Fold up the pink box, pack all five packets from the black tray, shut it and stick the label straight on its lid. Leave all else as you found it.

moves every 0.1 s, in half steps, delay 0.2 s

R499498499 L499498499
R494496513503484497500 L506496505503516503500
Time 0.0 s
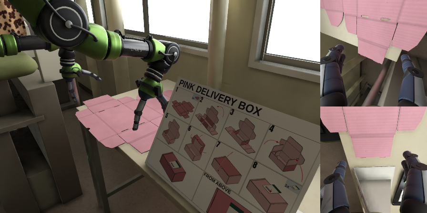C527 R490602426500600500574500567126t500425646i512574647m488574647e442514384 L408601502536588532435548441126t500575645i512426647m488426647e337527438

R485492538510460492500 L519494517507540504500
R478490561514438488500 L531492528510562507500
R474488574518426486500 L539490535515574508500
R473488578519420485500 L540488536515578508500
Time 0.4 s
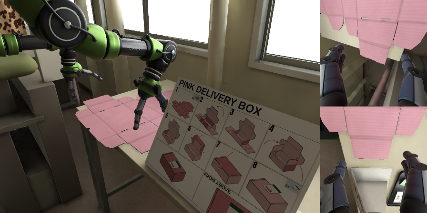C527 R488601431503600504563495578126t500425646i512574647m488574647e440515385 L411601504539588528425548454126t500575645i512426647m488426647e339527440

R474488576519418485500 L541488535516580509500
R474488576519418485500 L541488535515580511500
R473488575518418484500 L541488535515580511500
R474488576518420484500 L543488536516580509500
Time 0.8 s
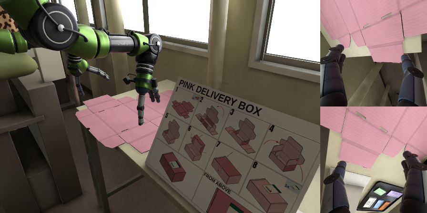C527 R485599444506599516522483596126t500425646i512574647m488574647e434517386 L418599510545588517412546494126t500575645i512426647m488426647e344526445

R474488576519420485500 L541488535515580508500
R474488576519420485500 L541488535515580508500
R474488576519418485500 L543486536516580509500
R476488578519418485500 L544486535516580509500
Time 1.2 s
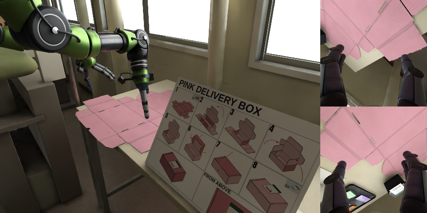C527 R481598457504596528477474594126t500425646i512574647m488574647e429518387 L425598515546589503417541536126t500575645i512426647m488426647e351524450

R476486578519420485500 L543488533516578509500
R482490562516436488500 L535490526513564506500
R488492537511460491500 L521492516509540505500
hold
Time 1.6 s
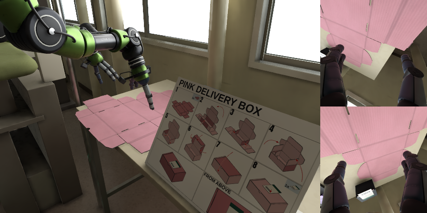C527 R477596469497593538438469572126t500425646i512574647m488574647e427518387 L432596521540591492438533571126t500575645i512426647m488426647e357522456

hold
hold
hold
R499498499500500500500
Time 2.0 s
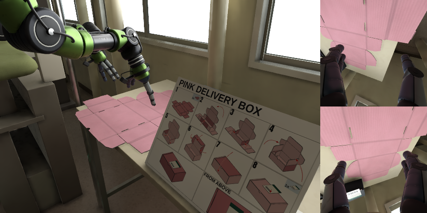C527 R477596471496592540432469566126t500425646i512574647m488574647e426519387 L433596522538592491444531577126t500575645i512426647m488426647e358521457

hold
hold
hold
B501499498
B503492490
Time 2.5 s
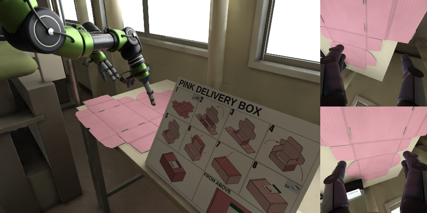C527 R477596471496592539432469566126t500425646i512574647m488574647e426519387 L433596522538592491444531577126t500575645i512426647m488426647e358521457

R500500497 B507483479
L502498494500500500500 B508480474
B506487482
hold
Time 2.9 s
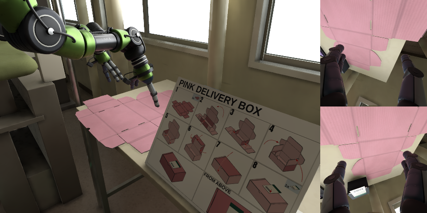C527 R485595464498592539435469569126t500425646i512574647m488574647e431519381 L444596516538592489447532579126t500575645i512426647m488426647e367521454

hold
hold
hold
hold
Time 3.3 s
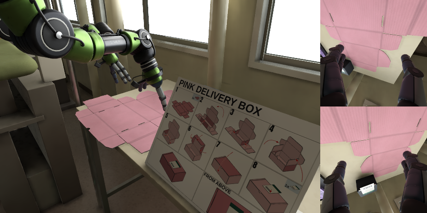C527 R488596461498592540436469570126t500425646i512574647m488574647e432519380 L447596513538592488448531580126t500575645i512426647m488426647e368521453

hold
hold
hold
hold
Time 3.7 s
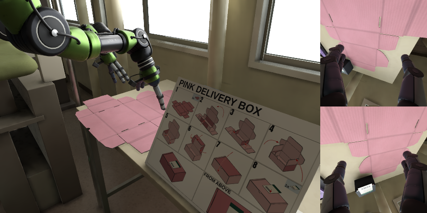C527 R488596461498592540436469570126t500425646i512574647m488574647e433518380 L447596514538592488448532580126t500575645i512426647m488426647e368521453

hold
hold
hold
L501498498
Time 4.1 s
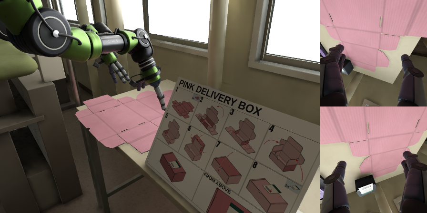C527 R488596461498592540436469570126t500425646i512574647m488574647e432519380 L447596514538592488448532580126t500575645i512426647m488426647e368521453

R500502497 L500502497
R500514497e503514502 L500514497e503514502
R498530499e503532502 L497530498e502532501
R498546499e503548502 L497546498e503548502
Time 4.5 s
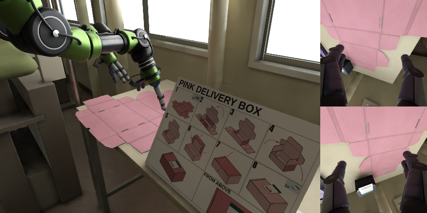C527 R488596461498592540436469570126t500425646i512574647m488574647e432519380 L447596514538592488448532580126t500575645i512426647m488426647e368521453

R498552499e503554502 L498552499e503554502
R498546499e502548501 L500546500e503548502
R500530497e502532501 L501530498e503532502
L500512497
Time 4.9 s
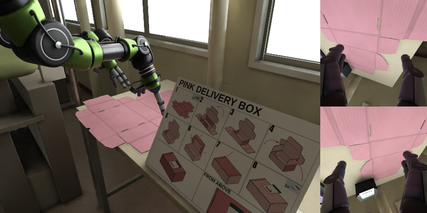C527 R488604461498592540436469570126t500425646i512574647m488574647e433527380 L447604514538592488448532580126t500575645i512426647m488426647e368529453

hold
hold
hold
hold
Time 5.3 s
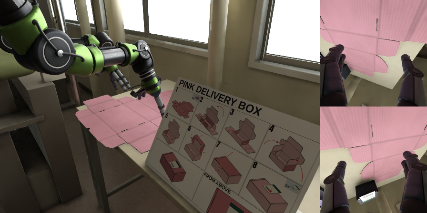C527 R488606461498592540436469570126t500425646i512574647m488574647e432529380 L447606514538592488448532580126t500575645i512426647m488426647e368532453

hold
R497534500500498500500 L497534500
R496564502 L496564499500498500500
R492574501 L493576492
R487558500 L496560486
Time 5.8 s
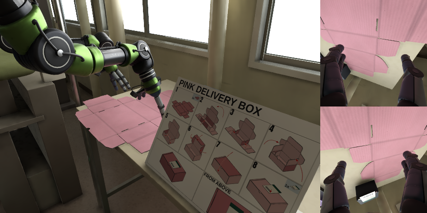C527 R488608461498592539436469570126t500425646i512574647m488574647e433528381 L447608514538592488448532580126t500575645i512426647m488426647e369531454

R484534495500498500500 L496534476
R480516487 L492514465501498498500
R477504474500496500500 L484504456501496498500
R470504463502496501500 L473504448500496500500
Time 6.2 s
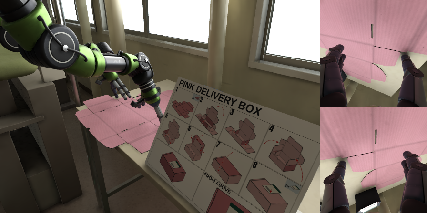C527 R486617462498592539435469569126t500425645i512574647m488574647e434527383 L447617512538592489448532579126t500576645i512426647m488426647e369531454

R462502454 L461502446
R453502450 L451502446t500498501
R451502446 L451502446
R455502444 L457502445t500498501
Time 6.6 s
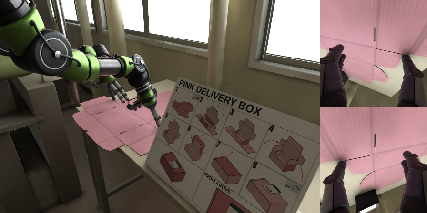C527 R482617457498592540434469568126t500424645i512574647m488574647e429531376 L442617505538592490446531579126t500576645i512426647m488426647e362534447

R464502443500502503500 L467502445t500498501
R471502446 L476502450497502500500
R481502459 L484502462
hold
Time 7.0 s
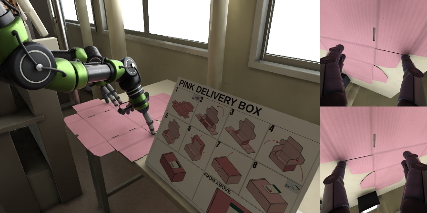C527 R475617448498592540434469568126t500424645i512574647m488574647e423535366 L436617497538592491446530579126t500576645i512426647m488426647e355536441

Rt500501501
Lt500497501
hold
R498504496502502501500t500501500
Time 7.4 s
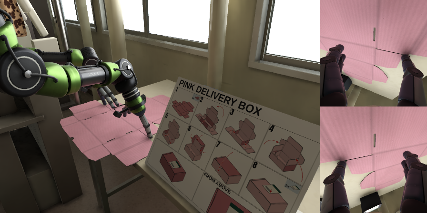C527 R474617445498592539434469568126t500425646i512574647m488574647e421535364 L435617494538592490447530579126t500576645i512426647m488426647e353536440

hold
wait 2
R497500498t500501500i500499500m500499500 L497496498t500497501i500501500m500501500
R495480496t500509500i500491500m500491500 L498470503t500490500i500509500m500509500
R488460496500500500500t500512500i500488500m500488500 L500440513497498498500t500488500i500512500m500512500
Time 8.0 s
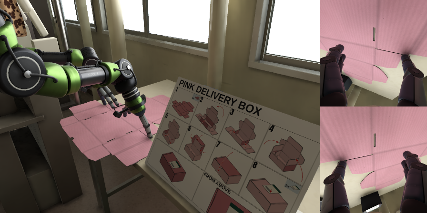C527 R474617445498592540434469569126t500425646i512574647m488574647e421535363 L435617494538592490447530579126t500575645i512426647m488426647e353536440

R462454493499502494500t500511500i500489500m500489500 L508430535495490493500t500489500i500511500m500511500
R427466485497504490500t500511499i500490499m500490499 L519440556492482488500t500489500i500511500m500511500
R391488479495506483500t500503500i500501500m500501500 L532464579487472482500t500489500i500511500m500511500
R363504475493506479500t500509501i500493501m500493501 L541482597483466479500t500489500i500511500m500511500
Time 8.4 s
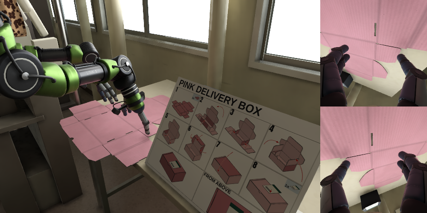C527 R471612444499592539434470569107t500437646i512561647m488561647e418536360 L435610496539591489446533577107t500563646i512438647m488438647e354536441

R349514474493506477500t500503500i500497500m500497500 L546492606483462476500t500490500i500511500m500511500
R343518472494508475500t500504500i500497500m500497500 L548496610483460476500t500489500i500511500m500511500
R342520471494508475500t500502499i500498499m500498499 L549498608482458475500t500489500i500511500m500511500
R344522470494508475500t500505500i500497500m500497500 L547498607482458475500t500489500i500511500m500511500
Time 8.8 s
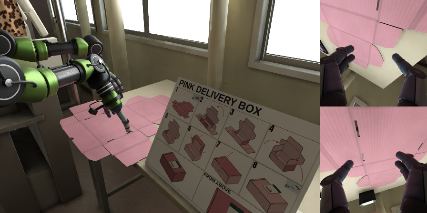C527 R450613441511593536434480572094t500445646i512556647m488556647e413537351 L442607511551585489437546563082t500550646i512451647m488451647e362533451

R354528471498506473500t500518500i500486501m500486501 L545500597483462476500t500489500i500512500m500512500
R375540474505506468500t500503500i500498500m500498500 L538504584483468479500t500497500i500503500m500503500
R409562479520504459500t500496499 L531514558484478482500t500486497i500511498m500511498
R444576483531502455500i500505499m500505499 L523522529484486485500t500498499i500501499m500501499
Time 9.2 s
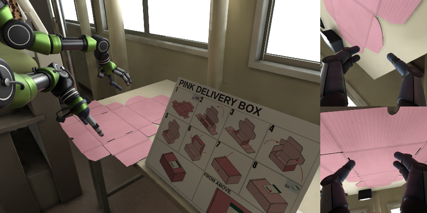C527 R426616437527591533435492576078t500454646i512549648m488549648e411537351 L451607528564576494433560543056t500537646i512464647m488464647e371527465

R472562490527500466500 L527522496487494487500t500486497i500511498m500511498
R488536493t500497500 L532518472490498490500t500501501i500500501m500500501
Ri500501500 L541512456491500493500t500492499i500506500m500506500
Ri500501500 L542510451491500493500t500505501i500498501m500498501
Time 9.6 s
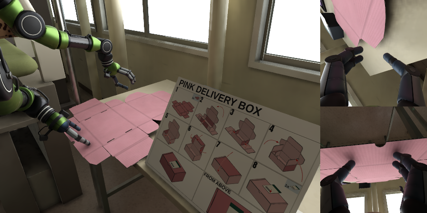C527 R418626435547577543435497576088t500447645i512552647m488552647e408537357 L455610533571570493435569532041t500528644i512470646m488470646e376523472

L531506461t500504501
Ri500501500
Li500498500m500498500
hold
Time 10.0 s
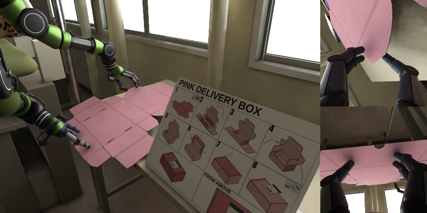C527 R417627435547576545435496576090t500446645i512553647m488553647e408537357 L461612526574567490438573529043t500530645i512471646m488471646e379522471

hold
Lt500495500i500505500m500505500
Li500505500m500505500
Lt500495500
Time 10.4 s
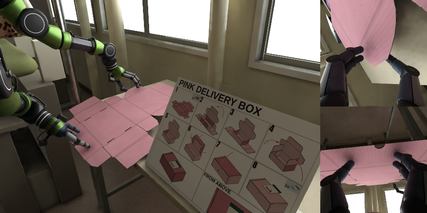C527 R417627435547576544435496576090t500446645i512553647m488553647e408537357 L462612526574567489438573528044t500531646i512470646m488470646e379522471

Lt500495500i500505500m500505500
Rt500501501 Lt500495500i500504500m500504500
Lt500495500i500505500m500505500
Lt500495500i500504500m500504500
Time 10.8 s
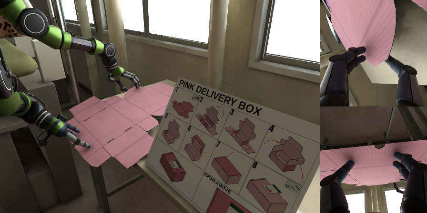C527 R417627435547576544435496576090t500446645i512553647m488553647e408537357 L462612526574567489438573528032t500525646i512476646m488476646e379522471

Lt500495500i500504500m500504500
Lt500495500i500504500m500504500
Lt500495500i500504500m500504500
Rt500500499 Lt500495500i500504500m500504500
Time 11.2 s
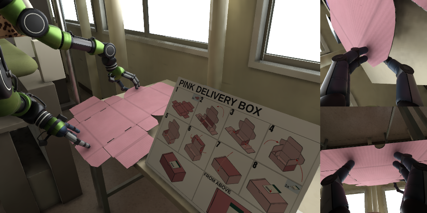C527 R417627435547576544435496576090t500446646i512553647m488553647e408537357 L462612526574567489438573529021t500519646i512480646m488480646e379522471

Lt500500499i500499500m500504500
Lt500501500i500499500m500505500
Lt500496498i500502499m500502499
Lt500491497i500506498m500503498
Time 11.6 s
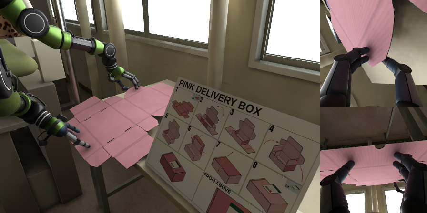C527 R417627435547576544435496576090t500446645i512553647m488553647e408537357 L462612526574567489438573529018t500517645i512482647m488483647e379522471

Ri500499500 Lt500488496i500508498m500505498
R503486500494500508500 Lt500491497m500507497
R506460502481500523500 Lt500495499i500505499m500507498
R520440511478500528500 Li500505498m500508497
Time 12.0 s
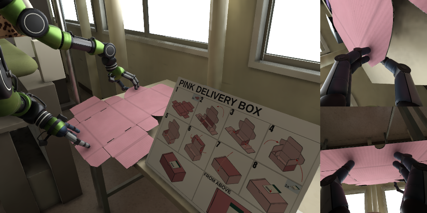C527 R417627435547577544435496576090t500446645i512553647m488553647e408537357 L462612526574567489438573529007t500510643i512486645m488485646e379522471

R537436522488498518500 Lt500498500i500504499m500506499
R558450536510496498500 L500498497t500499500i500502500m500503499
R578466547531494474500 Lt500498500m500502500
R586482553543492463500 L500498497501502498500t500497499
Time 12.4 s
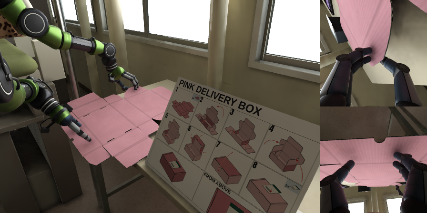C527 R422618438537585538435495576089t500446645i512553647m488553647e410537353 L462612526574567489438573529005t500510644i512489645m488488645e379522471

R584492555544492458500 L498498496502504497500i500502500
R572506547536494468500 L498496496507506495500t500496499
R556520539525496479500 L497496495512510492500i500503499m500503499
R540532530514498488500 L497496495516514487500
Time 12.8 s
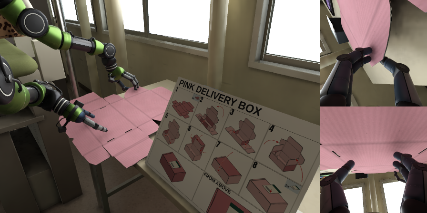C527 R436616447550566556431492572089t500446645i512553647m488553647e410537354 L462612526574566489440574530005t500510644i512488646m488488645e378522471

R530540524 L495496493518518484500
R522536517 L494490495523530488500i500504499
R512524510 L492480494531550494500m500502500
Ri500501500 L491470495537568502500t500497499i500501500m500501500
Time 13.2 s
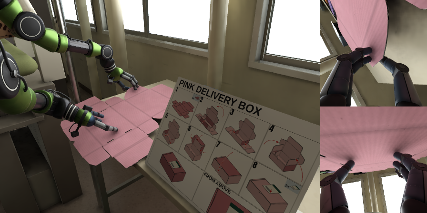C527 R442621452553559560430492571090t500446645i512553647m488553647e410536361 L461611525578561487448574542004t500510645i512490645m488489645e375525468

R504510498t500500501 L492466494543578507500t500498499i500499500
L492464494547582509500t500497499
L493462492548582510500t500496498i500501499
L492462491550582512500t500495498m500502500
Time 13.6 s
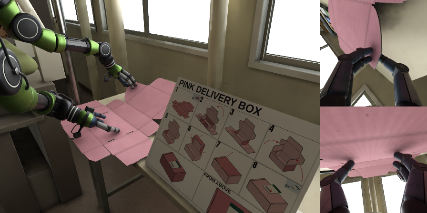C527 R442622452554559560430492571090t500446645i512553646m488553647e410536362 L460607524569567472471561573004t500511645i512490645m488489645e373526467

L490462490551582513500t500494497i500503499m500503499
Ri500500501 L488460486554580512500t500493498i500504499m500503499
L485458483556578514500t500493497i500506498m500503499
L482456478558574513500i500508497
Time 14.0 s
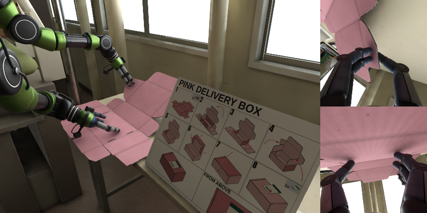C527 R442622452554559560430492571090t500446646i512553646m488553647e410536363 L458601522550580465506537593003t500510645i512488646m488491645e372527464

L476452473561572513500i500510496
L469450465566568514500t500493497
L457446455569564517500
L447442445572556519500
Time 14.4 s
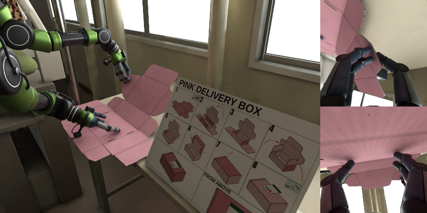C527 R443622452554559560430492571090t500446646i512553647m488553647e410536363 L454595519531592477542508590005t500511645i512485647m488492644e367531456

Ri500500499 L436442433572550522500
L423446423564540523500
L412454414548530526500
L400468407529518528500
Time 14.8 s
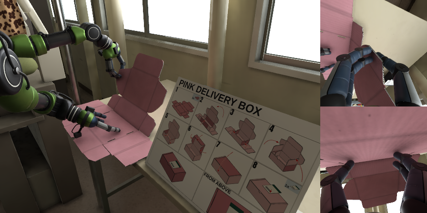C527 R443622452554559560430492571090t500445646i512553646m488553647e410536363 L444586510518598507566482573003t500510645i512488646m488493644e353536441

L393482404514508527500m500501500
L388502403504502521500
Ri500500501 L388524403500498510500m500501500
Rt500502500 L388544403499496502500
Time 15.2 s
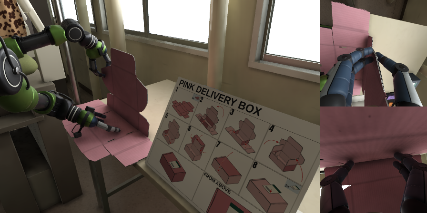C527 R443621452554559560430492571091t500445646i512553646m488553647e410536363 L427582497506598520574483565001t500510645i512490645m488494644e337537430

L390558404501496493500
L407554421499498492500
L438538446
Rt500503501
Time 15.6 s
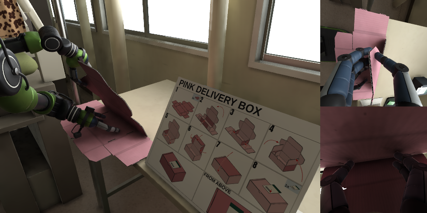C527 R442622452554559560430492571091t500445645i512554646m488553647e410536362 L410589483507598521573481566001t500509645i512489646m488494644e317533420

Lt500494498m500501499
Ri500498501
L501504496
Ri500497501 L520494511498498503500
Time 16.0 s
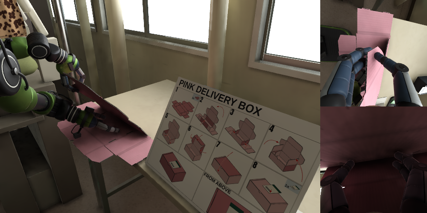C527 R442622452554559560430492571091t500445645i512555646m488553647e410536362 L406591480508598520573480565001t500509645i512489646m488494644e313531418

L552474537497500507500
Ri500496501 L585456563497500510500
Rt500503501 L607448581497502513500t500496499i500510496m500503499
Rt500503500i500498500 L618456587501502508500
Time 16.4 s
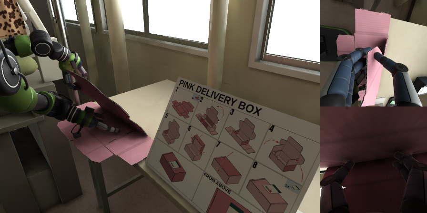C527 R442622452554559560430492571091t500445646i512554647m488553647e410536363 L411588484506598520573482566000t500508644i512489646m488493644e320533421

Rt500505500i500497500m500497500 L622468590506500499500
Rt500509500i500494500m500494500 L604482575508500493500
Rt500512500i500492500m500492500 L569490548506500492500t500493497i500507497
Rt500509501i500494501m500496501
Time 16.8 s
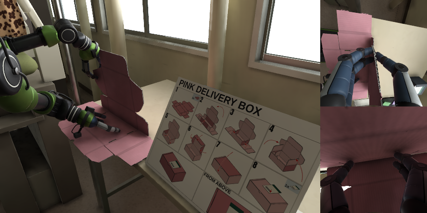C527 R443622452554559560430492571089t500445645i512553647m488551647e410536363 L429582499504597522574482565000t500510646i512491645m488494644e340537432

Rt500504501i500496501m500500501 L512494504502500497500
Rt500501501i500497501m500503500 L504494498m500503499
Rt500499500i500498500m500503499
Rt500499500i500499500m500503499
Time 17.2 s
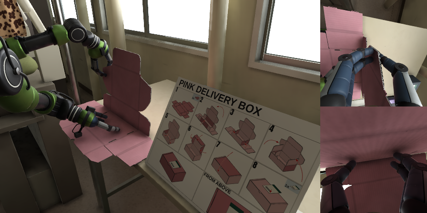C527 R443621453554559561430491571082t500450646i512552647m488548647e410536362 L433582501505597524574480564000t500509646i512491645m488493644e343537433

Rt500498500m500503500 L504496498
R498512496497502500500i500501500 L507496501500504500500
R496510499497506500500 L511496506501506498500
Rt500498500m500501500
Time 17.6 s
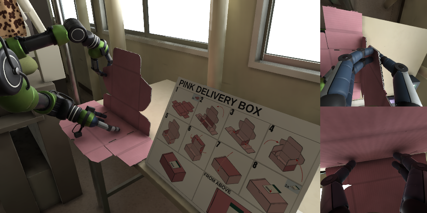C527 R443621453554558561430491571085t500449646i512551647m488551647e410536363 L434582502506597524574480564000t500509646i512491645m488493644e343537433

L506496505501504498500
R495510496
hold
hold
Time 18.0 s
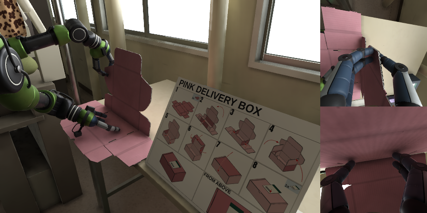C527 R443621453555558559432491573086t500447645i512549646m488552647e409535365 L435582503507597524576479562000t500509645i512491645m488493645e344537434

hold
L500496497t500496499i500503499m500502499
Lt500499500i500501500m500501500
Lt500502500i500498500m500498500
Lt500503500i500497500m500497500
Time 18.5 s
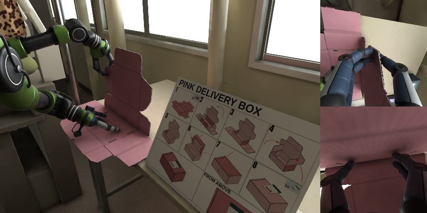C527 R443621454555559559432492572086t500447645i512549646m488552647e409535365 L435582503507597524576479562001t500510646i512491645m488493645e344537434

Lt500504500i500496500m500496500
Lt500510499i500491500m500491500
Lt500519499i500483501m500482501
Lt500529497i500476501m500475501
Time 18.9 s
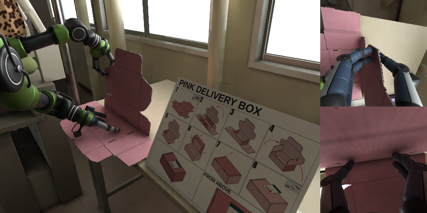C527 R443622454555559559432492573086t500447645i512549646m488552647e409535365 L435581503507597525576479562010t500515646i512487645m488489645e344537434

Lt500529498i500471501m500471501
L498500499t500526500i500470501m500470501
Lt500524501i500470500m500470500
Lt500521501i500473500m500473500
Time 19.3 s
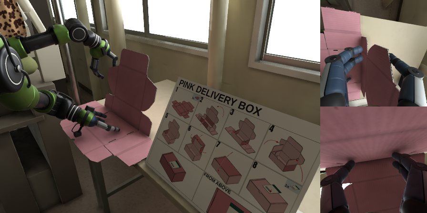C527 R443622454555559559432492573086t500447645i512549646m488552647e409535365 L435581503507597524576479562072t500547644i512457647m488459647e344537434

Lt500517501
Lt500511500i500489499m500488500
Lt500506500
Lm500497500
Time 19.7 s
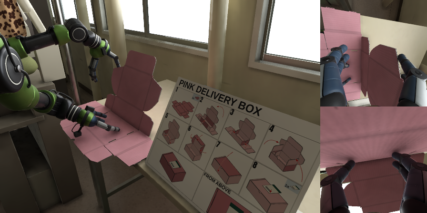C527 R443622454555559559432492573086t500447645i512549646m488552647e409535365 L435581503507597524576479562121t500570646i512431647m488432647e344537434

hold
hold
L495486509500496500500
L488460528500486500500
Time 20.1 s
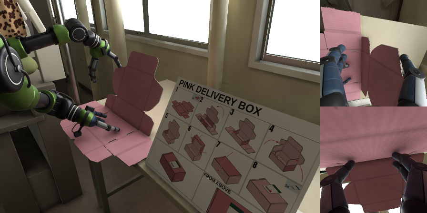C527 R443622454555559559432492573086t500447645i512549646m488552647e409535365 L435581503507597524576479562126t500573646i512429647m488429647e344537434

L475444541494474498500
L463448540484460495500
L452474525471444492500
L442508505457428486500
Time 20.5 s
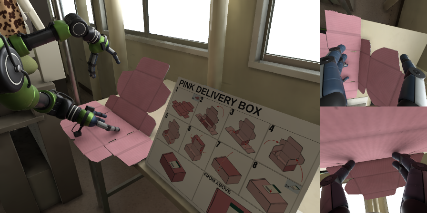C527 R443622454555559559432492573086t500447645i512549646m488552647e409535365 L432575508505597522568480570126t500572646i512429647m488429647e346537435

L441540484455414482500
L453562465463404483500
L470578451476396486500
L486586440485392490500
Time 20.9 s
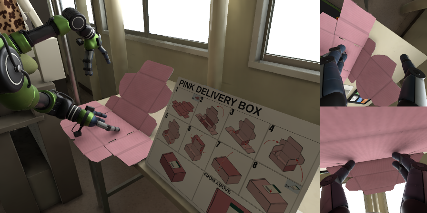C527 R443622454555559559432492573086t500447645i512549646m488552647e409535365 L423579506509600502531495595126t500572646i512429647m488429647e346537436

L497596436492394494500
L506604441497400495500
L512612446500412500500
L520620452500424503500
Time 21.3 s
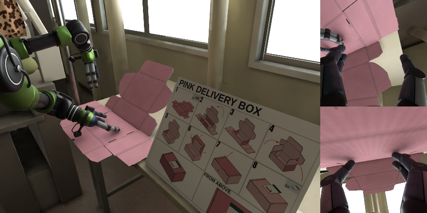C527 R443622454555559559432492573086t500447645i512549646m488552647e409535365 L422594497512599501474502596126t500572646i512429647m488429647e346537435

L520618459501442506500
L518610468502460504500
L510596478500476503500
L505584484
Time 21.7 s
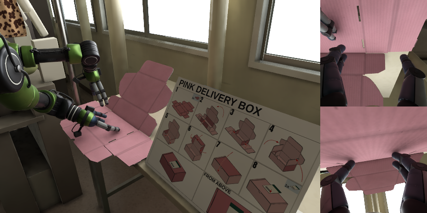C527 R443622454555559559432492573086t500447645i512549646m488552647e409535365 L425613490509599506441501581126t500572646i512429647m488429647e354536438

L503562490
L501538493
hold
L498516496502500501500i500502501
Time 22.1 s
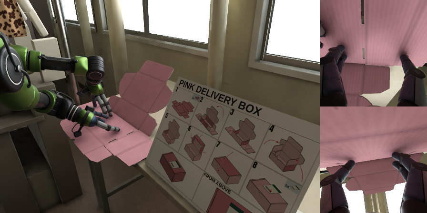C527 R443622454556559559432492573086t500447645i512549646m488552647e409535365 L426623489509599506437501578126t500573645i512428646m488429647e358536440

hold
Lt500498501
R495506491t500499500m500501500 Lt500497501
R475488470t500495501i500508501m500505501 Li500502502
R450470444t500487501i500515501m500513501 Lt500496501
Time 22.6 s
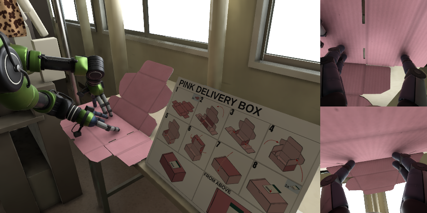C527 R442621453556558559432492573086t500447645i512550647m488552647e409535366 L426623488509599505437502578126t500574645i512428646m488429647e359536440

R420468421496500502500t500483500i500517500m500517500
R399478409t500486499i500514499m500514499 Li500503502
R386496399496500499500
R382506398 Lt500496502
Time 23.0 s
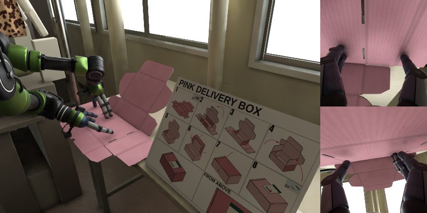C527 R432618443555560558432492573119t500431646i512567647m488568647e410537354 L426623489509599505437502578126t500573645i512428647m488429647e358536440

R385516400496500499500 Li500504501
R393528412i500501500 Lt500495502
R418558437
R444588468497498500500
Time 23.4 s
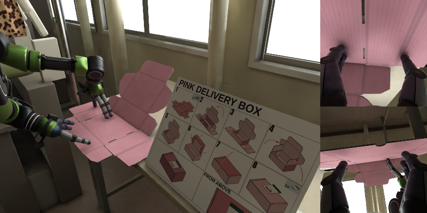C527 R413619428556560557432494573125t500428645i512570647m488571647e410537349 L426623488509599505437502578126t500574645i512428647m488429647e358536440

R473600496 Lt500494502
R492596514
R514568524498500503500 Li500505502
R532538533
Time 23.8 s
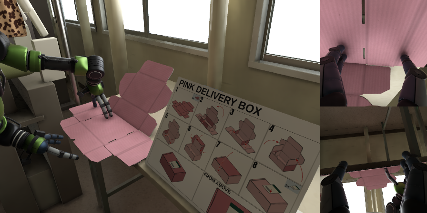C527 R406634425556560557431495572125t500428645i512571647m488571647e400535361 L426623488509599505437502578126t500573645i512428646m488429647e359536440

R541500532 Lt500494503
R534466527
R523434516 Li500506502
R512410507 Lt500493502
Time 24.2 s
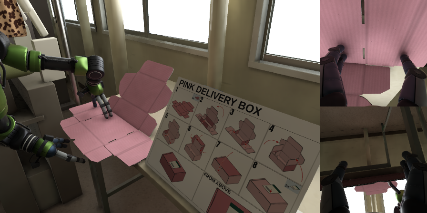C527 R411636430555561557431495573125t500428645i512571647m488571647e399534366 L426623489509599506437501578126t500573646i512427646m488429647e359536440

R515398510 Li500507502
R525394520
R541402535499502504500
R555412544497502507500
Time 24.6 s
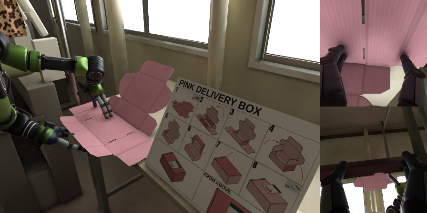C527 R414622432555562556431495572125t500428645i512571647m488570647e408537353 L426623488509599506437501578126t500573645i512428646m488429647e359536440

R569430555493500512500 Li500508503
R578450562492500514500m500502499
R575480563490500515500 Lt500492503
R566506555490502512500 Li500509504
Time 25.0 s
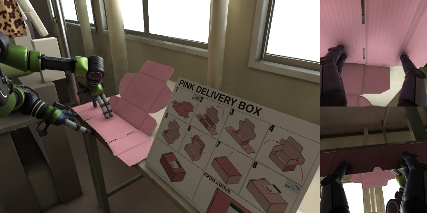C527 R423610439551568553431495572126t500428645i512571647m488571647e411537349 L426623488509599506437501577126t500573645i512427646m488429647e359536440

R547528540491500511500
R532540528t500501501m500499500 Li500510504
R517536514
R509526505t500502501 Li500511504
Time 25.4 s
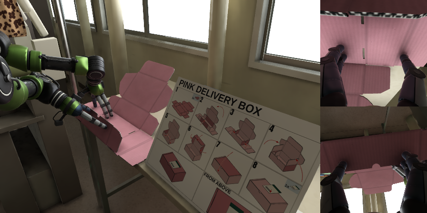C527 R432612447547573549432494574126t500427645i512571647m488572646e410537355 L426623489509599506436501577126t500572646i512427646m488429647e359536440

Lt500493502
Rt500503501 Li500512504
hold
R501508498t500504502 Li500513503
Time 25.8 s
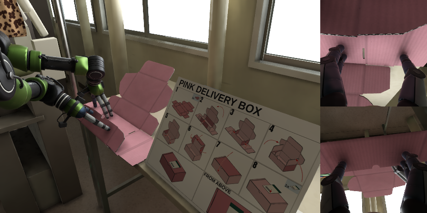C527 R433614448547573548432495574126t500426645i512571647m488571646e410537357 L426623489509599506436501577126t500572645i512427646m488429647e359536440

R487490487504498501500
R465464470509498495500
R442464448512498492500 Li500514504
R425482430514500488500t500503501
R439504423502500501500
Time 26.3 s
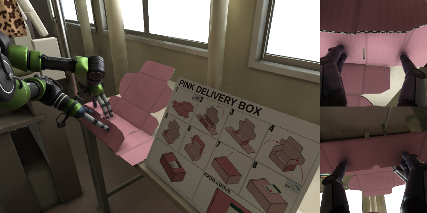C527 R430612445549572550432495573126t500428646i512571647m488571646e410537352 L426623488509599506436501577126t500573645i512427646m488429647e359536440

R468512425484500520500 Lt500492503i500515505
R498512429468500541500t500499499
R515510433458500553500t500498499
R521510435452500557500
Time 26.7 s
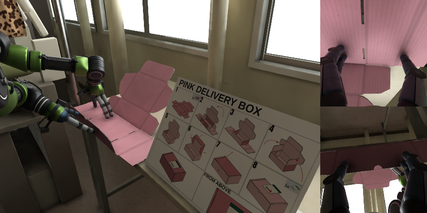C527 R421611434547573549432494573123t500430647i512571647m488571646e413537344 L426623488509599506436501577126t500573645i512427646m488429647e359536440

R522508438452500557500 Li500516505
R517506453462500544500 Lt500491503
R511504470478500528500 Li500516504
hold
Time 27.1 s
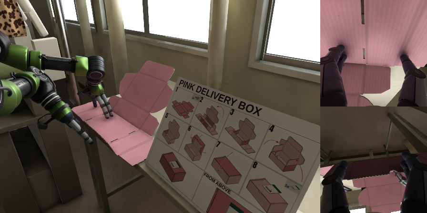C527 R424613423521594528435492575125t500429646i512571647m488571646e413537339 L426623488509599506436502577126t500573645i512428646m488429647e359536440

hold
Li500517504
hold
R502500497506498505500t500505500i500494500m500494500 L494516498
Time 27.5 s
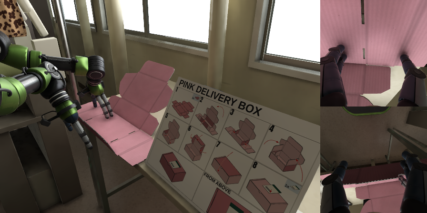C527 R425613420513597522435491576125t500428646i512571647m488571646e412537338 L426623488509599506436501577126t500573645i512428646m488429647e359536440

R514498483522494523500t500511500i500488500m500487500 L493516502502504501500t500490503
R525496466539490544500t500511500i500488500m500488500 L492516507502506501500i500518505
R532494457550488556500t500511500i500489500m500488500 L491516511502508501500
R532492454555488559500t500510500i500489500m500490500 L490516512502510501500
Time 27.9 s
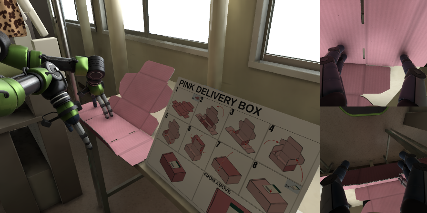C527 R426614419503595530435479573106t500438646i512561647m488560647e411536331 L426623489509599506436501577126t500572646i512427646m488429647e359536440

R531492458556488558500t500509500i500496500m500495500 L490516515i500520506
R530492463556490555500t500503500i500496500m500496500 L490516515500510500500i500521506
R527492473546494542500i500501500m500499500 L492518517t500495502i500521506
Rt500502500i500497500m500496500 Lt500497502
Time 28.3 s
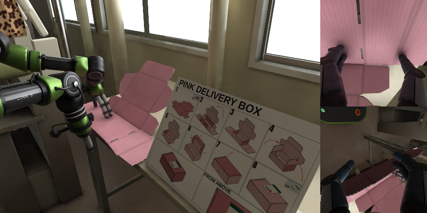C527 R430612411470577555445438556088t500447646i512553647m488552647e396532320 L425622490508599506438500579122t500568647i512427646m488429647e359536440

Rm500499500 Lt500499501i500520505
Rm500497500 Lt500501500i500519504
Rt500499500i500501500m500499500 L495520503t500502500i500518504
R500502503500500500500t500503500i500497500m500497500 Lt500503499
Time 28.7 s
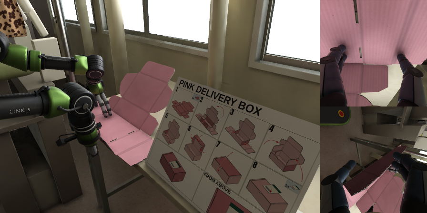C527 R432611409462566564451426547084t500449646i512551647m488550647e390531323 L425622491508599506440500580120t500566648i512430647m488429647e358536441

Rt500500499i500499500m500501500 Lt500503499
Lt500504499i500516504
Rt500499500 Lt500504499
Lt500505499
Lt500505498i500515504
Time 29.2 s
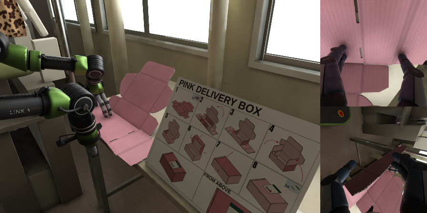C527 R432611409462566565451426547083t500449645i512549647m488550647e389531323 L425622491509599505440501580122t500569647i512431647m488429647e358536441

R501500506
Lt500504498i500514503
Lt500504498
R499500504 Li500514503
Li500514503
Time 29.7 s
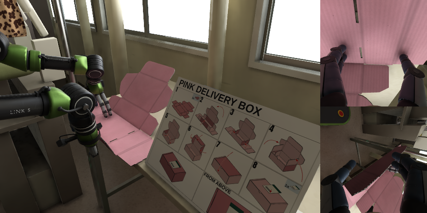C527 R432611410462566564451426547083t500449646i512549647m488550647e390531323 L425622491509599505441502580125t500572646i512431647m488429647e358536440

Li500513504
hold
R503500500500498500500 Li500513504
R516502493501494498500 Lt500502499
R534504489502492497500
R551510507 Li500513504
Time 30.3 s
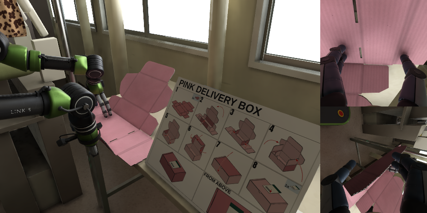C527 R432611410461566564451426546083t500449646i512549647m488550647e390532324 L425622491509599504441502581126t500573645i512430647m488429647e358536441

R562510532
R571498552
R574482562 Lt500501500i500512504
R564470574
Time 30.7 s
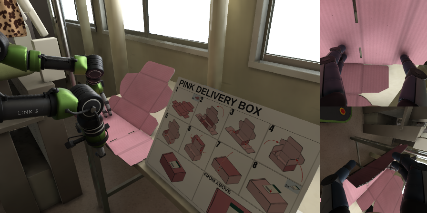C527 R440613411460566564449426544083t500449646i512549647m488550647e394534331 L425623491510599504441502581126t500573645i512430647m488429647e358536440

R545466587 Li500512503
R517470598
R488476601
R458488592
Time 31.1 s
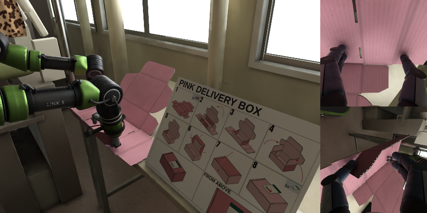C527 R449608422460566564449426544083t500449646i512549647m488550647e403536339 L425622491509599504441502581126t500573645i512430647m488429647e358536440

R433500577
R412512555
R407518536t500501499 Li500511504
R429516518 Lt500500501
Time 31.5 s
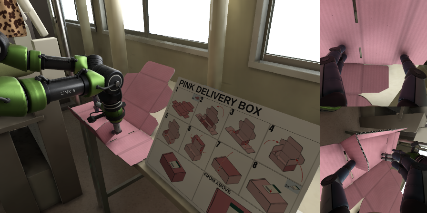C527 R444607436460566563448427544084t500448646i512549647m488550647e408537341 L425623491509599504441502581126t500573645i512430647m488429647e358536440

R471508505
R534492489t500501500
R585482473 Li500511503
R612480446 Li500506502m500501500
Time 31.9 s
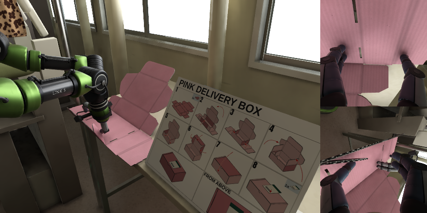C527 R434609440461566564448427544083t500449645i512549647m488550647e407537339 L425622491509599505441502581126t500572646i512429647m488429647e358536440

R617484424 Lt500496501i500505501m500504501
R616486429498500496500 Lt500492502i500507502m500506502
R620490453495500491500 Lt500491502m500507502
R622502501491500483500 Lt500492502m500504501
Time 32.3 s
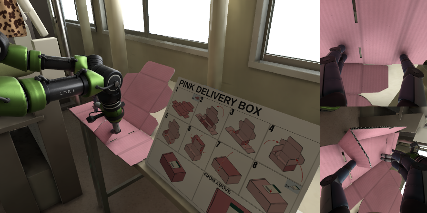C527 R450606431460566564449426544083t500449645i512549647m488550647e407537342 L425622491509599505441501580125t500572646i512429646m488431647e358536440

R624518543487500474500 Lt500495501i500507502m500502500
R625532572485502470500 Lt500497501i500505502m500501500
R623538586485502468500 Lt500498501m500499500
R618540589487502472500 Li500504502
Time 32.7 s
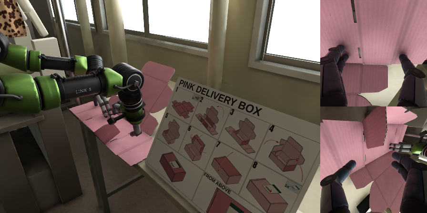C527 R470607430466572561442433547083t500449645i512549647m488550647e417537351 L425623492509599506441501580123t500570646i512428646m488433648e358536440

R600536590493502479500 Lt500499501m500498500
R552522582508502496500 Li500503501
R500500564521502512500 Lt500499500
R461474523525500517500 Lt500500499
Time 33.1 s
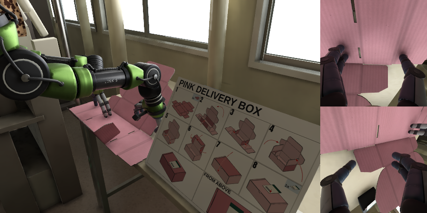C527 R488613444477579557434444551083t500449645i512549647m488550647e431533366 L425622492509599505441501580124t500571646i512428646m488432648e358536440

R446452485522498517500 Lt500499500
R433442462520494516500
R420442462519494515500t500499501 Lt500500501m500499499
R408454480516494512500 Li500502501
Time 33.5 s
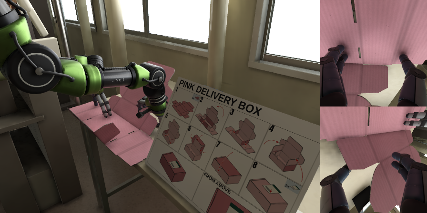C527 R484609448471570566439434543083t500449645i512549647m488550647e427535361 L425623492509599505441501580124t500571645i512428646m488431648e358536440

R403468507
R406486537
R419502563t500502500
R438520584t500503500
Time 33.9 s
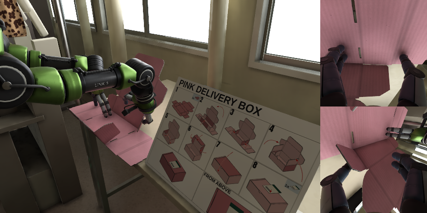C527 R470602445465563570442427536085t500447646i512549647m488550647e418537354 L425623492509599505441501580125t500571646i512428646m488430647e358536440

R458530587
R476526565
R490512528t500502500
R506488477
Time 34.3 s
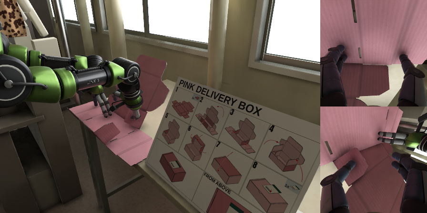C527 R460605458465562570442427536083t500449646i512549647m488550647e420536359 L425623492509599506441501580125t500571646i512428646m488430647e358536440

R521472435
R543470411
R557478413t500499500
R547490438
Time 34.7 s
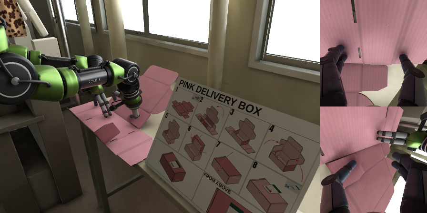C527 R461603454465562570442427536082t500451646i512549647m488550647e418537355 L425623492508599506441501580125t500571646i512427646m488430647e358536440

hold
Rt500499500
hold
hold
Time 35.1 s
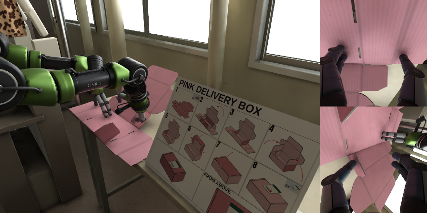C527 R468601444464562570442426536082t500450646i512549647m488550647e417537353 L425623492509599506441501580125t500571646i512428646m488430647e358536440

hold
hold
R500498500
hold
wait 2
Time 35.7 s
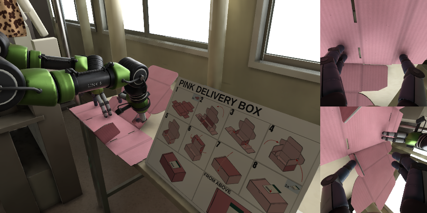C527 R468601444464562570442427536083t500449646i512549647m488550647e417537353 L425623492509599506441501580125t500571646i512428646m488430647e358536440

R518482468499504494500t500505500i500496500m500495500
R533472437497510485500t500512500i500489500m500488500
R527484399490520461500i500489500m500488500
R507510380486530440500t500512500i500488500m500488500
R485532368482536424500t500512500i500488500m500488500
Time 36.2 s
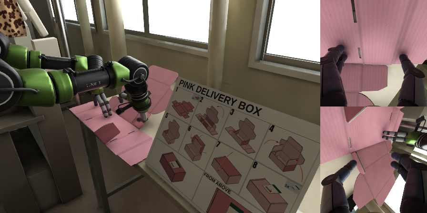C527 R471598439469564570440429538070t500456646i512544647m488543647e413537348 L425623492508599506441501580125t500571646i512428646m488430647e358536440

R475540368482538417500t500512500i500488500m500488500
R470546368483538415500t500512500i500488500m500488500
R463554373488534419500t500513500i500487500m500488500
R455568380497528431500t500513500i500487500m500488500
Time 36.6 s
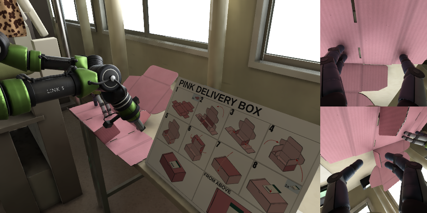C527 R471604418510576565428461557043t500470646i512530647m488530647e395534327 L425623492509599506441501580125t500571646i512428646m488430647e358536441

R448584389502522443500t500512500i500487500m500488500
R454600410507516459500t500503499i500497499m500498499
R467610433507510472500t500506497i500495498m500495498
R490612464t500501500i500499500m500499500
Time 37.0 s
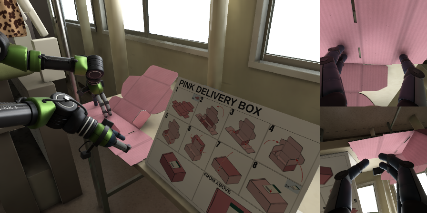C527 R464615398547568557429490570015t500484646i512516647m488517647e398529312 L425623492509599506441501580125t500571646i512428646m488430647e358536441

R510604490t500505499i500495499m500496500
R530574517501502498500t500507498i500494498m500495499
R542536531t500509497i500493498m500493498
R538478526499502502500t500498501i500501501m500501501
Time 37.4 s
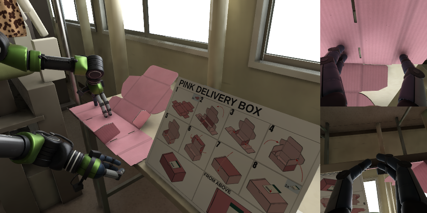C527 R463632392554561557431494572009t500488645i512513646m488514646e403533321 L425623492509599506441501580125t500571646i512428646m488430647e358536440

R528430512498500503500t500499501i500500501m500500501
R513396503496498505500t500494503i500503502m500502502
R502382504498496506500
R490380515498494509500
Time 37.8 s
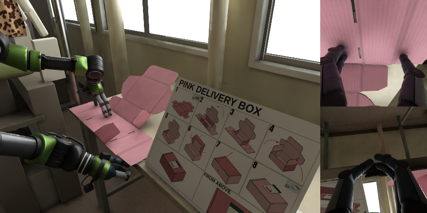C527 R469629395554562557431494572004t500490644i512511646m488512646e398532320 L425623492509599506441501580125t500571646i512427646m488430647e358536440

R479384529500492510500
R468394546502488514500
R459404557503486518500
R454420571506480525500
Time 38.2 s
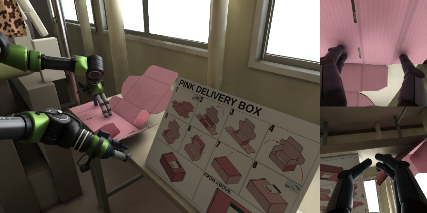C527 R467611398549565558429492570007t500487646i512512647m488512647e395528311 L425623492509599506441501580125t500571646i512427646m488430647e358536441

R451434584507478529500
R449450592508476532500
R448462597505476532500
R449476590499482530500
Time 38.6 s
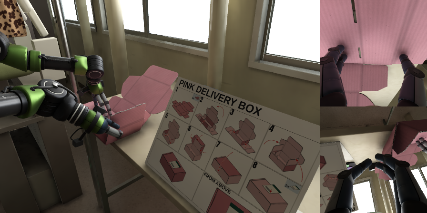C527 R460598408534569564424480562007t500487646i512512647m488511647e397528309 L425623492509599506441501580125t500571646i512428646m488430647e358536441

R449490580493488528500m500501500
R453504572487494526500
R456516567483498525500
R459524567480498525500
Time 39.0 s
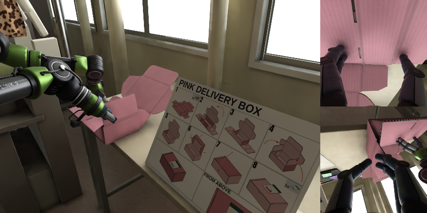C527 R451594422517573566423468555007t500487646i512511647m488512647e402532317 L425623492509599506441501580125t500571646i512427646m488430647e358536441

R460532566478500524500
R470542560477500525500i500503501
R479548552478500524500i500505502
R488538537485500519500
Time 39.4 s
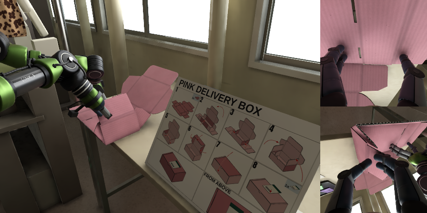C527 R444598432506581558427464558006t500487646i512508645m488512647e407535329 L425623492509599506441501580125t500571646i512428646m488430647e358536441

R498520516493500509500i500509504
R513488480506500492500i500506502
R531456448516502477500t500497501i500502501
R557430433512504476500
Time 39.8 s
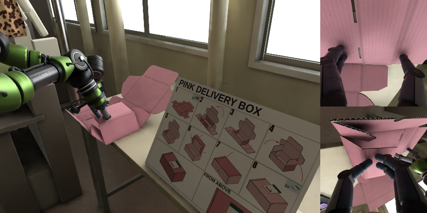C527 R442602437498585552430462561006t500489645i512513647m488512647e409536336 L425623492509599506441501580125t500571646i512427646m488430647e358536440

R577414436495508483500t500499500i500498499
R589400456475510493500
R585396473462514500500i500499499
R561418488466512501500i500499500
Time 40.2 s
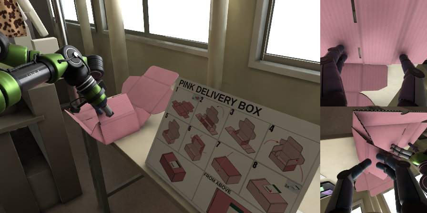C527 R451592428508583555428467561009t500486646i512514647m488512647e405535329 L425623492509599506441501580125t500571646i512427646m488430647e358536441

R535452495i500499500
hold
hold
hold
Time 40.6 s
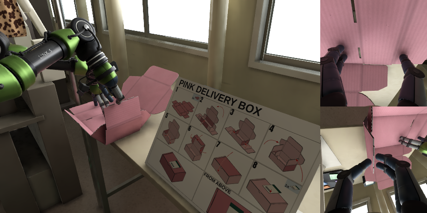C527 R460580426510591541431477569009t500487646i512512647m488512647e407537338 L425623492508599506441500580125t500571646i512427645m488430647e358536440

R500500500500500500500
Rt500499500i500501500m500501500
R497502507499500502500t500491500i500509500m500509500 L493508502489500491500
R492502517496500505500t500483500i500517500m500517500 L488492506472500475500
R487504533489500507500t500481500i500519500m500519500 L483478512454500461500
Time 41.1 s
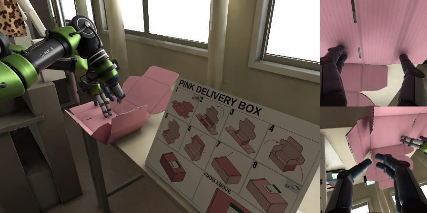C527 R460580425510591540432477569009t500486646i512513647m488513647e408537338 L425623492509599506441501580125t500571646i512427646m488430647e358536440

R481506546484502508500 L480468515443502452500t500500499m500499500
R473520568469504506500 L479468517443502452500
R465536592456506503500 L480474515448502456500
R465558598453508501500 L484480513458500463500
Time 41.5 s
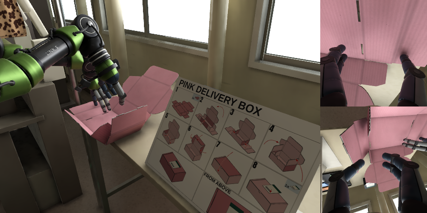C527 R459581429507593535433479571046t500467646i512531647m488531647e412537346 L424618493525596486443527578126t500572645i512429647m488429647e352537440

R467582586460506499500 L488488508468500472500t500500501
R475608560473504499500 L492494504478500480500t500501501
R481628533
R488636516
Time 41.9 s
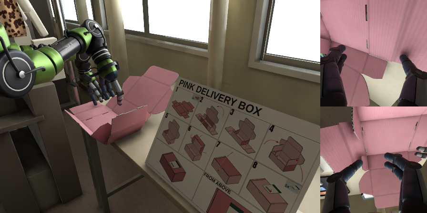C527 R454591444507599512436496576049t500466646i512533647m488533647e417534369 L422613495541585468449551570125t500571645i512429647m488429647e350537441

R491634508 L499506494494502495500
R493620505 L499508494t500502500
R495602503 L499508494
R496574499
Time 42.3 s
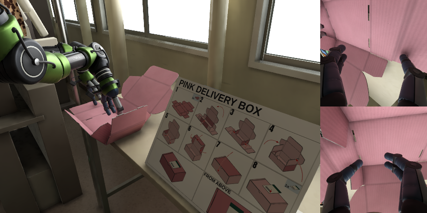C527 R452612447507599507436499577049t500466646i512533647m488533647e418532377 L422612495543583465451554568126t500572646i512429647m488429647e350537441

Lt500501499
hold
hold
R501514496i500502501 Lt500501499
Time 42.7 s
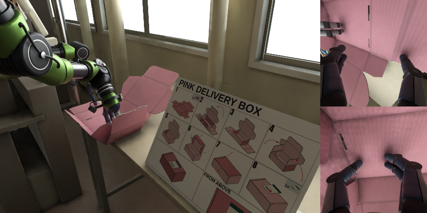C527 R451622448507599508436499577050t500465645i512532646m488533647e419531381 L422612495543583465451554568126t500572646i512429647m488429647e350536441

hold
L493502492495502496500t500495500i500505500m500505500
Rt500501501i500502502 L474482484501504493500t500487500i500512500m500512500
Ri500503502 L447462470506508489500i500512500m500512500
L412458447514512486500t500488500i500511500m500511500
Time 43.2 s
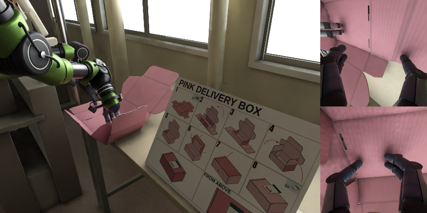C527 R451622448507599507436499577050t500465645i512532646m488533647e419531381 L421612494543583464452555569116t500568645i512435647m488434647e349537440

L388472423516514490500t500489500i500510500m500511500
L374494404506510502500t500490501i500507501m500507501
Rt500502501i500504502 L376512398490504515500t500497500i500502500m500502500
L385524398476498527500t500494500i500504500m500504500
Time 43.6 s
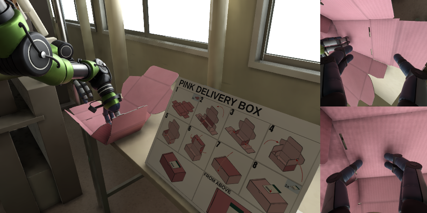C527 R451622448507599507436499577050t500465646i512532646m488533647e419531381 L406608485545583467459552575089t500553646i512447647m488447647e335536423

Rt500502500i500504502 L401536403466494524500t500482499i500514500m500514500
Ri500504502 L435544415458494495500t500496500i500502500m500502500
L475548432459494465500t500504500
L522536459478496454500i500494499
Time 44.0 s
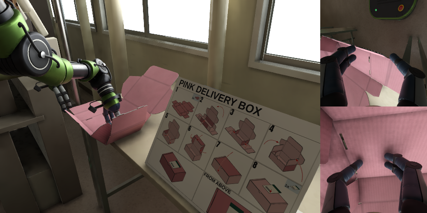C527 R451622448507599507436499577049t500466646i512532646m488533647e419531381 L389612469538581456452558566068t500541646i512456647m488456647e329534414

Ri500505502 L555516485500498462500m500497499
L570486518513498480500
L574462536515498494500
L578444540514498496500
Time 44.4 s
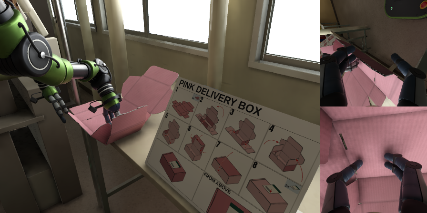C527 R451622448507599508436499577049t500466645i512532646m488533647e419531380 L394616464554568451465572560083t500551646i512450646m488450647e331534412

Ri500506502 L584442526512498489500
L588448499508500481500
L587460472506502477500
L578478444506504477500
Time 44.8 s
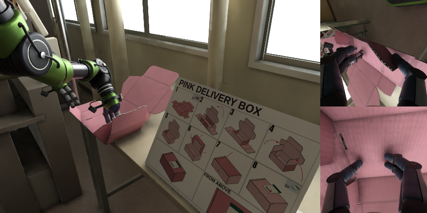C527 R451622448507599508436499577049t500466645i512532646m488533647e419531380 L407608469558569456468569565085t500552646i512450646m488450646e330535416

L564496423508502481500t500498500
L542518408
Ri500507502 L525528408503500493500
L511526432t500498500
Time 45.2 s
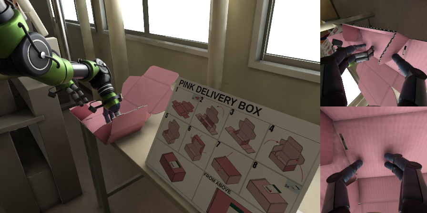C527 R451622448507599508436498577049t500466645i512532646m488533647e419531380 L418606459564564458476569568085t500552645i512450646m488450646e324534417

L502512471t500498500
L493488535
L480472586500500500500
L458470617505500504500
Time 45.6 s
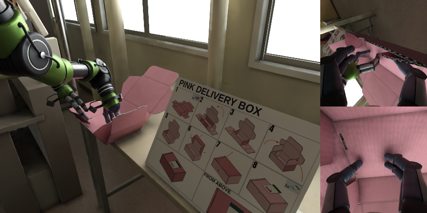C527 R451622448507599508436498577049t500466645i512532646m488533647e419531380 L419608452565563458477569568083t500550645i512450646m488450646e320533418

Ri500508502 L444478624511500509500
L455488623519500518500t500501500
L485498624524500524500
L532510623521498525500
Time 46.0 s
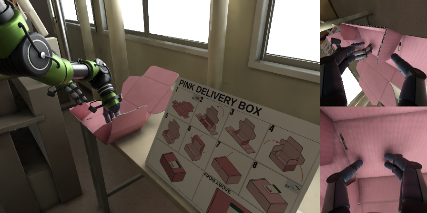C527 R451622448507599508436498577049t500466645i512533646m488533647e419531380 L412604471563567461475566571083t500550645i512450646m488450646e328534416

Rt500501501 L569522622514498521500
L594532619509498517500
Ri500508502 L604534616506498515500
L604534616500496510500
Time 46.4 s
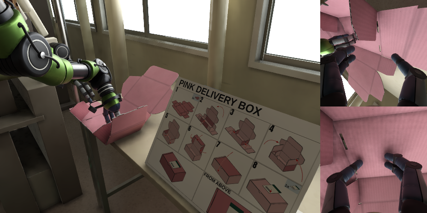C527 R451622448507599508436499577049t500466646i512533646m488533647e419531380 L420607490555577468467556576084t500551645i512450646m488450646e340537430

L602530607493496502500
L597524567480498489500
Ri500509502 L582514522475498483500
L545490479481496485500
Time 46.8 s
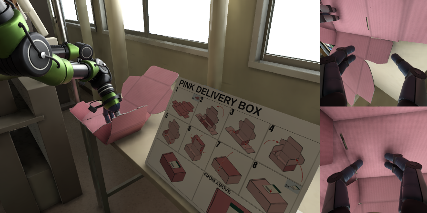C527 R451622448507599507436499577049t500466646i512533646m488533647e419531380 L436612507554577466465557574084t500551645i512450646m488450646e358534451

L503464454
L473446435495498496500
L463440422494500495500
Rt500501500 L468448408488504490500
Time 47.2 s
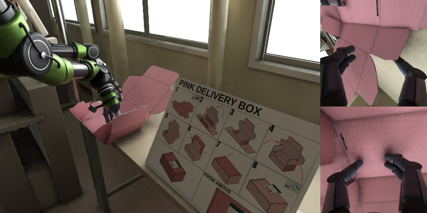C527 R451622448507599507436499577049t500466646i512533646m488533647e419531380 L441609502559571461468565569084t500551645i512450646m488450646e358534450

Rt500500499 L486460402483506486500
Rt500500499 L515478404484506488500
Rt500500501 L542496408489504491500
Rt500500501 L567520423t500498500
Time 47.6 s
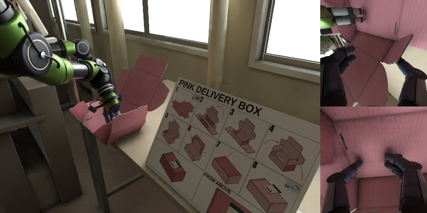C527 R451622448507599508436498577049t500466645i512532646m488533647e419531380 L437602488562564455473571565085t500552645i512450646m488450646e350537440

L574536439497502498500
Ri500510503 L557532464
Ri500510503 Lt500498500
hold
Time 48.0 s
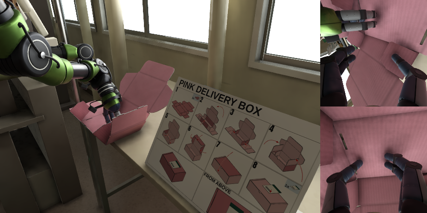C527 R451622448507599508436498577049t500466645i512533646m488533647e419531380 L448605477562562453475573563084t500551645i512450646m488450646e352536440

Ri500510502 Lt500499501
Ri500511502
hold
L501500498
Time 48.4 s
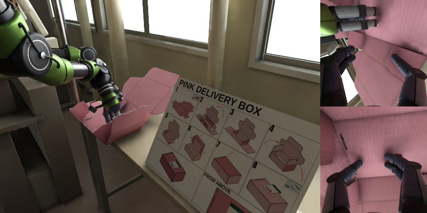C527 R451622448507599508436498577049t500466645i512532647m488533647e419531380 L449606476562562452475573563083t500550646i512450646m488450646e353536441

L496496502t500496500i500506500m500506500
L478484511t500490499i500513500m500513500
L460474522502500501500t500490499
L451474535503498510500t500489499i500512500m500512500
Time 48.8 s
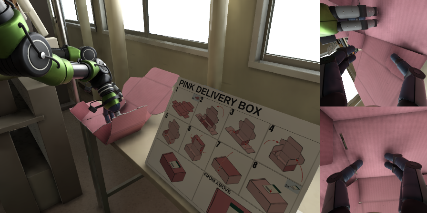C527 R451622448506599508436498577049t500466645i512533647m488533647e419531380 L448606477562562452475573563075t500546646i512454646m488455646e352536441

L457484545507496521500t500488500i500512500m500512500
Ri500511502 L471504556513494536500t500488500i500512500m500512500
L486520566515494548500t500488500i500512500m500512500
L494530572519492556500t500488500i500512500m500512500
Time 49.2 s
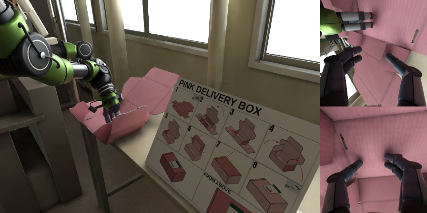C527 R451622448507599508436498577049t500466645i512533647m488533647e419531380 L441603483558569455468569565046t500532645i512469646m488469647e351537441

Ri500512502 L498532570519492556500t500488500i500512500m500512500
L498522550516494541500t500494500i500504500m500504500
Ri500512501 Lt500491497i500507498m500507498
Lt500497500i500504500m500504500
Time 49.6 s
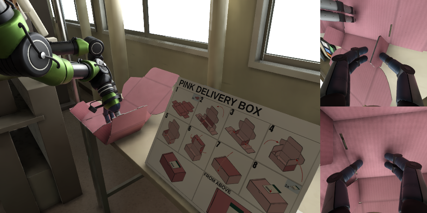C527 R451622448506599508436498577049t500466645i512533647m488533647e419531380 L440608494537586465448550569021t500519645i512481647m488481647e362534449

Lt500493497i500506498m500506498
Lt500484493i500513495m500513495
Rt500498501 Lt500499500i500501500m500501500
Lt500492497i500507498m500507498
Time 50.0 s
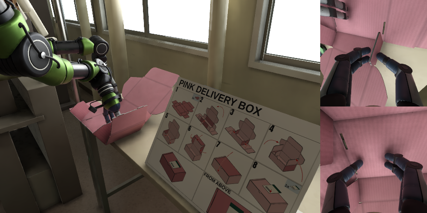C527 R452622448507599507436499577049t500467645i512533646m488533647e419531380 L439608495534588467446547570006t500511642i512488644m488488644e364533450

Lt500494498i500506499m500507498
Lm500507498
L503500500t500494498m500506498
Lt500496499i500503499m500504499
Lt500498500i500501500m500502500
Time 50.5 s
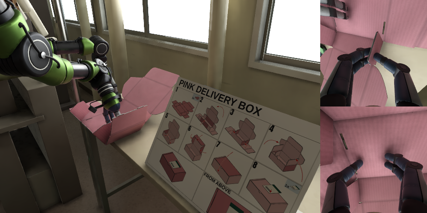C527 R451622448507599507436499577049t500467645i512533646m488533647e419531380 L440609495534588467446547570000t500508642i512492644m488491644e364533450

Rt500497501i500512503 L500500500t500500501i500500501m500501500
Lt500502502i500499501m500500501
Lt500503502i500498501m500499501
L500502497t500495498i500505498m500505498
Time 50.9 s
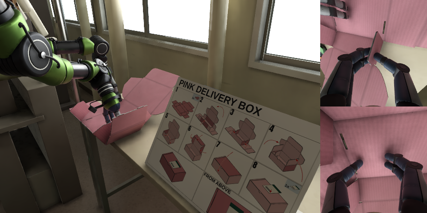C527 R451622448507599507436499577049t500466646i512533646m488533647e419531380 L440608496534588467446547570001t500509643i512490645m488490645e364533450

L499502494500498500500t500484491i500513494m500513494
Lt500476484i500520489m500520489
Lt500478486i500518490
Lt500478487i500519490m500520490
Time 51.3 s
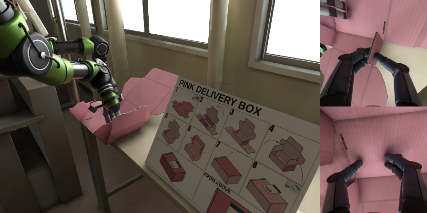C527 R451622448507599508436498577049t500466646i512533647m488533647e419531380 L440609495534588467445547569000t500507642i512492644m488492645e364533450

Ri500513502
L492498491502500497500
L479496481506500492500
L468498469511500486500
Rt500497500 L459502462516500480500
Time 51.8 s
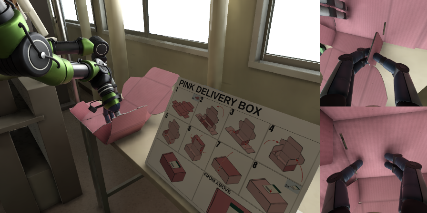C527 R451622448507599508436498577049t500466646i512533647m488533647e419531380 L439609495535588468446547570000t500506641i512493644m488492644e362534448

L456508459522500476500
L454516458524500473500
Ri500514502 L456522459525500472500
L457528461524500470500t500480489i500520489
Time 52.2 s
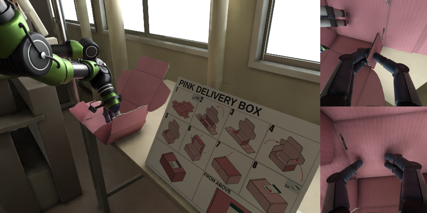C527 R451622448506600508436498577050t500466645i512532646m488533647e419531380 L434609490544586477451545574000t500506641i512492645m488492644e348537437

L464526468519500477500
L475518477511500486500i500522487m500521489
Ri500514502
Rt500498501
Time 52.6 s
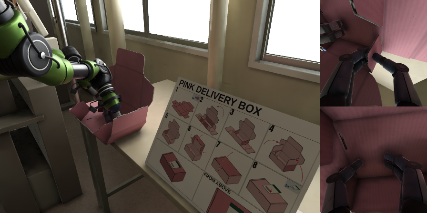C527 R451622448506599508435498576050t500466645i512533646m488533647e419531380 L428612485558581488457542580000t500505641i512492646m488492645e336537428

hold
Lt500482490
R501514496 L498506493
R506510489 L503506490499502502500
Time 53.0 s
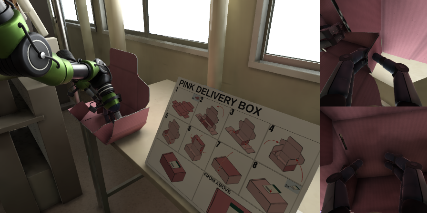C527 R451622448506599508436498576050t500466645i512534646m488533647e419531380 L428612485559580489458542581000t500505641i512492646m488492645e335537428

R511504480500504497500t500497501 L512506482499504502500
R521504468500506497500 L524504470499506502500
R528504456498510499500i500510501 L535504459496510502500t500482491i500524485
R534506448500510500500i500507501 L544504451496510502500
R533506449500510500500t500501500i500504500m500499500 L546504452496510502500
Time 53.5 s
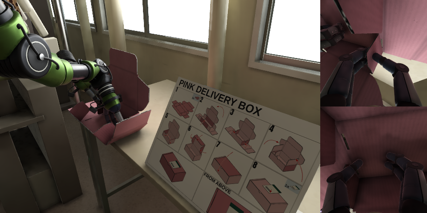C527 R453622445507599508437498577053t500465646i512538647m488533647e419532377 L429612483559580489459542581000t500505641i512491646m488492645e335537428

R524506460t500506499i500496499m500497499 L533506462499508502500
R513506477t500510498i500492499m500494499 L519506477
Rt500512498i500490499m500493499
Rt500509498i500490499 Lt500483492i500525484
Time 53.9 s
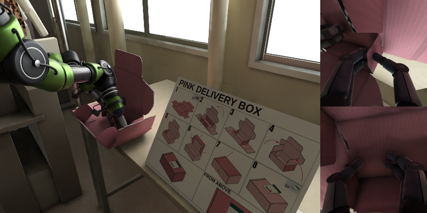C527 R458622438507600507441498580052t500466646i512539647m488531646e420534372 L436612477558580487462542583000t500505641i512491646m488492645e337537430

Rt500502500m500499500
Rt500491502i500499501m500507501
Rt500490502m500507501
Rt500490501i500500501
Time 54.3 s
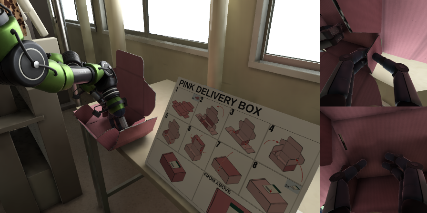C527 R458622438506599508441498581037t500475644i512533646m488526646e420534372 L436612476558580486463542583000t500505641i512491646m488492645e337537430

R501502496t500492501i500498501m500501500
R498472499t500484501i500507501m500508500
R496430502500498497500t500475500i500518501m500516500 Lt500484492i500525483
R492388507500496497500t500473499i500526499m500524500
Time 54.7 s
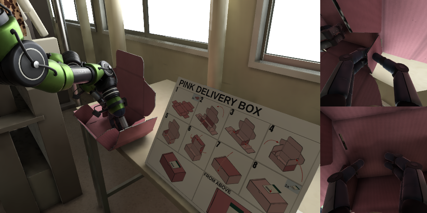C527 R458622438507599507441498581049t500467645i512533647m488532647e420534372 L436612476559580486463542583000t500505641i512491646m488492645e337537430

R488364508500494500500t500485499i500519499
R487366500503500502500t500495500i500509499
R486378489509510505500
R487406462520532511500
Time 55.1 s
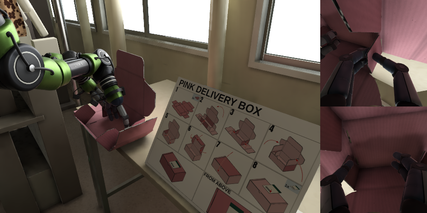C527 R457606439507599508439498579097t500441645i512556647m488554647e418535367 L436612476559580486463542583000t500505641i512492646m488492645e337537430

R486436435532554518500
R486460409541570525500
R484472398547580527500 Lt500485493i500526483
R491476390548584526500 L498506496500502500500
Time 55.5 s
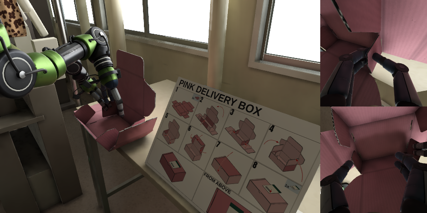C527 R455591434504598518455485588097t500442646i512556647m488557647e415537355 L436612476559580486463542583000t500505641i512492646m488492645e337537430

R500478388547586522500 L497508495501502498500
R521478381542584515500 L493510492506502492500
R543480376534582509500 L492512491510500488500
R562490375524574502500 L490514490511500486500
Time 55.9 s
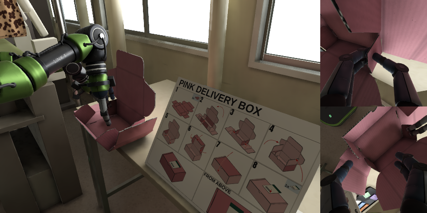C527 R454587417505591542500458591097t500442646i512556647m488557647e404536335 L436613476559579486464542583000t500505641i512492646m488492645e336537430

R570504377517562498500 L491512493509500489500
R572522384510548497500 L494510495
R569538391504538498500 L495508496502502497500
R558558411499528502500
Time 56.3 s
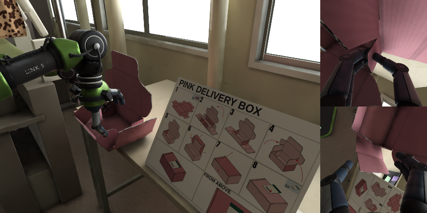C527 R463586398522584550535446576097t500442646i512556647m488557647e389533330 L435614475565576491466539586000t500505641i512492646m488492645e332536428

R542576434496522502500 Lt500486494i500526482
R527594460495518503500
R515604478493516505500
R491584508496512502500
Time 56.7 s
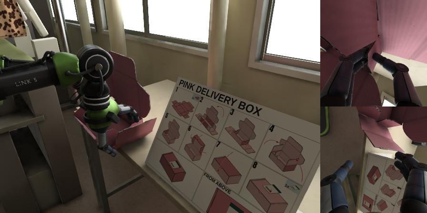C527 R472595384529584546547446569097t500442646i512556647m488557647e386533336 L435614475566575491467539586000t500505641i512492645m488492645e332536428

R466550539500508497500
R443516565504502495500
R433494574506500492500
R434484576506500492500
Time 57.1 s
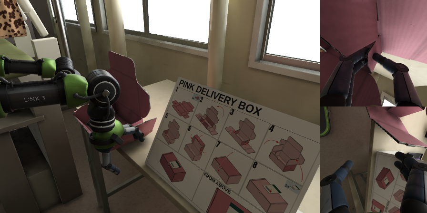C527 R471607386531585543552447567097t500442646i512556647m488557647e388533333 L435614475566575491467539586000t500505641i512492645m488492645e332536428

R437480572506500492500 Lt500486494i500527481
R441480571507500495500
R442484569
R442492569
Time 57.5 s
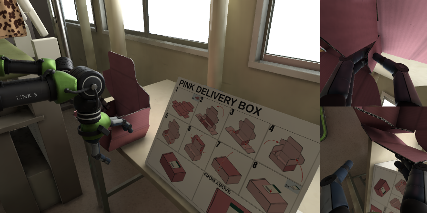C527 R461605398535582545550443565097t500442646i512556647m488557647e390532325 L435614475566575491467539586000t500505641i512492645m488492645e332536428

R442498569
R443506567
R447510563
R460510547
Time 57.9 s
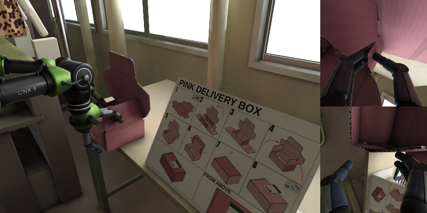C527 R452604409536581546550442564097t500442646i512556647m488557647e398533322 L435614475566575491467539586000t500505641i512492645m488492645e332536428

R478508528500498500500
R490504512
Rt500501500
hold
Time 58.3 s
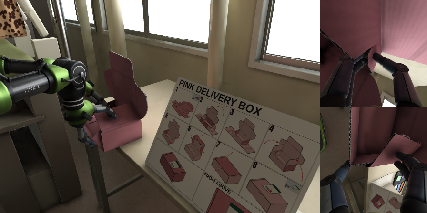C527 R446605416536581546550441564098t500441646i512557646m488557647e402534324 L435614475566575491467539586000t500505641i512492645m488492645e332536428

Rt500502500 Lt500487495i500527480
Rt500501500i500493500m500495500
R502500501501498498500t500499500i500487500m500488500
hold
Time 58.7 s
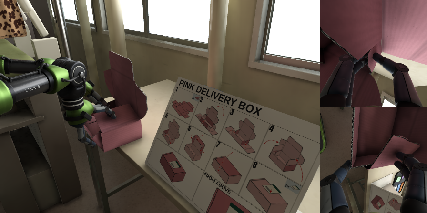C527 R446605417536581547550441564098t500442645i512557646m488556647e402534324 L435614475566575491467539586000t500506642i512492645m488492645e332536428

R502502501502500497500i500487500m500488500
R500502503502500497500t500501500i500487501m500488500
R500502503502500497500i500486501m500495500
R503502502502500497500i500487501m500495500
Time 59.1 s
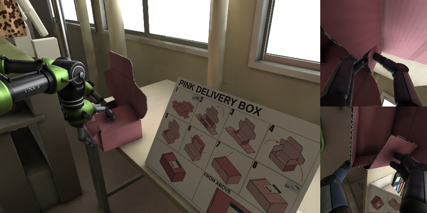C527 R446605417537580548549439563089t500439645i512550646m488542647e402534323 L435614475566575491467539586000t500506642i512492645m488492645e332536428

R503502502504500498500i500499500m500499500
R503502502504500498500t500506501i500499500m500497500
R503502502504500498500t500510501i500497499m500494499
R503500502502500497500t500512502i500494500m500493499
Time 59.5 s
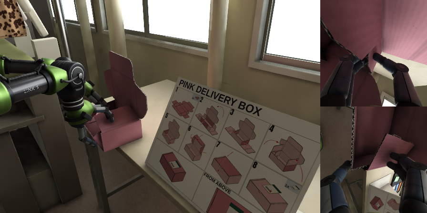C527 R447605418538578550548438562084t500440645i512545647m488538647e402533323 L435614475566575491467539586000t500506642i512492645m488492645e332536428

R502500504502500497500t500510501
R502500504502500497500t500511500i500491500m500493499
R502500504502500497500t500507500
R502500504502500497500t500502500i500495500m500499501 Li500528479m500521488
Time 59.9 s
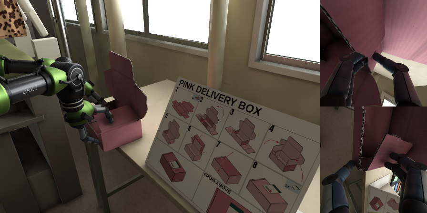C527 R447605418539577551547436561069t500450646i512543647m488531646e402533322 L435614475566575491467539586000t500506642i512492645m488492645e332536428

R502500504504500498500m500501501
R502500504505498497500t500504499i500493499m500498500
R502502504i500494500
R503502505504500495500
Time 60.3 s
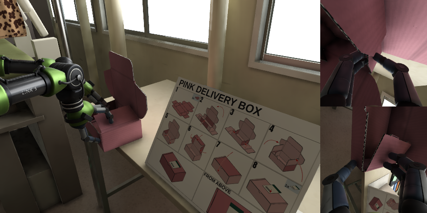C527 R447605419540575553546434559066t500452646i512541647m488529646e402533322 L435614475566575491467539586000t500506642i512493645m488492645e332536428

R502502504502500497500t500505500i500493500m500497500
R503500505502500497500t500505500m500497500
R502500504504500498500i500493499m500497500
R503500505504500498500t500505500m500497500
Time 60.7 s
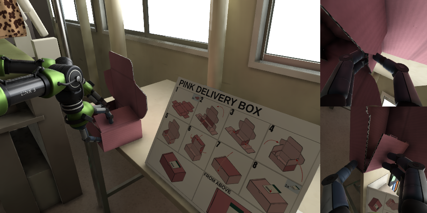C527 R448605419541573554544432558060t500454645i512538647m488525646e402533321 L435614475566575491467539586000t500506642i512493645m488492645e332536428

R502500507505500497500t500506500
Ri500495500
Rt500506500m500497500
hold
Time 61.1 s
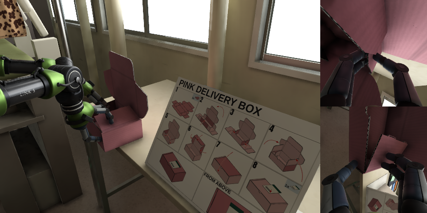C527 R448605420543572555544430557057t500455645i512535646m488524646e402533321 L435614475566575491467539586000t500506642i512492645m488492645e332536428

hold
R495506509487498510500
R489514514471494520500
R488522518460490527500i500497500
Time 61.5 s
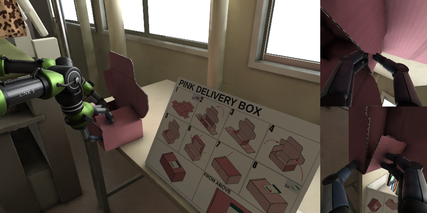C527 R448605420542572555544431557055t500456645i512533646m488524646e402533321 L435614475566575491467539586000t500506642i512493645m488492645e332536428

R489530517456484529500t500501500i500499500m500499500
R493536515458480527500t500499500
R498540512462478526500t500503500i500505500m500511500
R499530507472482519500m500512500
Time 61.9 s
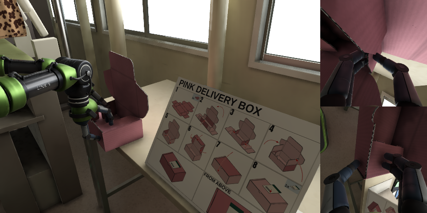C527 R446609422528587541548451573052t500459645i512531646m488526646e406536334 L435614475566575491467539586000t500506642i512493645m488492645e332536428

R501492496507504495500m500513500 L501500498500500500500
Rm500508500
hold
Rt500502500 L500500497
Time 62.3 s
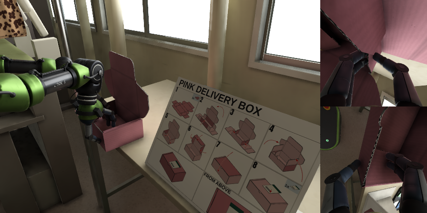C527 R446611423524590537547456577059t500462645i512536646m488541646e408537337 L435614475566575491467539586000t500506642i512493645m488492645e331536428

Rm500498500
Rm500496500
R500504503496498505500m500495500 L498504499
R499516504487492510500t500502500m500493500 L498506496499500502500
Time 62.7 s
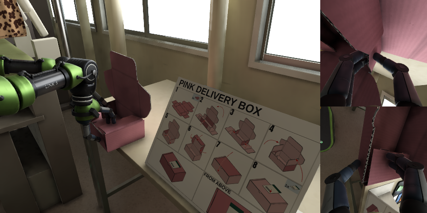C527 R446609422526588539547453575060t500462645i512536646m488542646e407536336 L435613475566575492467539586000t500506642i512493644m488492645e332536428

R501524506480488515500m500492500 L497510495
R500522503482490513500t500503500m500492500
Rm500492500
hold
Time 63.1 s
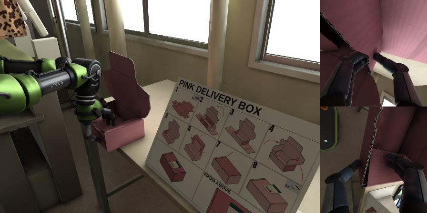C527 R446612423519592533546461580057t500463645i512536646m488538646e409537341 L435614475566575492467539586000t500506642i512493644m488492645e332536428

Rm500494500
hold
R500500497500498500500
R502502484499482502500
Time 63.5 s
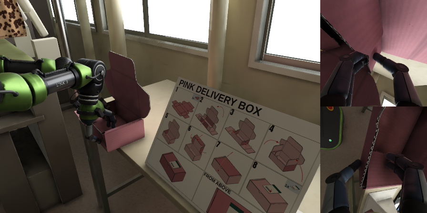C527 R446613423518593532546464581055t500464645i512536646m488536647e410537343 L435614475566575492467539586000t500506642i512493644m488492645e331536428

R505502465496460502500t500501500
R511502455493440502500
R513502454492430501500t500499500
R518502468493426499500
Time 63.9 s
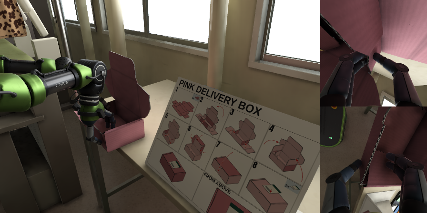C527 R446613420511594533532465588054t500464645i512536646m488536647e409537341 L435614475566575492467539586000t500506642i512493644m488492645e331536428

R519500479493426499500m500495499
R520500491493428497500 Lm500522487
R520500501491428493500
R518500512490430484500
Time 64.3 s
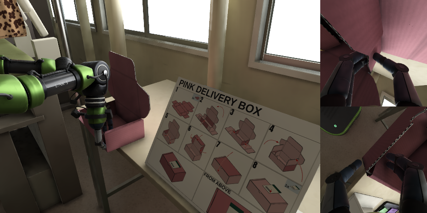C527 R449613416498595531494468595055t500463645i512536646m488537647e408537341 L435614475566575492467539586000t500506642i512493644m488492645e331536428

R515500522489432476500m500495499
R509500533485438470500
R504500539482448468500m500498500
R502500532484464475500
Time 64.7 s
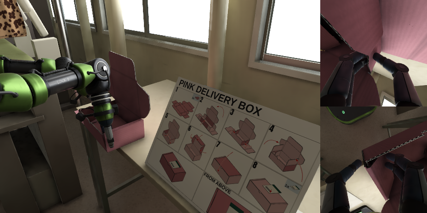C527 R452613418497597524456477587053t500463645i512536646m488533646e410537343 L435614475566575492467539586000t500506642i512493644m488492645e331536428

R499498520490480484500m500501500
R499500507m500502501
hold
Rm500503501
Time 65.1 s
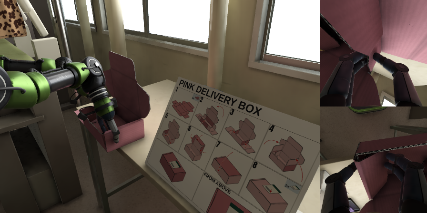C527 R452613422505598517441489580055t500462646i512536646m488532646e412537347 L435614475566575492467539586000t500506642i512493644m488492645e331536428

hold
Rt500501500m500493500
R501500498502500501500t500501500m500488500
R504502495503500502500t500501500m500488500
R505502494t500511498i500493499m500495498
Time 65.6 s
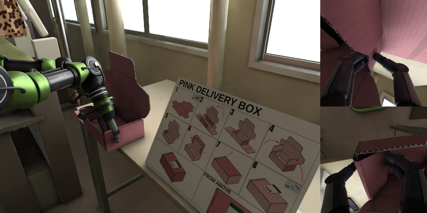C527 R452613422505598517441489580056t500461646i512536646m488533647e412537347 L435614475566575492467539586000t500506642i512493644m488492645e331536428

R505502491503500502500t500518496i500488498m500495497
R505502491503500502500t500512498i500492499m500498498
R505502494506498502500t500512498i500492499m500492498
R504500495506498502500t500510499i500492500m500491499
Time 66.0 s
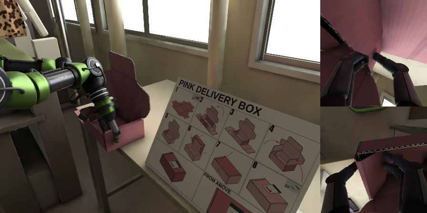C527 R453613421504598519441487580043t500468644i512530645m488527646e411537346 L435614475566575492467539586000t500506642i512493644m488492645e331536428

R504500495506498502500t500511498i500490499m500490498
R505500494505500504500t500512498i500491499m500490499
R505502494505500504500t500513497i500491498m500491498
R505502494505500504500t500514497i500491498m500491499
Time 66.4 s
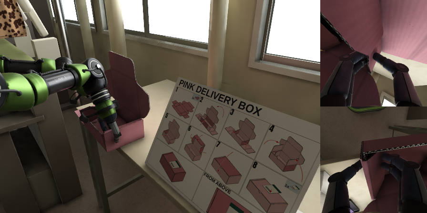C527 R454614420502598522440484579033t500473644i512524646m488522645e410537344 L435614475566575492467539586000t500506642i512493644m488492645e331536428

R504502495506498502500t500514497i500491498m500490498
R504500495t500514496i500491498m500489497
R504500495506498502500t500514496i500490498m500488497
R504500495t500514495i500491497m500489496
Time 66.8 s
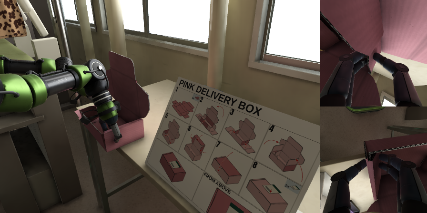C527 R455614419500597524441481578020t500480643i512518645m488516645e410537342 L435614475566575492467539586000t500506642i512493644m488492645e331536428

R502500497505500504500t500514495i500491497m500489496
R501500498t500513495i500491497m500489496
Rt500513496i500491497m500488496
Ri500490496m500487495
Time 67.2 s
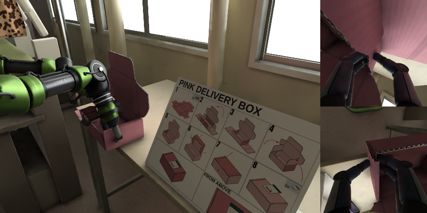C527 R455614418499597526440478577009t500486642i512513644m488512644e409537341 L435614475566575492467539586000t500506642i512493644m488492645e331536428

Rt500514495i500489496m500486495
Rt500516494i500488496m500485494
Rt500514494i500490496m500487495
Rt500513495i500492497m500489496
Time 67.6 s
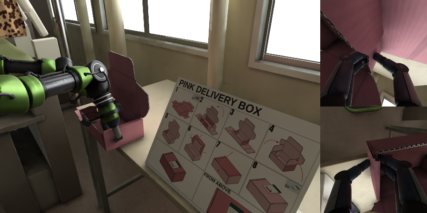C527 R455614417498596526441478577004t500487642i512509643m488509644e409537341 L435614475566575492467539586000t500506642i512493644m488492645e331536428

R502500501t500518492i500488495m500485493
R503500500503498500500
R502500497504498501500t500520491i500486494m500483492 Li500528479m500523487
R504500495506498502500t500520490
R505500494505500504500t500521490i500484493m500481491
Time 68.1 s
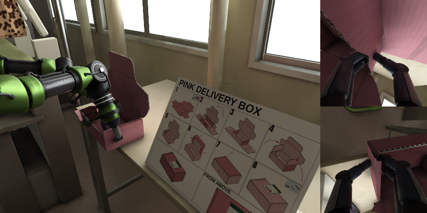C527 R456614417498596527440477577004t500488642i512509644m488509645e409537341 L435614475566575492467539586000t500506642i512493644m488492645e331536428

R503502493505500504500t500521489i500483492m500480490
R503502493509500507500t500521489i500482491m500478489
R503502493516500512500
R503500493525500517500t500522488i500481490m500477488
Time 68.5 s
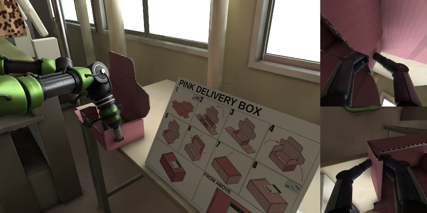C527 R456615417496595530440473576003t500489642i512510644m488510645e408537340 L435614475566575492467539586000t500506642i512493644m488492645e331536428

R503500493526500518500
R502498494522500515500
hold
R497500498497500498500t500520490i500479490m500475487
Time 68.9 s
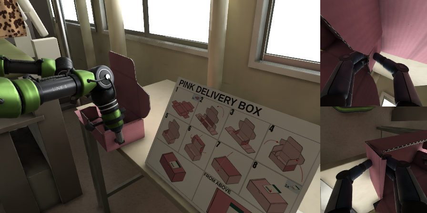C527 R457615417488590542443459571003t500490642i512510645m488510646e405536338 L435614475566575492467539586000t500506642i512493644m488492645e331536428

R497502500482500488500
R496504502471500479500
R495504503464500474500
R496504502472500478500 Lm500524486
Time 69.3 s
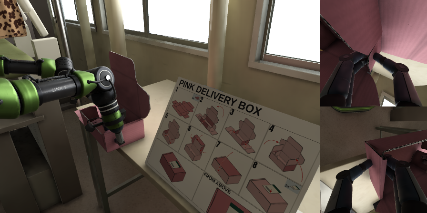C527 R456615416491593536442465574003t500490642i512510645m488510646e406537338 L435614475566575492467539586000t500506642i512493644m488492645e331536428

hold
hold
hold
hold
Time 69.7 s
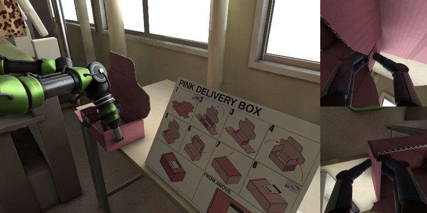C527 R456615417500597525439480577003t500489643i512509644m488509645e409537341 L435614475566575492467539586000t500506642i512494644m488492645e331536428

hold
Rt500517493i500484492m500482491
Rt500512496i500487494m500486493
Rt500509497i500490495m500488494
Rt500507498i500491496m500489495
Rt500506498i500492496
Rt500505499i500493497m500490496
Rt500504499i500494497m500491496
L500500500500500500500
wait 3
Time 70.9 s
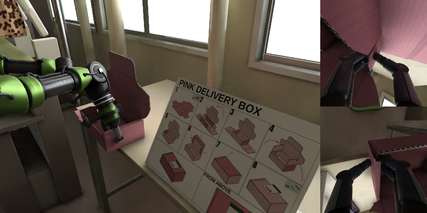C527 R456615417501597525439481577005t500488644i512510644m488509645e409537341 L435614475566575492467539586000t500506642i512494644m488492645e331536428

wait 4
Lt500490496i500520487m500518490
Rt500504499 Lt500497499i500506497m500506498
Ri500494498m500492496 Lt500501500i500499500m500499500
Rt500503499 Lt500502500i500498500m500498500
Lt500504500i500497499m500497499
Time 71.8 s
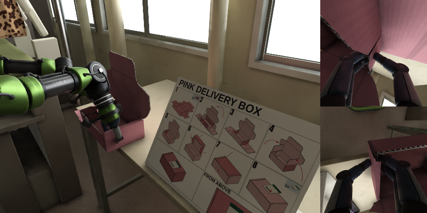C527 R456615417501597525439481577005t500488644i512510644m488509645e409537341 L435614475566575492467538586000t500507642i512492645m488490646e331536428

Lt500505501i500496500m500496500
L500498500t500509502i500493500m500494500
Lt500508503i500494502m500495501
L498490499i500495501
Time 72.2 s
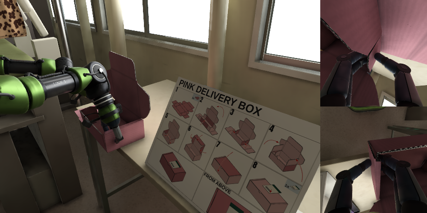C527 R456615417500597525439481577005t500488643i512510644m488509645e409537341 L435614475566575492467539586008t500512643i512488645m488486645e331536428

L497460495499500502500t500503502i500497502m500498501
L499428489496502502500t500502501i500498501
L508408473490504503500
L525406453480506502500
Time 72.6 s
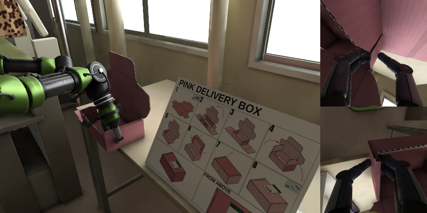C527 R456615417500597525439481577005t500488643i512510644m488509645e409537341 L435609475566575491467539586019t500518645i512482647m488483646e330536427

L550420425468510505500
L573434399457516506500
R501504498t500503500m500492497 L588448381448518507500
L594462373448518507500
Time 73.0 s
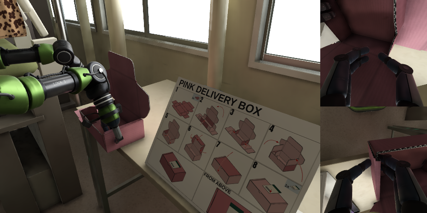C527 R456615417501597525439481577005t500487643i512510644m488509645e409537341 L440596465563574478469550581019t500519646i512482647m488482646e332536429

L594482373452516505500
Ri500495498 L593502377462514503500
L592522382469510501500
L589532389474506500500
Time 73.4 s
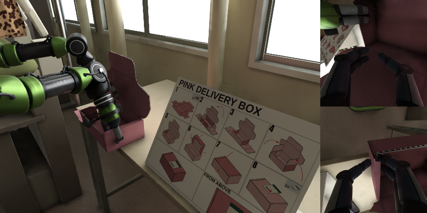C527 R456615417500597525439481577005t500487644i512510644m488509645e409537341 L455592444558568454474568568019t500519646i512482647m488482646e344537434

L574538408480504499500
L555540431486504499500
L530540460
L513540480
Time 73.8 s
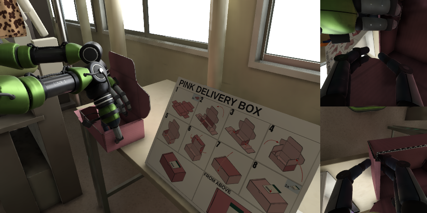C527 R456615417500597525439481577005t500487644i512510644m488509645e409537341 L467597428556562445476576560019t500519646i512482647m488482646e356536435

L503538493
L500538497t500503501
Rt500505498m500494498 L497532498t500507502
Lt500513504
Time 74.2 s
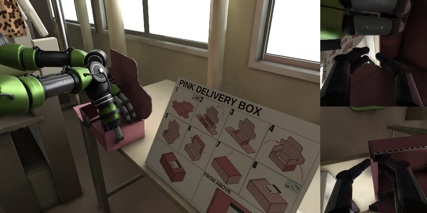C527 R457615416501597525439481577005t500486645i512509644m488508645e409537341 L470602426557560443477577559010t500509642i512482647m488482646e359536436

Lt500518506
Lt500521508
L493514497t500525508
Lt500527509
Rt500507498i500498499m500496498 Lt500530509
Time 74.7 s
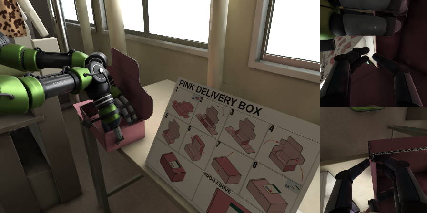C527 R457615416501597525439481577005t500485644i512508644m488507645e409537341 L470603426557560443478577559006t500506640i512482647m488482646e359536436

Lt500532509
Lt500534508
Lt500537508
L494514498t500539507
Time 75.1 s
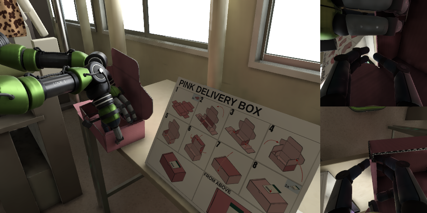C527 R457615416501597525439481577005t500486644i512509644m488507645e409537341 L470602426557560443478578559008t500508642i512482647m488482646e359536436

L494502498t500541507
L495492496t500541506
L498488496t500540505
Ri500496499m500494498 L500498497t500536504
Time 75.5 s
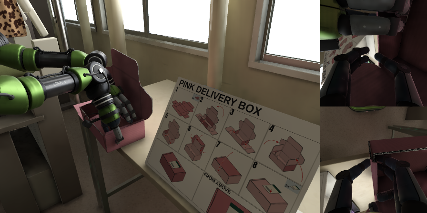C527 R456615416501597525439481577005t500486644i512509644m488508645e409537341 L469600426557560443478578559014t500514644i512482647m488482646e358536436

L500518497
L501536498t500527503
Ri500494498m500492497 L500550500t500526503
L500550500t500526503
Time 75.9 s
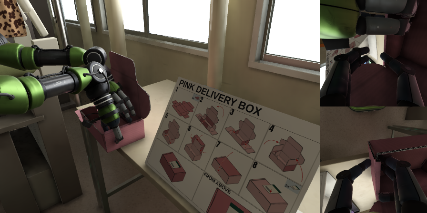C527 R456615417501597525439481577005t500487644i512510644m488509645e409537341 L469598426556560443477577559024t500524646i512482647m488482646e358536435

L497544500t500529504
hold
Ri500496498m500495498 Lt500536505
Lt500538505
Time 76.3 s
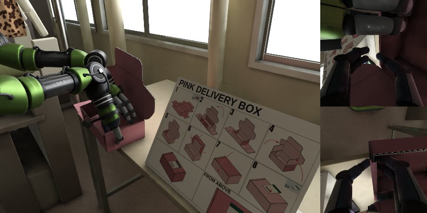C527 R456615416501597525439481577005t500486645i512509644m488508645e409537341 L470601426557560443478577559013t500513644i512482647m488482646e359536436

Lt500540505
hold
hold
R502500501500500500500
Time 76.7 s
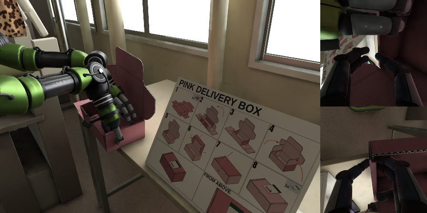C527 R457615416501597525439481577005t500486645i512509644m488508645e409537341 L470601426557559443478578559012t500512643i512482647m488482646e359536436

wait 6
Rt500508497
Rt500507498i500497499 Lt500528506i500502500m500501500
Rt500503499i500498499m500498499 L493508499t500508504i500505500m500505500
R499502502t500499500i500501500m500501500 L490480503t500503503
R498496503500500503500t500498500i500502500m500502500 L482456513503498502500t500503503i500504500m500505500
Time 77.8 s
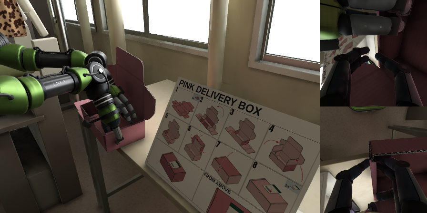C527 R457615416501597524439481577005t500486645i512509644m488508645e409537341 L470602426557560443478578559010t500511643i512484647m488483647e359536436

R497486500t500496500i500503500m500503500 L469438526509498502500t500499500i500503499m500503499
R496468499t500496500i500503500m500503500 L442438551520494501500t500499500i500501500m500501500
R495448496 L412452575530492501500
R497434500i500504501m500506501 L388468595540490501500
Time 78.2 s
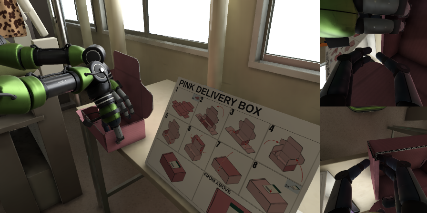C527 R457613417500597524439480577012t500482645i512512644m488511645e409537341 L466594430557563447476575562007t500512645i512488646m488488646e354537435

R498428503t500499501i500504502m500506501 L377478606543488501500
R501436518502500504500i500505502 L369488606546486501500
R500446536505500507500m500504500 L365496605547484499500
R502460555508500512500m500502500 L359506600548482497500
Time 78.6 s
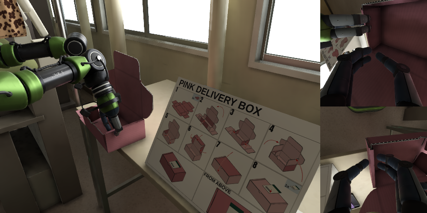C527 R456603417500597525439480577019t500480645i512516646m488517646e408537340 L448590446559573465472560575008t500513646i512488647m488488646e336537432

R502468571512500514500 L354512596548480495500
R503476579512498517500i500501500 L352518592549480493500
R502480584513498518500 L352522589550480492500
R501496575510498516500 L360538582549480490500
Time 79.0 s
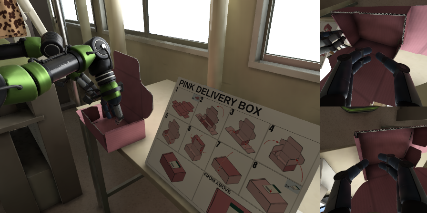C527 R457597427493595530441472576021t500480646i512518647m488518646e412537347 L426591463563577490465540585008t500513646i512488647m488488646e316533424

R498518563510498513500 L367558573546478491500
R495546545 L381588556543478488500
R492572529 L392612542540478488500
R489586520 L405630529536480487500
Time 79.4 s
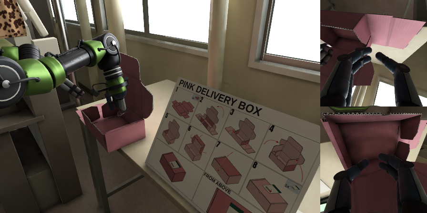C527 R457599439485593535443463573021t500480646i512519647m488518646e416537355 L405599476566573517456520588008t500513646i512488647m488488646e304526412

R489592514 L414636524532482489500
R491584511 L438628517523488490500
R496572505 L460614512
R499560502 L483602509
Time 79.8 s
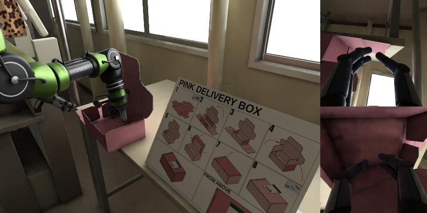C527 R455612442484592535443463573021t500480646i512519647m488518646e417536359 L391619482568564536448507585008t500513646i512488647m488488646e308527410

R500554500 L493594509503498500500
R498540499 L498572506
L498542503
Rt500495501
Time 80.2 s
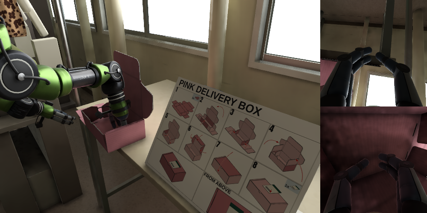C527 R455621442485592535443462573017t500484644i512519647m488518646e419536361 L389634484569561539447505585008t500513646i512488647m488488646e318532414

R495512496t500492503 L497506500
Rt500490503
Rt500489504
Rt500487505
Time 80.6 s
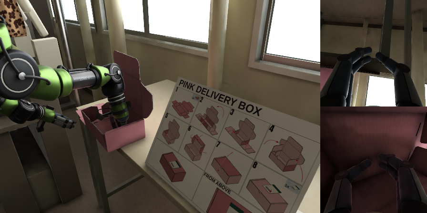C527 R455621442485592536442463573015t500486643i512519647m488518646e419536362 L389637484568562539447505585008t500513646i512488647m488488646e320532415

Rt500486505 L505498504
Rt500485505 L516496512
Rt500484505 L525494523500502500500
Rt500483505 L535492530
Rt500482505 L532480531
Rt500481506 L520448526499502502500
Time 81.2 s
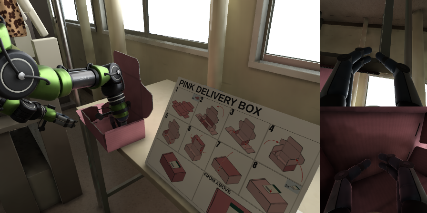C527 R455621442485592536442463573016t500485643i512519647m488518646e419536362 L391636486569562539447505585008t500513646i512488647m488488646e322533416

Rt500480506 L509414517498502503500
Rt500479506 L503390505496502505500
Rt500479505 L511378496495504503500
Rt500478505 L519380482492506501500
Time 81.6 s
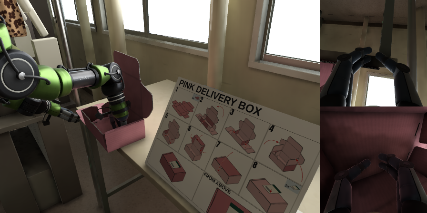C527 R455621443485592536442463573017t500484644i512519647m488518646e419536362 L394628490568563537448506585008t500513646i512488647m488488646e319531411

Rt500478505 L528386468489510501500m500501500
Rt500477505 L539396454484514500500
Rt500476505 L551406443479518501500
L564424436473522502500
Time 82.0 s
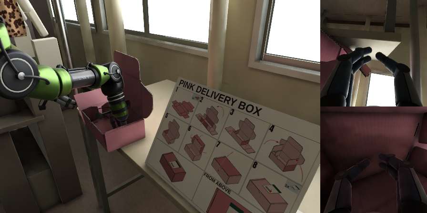C527 R455621443485592536442463573018t500483645i512519647m488518646e419536362 L397610487568566532451508587008t500513646i512488647m488488646e309527407

Rt500475504 L577438433469524501500
L585456432466524504500m500499501
Rt500474504 L587470433465520508500m500498501
L582484435469512519500
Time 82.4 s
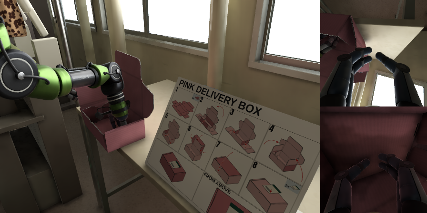C527 R455620443485592536442463573019t500483645i512519647m488518646e419536362 L406597477570569515460520589008t500513646i512488647m488489646e305526411

Rt500474504 L571492444476506524500
Rt500473504 L547496461484502520500m500499500
hold
hold
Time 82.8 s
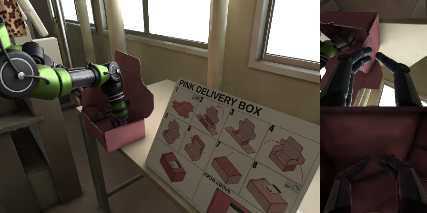C527 R455620443485592536442463573019t500482645i512519647m488518646e419536362 L418595467564577499464531588008t500513646i512489646m488488647e311531421

Rt500472504
Li500497501
Rt500472504 Lt500501500i500495501m500499500
Rt500471504 L512506497501498506500t500510500i500485501m500491500
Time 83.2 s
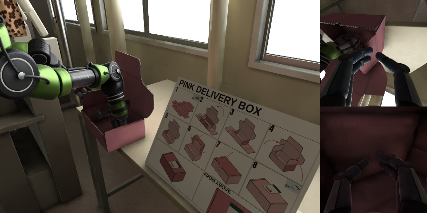C527 R455620443485592536443463573020t500482645i512519647m488518646e419536362 L419594465562579497463532587007t500513646i512490646m488488647e312531422

L525510494500496513500t500518500i500474500m500483500
L535516492501494518500t500522500i500468499m500478500
Rt500471504 L540522491501492524500i500467498
L540532491501492524500i500472498
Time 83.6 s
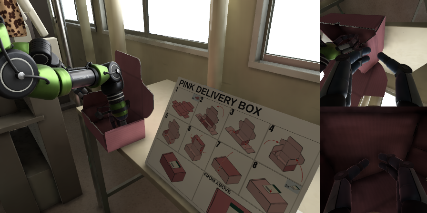C527 R455620443485592536442463573020t500481645i512519647m488518646e419536362 L421595465559581498461531587029t500525646i512479645m488478647e315533425

Rt500470503 L536544493500492526500i500479499
L531552494504492524500
L525558492507492521500i500496501
L520560491510494516500i500502502
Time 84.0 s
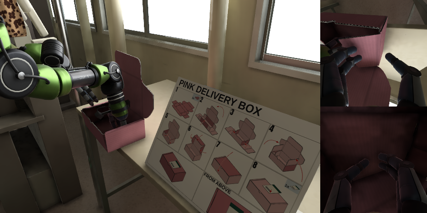C527 R455620443485592536443462573020t500481645i512519647m488518646e419536362 L426601464548588500454525585062t500537646i512450644m488464647e326536430

Rt500470504 L515560491510494513500i500507502
R503520490499500502500 L509548492508496509500i500510502
Li500513502
Li500511501
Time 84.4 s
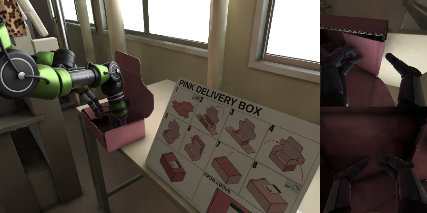C527 R455620443485592536443462573021t500481645i512519647m488518646e419536362 L429610463540591506449517584062t500537646i512451646m488464647e333537432

L503504500i500511501
L502502501502500501500i500510500
Li500510500
Li500510499
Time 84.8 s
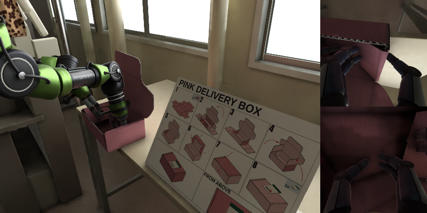C527 R455620443485592536443462573021t500481645i512519647m488518646e419536362 L429612462539592508448515584058t500537646i512459647m488464647e334537432

hold
Li500509499
Li500508499
R500514490t500490504i500496500m500497500 Lt500495500i500503499m500505500
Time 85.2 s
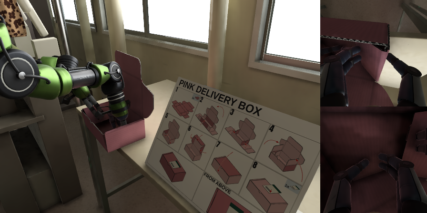C527 R455620443485592536443462573021t500481645i512519647m488518646e419536362 L429612462539592508448515584056t500537646i512463647m488464647e334537432

R500494490t500500501i500496499m500497499 L502502501500500500500t500488500i500500499m500512500
R499470489t500513495i500489496m500489496 Lt500488500i500499500m500512500
R497444490t500523488i500481492m500481492 L499502502498500499500t500487500m500513500
R497420495t500523488 L497500500t500498499i500501500m500502499
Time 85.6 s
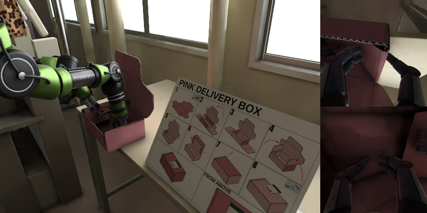C527 R455620442485592535443463573017t500482645i512516646m488516646e418536361 L429613462539592508448515584047t500531646i512464646m488470647e334537432

R494402498504500501500t500511495i500491497m500491497 L493502502t500487495i500512498m500512496
R492390501509498502500t500486507i500511505m500510505 L493502505497500498500t500477489i500521495m500521492
R488394516526496506500t500486508i500511505m500511505 L494504508t500469485i500526493m500527490
R483408530545494508500 L495502506497500498500t500476489i500520495
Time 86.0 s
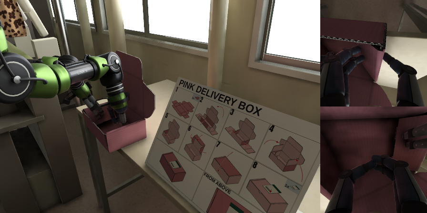C527 R455608442484592536443462573000t500498638i512504642m488505642e416537357 L429613463539592507448516584037t500525645i512467646m488475646e333537432

R477430548560492512500m500505502 L496502505497502498500t500482493i500516496m500523491
R470448560563492514500 L495502503m500523491
R461470571553492517500t500499500 L495502503t500482493m500523491
R453490581539494516500 L495502503498500499500t500480491i500516495m500524490
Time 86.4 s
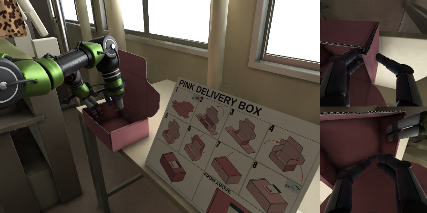C527 R452594447479581555443444560013t500485646i512515646m488515646e413537350 L428613464541591505449518584013t500512640i512479644m488484644e332537432

R447510586523496516500 L495502503i500516495
R443522590516496515500 L495502503497500498500
R442528589510496516500 L495502503t500480491i500515495m500524490
R444526583507496513500
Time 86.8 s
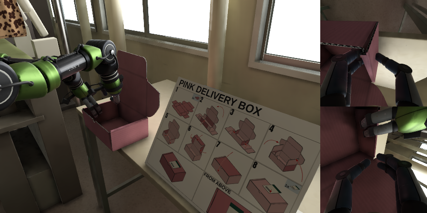C527 R445592461471565570446428545014t500484646i512515646m488515647e415537353 L428614465541591504449519584009t500510641i512483644m488486644e332537431

R459518557505498509500 L496500502500500497500t500483492i500511496m500521491
L496500502t500487495i500507498m500516494
R491502508 L496500505498500499500t500491497i500504499m500513495
L498500503498500499500t500494499i500502500m500511496
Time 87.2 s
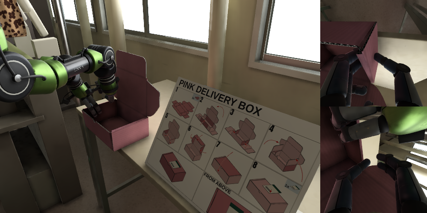C527 R437596473465560572451423541014t500484646i512515646m488515647e417536360 L427614465542591503449520584004t500508641i512486643m488488645e331536431

L498500503t500498500i500501500m500509497
L497500500498500499500t500501501i500498500m500506498
Lt500503502i500496501m500505499
Lt500504502i500494501m500502499
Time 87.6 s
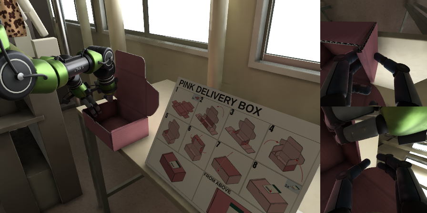C527 R436596474465560572451423540014t500484646i512515646m488515647e417536361 L427614466543590503450521584006t500509643i512484645m488488645e331536431

Lt500504502m500501500
Lt500501501i500499501m500503499
Li500500501m500502500
Lm500501500
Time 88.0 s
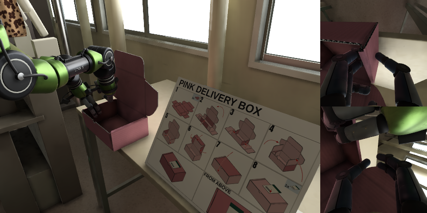C527 R436596474465560572451423540014t500484646i512515646m488515647e417536361 L426614466543590502450522584013t500513645i512479645m488488646e331536430

R498500496
hold
hold
hold
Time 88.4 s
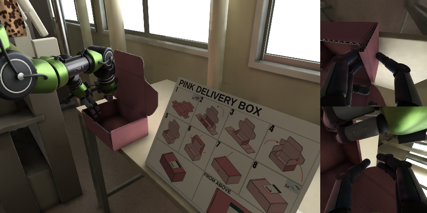C527 R436596474465560572451423540014t500484646i512515646m488515647e417536360 L426614466543590502450522584012t500513645i512480646m488488646e331536430

Li500499500
L497500500t500496498i500502499m500503499
L496500502498500499500t500492497i500506498m500507498
L495502503t500487494i500510497m500511496
L495500503497500498500i500509497m500512495
L495500503t500488495i500507498m500513495
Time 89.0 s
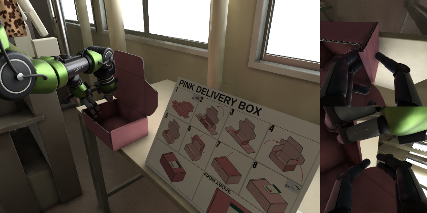C527 R436596474465560572451423540014t500484646i512515646m488515647e417536360 L426614466543590502450522583008t500511644i512483645m488488646e330536430

L495500503497502498500t500486493i500508497m500516493
L495502503491502493500t500483491i500511496m500519491
L496502502483500486500
L496502502475500483500t500484492
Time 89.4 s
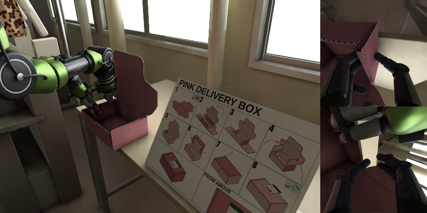C527 R436596474465560572451423540014t500484646i512515646m488515647e417536360 L426615467544590500450524583005t500509643i512486644m488488646e330536430

L496502502474500482500t500483491i500512495m500520490
L496500502480500487500t500481490i500514494m500523489
L497500500491500493500t500478488i500517493m500526487
L500500497507500503500t500477487i500518492m500527486
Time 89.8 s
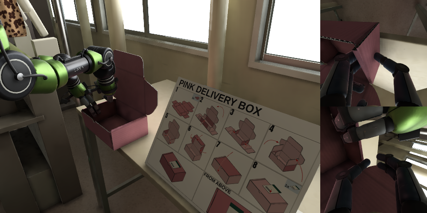C527 R436596474465560572451423540014t500484646i512515646m488515647e417536360 L425615467552585489453539580004t500508643i512485645m488488646e328536427

L502502494522500515500t500480489i500517493m500525487
L503504493532500523500t500486493i500512495m500521490
L502504494534500525500t500485493i500513495
L501504496526500518500t500482491i500515493m500524488
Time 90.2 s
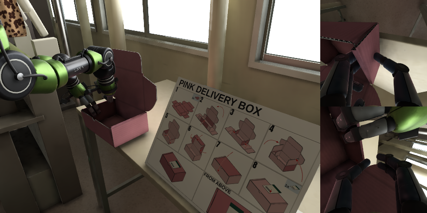C527 R436596474465560572451423540014t500484646i512515646m488515647e417536360 L425615467550586492453534581004t500507643i512485645m488488646e329536429

Lt500480489i500518492m500526487
L498506499506500505500t500478487i500519491m500526486
hold
R498498499
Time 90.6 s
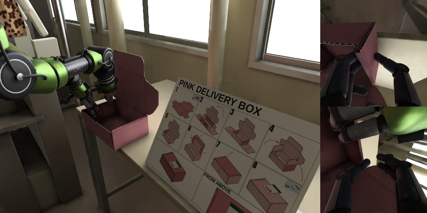C527 R436596473465560572451423540014t500484646i512515646m488515647e417536360 L426615467542591504450519585003t500508643i512486644m488489646e331536431

hold
Lt500483492i500514494m500520490
Lt500488495i500511496m500517492
Lt500491496i500508497m500515493
Lt500493497i500507497m500513494
Lt500494498i500506498m500512495
Lt500495499i500505498
Lt500496499
Li500504499
R501494498 L499506502t500496499
R507464488498500499500 L499504504t500497499m500511495
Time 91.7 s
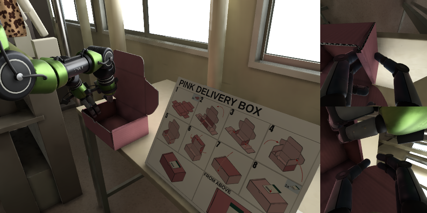C527 R436596473465560572451423540014t500484646i512515646m488515647e417536360 L426615467541591505450518585005t500509644i512485644m488489646e331536431

R517434473497500498500 L501502511500498500500
R533432442491498493500 L508500529500494500500
R547452412487498487500 L517500549500490500500
R557480387481498482500 L524500566502486501500
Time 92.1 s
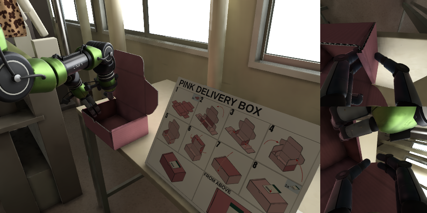C527 R439588470466561571450424541014t500484646i512515646m488515647e416537358 L426615468541591505450518584005t500510644i512485644m488489645e332537431

R563494373479498478500 L528502577502486501500
R565502368478496477500 L530502581502484501500t500496499i500502499
R565506365476496476500 L531502583500484500500
R558510367475502477500 L531500586500484500500
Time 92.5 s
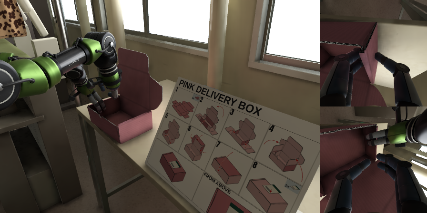C527 R448586451472572564442434548014t500484646i512515646m488515647e412537348 L430615479540591508444517581005t500510644i512486644m488489645e340537432

R547514368472512478500 L531502589500484500500
R526522372469526478500 L533502590500484500500
R507530375469538478500 L533502593500484500500
R492536378466548478500 L533500593500482500500
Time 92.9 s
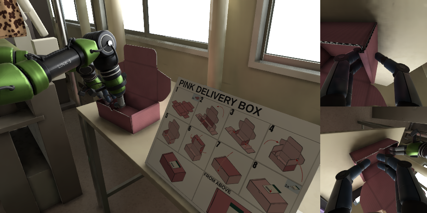C527 R457588430483583554438449559014t500484646i512515646m488515647e407537339 L436615493539591511437518576006t500510644i512486644m488489645e350537437

R487540379466552478500 L533500596500482500500
R485540381466554478500 L535502597502482501500
R485538388468552479500 L534502592502484501500
R488528419477538484500 L523500567
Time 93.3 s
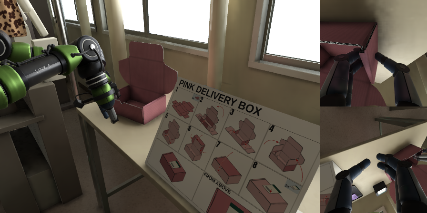C527 R456594411506592539452468582014t500484646i512515646m488515647e401535328 L442615508538591515430518569006t500510644i512486644m488489645e362534445

R493516454486522492500 L511500537500492500500
hold
hold
hold
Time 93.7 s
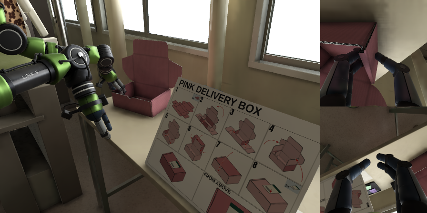C527 R455598400518594528465480592014t500484646i512515646m488515647e400534324 L445615516537591517427517566006t500510644i512486644m488489645e369532451

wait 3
R499500502
hold
hold
R497500500
hold
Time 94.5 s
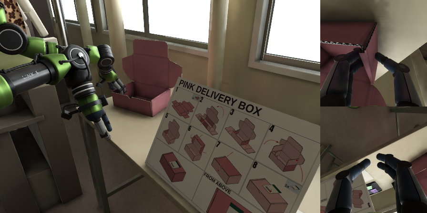C527 R455598400518595527465480592014t500484646i512515646m488515647e401534324 L445615516537591517427517566006t500510644i512486644m488489645e369532451

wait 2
Lt500498499i500501500m500505498
Lt500501500i500501500m500501500
Lt500502500i500498500m500499500
Lt500503500i500497500m500497500
Lt500504500i500496500m500496500
Lt500511501i500491501m500491500
Lt500512501i500491502m500490501
R498498499 Li500493502
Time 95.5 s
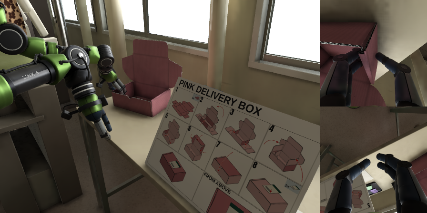C527 R455598400518595527465480592014t500484646i512515646m488515647e401534324 L445615517537591517426517565013t500514644i512483644m488485646e369532451

Li500498501
Lt500502500m500497500
L498480499
L498444499t500501500i500500501
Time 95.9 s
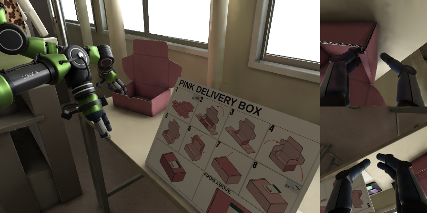C527 R454598400518595527465480592014t500484646i512515646m488515647e401534324 L445615517537591517426517565032t500525645i512475646m488477646e369532451

L492416491500502500500
L475408477500504500500
L449422454496508502500
L418444429493512502500
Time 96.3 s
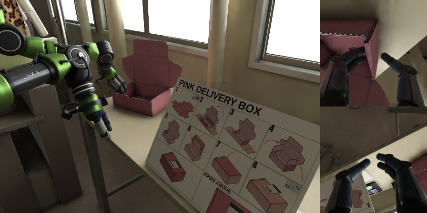C527 R455598400518595527465480592014t500484646i512515646m488515647e401534324 L444607516537591517427517566034t500526645i512475647m488475646e365533448

L395462411490514502500
L378476397490516503500
L371484392490516503500
L371490389490518503500
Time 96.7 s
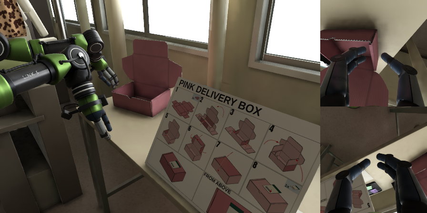C527 R455598400518595527465480592014t500484646i512515646m488515647e401534324 L432598506537592512431519569034t500526645i512475647m488475646e349537438

L369496388489518504500
L371498389489518504500
L371502389489518504500
L371502389489518504500
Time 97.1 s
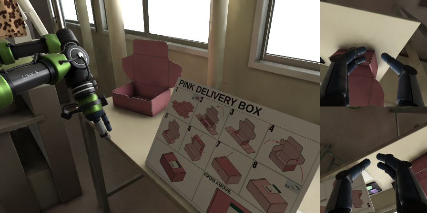C527 R454598400518595527465480592014t500484646i512515646m488515647e401534324 L411596488536593504437521575034t500526645i512475647m488475646e328536424

L391502405490516503500
L429500438
hold
hold
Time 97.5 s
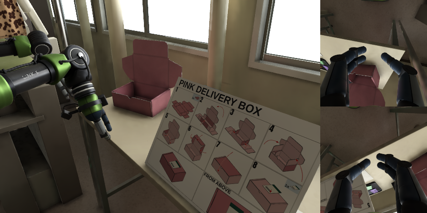C527 R454598400518595527465480592014t500484646i512515646m488515647e401534324 L392597472534594495444524579034t500526645i512475647m488475646e311529412

hold
hold
hold
hold
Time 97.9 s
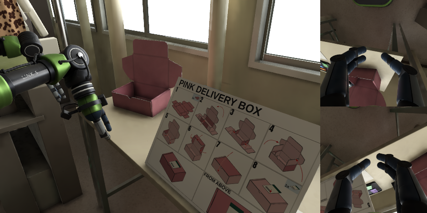C527 R454598400518595527465480592014t500484646i512515646m488515647e401534324 L390597470534594494445525580034t500526645i512475647m488475646e310528411

R498494499 L498494499
R498482499e500482500 L500482500e500482500
R500464500e500464500 L500464500e500464500
R500448500e500448500 L500448500e500448500
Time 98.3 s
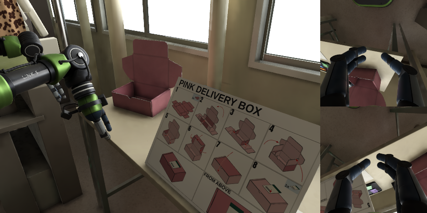C527 R454598400518595527465480592014t500484646i512515646m488515647e401533324 L390596470534594494445525580034t500526645i512475647m488475646e310528411

R500442500e500442500 L500442500e500442500
R498448499e500444500 L498448499e500444500
R498462499e500458500 L498462499e500460500
hold
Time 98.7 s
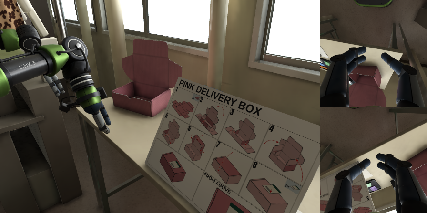C527 R454590400518595527465480592014t500484646i512515646m488515647e401525324 L390588470534594494445525580034t500526645i512475647m488475646e310520411

hold
hold
hold
hold
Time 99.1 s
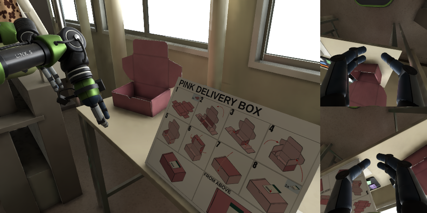C527 R454587400518595527465480592014t500484646i512515646m488515647e401522324 L390585470534594494445525580034t500526645i512475647m488475646e310517411

B501500501
B506498504
R500500500 L500500500 B516494511
B527490519
B538486526
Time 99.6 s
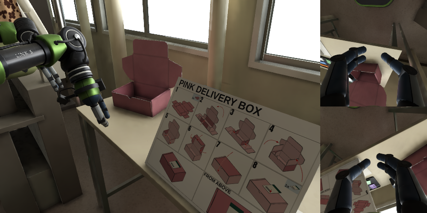C527 R455586401518594527465480591014t500484646i512515646m488515647e404522326 L390585470534594494444525579034t500526645i512475647m488475646e312517411

B547483532
B555480537
B560479541
B563478544
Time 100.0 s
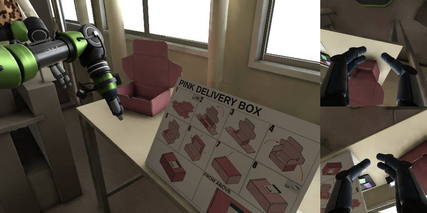C527 R469587414516594529458480588014t500484646i512515646m488515647e426522336 L399585478535594497438525575034t500526645i512475647m488475646e328517413

B565478546
B565478546
B563479544
B559480540
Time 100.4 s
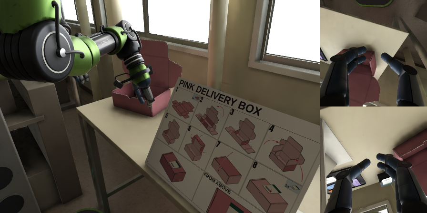C527 R490587437512595531447480582014t500484646i512515646m488515647e457522354 L412585492535594501429525566034t500526645i512475647m488475646e349517418

B553481536
B545484531
B535487525
B524491517
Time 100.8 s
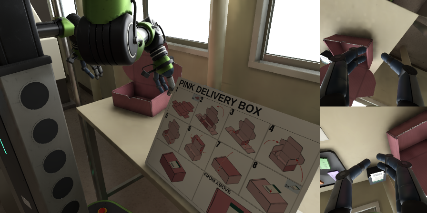C527 R506587461508595531438480576014t500484646i512515646m488515647e481522373 L423585506534594505422525558034t500526645i512475647m488475646e367517425

B513495510
hold
hold
hold
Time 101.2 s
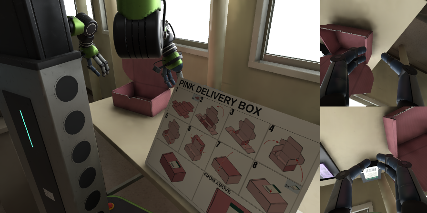C527 R511587470507595532435480573014t500484646i512515646m488515647e488522379 L426585511534594506420525554034t500526645i512475647m488475646e372516427

hold
hold
R534512471493514504500t500496500i500504500m500504500 L502502508
R563520438489528509500t500487500i500513500m500512500 L498504513
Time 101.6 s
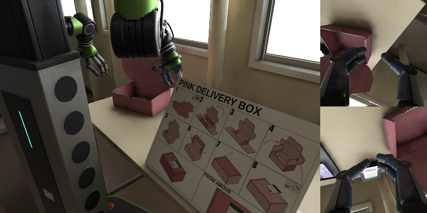C527 R510586469507595532435480573014t500484646i512515646m488515647e488522379 L425585511534594507420525554034t500526645i512475647m488475646e372517427

R587528407484540512500t500480500i500520500m500520500 L496506516498502501500
R594530399482544513500t500475500i500525500m500525500 L494506517
R595532398482544513500 L495506519
R597534397482546513500 L496506521500502500500
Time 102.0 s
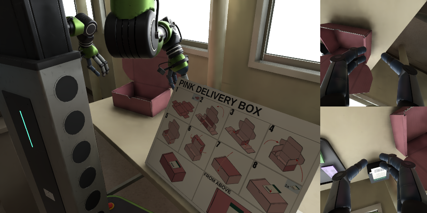C527 R520590460506597525447482583041t500470646i512528647m488528647e481522379 L425586513534594506420525555034t500526645i512475647m488475646e375518428

R599534396482548513500 L497508523
R600532393481550511500 L497508523497502499500
R601528388485556511500 L496508521
R601526383487562510500 L496506521497502499500
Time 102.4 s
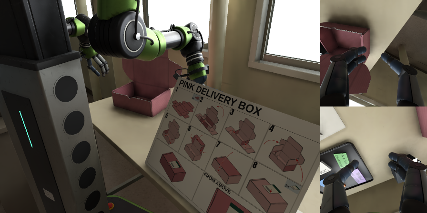C527 R535595443503599515470487595070t500456646i512543647m488543647e475523387 L425587516534594505421525555034t500526645i512475647m488475646e378519430

R600522374492570507500 L494506522
R599520368493574504500 L495506524498502501500
R599518364495580503500 L496508525
R599516364497582502500 L495508524498502501500
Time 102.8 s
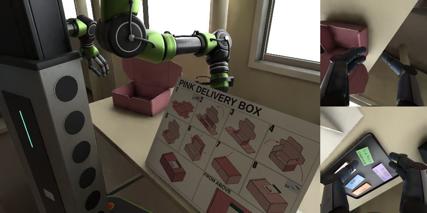C527 R551599425501600509504491600070t500455646i512543647m488543647e477525398 L424588520534594503421527556034t500526645i512475647m488475646e381520432

R598518366497584502500 L495508524
R592526377495582503500 L494506522500502500500
R574548413491580505500 L496506516500502500500
R553568453486574508500
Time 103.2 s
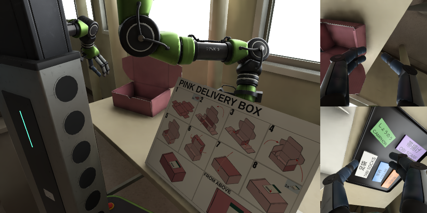C527 R566603403503600507547492588070t500455646i512543647m488543647e492526404 L423589524534594502422527556034t500526645i512475647m488475646e384521435

R529558483488554507500
R513534495
hold
hold
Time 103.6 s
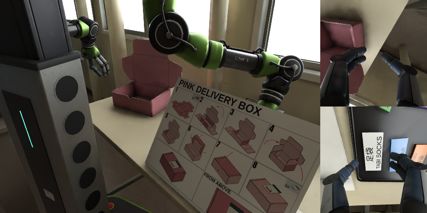C527 R575612395500600501576499565070t500455646i512543647m488543647e508524405 L423590525534594502422527557034t500526645i512475647m488475646e384522436

hold
R497498499
hold
hold
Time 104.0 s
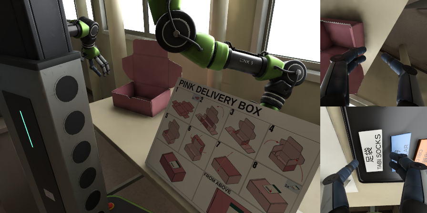C527 R575613395500600500578500563070t500455646i512543647m488543647e509524405 L423590525534594502422527557034t500526645i512475647m488475646e384522436

hold
hold
R497520502 L496500500
R496542505
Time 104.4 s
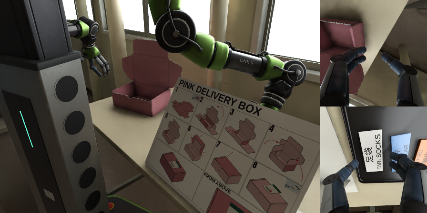C527 R575613395500600500578500563070t500455646i512543647m488543647e509524405 L423590525534594502422527557034t500526645i512475647m488475646e384522436

R496556505
R499554503
R498538501
hold
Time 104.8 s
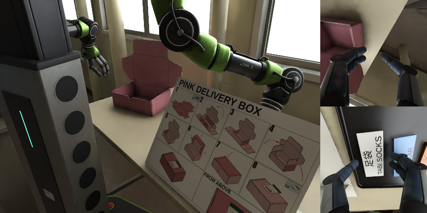C527 R574620395500600500578500563070t500455646i512543647m488543647e513523405 L423590526534594502422527557034t500526645i512475647m488475646e385522436

hold
hold
Ri500502500
Rm500501500 L502498499
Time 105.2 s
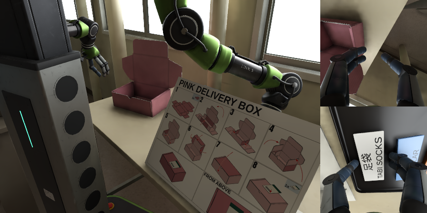C527 R575622395500600500578500563070t500456645i512543646m488543646e514523405 L423590526534594502422527557034t500526645i512475647m488475646e385522436

Rt500508500i500492500m500492500
Rt500512500i500488500m500488500
hold
Rt500511500i500490500m500489500
Rt500506499i500496500m500496500
Rt500511498i500493499m500493499
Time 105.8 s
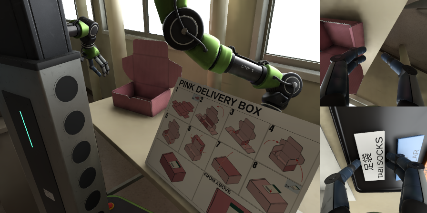C527 R575622395500600500578500563054t500463646i512534646m488534646e514523405 L423590526534594502422527557034t500526645i512475647m488475646e385522436

R496488498500498500500t500515496i500490498m500490498
R495450496502494499500t500514497
R488412500505478497500t500515497i500488498m500488498
R475384508510456494500
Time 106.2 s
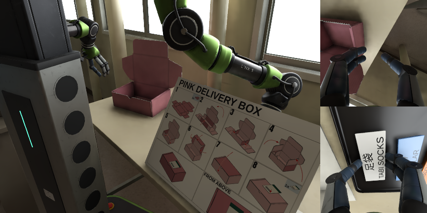C527 R574620395500600500577500564050t500466645i512533646m488533646e512523405 L423590526534594502422527557034t500526645i512475647m488475646e385522436

R448392535509434492500
R422420576508420493500
R404450614504412495500
R394470636501410497500
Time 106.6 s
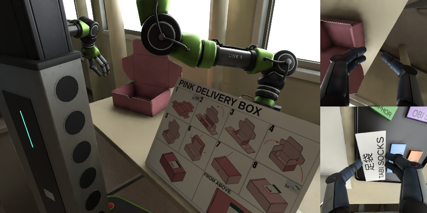C527 R569604400503600505556494583050t500466645i512533646m488533646e494526405 L423590526534594502422527557034t500526645i512475647m488475646e385522436

R391478642500408496500
R387480643501408495500
R383480640507408492500
R381480637509406488500
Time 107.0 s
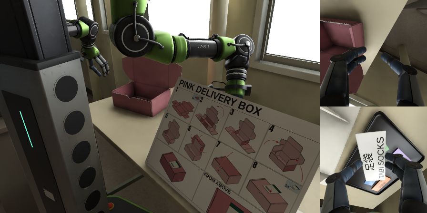C527 R553600422503600506510494599050t500466645i512533646m488533646e478525398 L423590526534594502422527557034t500526645i512475647m488475646e385522436

R376480633513406486500
R372480630515406482500
R369480628518408480500
R368482626521410481500
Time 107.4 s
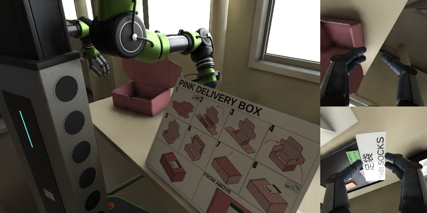C527 R534597444506599512460492591050t500466645i512533646m488533646e476522384 L423590526534594502422527557034t500526645i512475647m488475646e385522436

R367484624520420483500
R367488624518432487500
R365492625516450491500
R362496625516468495500
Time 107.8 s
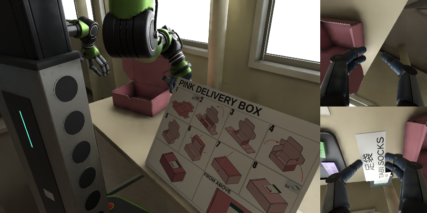C527 R514594464509597524423491563050t500466645i512533646m488533646e488522378 L423590525534594502422527557034t500526645i512475647m488475646e385522436

R361498623513482499500
R360500621513492502500
R360500621511496503500
R360500621511496503500
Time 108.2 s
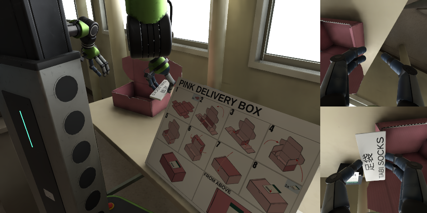C527 R493594484508594532415490551050t500466645i512533646m488533646e493525393 L423590526534594502422527557034t500526645i512475647m488475646e385522436

R367504617507496505500
R376514609502498508500
R400538591486498515500
R434570566465500523500
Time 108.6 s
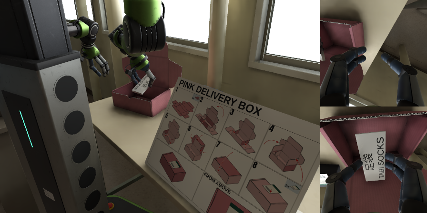C527 R472595504506593536414486549050t500466645i512533646m488533646e486525414 L423590526534594502422527557034t500526645i512475647m488475646e385522436

R466594541452500528500
R488604523452500528500
R499600510464500521500
R503590501
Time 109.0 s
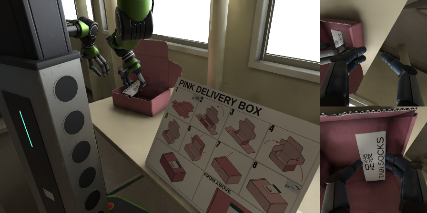C527 R463608513494598516416486553050t500466645i512533646m488533646e479519437 L423590526534594502422527557034t500526645i512475647m488475646e384522436

R501568495
R502540492
hold
hold
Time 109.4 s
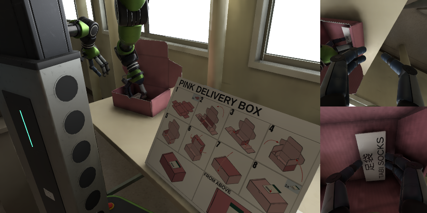C527 R463621513488599508417486554050t500466645i512533646m488533646e475511452 L423590526534594502422527557034t500526645i512475647m488475646e384522435

hold
Rt500513498
R502498499
hold
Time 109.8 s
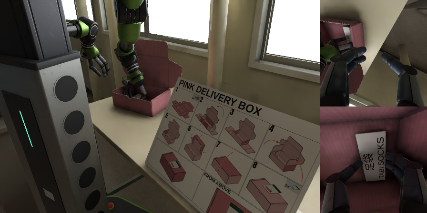C527 R463621513489599508417486554050t500466644i512533646m488533646e475511453 L423590526534594502422527557034t500526645i512475647m488475646e385522436

hold
R501500497
hold
Rt500509499i500492499m500492499
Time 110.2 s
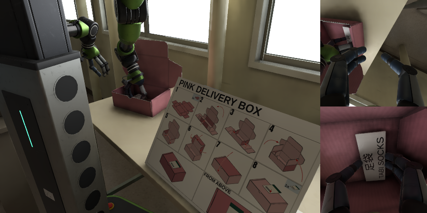C527 R464621513488599508417486554050t500466645i512533646m488533646e475511453 L423590526534594502422527557034t500526645i512475647m488475646e384522436

Rt500502500i500498500m500498500
Rt500499500i500501500m500501500
Rt500497500i500502500m500502500
Rt500496500i500503500m500503500
Rt500494500i500505500m500505500
Rt500493501
Rt500493501
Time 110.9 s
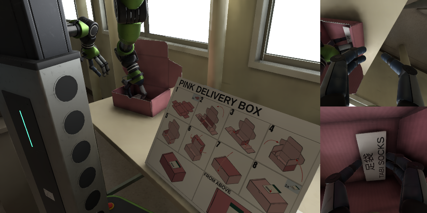C527 R463621513489599508417486554056t500463645i512537647m488537647e475511453 L423590526534594502422527557034t500526645i512475647m488475646e384522436

Rt500493501
Rt500493501
R502494496502500499500
R501474495508500498500t500494501
R500448493513500495500t500495500
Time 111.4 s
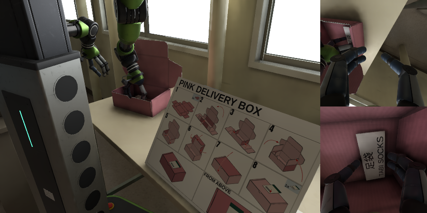C527 R463620514489599508417486554064t500458646i512540647m488540647e475511453 L423590526534594502422527557034t500526645i512475647m488475646e384522436

R498428492519500493500t500501500
R504412486524500490500t500503499
R515400478528500488500t500504500
R539398463527500487500
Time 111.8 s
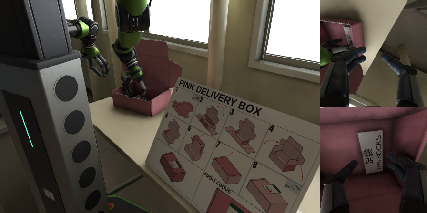C527 R463611513492598516416485553067t500456646i512540647m488540647e478518439 L423590526534594502422527557034t500526645i512475647m488475646e384522436

R569414444520500486500
R601438423512502488500t500501500
R626464406506502490500
R642478394502502492500
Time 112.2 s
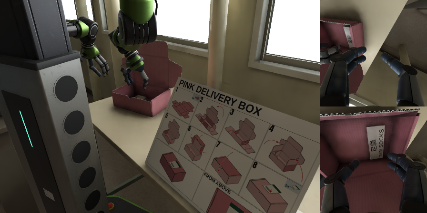C527 R472597506499596528415485551065t500458646i512540647m488540647e485524419 L423590526534594502422527557034t500526645i512475647m488475646e385522436

R648486388499502491500
R651490386499502491500
R649492387499504491500
R653496390498506492500
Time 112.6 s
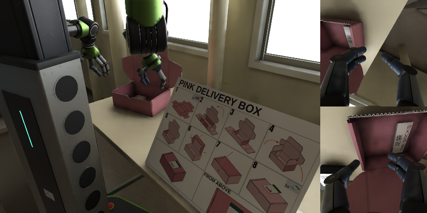C527 R495595489503596528415488551064t500459646i512540647m488540647e491525399 L423590526534594502422527557034t500526645i512475647m488475646e385522436

R655502396495510496500
R659508403492516498500
R662514408489522502500
R664520411488526503500
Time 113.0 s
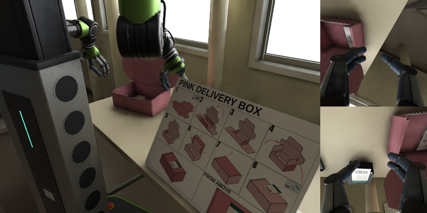C527 R519595472505596526417490555064t500459646i512540647m488540647e487523384 L423590526534594502422527557034t500526645i512475647m488475646e385522436

R666524415486528504500
R667526417484528505500
R668526415484528505500
R668526416482528506500
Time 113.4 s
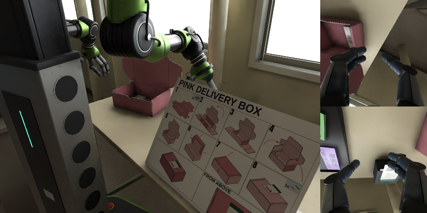C527 R545598459505598518426491567064t500459646i512540647m488540647e481524391 L423590526534594502422527557034t500526645i512475647m488475646e385522436

R667528417482530506500
R650538431481528507500
R616562457479526508500
R578570482479520508500
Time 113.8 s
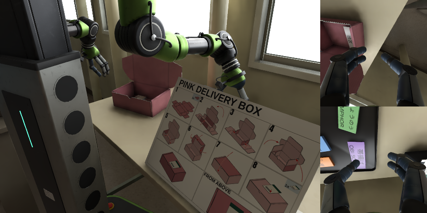C527 R570603446503600509438495578064t500459646i512540647m488540647e490526405 L423590526534594502422527557034t500526645i512475647m488475646e385522436

R542552496
hold
R503506498
hold
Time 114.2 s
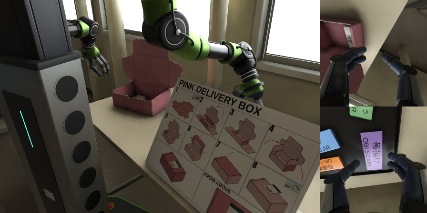C527 R580612443499600500445499583064t500459646i512540647m488540647e504524413 L423590526534594502422527557034t500526645i512475647m488475646e385522436

hold
R495520499500502500500t500497500i500503500m500503500
R492542498
R490556499
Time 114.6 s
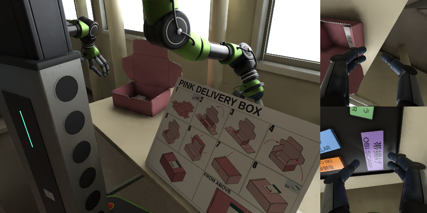C527 R580613443500600500445500583065t500458646i512540647m488540647e504524414 L423590526534594502422527557034t500526645i512475647m488475646e384522436

R492552498t500499500
R495536499
hold
hold
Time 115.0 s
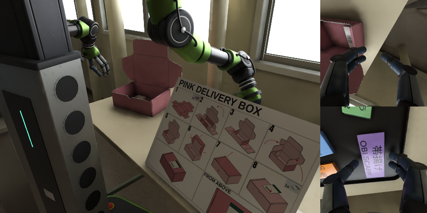C527 R579621443499600500445500584069t500456646i512543647m488543647e507523416 L423590526534594502422527557034t500526645i512475647m488475646e385522436

hold
hold
Rt500504500i500496500m500496500
Rt500512500i500488500m500488500
hold
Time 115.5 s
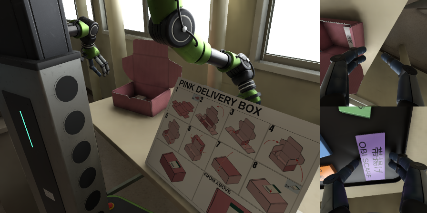C527 R579622443500600500445500584069t500456646i512543647m488543647e507523416 L423590526534594502422527557034t500526645i512475647m488475646e385522436

Rt500512500i500488500m500488500
Rt500504499i500497499m500498499
Rt500509498i500495499m500495499
Rt500514496i500491498m500491498
Rt500514496i500490498m500490498
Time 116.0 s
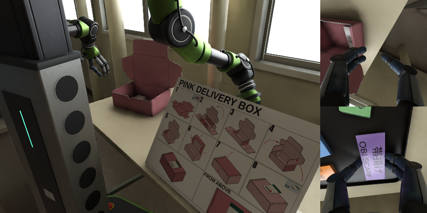C527 R579622443500600500445500584051t500465646i512533647m488534647e507523416 L423590526534594502422527557034t500526645i512475647m488475646e385522436

Rt500515497i500488498m500488498
Rt500514497i500487498
hold
hold
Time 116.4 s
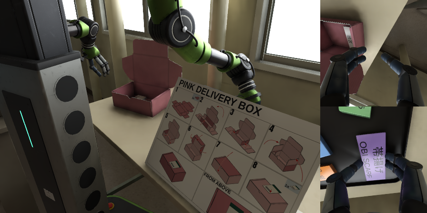C527 R579622443500600500445500584049t500467645i512533646m488534646e507523416 L423590526534594502422527557034t500526645i512475647m488475646e385522436

R498494497
R497464495501500497500
R493426495504498495500
R477396497509492492500
R451386503516486491500
R412406524517480490500
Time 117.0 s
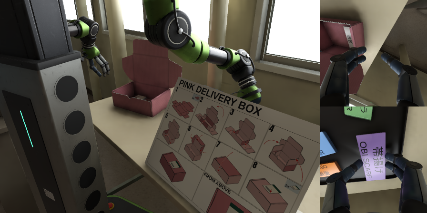C527 R578613443502600502445499583049t500467645i512533647m488534646e501525412 L423590526534594502422527557034t500526645i512475647m488475646e384522436

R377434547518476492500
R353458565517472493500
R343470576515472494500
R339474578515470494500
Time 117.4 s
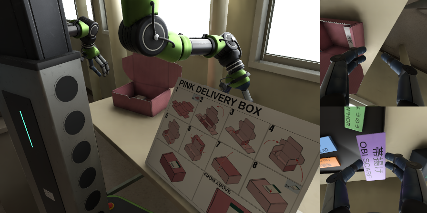C527 R562601449506599511435496576049t500467645i512533647m488534646e485525400 L423590526534594502422527557034t500526645i512475647m488475646e385522436

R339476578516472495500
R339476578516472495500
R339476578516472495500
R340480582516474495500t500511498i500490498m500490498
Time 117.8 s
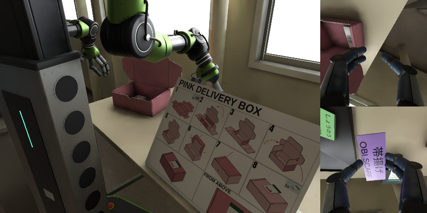C527 R538597462508598519424494565036t500474643i512527646m488528645e481524387 L423590526534594502422527557034t500526645i512475647m488475646e385522436

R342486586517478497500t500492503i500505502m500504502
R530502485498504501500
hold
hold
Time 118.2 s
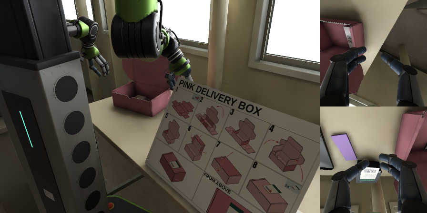C527 R516594474509596527417492555032t500475644i512524646m488525646e488523384 L423590526534594502422527557034t500526645i512475647m488475646e385522436

hold
hold
R538508471481498504500t500494500i500506500m500506500
R571518447467494510500t500486500i500514500m500514500
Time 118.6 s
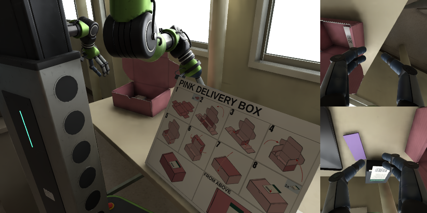C527 R529595466508597523420493560039t500471645i512527647m488528647e483523384 L423590526534594502422527557034t500526645i512475647m488475646e385522436

R591538442459492513500
R585558455463492512500
R566582487475496508500
R547596509486498504500
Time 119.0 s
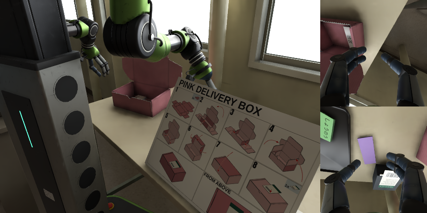C527 R540600458502600505419498558064t500458645i512540647m488540647e483525392 L423590526534594502422527557034t500526645i512475647m488475646e385522436

R528576516i500501500
hold
hold
hold
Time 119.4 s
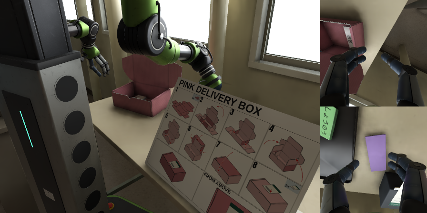C527 R546613460500600499418500557066t500457645i512541647m488541647e489526402 L423590526534594502422527557034t500526645i512475647m488475646e385522436

hold
hold
R491522505502498499500t500499500i500502500m500502500
R485542511502496499500
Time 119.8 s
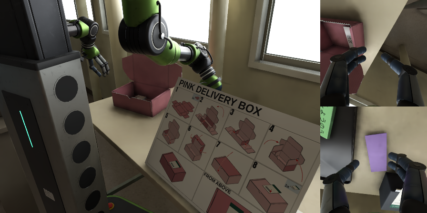C527 R546613460500600499418501557066t500457645i512541647m488541647e489526402 L423590526534594502422527557034t500526645i512475647m488475646e385522436

R484558512
R489556509
R493538504
hold
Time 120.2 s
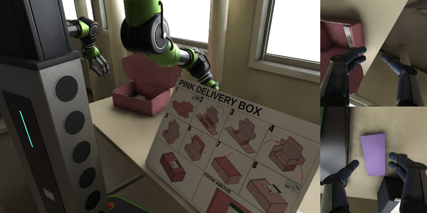C527 R545620461501600500417501556069t500457645i512543647m488543647e491526405 L423590526534594502422527557034t500526645i512475647m488475646e385522436

hold
R499504498
R499504498500500500500
hold
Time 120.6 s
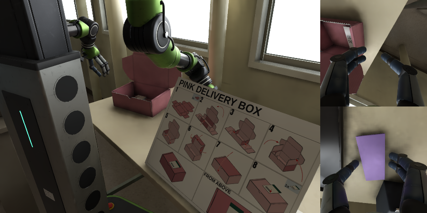C527 R544623462500600500417500556069t500457645i512542646m488543646e491526406 L423590526534594502422527557034t500526645i512475647m488475646e385522436

hold
Rt500509500i500492500m500492500
Rt500512500i500488500m500488500
Rt500512500
Rt500502500i500493500m500493500
Rt500505499i500497500
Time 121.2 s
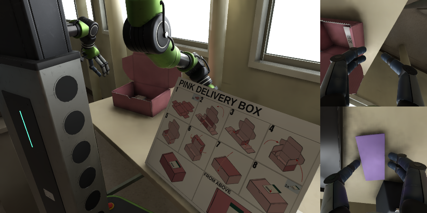C527 R544623462500600500417500556055t500464645i512537646m488536646e491526406 L423590526534594502422527557034t500526645i512475647m488475646e385522436

R501502497500500500500t500510498i500494499m500493499
Rt500515497i500491499m500490499
Rm500490498
Rt500514497i500488498m500487498
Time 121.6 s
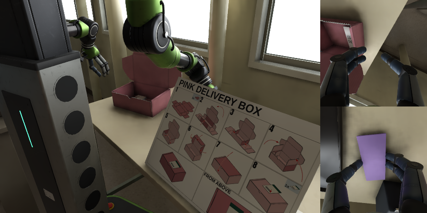C527 R544623462500600500417500556050t500467645i512535646m488535646e491526406 L423590526534594502422527557034t500526645i512475647m488475646e385522436

Ri500487498
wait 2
R500484496
R497450490
R489408481
R475376466
R455370466502500499500
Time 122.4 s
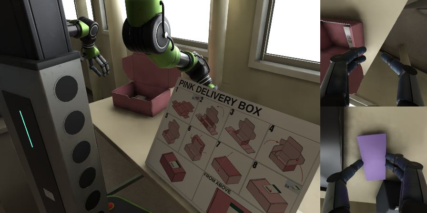C527 R544619461500600500417500556049t500468645i512534646m488534646e489526403 L423590526534594502422527557034t500526645i512475647m488475646e385522436

R433384481506500499500
R410414513512498497500
R389448551520498498500
R373474579524496498500
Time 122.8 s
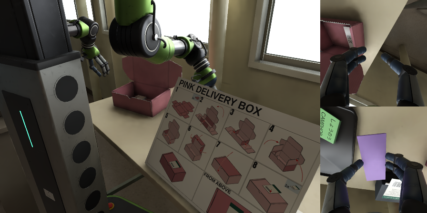C527 R537600457501600502417500556049t500468645i512534646m488534646e483524390 L423590526534594502422527557034t500526645i512475647m488475646e385522436

R364490596527496498500
R359496603527496498500
R357496604530496499500
R355496605530496499500
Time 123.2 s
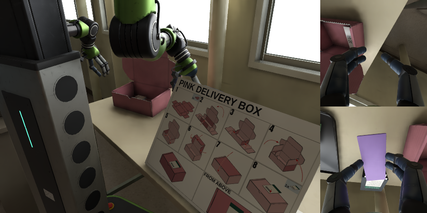C527 R518595470504599515416495554049t500468645i512534646m488534646e488524388 L423590526534594502422527557034t500526645i512475647m488475646e385522436

R355496605530496499500
R361502602523498500500
R371512596515498503500
R397538581497498511500
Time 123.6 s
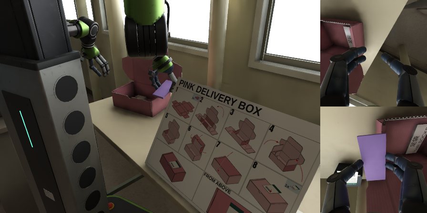C527 R496595487505595530415489551049t500468645i512534646m488534646e491525398 L423590526534594502422527557034t500526645i512475647m488475646e385522436

R431570561474500522500
R464592537456500528500
R487600521455500526500
R498594508465500520500
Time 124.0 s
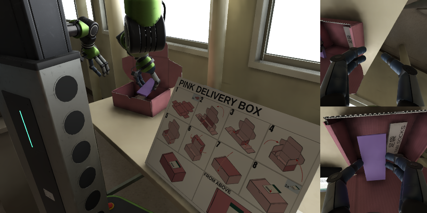C527 R480602500500596526415486551049t500468645i512534646m488534646e487525416 L423590526534594502422527557034t500526645i512475647m488475646e385522436

R501586502
R501566497
R500540496497500502500
hold
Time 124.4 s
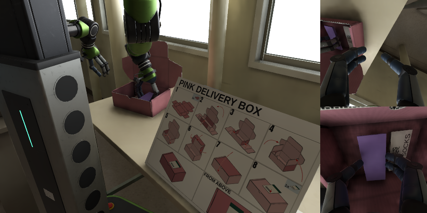C527 R479617502489599508417486554049t500468645i512534646m488534646e485522431 L423590526534594502422527557034t500526645i512475647m488475646e384522436

hold
hold
hold
hold
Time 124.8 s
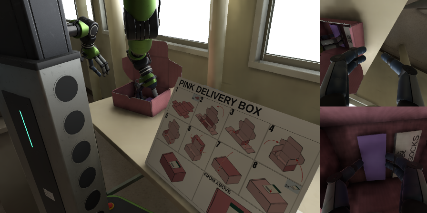C527 R479621501488599507417486554049t500468645i512534646m488534646e485521433 L423590526534594502422527557034t500526645i512475647m488475646e384522436

hold
R501498497
R502498496
hold
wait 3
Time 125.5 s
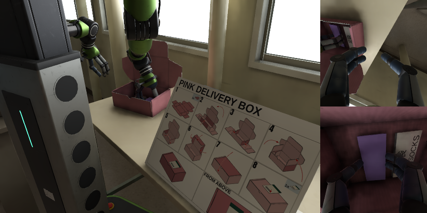C527 R479621501489599507417486554049t500468645i512534646m488534646e485521432 L423590526534594502422527557034t500526645i512475647m488475646e385522436

Rt500507499i500494499m500494499
Rt500499500i500499500m500499500
Rt500498500i500502500m500502500
Rt500498500i500503500m500503500
Rt500497500i500504500m500504500
Rt500495500i500505500m500505500
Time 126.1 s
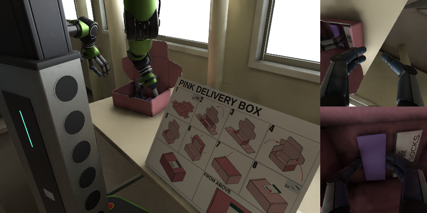C527 R479621501489599507417486554054t500465645i512536646m488536647e485521432 L423590526534594502422527557034t500526645i512475647m488475646e384522436

Rt500494500i500503500m500503500
Rt500494500i500501500m500501500
Rt500495500
Rt500496501
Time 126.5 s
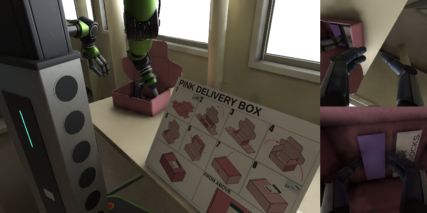C527 R479621501489599507417486554062t500461645i512540646m488540647e485521432 L423590526534594502422527557034t500526645i512475647m488475646e385522436

R501476497508500498500
R500434496518500492500
R503396489528500488500t500501500
R512376477533500485500t500502500
R529384458530500485500t500503500
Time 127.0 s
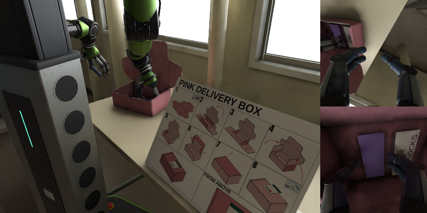C527 R480616502491599512416486553065t500457646i512539646m488539647e486523424 L423590526534594502422527557034t500526645i512475647m488475646e385522436

R555408431523500484500
R580436407514502487500
R603460387506502487500
R616476374501504490500
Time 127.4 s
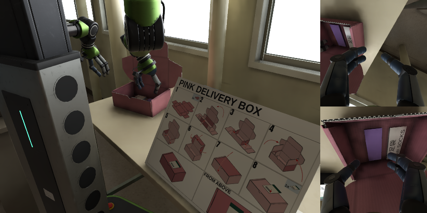C527 R485598495499596527415485551063t500459646i512539646m488539647e490526404 L423590526534594502422527557034t500526645i512475647m488475646e385522436

R625486369499510491500
R628492367499518494500
R630498370497532499500
R634504373498546504500
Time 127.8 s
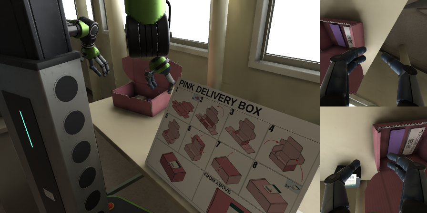C527 R503594476504596528416488553063t500460646i512539646m488539647e491523382 L423590526534594502422527557034t500526645i512475647m488475646e385522436

R637510378496562509500
R639514382496574514500
R641516385497582515500
R643518384496584516500
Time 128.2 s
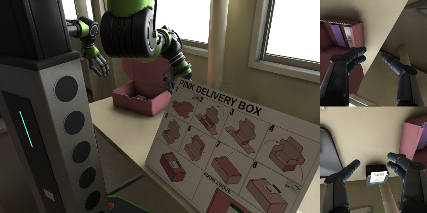C527 R524595456508596525432486572063t500460646i512539646m488539647e478520376 L423590525534594502422527557034t500526645i512475647m488475646e385522436

R644518386496586516500
R646518385493586516500
R646518385493586516500
R646518382492586514500
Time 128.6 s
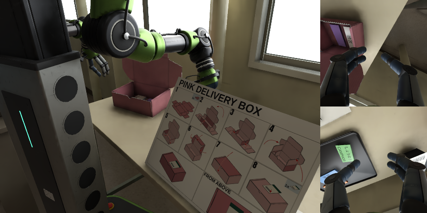C527 R546598438508598521472482594063t500460646i512539646m488539647e473523392 L423590526534594502422527557034t500526645i512475647m488475646e385522436

R646518382490586515500
R646518385490586515500
R645518387488586516500
R631528403488584516500
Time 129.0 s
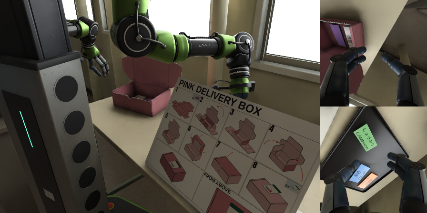C527 R569601419508599513519485597063t500460646i512539646m488539647e491526405 L423590526534594502422527557034t500526645i512475647m488475646e385522436

R601552434486580515500
R567566468485570514500
R533554490487548510500
hold
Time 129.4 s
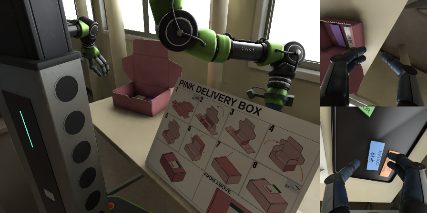C527 R589607405503600505561494579063t500460646i512539646m488539647e520521407 L423590526534594502422527557034t500526645i512475647m488475646e385522436

hold
hold
hold
hold
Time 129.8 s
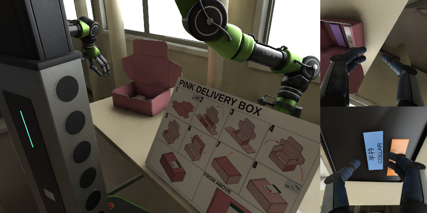C527 R592613404500600500573500569063t500460646i512539646m488539647e528518408 L423590526534594502422527557034t500526645i512475647m488475646e385522436

hold
hold
R497498502
hold
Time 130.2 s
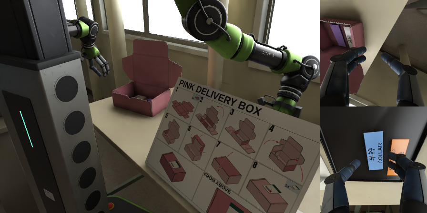C527 R591612404500600500573500569063t500460646i512539646m488539647e528518408 L423590526534594502422527557034t500526645i512475647m488475646e385522436

R496498500
hold
hold
hold
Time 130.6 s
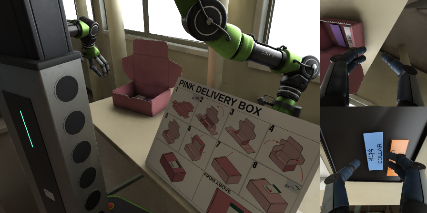C527 R591613405500600500573500569063t500460646i512539646m488539647e527518408 L423590526534594502422527557034t500526645i512475647m488475646e385522436

R498520504t500501500i500499500m500499500
R497542506500502500500t500505499i500496500m500496500
R497556506t500501500i500499500m500499500
R498554504t500505499i500496500m500496500
R498536501t500499500i500501500m500501500
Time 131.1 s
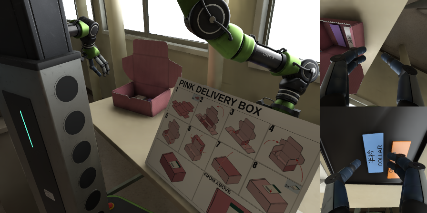C527 R591618405500600500573500568058t500462645i512537646m488537647e532516409 L423590526534594502422527557034t500526645i512475647m488475646e385522436

hold
Ri500501500
R495504499i500502500
Rt500497501
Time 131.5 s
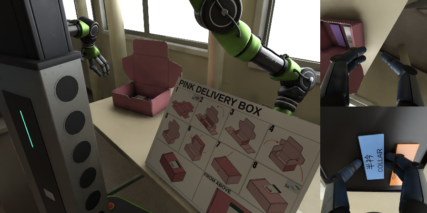C527 R591622406500600500573500568056t500463645i512536646m488536646e536513410 L423590526534594502422527557034t500526645i512475647m488475646e385522436

Ri500502501m500503501
Rt500508501i500492501m500492501
Rt500511500i500488500m500489500
Rt500502500i500499500m500499500
Rt500508498i500495499m500495499
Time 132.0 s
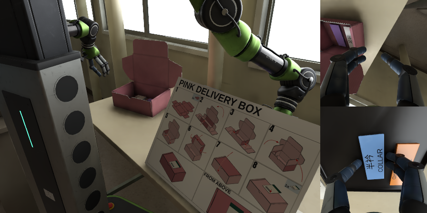C527 R591622406500600500573500568054t500464646i512535647m488535647e536513410 L423590526534594502422527557034t500526645i512475647m488475646e385522436

R497506499t500513497i500492498m500491498
Rt500516496i500489498m500488498
R496488498t500514497i500489498
R495458496502496499500i500489498m500488498
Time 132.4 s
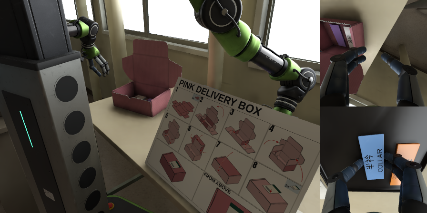C527 R591622406500600500573500568043t500470645i512531646m488530646e537513410 L423590526534594502422527557034t500526645i512475647m488475646e385522436

R491426496502488496500i500489498
R478404499508470493500
R461396504510454489500
R428410531512438488500
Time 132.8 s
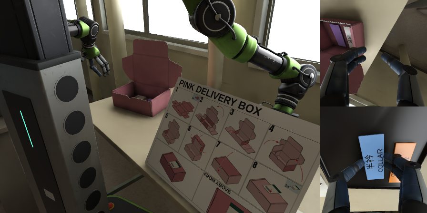C527 R591616405501600501571499570042t500470645i512530646m488530646e525519408 L423590526534594502422527557034t500526645i512475647m488475646e384522436

R396436563510426485500
R370460590510418485500
R357472604509414483500
R352476607507414484500
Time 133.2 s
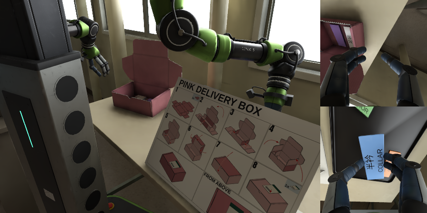C527 R581603411506599508544490589042t500470645i512530646m488530646e499525406 L423590526534594502422527557034t500526645i512475647m488475646e385522436

R351478610507414484500
R351480610507414484500
R353480609507414484500
R353480609507414484500
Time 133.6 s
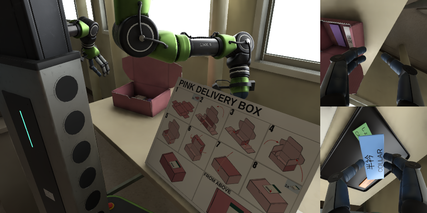C527 R558599429509598515498486599042t500470645i512530646m488530646e477524396 L423590526534594502422527557034t500526645i512475647m488475646e384522436

R353480609506414483500
R353482609506414483500
R354482611506416483500
R357484612505424485500
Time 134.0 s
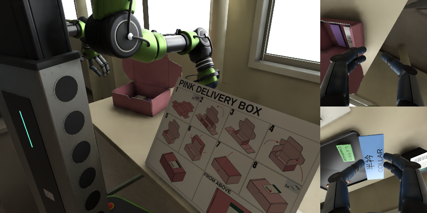C527 R536596447510597521453487587042t500470645i512530646m488530646e476521379 L423590526534594502422527557034t500526645i512475647m488475646e385522436

R356486614507436489500
R357490616508452493500
R356494619510466497500
R357498620511480498500
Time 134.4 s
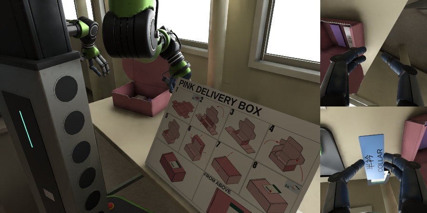C527 R514594465510596527421491561042t500470645i512530646m488530646e490522378 L423590525534594502422527557034t500526645i512475647m488475646e385522436

R358498622512488500500
R358500622511494503500
R360500621511496503500
R363502619509498504500
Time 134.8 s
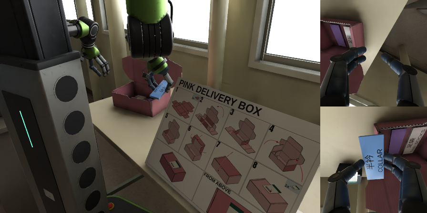C527 R492594485508594533415490551042t500470645i512530646m488530646e493525396 L423590526534594502422527557034t500526645i512475647m488475646e385522436

R368506614506498506500
R391530599487498514500
R423560575466500525500
R459586549450500529500
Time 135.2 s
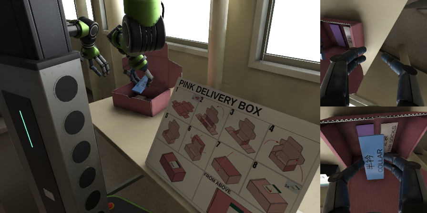C527 R471595504506593537414486550042t500470645i512530646m488530646e484525417 L423590526534594502422527557034t500526645i512475647m488475646e384522436

R484596528450500529500
R497594511462500522500
R503586501
R503562494
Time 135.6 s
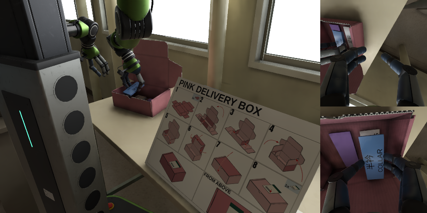C527 R463608513492599514416486553042t500470645i512530646m488530646e478518441 L423590526534594502422527557034t500526645i512475647m488475646e384522436

R500536493
hold
R501502497
hold
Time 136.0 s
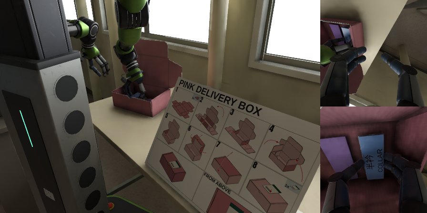C527 R463618512489599508417486554042t500470645i512530646m488530646e476514448 L423590526534594502422527557034t500526645i512475647m488475646e384522435

hold
hold
hold
hold
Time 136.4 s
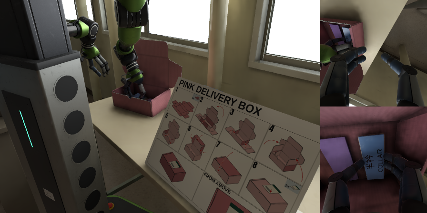C527 R463618512489599508417486554042t500470645i512530646m488530646e476514448 L423590526534594502422527557034t500526645i512475647m488475646e384522436

R502500496
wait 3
Rt500511498i500490498m500489498
Rt500505499i500496499m500495499
Rt500499500i500501500m500501500
Rt500499500i500502500m500502500
Rt500497500i500503500m500503500
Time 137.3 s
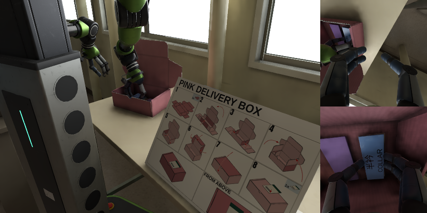C527 R463619512489599508417486554046t500468645i512531646m488531646e476514448 L423590526534594502422527557034t500526645i512475647m488475646e385522436

Rt500497500i500504500m500504500
Rt500495500i500504500m500504500
hold
hold
hold
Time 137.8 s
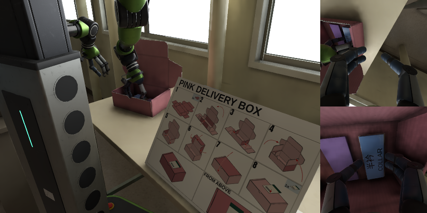C527 R463619512489599508417486554054t500464645i512535646m488535646e476514448 L423590526534594502422527557034t500526645i512475647m488475646e384522436

hold
R499478498505500497500
R498446497515500494500
R499418494522500490500
R509402483528500488500
R523396472529500486500
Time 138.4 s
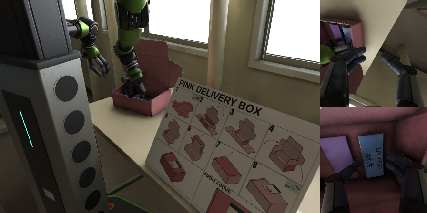C527 R463614513491599512417486553055t500463645i512536646m488536646e478518440 L423590526534594502422527557034t500526645i512475647m488475646e384522436

R552408451526500485500
R584430430518500487500
R614456410510500489500
R634474396504502491500
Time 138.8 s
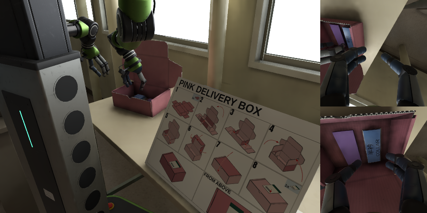C527 R467599508498597526415485551055t500463645i512536646m488536646e484524421 L423590526534594502422527557034t500526645i512475647m488475646e385522436

R643486388502502492500
R647490384499502491500
R646492385500506493500
R642492387500514496500
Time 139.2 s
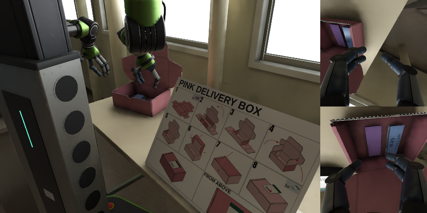C527 R488595493502596529415487551055t500463645i512536646m488536646e491526400 L423590526534594502422527557034t500526645i512475647m488475646e385522436

R636494392502532499500
R628498402503556505500
R620502412505582513500
R611508421508608521500
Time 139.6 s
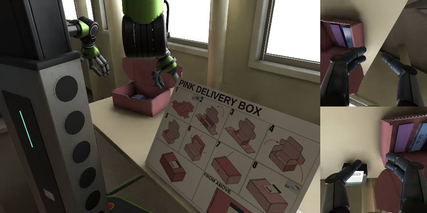C527 R510594475506596528420487559055t500463645i512536646m488536646e488523384 L423590526534594502422527557034t500526645i512475647m488475646e385522436

R605510427512624528500
R602510429515634530500
R602510429520638530500
R602510429522638529500
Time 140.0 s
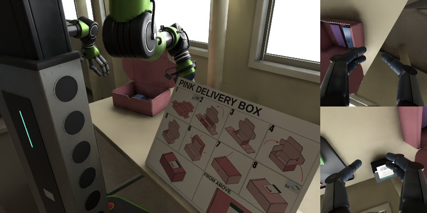C527 R528595462510595529466476591055t500463645i512536646m488536646e480523386 L423590526534594502422527557034t500526645i512475647m488475646e385522436

R601512432523638528500
R603510435522638529500
R603510438515638530500
R606508443509638534500
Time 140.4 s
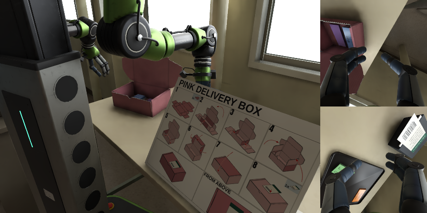C527 R544596451517594530542465584055t500463645i512536646m488536646e478524395 L423590526534594502422527557034t500526645i512475647m488475646e385522436

R607508445503636537500
R609508445500636539500
R606508440500636539500
R603508435502638536500
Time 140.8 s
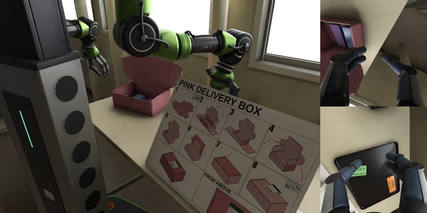C527 R561598442519596521593475528055t500463645i512536646m488536646e490526404 L423590526534594502422527557034t500526645i512475647m488475646e385522436

R597508427505638532500
R594508422506640526500
R591508419507640524500
R591508419508642521500
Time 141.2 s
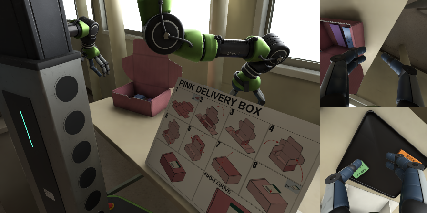C527 R578600432512599511589494455055t500463645i512536646m488536646e505524406 L423590526534594502422527557034t500526645i512475647m488475646e385522436

R594508422506642518500
R596510426505642516500
R593514434504642514500
R586522445503642512500
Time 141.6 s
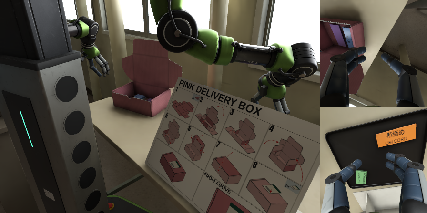C527 R593602419506600507532505405055t500463645i512536646m488536646e513523403 L423590526534594502422527557034t500526645i512475647m488475646e385522436

R567536463497644511500
R546554484493644511500
R527556503491618508500
R512540509494576501500
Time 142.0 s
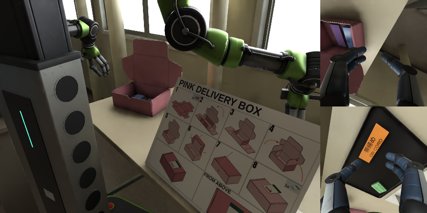C527 R606606410502600504455505411055t500463645i512536646m488536646e516522402 L423590526534594502422527557034t500526645i512475647m488475646e385522436

hold
hold
hold
hold
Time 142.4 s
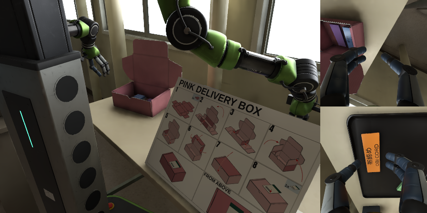C527 R608612411500600501422501438055t500463645i512536646m488536646e515522403 L423590526534594502422527557034t500526645i512475647m488475646e385522436

R498520501498500501500
R501542502
R502556503
R501554502
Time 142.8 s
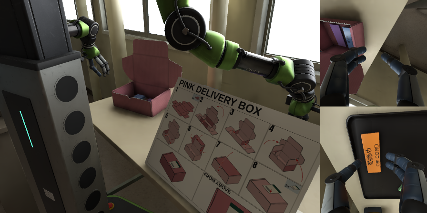C527 R608614411500600500421500438055t500463645i512536646m488536646e517522403 L423590526534594502422527557034t500526645i512475647m488475646e385522436

R498536501
hold
hold
Rt500499501
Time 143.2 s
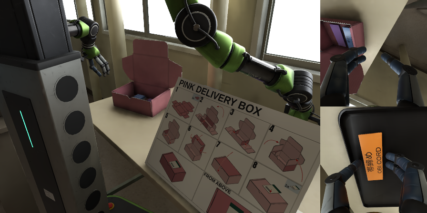C527 R609622411500600500421500438055t500463645i512536646m488536646e522520403 L423590526534594502422527557034t500526645i512475647m488475646e385522436

Ri500501501m500501501
R497504499
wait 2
Rt500498500
Rt500508500i500492500m500492500
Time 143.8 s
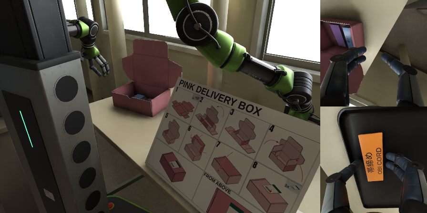C527 R609622411500600500421500438055t500463646i512536647m488536647e522520403 L423590526534594502422527557034t500526645i512475647m488475646e385522436

Rt500512500i500488500m500488500
hold
Rt500504499i500497499m500497499
Rt500508497i500495498m500495498
Rt500514495i500491497m500491497
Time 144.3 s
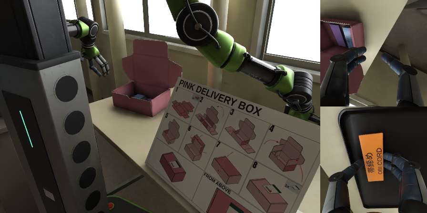C527 R609622411500600500421500438042t500470646i512529647m488529647e522520403 L423590526534594502422527557034t500526645i512475647m488475646e385522436

R495486499500496500500t500515496i500490498m500490498
R495454499502488499500i500490498m500490498
R493420495504464495500t500513497i500489498m500489498
R487400489507428492500t500512497
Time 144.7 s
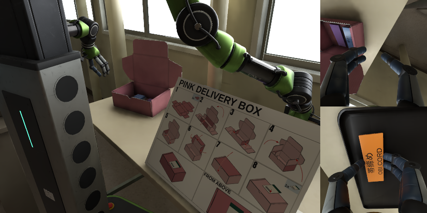C527 R609621411500600500422500437040t500472645i512529646m488529646e521521403 L423590526534594502422527557034t500526645i512475647m488475646e385522436

R469404495508394490500
R451424512506372490500
R431446533503364489500
R415468549499360487500
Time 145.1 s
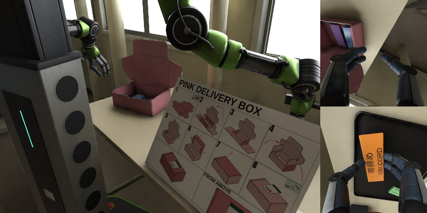C527 R606607411503600503451504413040t500472645i512529646m488529646e515522402 L423590526534594502422527557034t500526645i512475647m488475646e385522436

R406480562497360488500
R401486569496358486500
R402486574495360484500
R401488576495360484500
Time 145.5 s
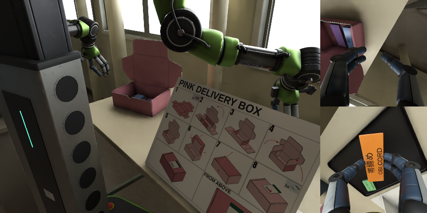C527 R594602418508600506525504403040t500472645i512529646m488529646e511523403 L423590526534594502422527557034t500526645i512475647m488475646e385522436

R402488578493360481500
R401488576492360479500
R400488570494362474500
R397488562495364468500
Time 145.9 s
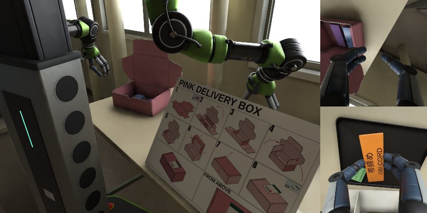C527 R580600431512599510585495448040t500472645i512529646m488529646e503525406 L423590526534594502422527557034t500526645i512475647m488475646e385522436

R393490555498366464500
R390490550499366463500
R390488550498366464500
R393488551494364466500
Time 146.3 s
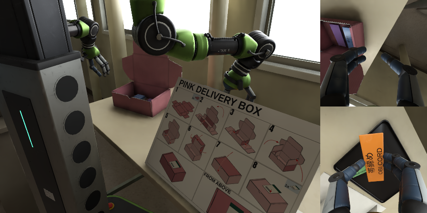C527 R564599441519596519595477520040t500472645i512529646m488529646e488526404 L423590526534594502422527557034t500526645i512475647m488475646e385522436

R395488554489364469500
R399488557481364472500
R399488561477366472500
R400488563476366470500
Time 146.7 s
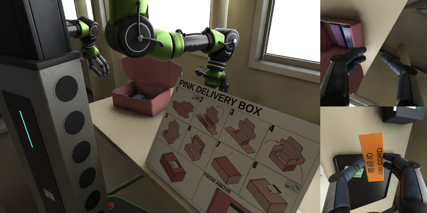C527 R547597450519594529551465579040t500472645i512529646m488529646e478524394 L423590526534594502422527557034t500526645i512475647m488475646e385522436

R401488565478366471500
R401488565482366469500
R398490567486372471500
R394492569491384473500
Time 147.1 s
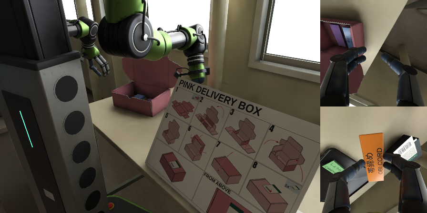C527 R531595461512595528479475594040t500472645i512529646m488529646e482523386 L423590526534594502422527557034t500526645i512475647m488475646e385522436

R388494577496404477500
R381496586502428483500
R371498596508452490500
R363500603512472497500
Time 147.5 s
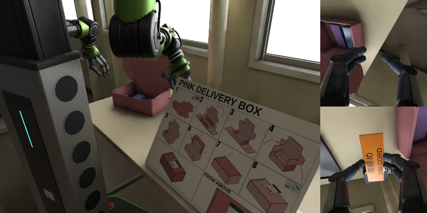C527 R515594472509595528424488564040t500472645i512529646m488529646e489523384 L423590526534594502422527557034t500526645i512475647m488475646e385522436

R360504605513486502500
R362508604512494505500
R382528592495498512500
R413558574472502523500
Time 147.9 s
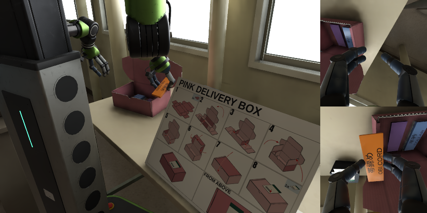C527 R494594489507593535414488549040t500472645i512529646m488529646e492525397 L423590526534594502422527557034t500526645i512475647m488475646e385522436

R450584550454502529500
R479596531450502529500
R495596515460502523500
R502588503476502514500
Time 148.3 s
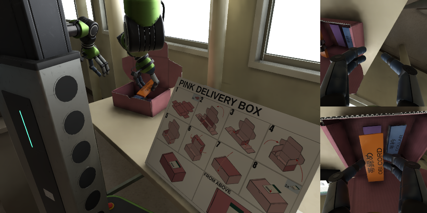C527 R480604500497598522415486551040t500472645i512529646m488529646e487524419 L423590526534594502422527557034t500526645i512475647m488475646e384522436

R501568497
R501540495
hold
hold
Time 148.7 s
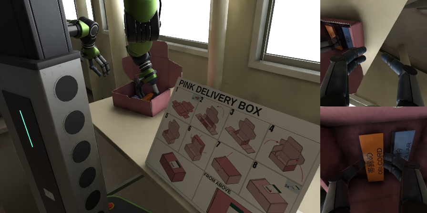C527 R480618501489599508417487554040t500472645i512529646m488529646e485522431 L423590526534594502422527557034t500526645i512475647m488475646e384522436

hold
hold
Rt500506499i500494499m500494499
Rt500499500i500499500m500499500
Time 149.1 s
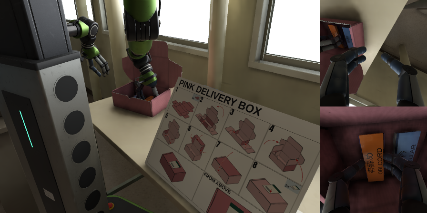C527 R480619501489599508417486554040t500472645i512529646m488529646e485522431 L423590526534594502422527557034t500526645i512475647m488475646e385522436

R499498498t500499500i500502500m500502500
Rt500498500i500503500m500503500
Rt500497500i500504500m500504500
Rt500495500i500504500m500504500
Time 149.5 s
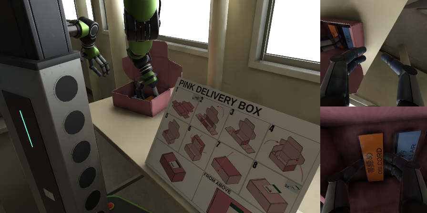C527 R480619501489599508417487554044t500470645i512531646m488531646e485522431 L423590526534594502422527557034t500526645i512475647m488475646e384522436

Rt500495500
hold
hold
Ri500501500
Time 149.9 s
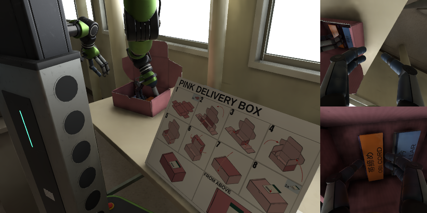C527 R480619501489599508417486554052t500465645i512534646m488534646e485522431 L423590526534594502422527557034t500526645i512475647m488475646e385522436

R501474497508500498500
R500430496521500492500
R504392486531498486500
R515378470534500483500
R540392446529500483500
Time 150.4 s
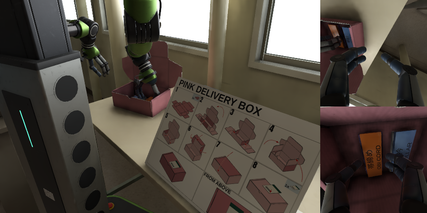C527 R480611501492598516416485553053t500464645i512535646m488534646e486524422 L423590526534594502422527557034t500526645i512475647m488475646e384522436

R569422420520502486500
R594450396511502487500
R612470379505502488500
R621482369501506490500
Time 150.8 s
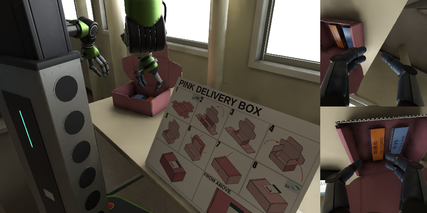C527 R488596491500596528415485551053t500464645i512535646m488534646e491526401 L423590526534594502422527557034t500526645i512475647m488475646e385522436

R623488366499516494500
R621496369497536499500
R615504375498564508500
R609512381500594516500
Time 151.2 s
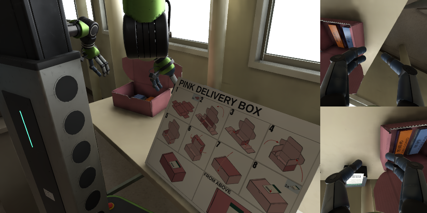C527 R508594471505596528419488557053t500464645i512535646m488534646e490523380 L423590526534594502422527557034t500526645i512475647m488475646e385522436

R606518385499618522500
R604522388499632526500
R605524390497638527500
R605524390498640529500
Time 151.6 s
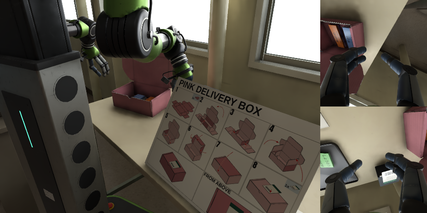C527 R525596452509597524463481591053t500464645i512535646m488534646e478521378 L423590526534594502422527557034t500526645i512475647m488475646e385522436

R605524390500642528500
R605524390506642526500
R604526393509642523500
R594540408501636522500
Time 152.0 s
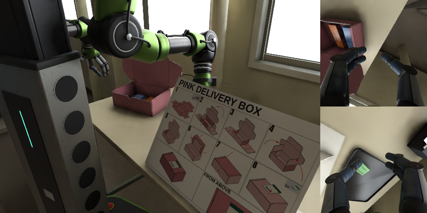C527 R541600435509598517539480590053t500464645i512535646m488535646e473523393 L423590526534594502422527557034t500526645i512475647m488475646e385522436

R577566441481626527500
R552572474471600529500
R529552495474562522500
hold
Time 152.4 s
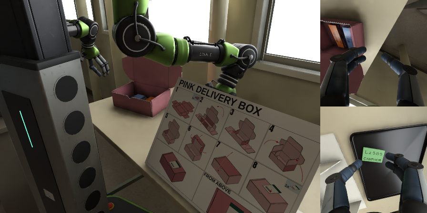C527 R554609423505600508590492543053t500464645i512535646m488535646e488526404 L423590526534594502422527557034t500526645i512475647m488475646e385522436

R502506499493510504500
hold
hold
hold
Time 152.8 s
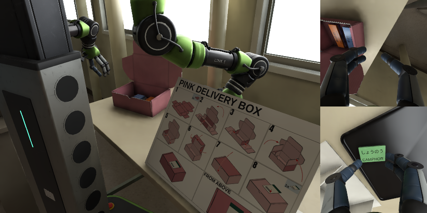C527 R555612423500600500595500531053t500464645i512535646m488535646e495525406 L423590526534594502422527557034t500526645i512475647m488475646e385522436

Rt500496500i500504500m500504500
Rt500488500i500512500m500512500
Rt500482500i500518500m500518500
hold
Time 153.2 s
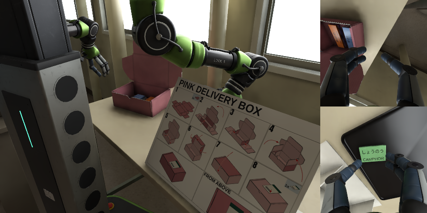C527 R555612423500600500595500531060t500461645i512538646m488538646e495525406 L423590526534594502422527557034t500526645i512475647m488475646e385522436

Rt500491500
hold
hold
hold
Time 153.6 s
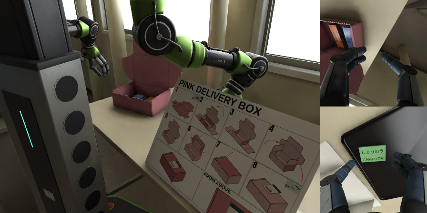C527 R555612423500600500595500532089t500446645i512553646m488553646e495525406 L423590526534594502422527557034t500526645i512475647m488475646e385522436

R499502498
R498520501
R495540503500502500500
R495554503
R495554503
R497540499
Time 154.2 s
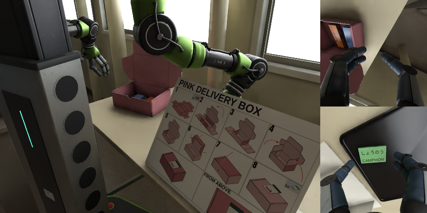C527 R555616423500600500595500531089t500446645i512553646m488553646e497525406 L423590526534594502422527557034t500526645i512475647m488475646e385522436

hold
hold
hold
hold
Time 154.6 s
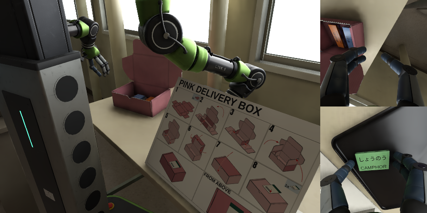C527 R555622424500600500595500531089t500446645i512553646m488552646e499525407 L423590526534594502422527557034t500526645i512475647m488475646e385522436

Rm500501501
Rt500509500i500492500m500492500
Rt500513500i500487500m500487500
Rt500513500
Rt500503500i500498500m500498500
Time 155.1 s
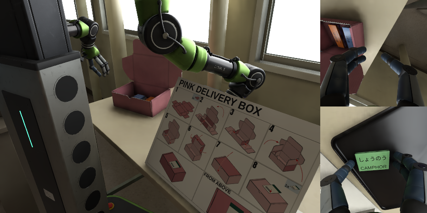C527 R555622424501600500595499531085t500449645i512550646m488551646e499525407 L423590526534594502422527557034t500526645i512475647m488475646e385522436

Rt500508500i500494500m500495500
Rt500513499i500490500m500491500
R496488498502498499500t500516499i500488500m500489500
R495454496505494497500i500488500
R490416494513478490500t500515498i500486499m500487499
R479388496525450479500
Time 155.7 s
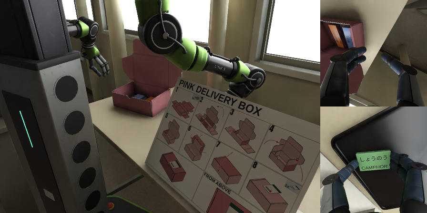C527 R555621424501600500595499531070t500457645i512544646m488544646e497525406 L423590526534594502422527557034t500526645i512475647m488475646e385522436

R456390512526420473500
R432414542516394477500
R415442573501378478500
R406464592492368479500
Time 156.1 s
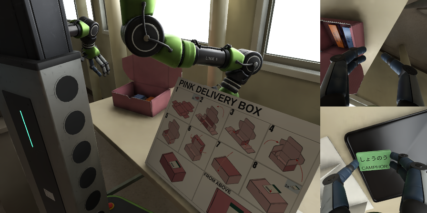C527 R552606424509599513582485555069t500457645i512544646m488544646e479525401 L423590526534594502422527557034t500526645i512475647m488475646e385522436

R402474599491366477500
R402476599495366475500
R400476598499368475500
R400476598501368474500
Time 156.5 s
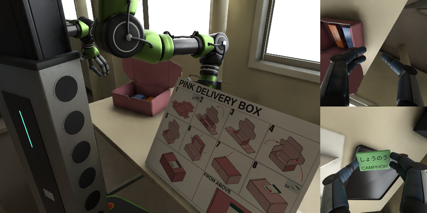C527 R537599439510598517524481595069t500457645i512544646m488544646e474523388 L423590526534594502422527557034t500526645i512475647m488475646e385522436

R398478599503370473500
R399478601503374473500
R397482604504388475500
R391484607505412481500
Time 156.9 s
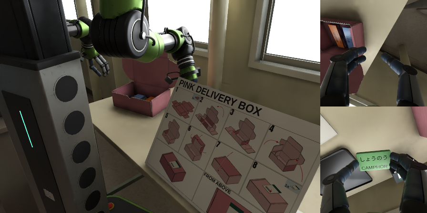C527 R522596455510597523453484587069t500457645i512544646m488544646e483521377 L423590526534594502422527557034t500526645i512475647m488475646e385522436

R384490612507438489500
R378494616510464494500
R372498619512482500500
R372498621513494502500
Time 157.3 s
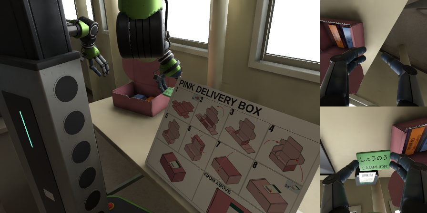C527 R505593472508595529417490555069t500457645i512544646m488544646e492523383 L423590526534594502422527557034t500526645i512475647m488475646e385522436

R372500621511498503500
R373500620511498503500
R387514608499498510500
R414542587473498521500
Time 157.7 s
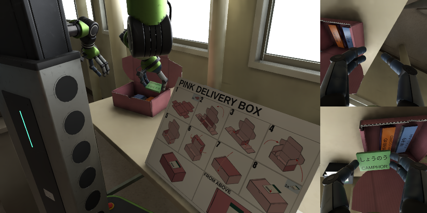C527 R485594492507593536414487550069t500457645i512544646m488544646e491526402 L423590526534594502422527557034t500526645i512475647m488475646e385522436

R448568561453500530500
R477586536446500531500
R494588517457502525500
R500582504
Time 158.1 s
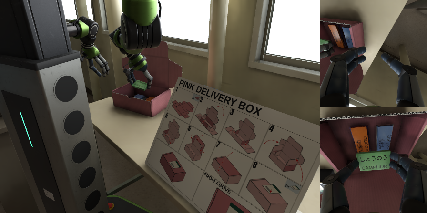C527 R472601506497597523415486551069t500457645i512544646m488544646e484523425 L423590526534594502422527557034t500526645i512475647m488475646e384522436

R501566497
R500540496497500502500
R500518496
hold
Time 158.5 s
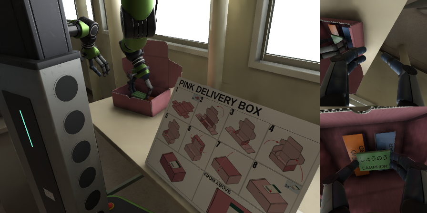C527 R471614507489599508417486554069t500457645i512544646m488544646e482520436 L423590526534594502422527557034t500526645i512475647m488475646e384522436

hold
hold
Rt500512499i500489499m500489499
Rt500505500i500496500m500496500
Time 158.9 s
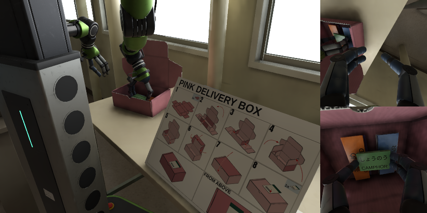C527 R471615507489599507417486554069t500457645i512544646m488544646e482519437 L423590526534594502422527557034t500526645i512475647m488475646e385522436

Rt500499500i500501500m500501500
Rt500498500i500502500m500502500
Rt500497500i500503500m500503500
Rt500496500i500504500m500504500
Rt500494500i500505500m500505500
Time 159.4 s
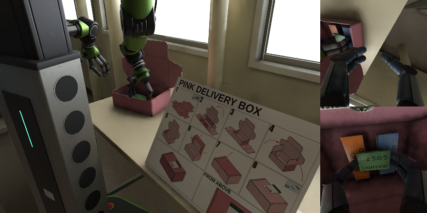C527 R471615507489599508417486554074t500455645i512546646m488546646e482519437 L423590526534594502422527557034t500526645i512475647m488475646e385522436

Ri500503500m500503500
Ri500501500
hold
R499494498503500501500
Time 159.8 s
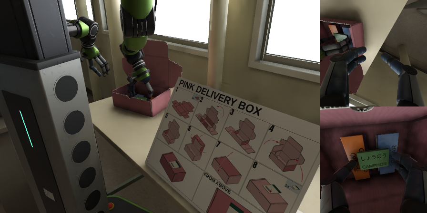C527 R471615507489599507417486554084t500449645i512550647m488550646e482519437 L423590526534594502422527557034t500526645i512475647m488475646e385522436

R499460498515500494500
R499418494530500487500
R499388487543510486500
R500378479551524491500
R502390471553544504500
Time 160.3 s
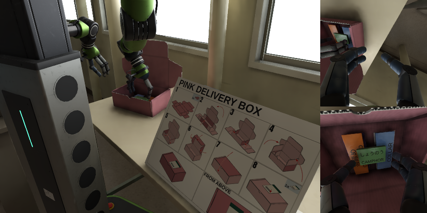C527 R471606507494598519417484553084t500449645i512550647m488550646e484523426 L423590526534594502422527557034t500526645i512475647m488475646e385522436

R503408466555562514500
R506424462556574525500
R505432460557582529500
R504434459559584533500
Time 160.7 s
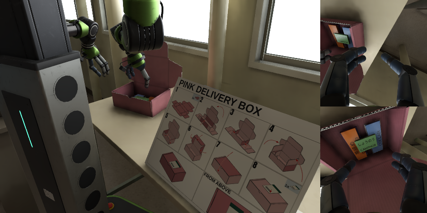C527 R471590503500588548435464567084t500449645i512550647m488550646e489526407 L423590526534594502422527557034t500526645i512475647m488475646e385522436

R504434459559584533500
R502434460559584533500
R503436461556582532500
R501452469543564526500
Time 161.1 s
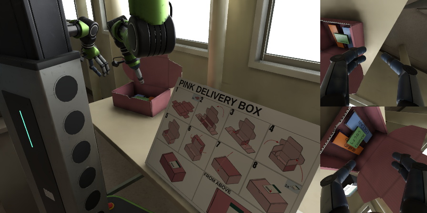C527 R472579497514569571476433570084t500449645i512550647m488550646e496525392 L423590526534594502422527557034t500526645i512475647m488475646e385522436

R501472481526538517500
hold
R501496497
hold
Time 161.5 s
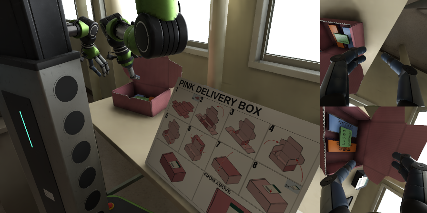C527 R472573494528557577503419559084t500449645i512550647m488550646e500523387 L423590526534594502422527557034t500526645i512475647m488475646e385522436

hold
Rt500516500i500508500m500508500
Rt500514501
Rt500513501i500512498m500512498
Rt500511501i500511498m500511498
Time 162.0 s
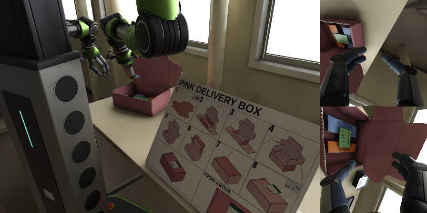C527 R472573494528557577504419559080t500455645i512553647m488553647e500523386 L423590526534594502422527557034t500526645i512475647m488475646e385522436

Rt500511501i500509499m500509499
Rt500512500i500506499m500506499
Rt500512500i500505500m500505500
Rt500512499i500505499m500505499
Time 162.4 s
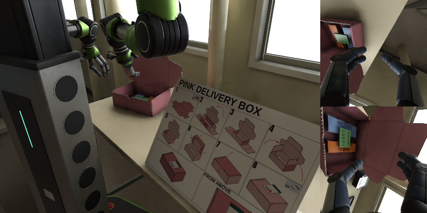C527 R472573494528557577504419559078t500470647i512565645m488565645e500523386 L423590526534594502422527557034t500526645i512475647m488475646e385522436

Rt500509499i500505500
Rt500506499i500505499m500504499
Ri500504500m500504500
Ri500505499
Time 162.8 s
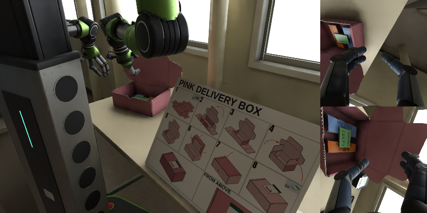C527 R472573494528557577504419559071t500482646i512571645m488570644e500523386 L423590526534594502422527557034t500526645i512475647m488475646e385522436

Ri500505499m500503500
Ri500505499m500504499
R506492510501506502500i500505499m500505499
R516478532500516507500i500505499m500505499
R524464553498526513500i500505498m500504499
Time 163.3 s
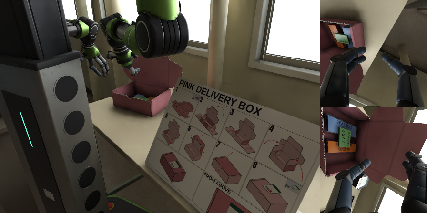C527 R473573494528557577504419559076t500484645i512579643m488577644e500523387 L423590526534594502422527557034t500526645i512475647m488475646e385522436

R529454566497532515500i500505497m500505498
R531454570498534517500i500506497m500505498
R532456571497534515500i500504498
R532466567499530514500m500504498
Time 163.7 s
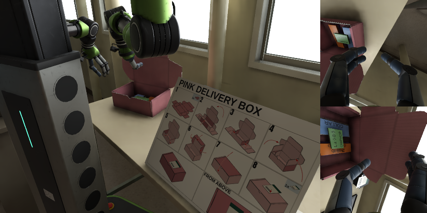C527 R477567503535560572519421558082t500484645i512585641m488583642e494525394 L423590526534594502422527557034t500526645i512475647m488475646e385522436

R531478561499524510500i500502499m500504498
R530496552500518507500
R528512544i500501500m500503499
R526524540
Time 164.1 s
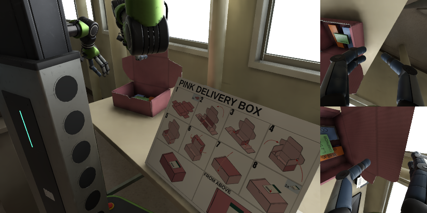C527 R482563513541564565533423555086t500484645i512588639m488587640e490526405 L423590526534594502422527557034t500526645i512475647m488475646e385522436

R524530537
R520528530
R513518518501500502500
hold
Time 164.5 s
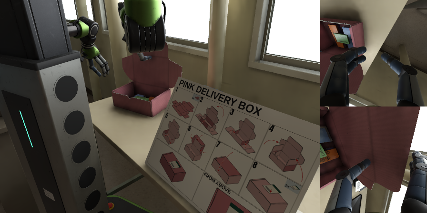C527 R486567520542564564534423554087t500484645i512589639m488589639e489525410 L423590526534594502422527557034t500526645i512475647m488475646e385522436

hold
R499500498500500500500
hold
hold
Ri500495503m500495503
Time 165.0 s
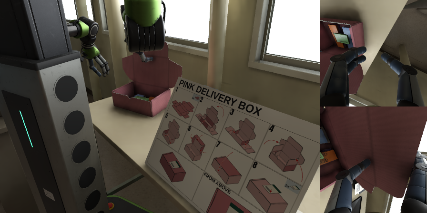C527 R487568521542564564535423554087t500484645i512589640m488589639e489525410 L423590526534594502422527557034t500526645i512475647m488475646e385522436

Ri500491505m500491505
Ri500489506m500489506
Ri500487506m500487506
Ri500487506m500487506
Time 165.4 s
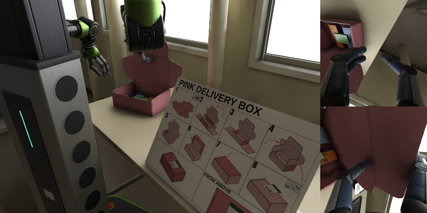C527 R487568521542564564535423554083t500484645i512584642m488584642e489525411 L423590526534594502422527557034t500526645i512475647m488475646e385522436

Ri500487505m500487505
Ri500486505m500486505
Ri500486505m500486505
Rt500501500i500486504m500486504
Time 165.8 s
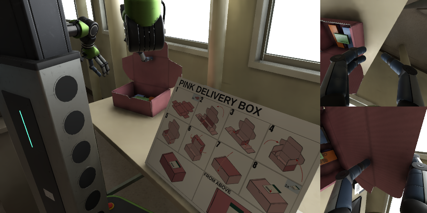C527 R487567521542564565535423554074t500484645i512575646m488575646e489525411 L423590526534594502422527557034t500526645i512475647m488475646e385522436

Rt500502500i500486504m500486504
Ri500486504m500486504
hold
hold
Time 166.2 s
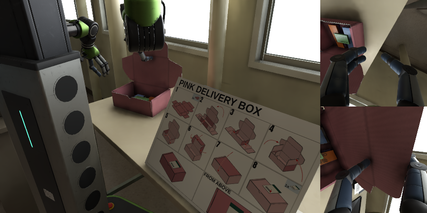C527 R487567521542564565535423553065t500484646i512566649m488566649e489525411 L423590526534594502422527557034t500526645i512475647m488475646e385522436

hold
R500514493509500492500
R499514491520500486500
R497516488530500480500
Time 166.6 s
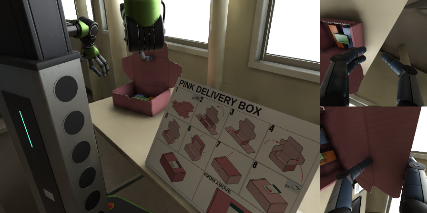C527 R487567521542564565535423553062t500484646i512564650m488564650e489525410 L423590525534594502422527557034t500526645i512475647m488475646e385522436

R496516489534500478500
R496516489534500475500
R497516490534500475500
R499514491537500476500
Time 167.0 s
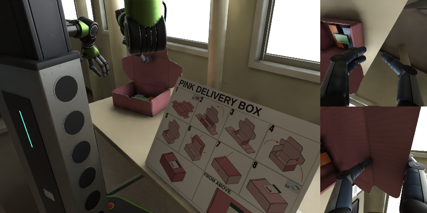C527 R486567520548548573527412540062t500484646i512563650m488564650e490526403 L423590525534594502422527557034t500526645i512475647m488475646e385522436

R499514491537498476500
R498514492537498476500
R497514490535498477500
R498512492527500482500
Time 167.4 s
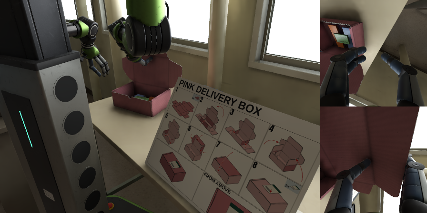C527 R486567519553527581515404522059t500485646i512561651m488561651e492525399 L423590526534594502422527557034t500526645i512475647m488475646e385522436

Rt500498500i500493502m500493502
R501506497507500496500i500492502m500492502
Ri500490502m500491502
Ri500490502m500490502
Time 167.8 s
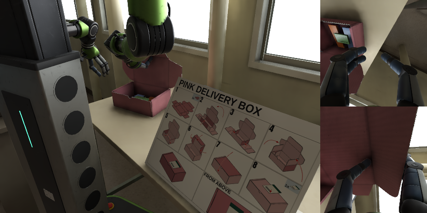C527 R485568518554511583506401509057t500485646i512559651m488559651e493525398 L423590526534594502422527557034t500526645i512475647m488475646e385522436

Ri500491501m500490501
Rt500501500i500491501m500490501
hold
hold
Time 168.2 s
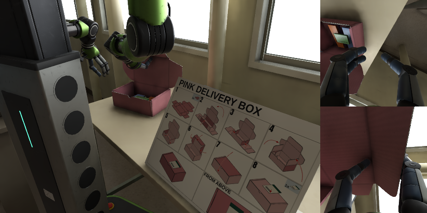C527 R485568518554510583506401509052t500484646i512553652m488552652e493525398 L423590526534594502422527557034t500526645i512475647m488475646e385522436

hold
hold
hold
hold
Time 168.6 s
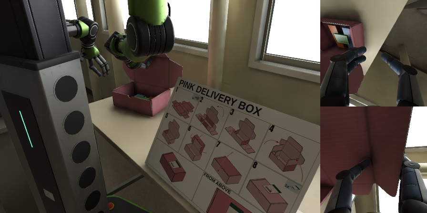C527 R485568518554510583506401509048t500485646i512550653m488549653e493525398 L423590526534594502422527557034t500526645i512475647m488475646e385522436

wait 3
R502508496516500488500
R501514495534500478500
R500518493548500467500
R499520494556500465500
R498522492558498464500
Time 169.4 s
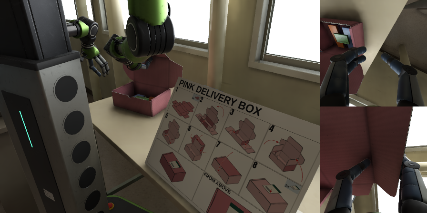C527 R486569518555499584499400499048t500485646i512550653m488549653e493525399 L423590526534594502422527557034t500526645i512475647m488475646e385522436

R496522493556498465500
R496522493553498467500
R496520493549498469500t500499500i500495500m500495500
R497514495541496476500t500497500i500493500m500493500
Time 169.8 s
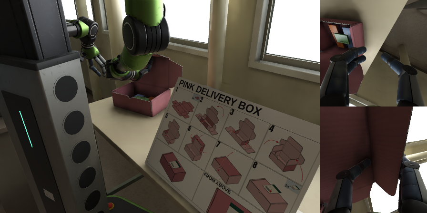C527 R485571517551464578479407470046t500485645i512548653m488548653e487525409 L423590526534594502422527557034t500526645i512475647m488475646e385522436

Rt500496501i500492501m500492501
R498502497t500495501i500492500m500492500
Rt500495502i500492500m500492500
R499500498503500498500i500492500m500492500
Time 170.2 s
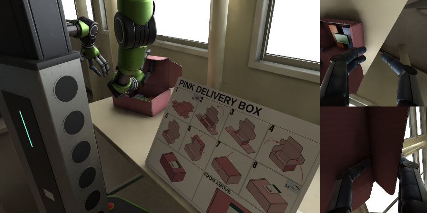C527 R485572517544443569468418452041t500484645i512543653m488542653e480523422 L423590526534594502422527557034t500526645i512475647m488475646e385522436

hold
R502500499502500499500
hold
R501500497
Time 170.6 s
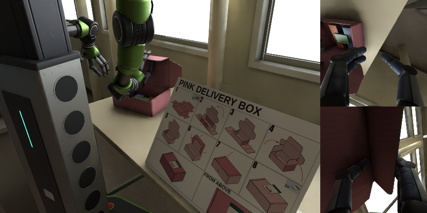C527 R484572516544441568468419451037t500482646i512536653m488536653e480523423 L423590526534594502422527557034t500526645i512475647m488475646e385522436

hold
R501502497498500501500t500502499 Lt500502500i500498499m500498500
R501500497488500507500t500501500i500499500m500499500
R501498497474500515500t500499500i500501500m500501500
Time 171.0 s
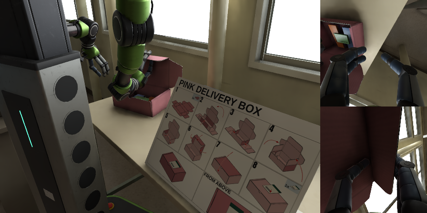C527 R484572517544441568468419451036t500481647i512535653m488535653e480523423 L423590526534594502422527557034t500526645i512475647m488475646e385522436

R500496496461500525500t500497500i500502499m500502499 Li500499500
R499494494453500530500t500495500i500504499m500504499
R491492484453498530500t500495500i500505499m500505499
R475496461466498522500t500490499i500503496m500503496
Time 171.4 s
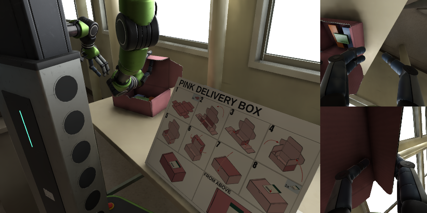C527 R485573517549456575475410463039t500480646i512537653m488537653e487525410 L423590526534594502422527557037t500528645i512473646m488473646e385522436

R462500432i500496494m500496494
R452502403t500496499i500490493m500490493
R457500384496498498500i500488494m500488494 L502498499500502500500
R474498376490492492500i500489496m500489496 L506494503503506501500
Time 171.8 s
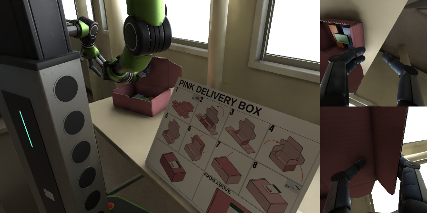C527 R481573510553476582487403480049t500471645i512537648m488537648e493525400 L423590526534594502422527557038t500528645i512473646m488473646e385522436

R505496381476484482500i500490497m500491497 L514486508505512501500
R549496402455472466500m500493498 L523474516509520504500
R586496424436462454500i500494500m500495500 L532466523512528505500
R605496446428456447500i500499502m500500503 L537462527515532505500
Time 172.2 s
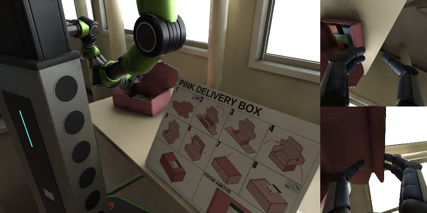C527 R477572492547481586483402487037t500472645i512527644m488526643e506523390 L424589527534594502424526560038t500528645i512473646m488473646e384522437

R605494457425454447500i500503503m500503503 L537462527515532505500
R596494462429456449500i500504503m500504503 L534464526514530504500
R588492465432458452500 L530466524514528504500
R583492468435460452500 L528468523513528502500
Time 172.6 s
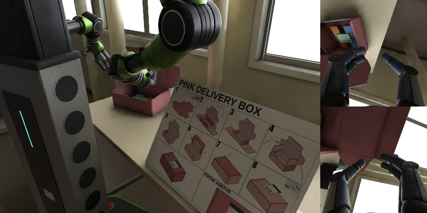C527 R492573483524508597457412518036t500472645i512525645m488525645e513514365 L430583531531595503435519574038t500528645i512473646m488473646e384523440

R577492478436458454500 L528470523514528504500
R573490490438456453500 L529470525513528502500
R569488504438452453500 L531468526512528505500
R561484525435442448500 L534466526514530504500
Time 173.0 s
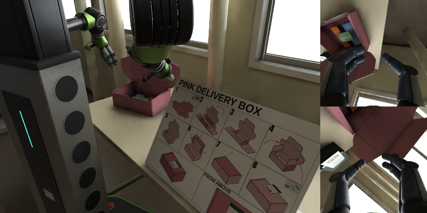C527 R505572479508539592431436534038t500472645i512527647m488527647e490510353 L435578534530595506447512584038t500528645i512473646m488473646e385523442

R552480546431432445500 L538462529515532505500
R539474567427422443500 L538462529515534505500
R531472581426416441500 L539460531515534505500
R525470590426414441500 L538462529514534504500
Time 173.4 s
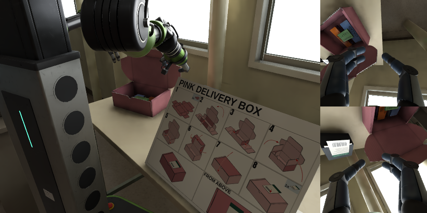C527 R514571482497568573408469525038t500472645i512527647m488527647e481517366 L440573539529595508462504592038t500528645i512473646m488473646e386524446

R520472586432418447500 L537464527514532504500
R513476562450442462500 L524474518510522501500
L512484509
hold
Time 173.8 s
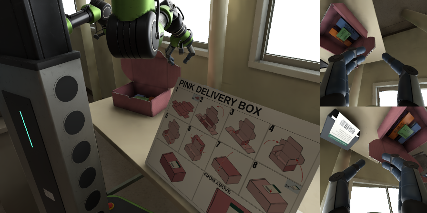C527 R518567495495592538401501485038t500472645i512527647m488527647e487524389 L446567544528596510479496598038t500528645i512473646m488473646e388525449

hold
hold
hold
hold
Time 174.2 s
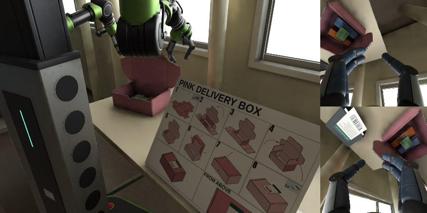C527 R519566498498595530403506476038t500472645i512527647m488527647e488525392 L447566544529595510482495598038t500528645i512473646m488473646e388525449

R498500501
R498502501 L500500500
L502500499
hold
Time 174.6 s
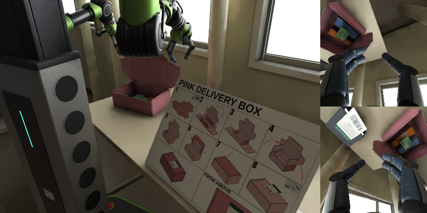C527 R519566498498595530403505476038t500472645i512527647m488527647e488525392 L447566545529595510482495598038t500528645i512473646m488473646e388525449

hold
hold
R497504499 L499504498
R494526501 L502526496
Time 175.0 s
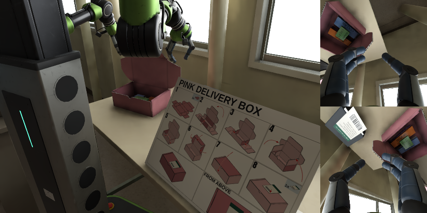C527 R519566498498595530403506476038t500472645i512527647m488527647e488525393 L447566545529595510482495598038t500528645i512473646m488473646e388525450

R490552503 L507554492
R486576504 L512576488
R484580505 L512580488
R488560503 L507568489m500495503
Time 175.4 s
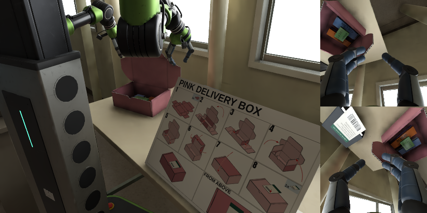C527 R518573499498595530403505476038t500472645i512527647m488527647e488525393 L449571544529595511482495598035t500528645i512473646m488478644e388525450

R493534504 L501556490
R499512503 Lm500492503
Lm500497501
Lm500499500
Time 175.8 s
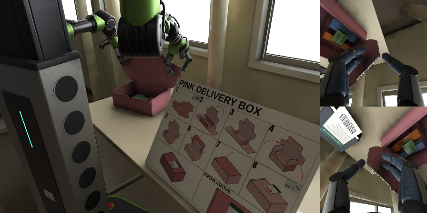C527 R516580500498595530403505476038t500472645i512527647m488527647e489525393 L450580543529595510482495598038t500528645i512473646m488473647e387525449

hold
hold
R499498498 Lm500501500
R499498498 L501496497
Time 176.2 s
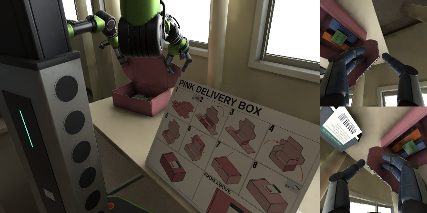C527 R516580499498595530403506476038t500472645i512527647m488527647e488525393 L449580543529595510482495598038t500528645i512473646m488472647e387525449

hold
R498498497
L498498497
hold
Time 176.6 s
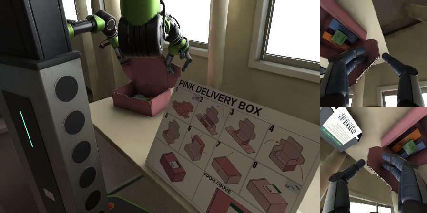C527 R516580499498595530403505476038t500472645i512527647m488527647e488525393 L450580543529595510482495598038t500528645i512473646m488473647e387525449

hold
hold
Rt500504500i500495500m500495500 Lt500496500i500505500m500505500
hold
Rt500504500i500495500m500495500 Lt500496500m500505500
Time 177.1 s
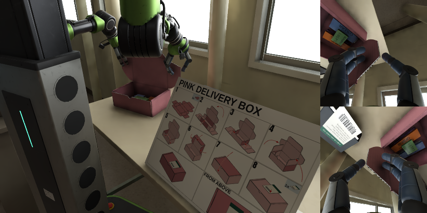C527 R516580499498595530403505476038t500472645i512527647m488527647e488525393 L449580543529595510482495598038t500528645i512473646m488473647e387525449

Rt500504500i500495500m500495500 Lt500496500i500505500m500500499
Rt500504500i500495500m500495500 Lt500496500i500504500
Rt500504500i500495500m500495500 Lt500496500i500504500
Rt500504500i500495500m500500499 Lt500496500i500505500m500499500
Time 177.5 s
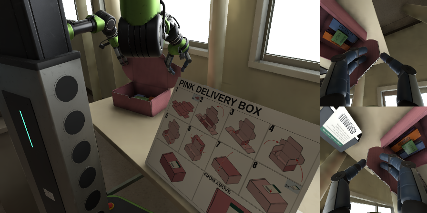C527 R516580499498595530403505476027t500477645i512521647m488521647e488525393 L449580543529595510482495598028t500523645i512479646m488476647e387525449

Rt500504500i500495500m500501500 Lt500496500
Rt500504500i500495500 Lt500496500i500505500
Rt500504500i500495500 Lt500496500i500505500
Rt500504500i500495500 Lt500496500i500505500
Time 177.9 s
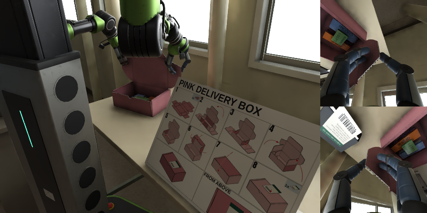C527 R516580499498595530403505476019t500482645i512515647m488520647e488525393 L449580543529595510482495598021t500518645i512484646m488475646e387525449

Rt500504500i500495500 Lt500496500i500505500
Rt500505500i500495500 Lt500496500i500505500
Rt500499500i500494500 Lt500496500i500505500
Rt500501499i500498499m500497499 Lt500496500i500505500
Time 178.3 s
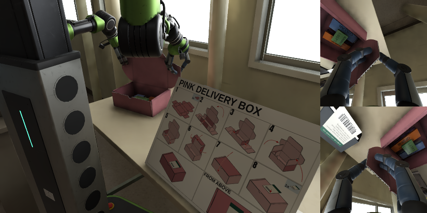C527 R516580499498595530403505476013t500485645i512510647m488521647e488525393 L449580543529595510482495598014t500514645i512489647m488475646e387525449

Rt500506498i500496498m500493498 Lt500496500i500505500
Rt500509496i500496497m500492497 Lt500496500i500503500
Rt500505498i500499499m500495499 Lt500498500i500501500
Rt500504498i500499499m500494498 Lt500496498i500504498m500503499
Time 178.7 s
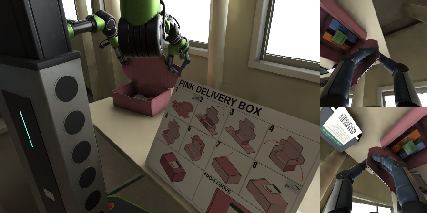C527 R516580499498595530403505476008t500487645i512505646m488520647e488525393 L449580543529595510482495598008t500509645i512494647m488475646e387525449

Rt500504498i500498499m500493498 Lt500492496i500508496m500507499
R490498492505510501500t500506498m500492498 L497500488501492495500t500489494i500511495m500510498
R475498480514526508500t500507497i500497498m500491497 L495498468500474484500m500508498
R458498471523542512500t500508497i500496498m500490497 L494500450499458475500t500489495i500511495m500507498
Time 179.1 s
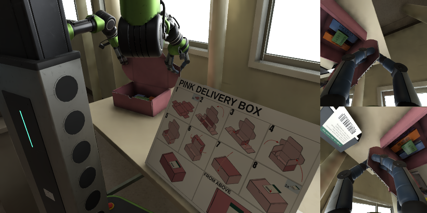C527 R516580499498595530403505476005t500489644i512504644m488519646e488525392 L449580543529595510482495598004t500508645i512495647m488478646e387525449

R446498471531552517500 L497500439499448466500
R441498479533556518500t500509496i500497499m500494498 L505500437498444462500m500503500
R439500491536556518500t500510496i500497499m500497499 L518502439499444459500m500500501
R438500501540552516500m500497499 L529502443501448458500i500509496m500502500
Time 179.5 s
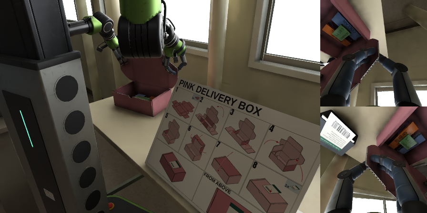C527 R510580495500591541400501498001t500489644i512502643m488513645e490524385 L449580536538591517461499592001t500508645i512496646m488484644e380523442

R436504510542550517500i500495499 L535504445504450456500
R439508503547542512500i500494498 L530508448509458453500
R445516493551530507500t500510496i500492497 L515516450517468450500
R455528475556518497500i500490496 L495528452529482451500
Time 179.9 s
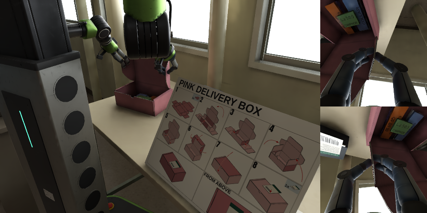C527 R501581496507580559404490526001t500489644i512505645m488509643e494523383 L453580527550581530437510577001t500508645i512494647m488485645e371520440

R463542461559506486500 L481540451539494452500i500513494
R469554451561498478500i500489495 L469552451546502452500
R473566446561492474500 L465562451550508455500
R478558455551490477500 L470556457543510463500
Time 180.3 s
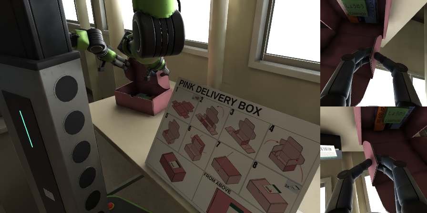C527 R495585493517559579407484533002t500489644i512506646m488509643e502521379 L452585521564560548432516572002t500508645i512493647m488486644e360516439

R486540471535490484500 L482538469528510477500
hold
L500504493506504494500
Ri500488494m500499500
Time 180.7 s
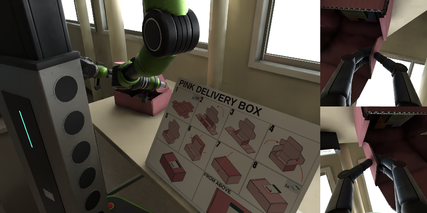C527 R492592487520535592404488525001t500490644i512506646m488509643e506522383 L448592516575536555437512577001t500508645i512493647m488486644e357516442

hold
L503498498
Rt500507498i500491496
Rt500502499i500497499 Lt500490495i500515493
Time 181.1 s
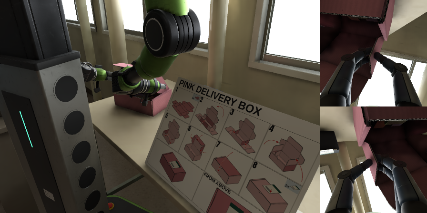C527 R492592486519533592404488524000t500489644i512506646m488508643e506522383 L447592515576534555438512578001t500508645i512493647m488486644e357516442

Rt500499500i500501500m500501500
Rt500498500i500502500m500503500
Rt500497500i500504500m500505500
Rt500496500i500505500m500506501
Rt500487500i500517500m500515502
Rt500479500i500521501m500520503
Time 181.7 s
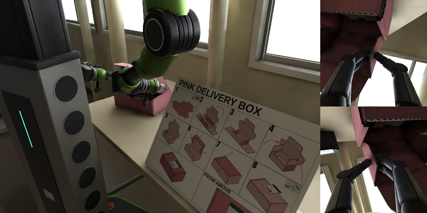C527 R492593486519533592404488524007t500486645i512508646m488511643e506522383 L448592515576534555438512578001t500508645i512493647m488486644e357516442

Rt500478499m500516502
Rt500483499i500511500m500509501
Rt500497500i500505500
Rt500504501
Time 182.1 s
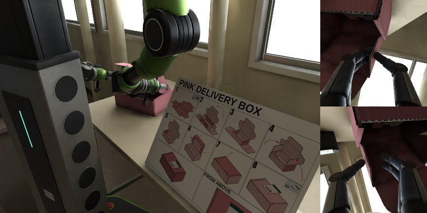C527 R491593486519533592404488524046t500465645i512528647m488529646e506522383 L448592515576534555438512578001t500508644i512493647m488486644e357516442

Rt500507501
hold
hold
hold
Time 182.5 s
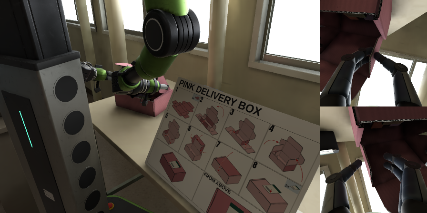C527 R491593486519533592404488524047t500466645i512531647m488530646e506522383 L448592515576534555438512578001t500508644i512493647m488486644e357516442

R500498493
R496486465498500501500
R498474434496500505500
R521462409485496514500 Lt500490496i500516492
R548454405475494524500
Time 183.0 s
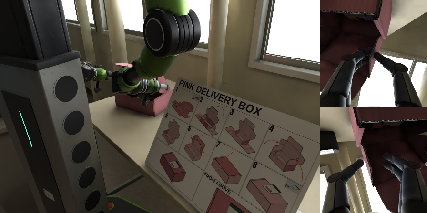C527 R491592484519534592404488524045t500468645i512531647m488530646e510521381 L448592515576534555438512578001t500508644i512493647m488486644e357516442

R560448421470494532500
R554444445472496535500
R544442465475498536500
R531428486478504541500
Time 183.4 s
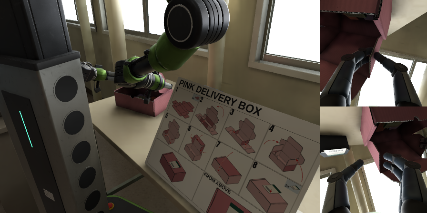C527 R498585470511548587405479524045t500468645i512531647m488530646e518511363 L448592515576534555439512578001t500508645i512493647m488486644e357516442

R519402509482514552500
R499390533489530560500
R477398553494546566500
R455426561500560563500
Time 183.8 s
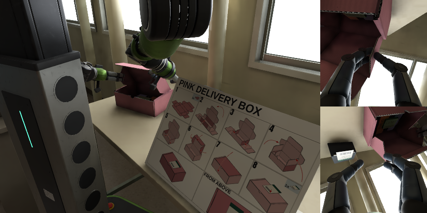C527 R502574467502560580414460532045t500468645i512531647m488530646e497506348 L448592515576533555439512578001t500508645i512493647m488486644e357516442

R438456569502574559500
R425478569503586556500
R419486571502592555500
R415490573501594553500
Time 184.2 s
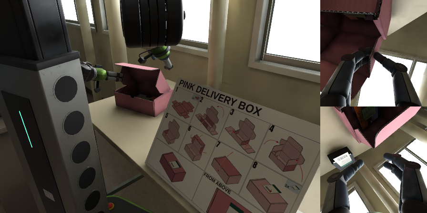C527 R496562477507560579447435555045t500468645i512531647m488530646e500514361 L448592515576534555438512578001t500507644i512493647m488486644e357516442

R415490573500594551500
R419494571500592548500
R424500565501584546500
R436516553502566536500
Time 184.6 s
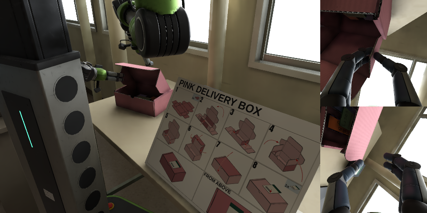C527 R484560489529564571500426567045t500468645i512531647m488530646e498523384 L448592515576534555438512578001t500507644i512493647m488486644e357516442

R452536540501542525500 Lt500492497i500517492
R469542523
R485532511
hold
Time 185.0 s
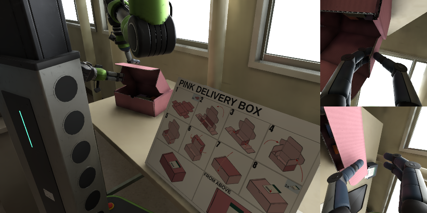C527 R474563497539570560537429559045t500468645i512531647m488530646e493525397 L448592515576534555438512578001t500507645i512493647m488486644e357516442

hold
R500502500500500500500
hold
hold
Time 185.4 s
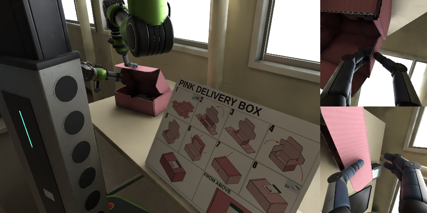C527 R473566498539571559539429559045t500469645i512531647m488530646e493525398 L448592515576534555438512578001t500507645i512493647m488486644e357516442

hold
Rt500498501 Lt500494498i500513494
Lt500498499i500505498
Lt500501500i500499500m500499500
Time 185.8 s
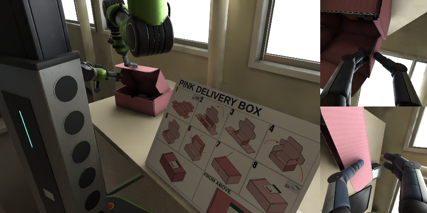C527 R473566498539571559539429559044t500469645i512531647m488530646e493525398 L448592515576534555438512578001t500507645i512493647m488486644e357516442

Lt500502500i500498500m500498500
Lt500503500i500497500m500496500
Lt500504500i500496499m500495500
Rt500498500 Lt500512500i500488499m500491501
Li500490499
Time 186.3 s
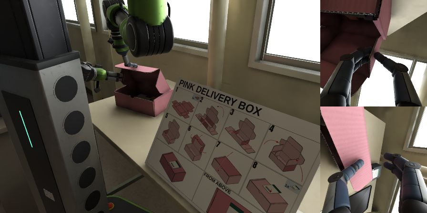C527 R473566498539571559539429559045t500468646i512531647m488530646e493525398 L448592515576534555439512578006t500510645i512490647m488484644e357516442

Lm500496502
Li500497500m500501501
Lm500504501
hold
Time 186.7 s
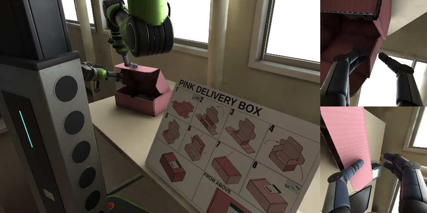C527 R473566498539571559539429559045t500468646i512531647m488530646e493525398 L448592515576534555439512578025t500521645i512480646m488476646e357516442

hold
Lm500501500
L497500495
L478504474498500501500
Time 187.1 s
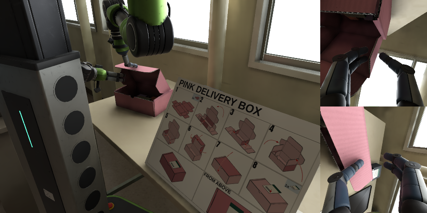C527 R473566498539571559539429559045t500468646i512531647m488530646e493525398 L448592515576534555439512578024t500521645i512480646m488480646e357516442

L454506453498498504500
Rt500498500 L426496457487492514500
L415482478479488524500
L421474504473486530500
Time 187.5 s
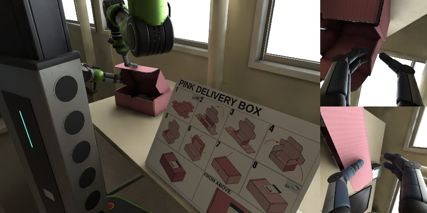C527 R473566498539571559539429559045t500468646i512531647m488530646e493525398 L442593510575536555438512577024t500521645i512480646m488480646e350513446

L440470521472488531500
L455470531474490527500
L462468538476492526500
L472476544475498524500
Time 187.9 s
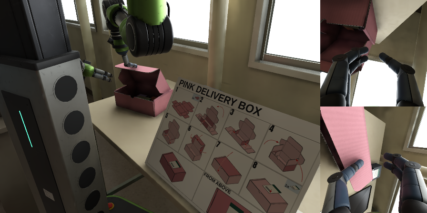C527 R472566498539571559539429559045t500468645i512531647m488530646e493525398 L431590512563556553430513570024t500521645i512480646m488480646e350508428

L487484556474506522500
R500500500 L500492567472514519500
L508498577471520517500
L523506591466528517500
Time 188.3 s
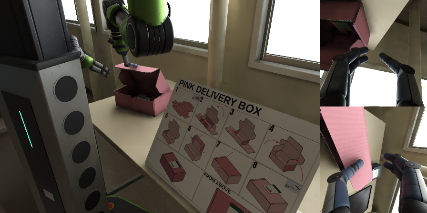C527 R473566498539571559539429559046t500468645i512531647m488530646e493525398 L427587520556570544429514569024t500521645i512480646m488480646e368510416

L540514609459538517500
L562522619455548517500
L582528624454552520500
L600534615459550524500
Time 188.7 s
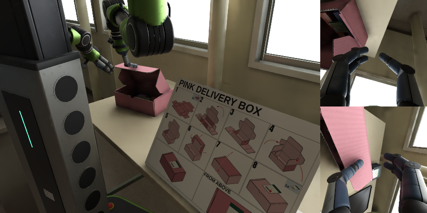C527 R473566498539571559539429559046t500467645i512531647m488530646e493525398 L433590535554582519439522576024t500521645i512480646m488480646e385521432

L617540601466546529500
L626546577472540531500
Rt500499501 L631550551475536529500
L628552520472528523500
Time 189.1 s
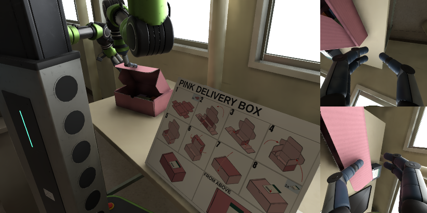C527 R473566498539571559539429559046t500467645i512531647m488530646e493525398 L449597552543590488457532584024t500521645i512480646m488480646e398525466

L622554487470520515500
L610554459466514509500
Rt500499500 L598552438465508504500
L582546431470504501500
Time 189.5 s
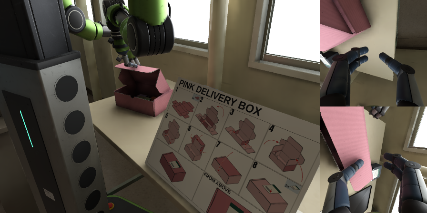C527 R473566498539571559539429559045t500468646i512531647m488530646e493525398 L469606552530590468464542584024t500521645i512480646m488480646e413520487

L564538430477502500500
L547530433
L532522435493500500500
R502508496 L520514447
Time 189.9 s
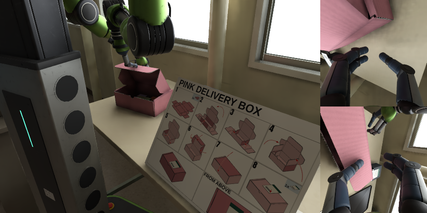C527 R473566498539571559539429559045t500468646i512531647m488530646e493525398 L481612541528584455466553577024t500521645i512480646m488480646e422515493

R506526494498500501500t500499500 L510508466
R509544492497500502500
R510556494495500503500t500498500 L501500495
R509560495493500504500
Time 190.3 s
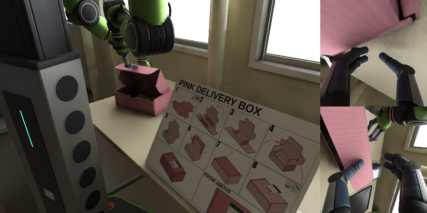C527 R473569498539571558539430559044t500469645i512531647m488530646e493525397 L483614534528584454466554577024t500521645i512480646m488480646e423516491

R503562494491500505500t500497500
R498560492491500505500
R496560489491500505500
R495558487491500505500t500497501
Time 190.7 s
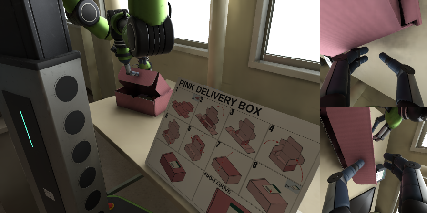C527 R474578497537575555541434562044t500469645i512531647m488530646e493525397 L483614534529584454466554577024t500521645i512480646m488480646e423516491

R495556487492500507500
R496552489492500507500
R494548490494500506500
R492544491
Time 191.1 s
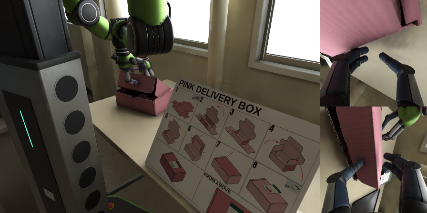C527 R473587495534579551544438565047t500466645i512531647m488530646e493525398 L483614534529584454466554577024t500521645i512480646m488480646e423516491

R491542489500500500500m500501501
R490540487503500498500t500501500
R491538484t500503499i500498499m500499500
R492532486t500507499i500495499m500495499
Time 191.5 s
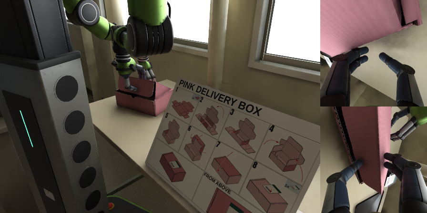C527 R472594493534580550544440566049t500465646i512531647m488532647e493525398 L483614534529584454466554577024t500521645i512480646m488480646e423516491

hold
hold
Rt500503499i500494499m500494499
Ri500495500m500496500
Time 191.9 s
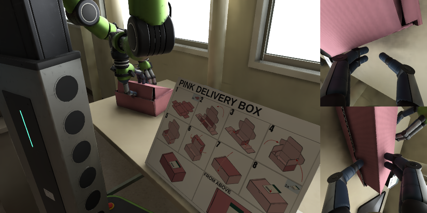C527 R471598492534579551544438565045t500469645i512531646m488531646e493525397 L483614534529584454466554577024t500521645i512480646m488480646e423516491

hold
R499500498498500501500t500502500i500497500m500497500 Li500499501
R497496495484500509500t500500501i500499500m500499500
R495492491471500517500t500499501i500501500m500501500
R492492486460500526500t500497500i500503500m500503500 Li500499500
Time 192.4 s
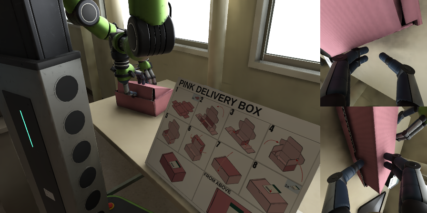C527 R471598492534579551544439566044t500469645i512530647m488531647e493525397 L483614534529584454466554577024t500521645i512480647m488480646e423516491

R490496483456500528500t500496500i500503500m500503500
R488506479458500527500t500495500i500503500m500503500
R487518478463500524500t500488500i500510499m500510499 Li500501499
R488530479472500519500t500487500i500513499m500513499
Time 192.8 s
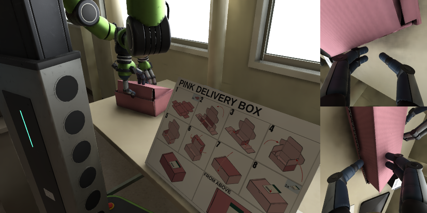C527 R469597489523591534551459576052t500466645i512536647m488536647e490526403 L483614534529584454466554577025t500521645i512479647m488480646e423516490

R490538483480500514500i500512499m500512499
R493540488486500508500i500509500m500509500
R496538493491500505500
R497528495
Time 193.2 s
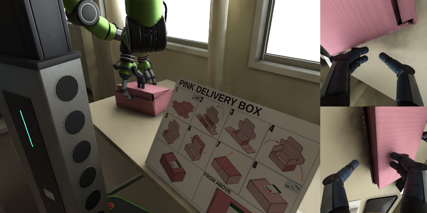C527 R467601486514597520554476581077t500454645i512549646m488549646e489526407 L483614534529584454466554577024t500521645i512480646m488480646e422516490

Ri500500501m500500501
Ri500498500m500499500
Rm500497500
Ri500496500m500496500
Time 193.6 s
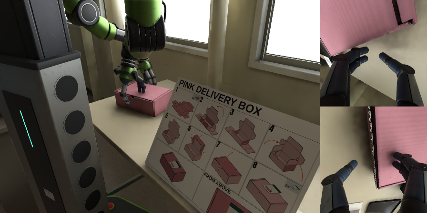C527 R467606486512598518554479581082t500453645i512552646m488552646e489526409 L483614534529584454466554577024t500521645i512480646m488480646e422516490

Ri500495500m500495500
Ri500494500m500494500
Ri500494501
R503488494t500509500i500491501m500491501 L496480505t500496500i500504500m500505500
R507466489t500512501i500487501m500487501 L489448513
R524450481507500496500t500512500i500488500m500487500 L477422525502498499500
R546444475518502487500t500512500i500488500m500488500 L461408532505494497500t500496500i500504500m500505500
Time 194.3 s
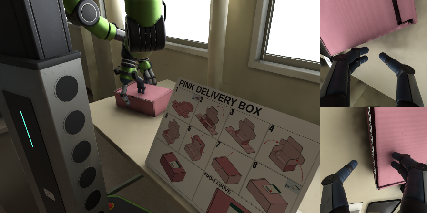C527 R467605485512598517554479581071t500457645i512545647m488545646e489526408 L483613535529584454466554577021t500520645i512482646m488482647e421517490

R578454471533506476500t500512500i500488500m500488500 L440410535509488495500t500496500i500504500
R608466467548510463500t500512500i500488500m500488500 L421416539515482494500
R631482467561512453500t500505500i500488500m500488500 L405428535517478490500i500501500
R641494468568512446500t500506500i500494500m500495500 L394442525517474490500t500495498i500504499m500505498
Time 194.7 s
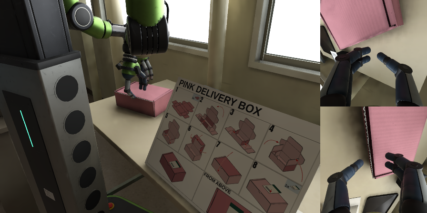C527 R475597482519594527554467577042t500471646i512531647m488530647e492525394 L477600540532585458464552577011t500515645i512486646m488487647e413521483

R645508475572512444500i500495500m500495500 L386460499512472488500t500499500i500501500m500502500
R644520481573512443500t500504499i500498499m500498499 L384482473506470487500t500495498i500504498m500505498
R637532489573512446500t500507498i500495499m500494499 L387500450502472487500t500501502i500499501m500498501
R627544495566510450500t500500499i500498500m500499500 L399510438499474487500t500499500i500502500m500501500
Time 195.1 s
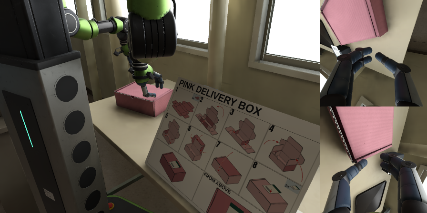C527 R498596478546570554544429555026t500478646i512522647m488522647e495521374 L461591544542586470456548576005t500512644i512489646m488490646e401525471

R611552504555506459500t500499500 L422512446498480489500t500502501i500498501m500497501
R593556513539502468500t500497501 L450508462
R568550513525500479500 L476504482t500502501
R539534512 L489502493
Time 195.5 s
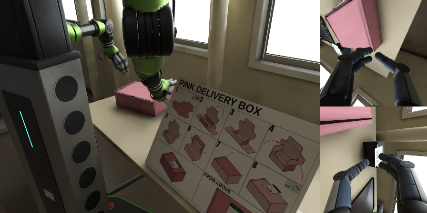C527 R519602478564534569524406525023t500480645i512520647m488520646e491520373 L446592536551582476449551569005t500512645i512489646m488490646e393526457

hold
R505506501
hold
hold
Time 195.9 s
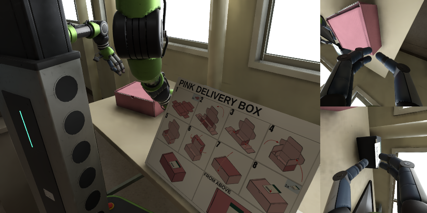C527 R526607480566524571517403517024t500479645i512520647m488520646e489522377 L444592535552582477449552569008t500513646i512488646m488489646e393525455

R516500512502500499500
R531500526502500496500
R545500537504500495500
R546502538 L500500500
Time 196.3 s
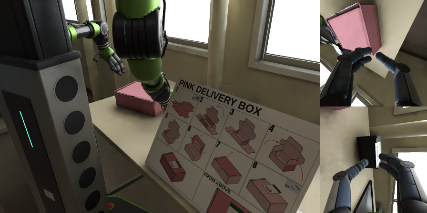C527 R527607481566524572517403517024t500479645i512520647m488520646e488522379 L444592534552582477449552569008t500513646i512488646m488488646e393525455

R534500526502500496500
R520500514
hold
hold
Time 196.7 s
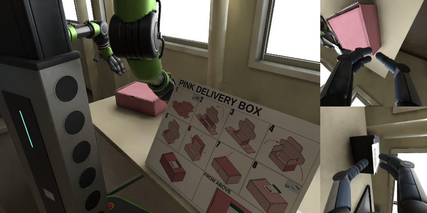C527 R534608486566521572514402515024t500479645i512520647m488520646e486523384 L444592535552582477449552569008t500513646i512488646m488488646e393525456

hold
Rt500504500i500496500m500496500
Rt500505500i500495500m500495500
Ri500495500
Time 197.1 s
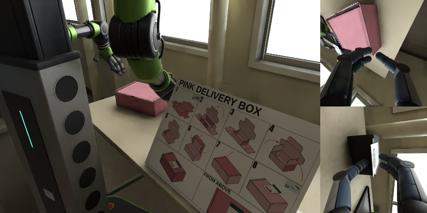C527 R534607487566521572514402515023t500479645i512519647m488520647e486523384 L444592535552582477449552569008t500513646i512488646m488488646e393525456

Rt500505500i500495500m500495500
Rt500505500i500495500m500495500
Rt500505500i500495500m500495500
Rt500505500i500495500m500495500
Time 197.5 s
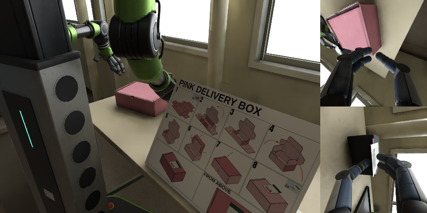C527 R534607487566521572514402515011t500486645i512513647m488514647e486523384 L444592535552582477449552569008t500513646i512488646m488488646e393525456

Rt500505500i500495500m500495500
Rt500505500i500495500m500495500
Rt500505500i500495500m500495500
Rt500502499i500497499m500498499
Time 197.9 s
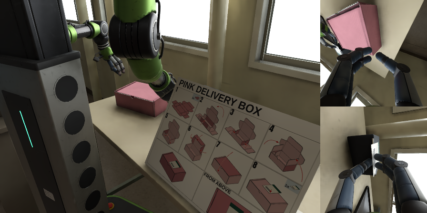C527 R534607487566521572514402515000t500491645i512508647m488508647e486523384 L444592535552582477449552569008t500513646i512488646m488488646e393525456

Rt500508496i500493497m500494497
Rt500513492i500489494m500490494
Rt500515492i500488494m500489495
Rt500515492i500487494m500488495
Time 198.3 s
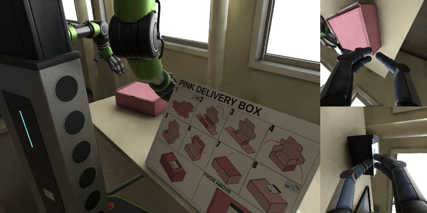C527 R534607487566521572514402515000t500492645i512507647m488507646e486523384 L444592535552582477449552569008t500513646i512488646m488488646e393525456

Rt500514493m500489495
hold
hold
hold
hold
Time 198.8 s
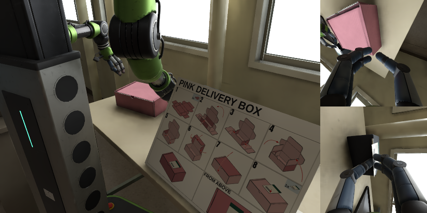C527 R535607487566520572514402515000t500494644i512507646m488506646e486523385 L444592535552582477449552569008t500513646i512488646m488488646e393525456

R495500496
R487496489
R476492479
R460484468
R451472459
R447450464502500499500
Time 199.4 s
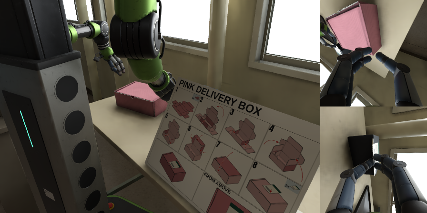C527 R532607485566521572514402515000t500495644i512507647m488507646e486523381 L444592535552582477449552569008t500513646i512488646m488488646e393525456

R444430472502498496500
R437414488506492494500t500511495m500488495
R427406506509484492500
R413410530511472491500
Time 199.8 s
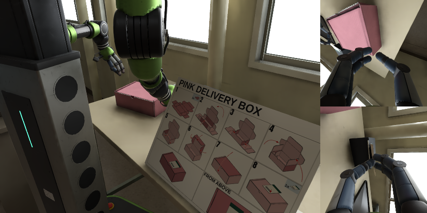C527 R523597480566519573513402515000t500495644i512507647m488507646e492520372 L444592534552582477449552569008t500513646i512488646m488488646e393525456

R399418550513462490500
R386438562511460491500
R374458562509466492500
R363480559506476494500
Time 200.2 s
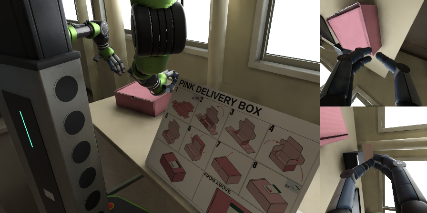C527 R508584486553512584506401511000t500495644i512506647m488507646e501518369 L444592534552582477449552569008t500513646i512488646m488488646e393525456

R357498553
R354510548
R359514543
R397510530
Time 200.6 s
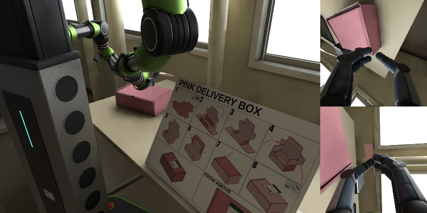C527 R486582496545509589502400508000t500495644i512506647m488507646e504522383 L444592535552582477449552569008t500513646i512488646m488488646e393525456

R440506516i500487493m500488494
R479502503
hold
hold
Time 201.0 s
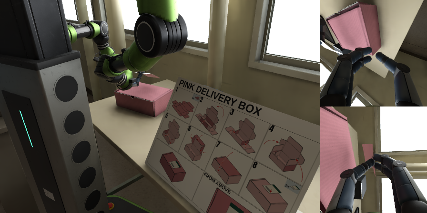C527 R473584500545508589502400508000t500494644i512506646m488507646e500524393 L444592535552582477449552569008t500513646i512488646m488488646e393525456

hold
hold
hold
R500500500
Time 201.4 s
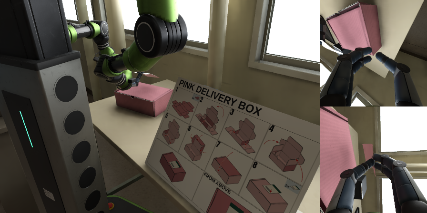C527 R473584500544509589502400509000t500494644i512506646m488507646e500524393 L444592535552582477449552569008t500513646i512488646m488488646e393525456

hold
hold
hold
R497524495
R495548491497500502500
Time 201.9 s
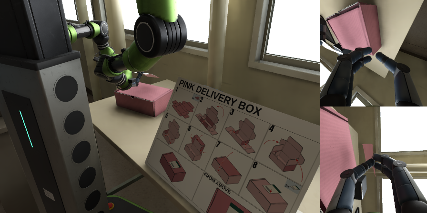C527 R473584500544509589502400509000t500494644i512506646m488507646e500524393 L444592535552582477449552569008t500513646i512488646m488488646e393525456

R490560487488500507500 L502498496
R489552485479500515500 L509498492
R490536487473500518500 L530496480498500501500
R493524488472500519500t500510496m500487494 L551494468
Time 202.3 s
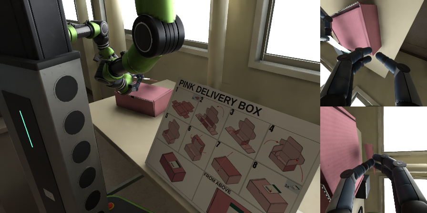C527 R472592499544514589505401513000t500494644i512506646m488507646e498525395 L444592534552582477449552569008t500513646i512488646m488488646e393525456

R494516490473500518500 L570492457497500502500
R494512490475500517500 L580492451497500502500
R494510490475500517500 L585496448
R495510491473500518500 L586502445
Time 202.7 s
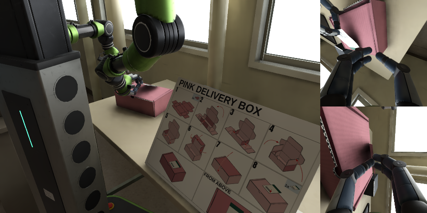C527 R471596497542532585515405528000t500494644i512506646m488506646e499525394 L453591529551582476448552568008t500513646i512488646m488488646e392525456

R495510491470500520500 L588510441497500499500
R495510491468500521500 L589520439
R495510491466500522500 L592530435
R496510493467500524500 L587536435
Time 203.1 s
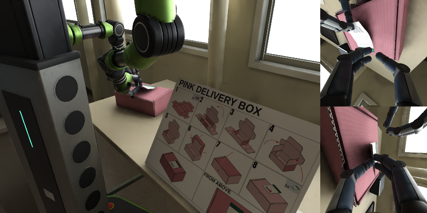C527 R470598496538549579525413542000t500494644i512506646m488506646e498525392 L467593520551582475448553567008t500513646i512488646m488488646e392526457

R497506495475500517500 L564538451
L536538470
L512538488
R497500499 L502536496
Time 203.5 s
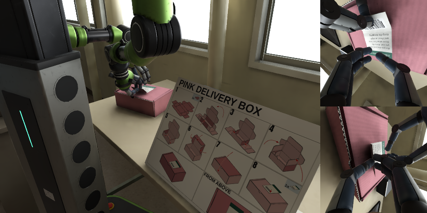C527 R470600495532563571533423554000t500494644i512506646m488506646e496525393 L479599511551582474448553567008t500513646i512488646m488488646e395526460

L499526498
hold
Lt500506502
L499510494t500509504
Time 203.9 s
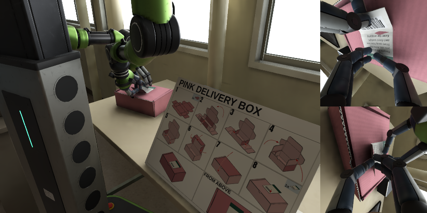C527 R470600495532564570533423555000t500494645i512506646m488506646e496525393 L479602512551582475448553567001t500507643i512488646m488488646e396526461

Lt500510504
L499508494498502501500t500512505
Lt500513505
Lt500515506
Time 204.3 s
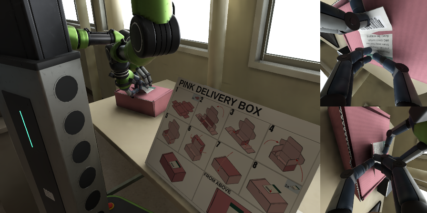C527 R470600495532564570534423555000t500494645i512506646m488506646e496525393 L479603512551582475448553567001t500507642i512488646m488488646e396526461

Lt500516506
R498494501t500506497i500494497m500494497 Lt500517507
R498490501t500501500i500499500m500501500 Lt500518507
R498486501t500498500i500502500m500502500 Lt500519507
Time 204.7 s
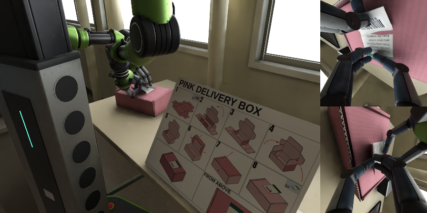C527 R470600495532564570534423555000t500493645i512506646m488506646e496525393 L479602512551582474449553567002t500508643i512488646m488488646e396526461

R496484500t500497500i500503500m500503500 Lt500520506
R496484500t500497499i500504500m500504500 Lt500521506
Rt500494499i500509500m500508500 Lt500522506
Rt500490498i500512500m500512500 Lt500523507
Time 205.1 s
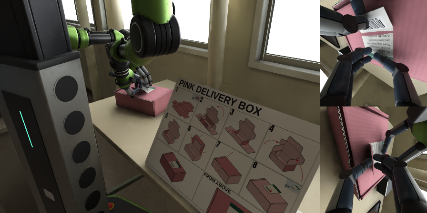C527 R470598495532564570533423555004t500487646i512508646m488508646e496525393 L480602511551582474449553567003t500508644i512488646m488488646e396526461

Rt500490498 Lt500524507
Rt500492498 Lt500524507
R496496498501500502500 Lt500525506
Rt500499499 Lt500526506
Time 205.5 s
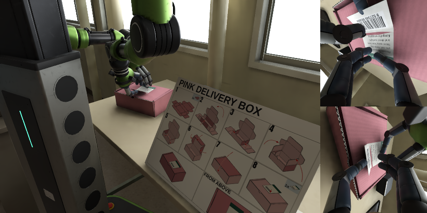C527 R470598495532564570533423555028t500474645i512519646m488519646e496525393 L480602511551582474449553567004t500509644i512488646m488488646e396526461

Rt500501499i500501500m500501500 Lt500527506
Rt500503499
Lt500528506
Rt500504500 Lt500528506
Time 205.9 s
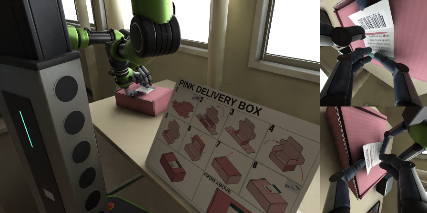C527 R470598495532563570534423554030t500473645i512521646m488521646e496525392 L480602511551582474449553567005t500510644i512488646m488488646e396526461

Rt500504500 L496516498t500529506
R496498493t500504500 Lt500529506
R491498489 Lt500530506
R486498480t500503500
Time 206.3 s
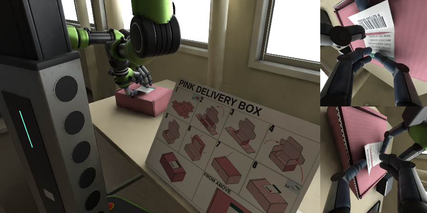C527 R469597495532564570534423554027t500476645i512521646m488521646e496525392 L480602511551582474449554567005t500510645i512488646m488488646e396526461

R483496475 Lt500531506
R478494466
R478496466t500499500 Lt500531506
R482496473 Lt500531506
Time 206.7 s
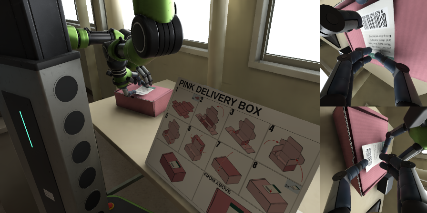C527 R467597491532564570534423554024t500479645i512521646m488521646e498524391 L480601511551582474449554567006t500511645i512488646m488488646e396526461

R489498485 Lt500531506
hold
hold
Lt500532505
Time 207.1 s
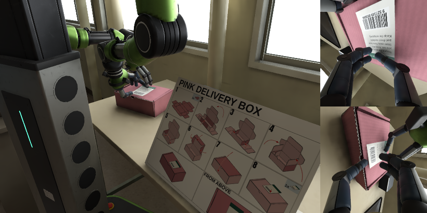C527 R465596488532564570534423554026t500478645i512521646m488521646e500524390 L480601511551582474449554567006t500511645i512488646m488488646e396526461

hold
hold
hold
R500502504
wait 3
R497492488 L491500496
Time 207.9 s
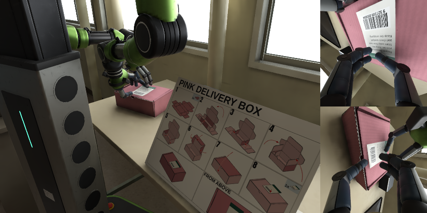C527 R465597488532564570534423554026t500478645i512521646m488521646e500524390 L480601511551582474449554567007t500512645i512488646m488488646e396526461

R498484469 L487484489
R516470440 L476482475t500530505
R540458421 L466492462
R567452408 L469502463t500516502
R579450412 L476508470t500509502
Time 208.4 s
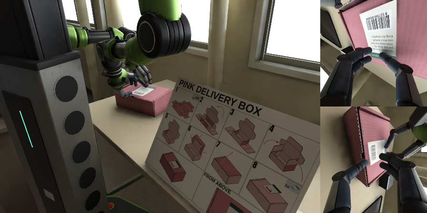C527 R465594483531564570534423555026t500478645i512521646m488521646e505522385 L479598509551582474449553567022t500527649i512488646m488488646e393526458

R562462436 L487516482t500504501
R537478464 L491526489t500500501
L494534494t500497500
L494538494t500495500
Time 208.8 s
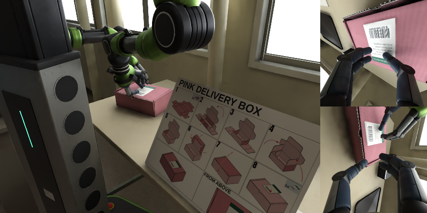C527 R476587470531564570534423555026t500478645i512521646m488521646e513517372 L476598506551582475449552568025t500530649i512488646m488488646e390525456

Lt500497500
Lt500501501
L497504488t500504502
L492488479
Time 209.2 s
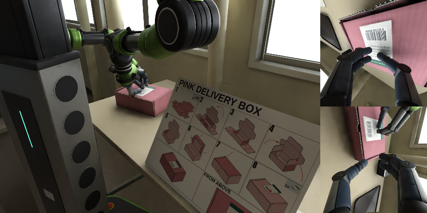C527 R477586469532564570534423554026t500478645i512521646m488521646e514516371 L475601506551582475448553568008t500513646i512488646m488488646e390525457

L477484460
L464488447
L466500453t500499499
L477512469t500496498
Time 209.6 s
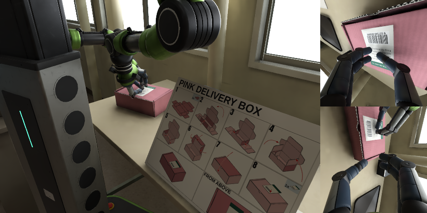C527 R477586469531564570534423554026t500478645i512521646m488521646e514516371 L474600503550582474448553567012t500518648i512488646m488488646e386525454

L490522487
L498526497
L500520500t500499499
L499510498
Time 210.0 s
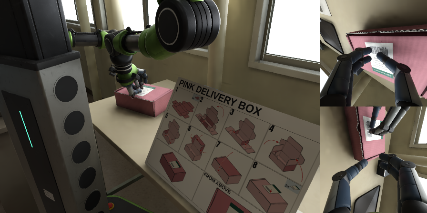C527 R477586469532564570534423554026t500478645i512521646m488521646e514516371 L470601498551582474449553567008t500513645i512488646m488488646e383525452

L499478498t500504502
L499450498t500506503
L499446498
Lt500501500
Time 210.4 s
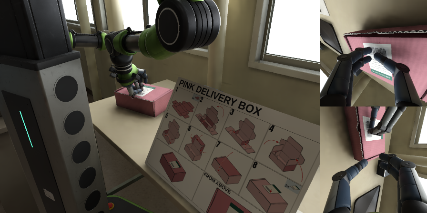C527 R477586469532564570534423554026t500478645i512521646m488521646e514516371 L470601498551582474448553567006t500512645i512488646m488488646e383525452

hold
hold
L500498500
hold
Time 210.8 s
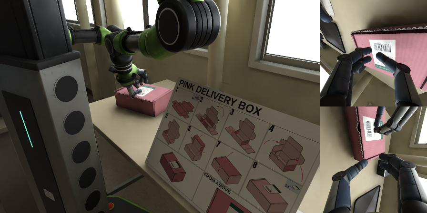C527 R477586469532564570534423554026t500478645i512521646m488521646e514516371 L470596498551582474448553567008t500514645i512488646m488488646e382524451

hold
hold
R498500497 L501500502
hold
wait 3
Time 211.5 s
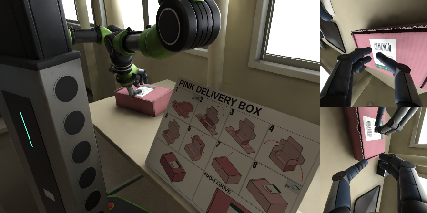C527 R477586469532564570534423554026t500478645i512521646m488521646e514516371 L470596498551582474448553567008t500514645i512488646m488488646e382524451

L490470506503498501500t500509500i500491500m500490500
L475444517504496502500t500517500i500483500m500482500
L448438535507494505500t500524500i500475500m500475500
L422454553510492508500
L405472567512490509500i500488500
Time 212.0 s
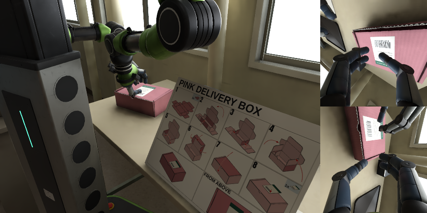C527 R477586469532564570534423554026t500478645i512521646m488521646e514516371 L467589501550583476447552567037t500528646i512474646m488474647e381524449

L399480573513490511500
L396482575514488513500t500502500
L396482575514488513500
L396482575514488513500
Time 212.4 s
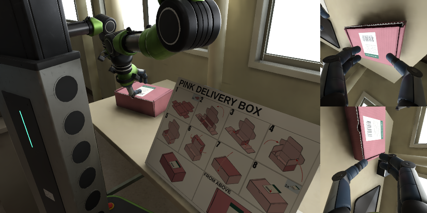C527 R477586469532564570534423554026t500478645i512521646m488521646e514516371 L452585512547587484441544567059t500538645i512463646m488463646e381523443

L401484572514490513500
L428488551
L459494529
L483498510504498502500
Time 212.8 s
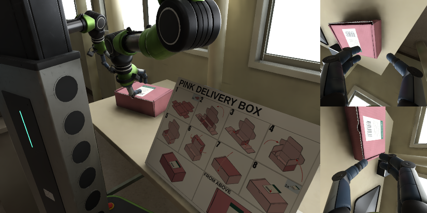C527 R477586469532564570534423554026t500478645i512521646m488521646e514516371 L437583524543590493435536567059t500539645i512463646m488462646e384523440

L495500503
hold
hold
hold
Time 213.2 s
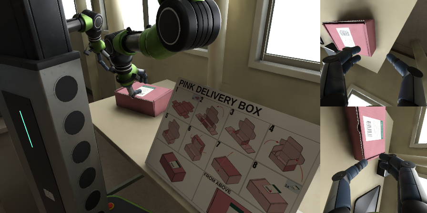C527 R477586469532564570534423554026t500478645i512521646m488521646e514516371 L435582525542591495434534567059t500539645i512463646m488462646e384523439

hold
hold
hold
hold
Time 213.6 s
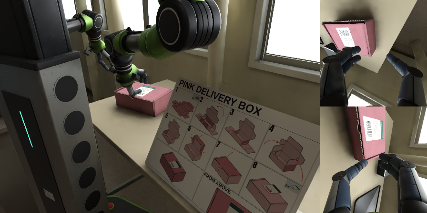C527 R477586469532564570534423554026t500478645i512521646m488521646e514516371 L435582525542591495434534567059t500539645i512463646m488462646e384523440

hold
hold
hold
hold
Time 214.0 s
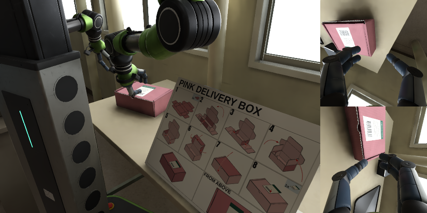C527 R477586469532564570534423554026t500478645i512521646m488521646e514516371 L435582525542591495434534567059t500539645i512463646m488462646e384523440

done
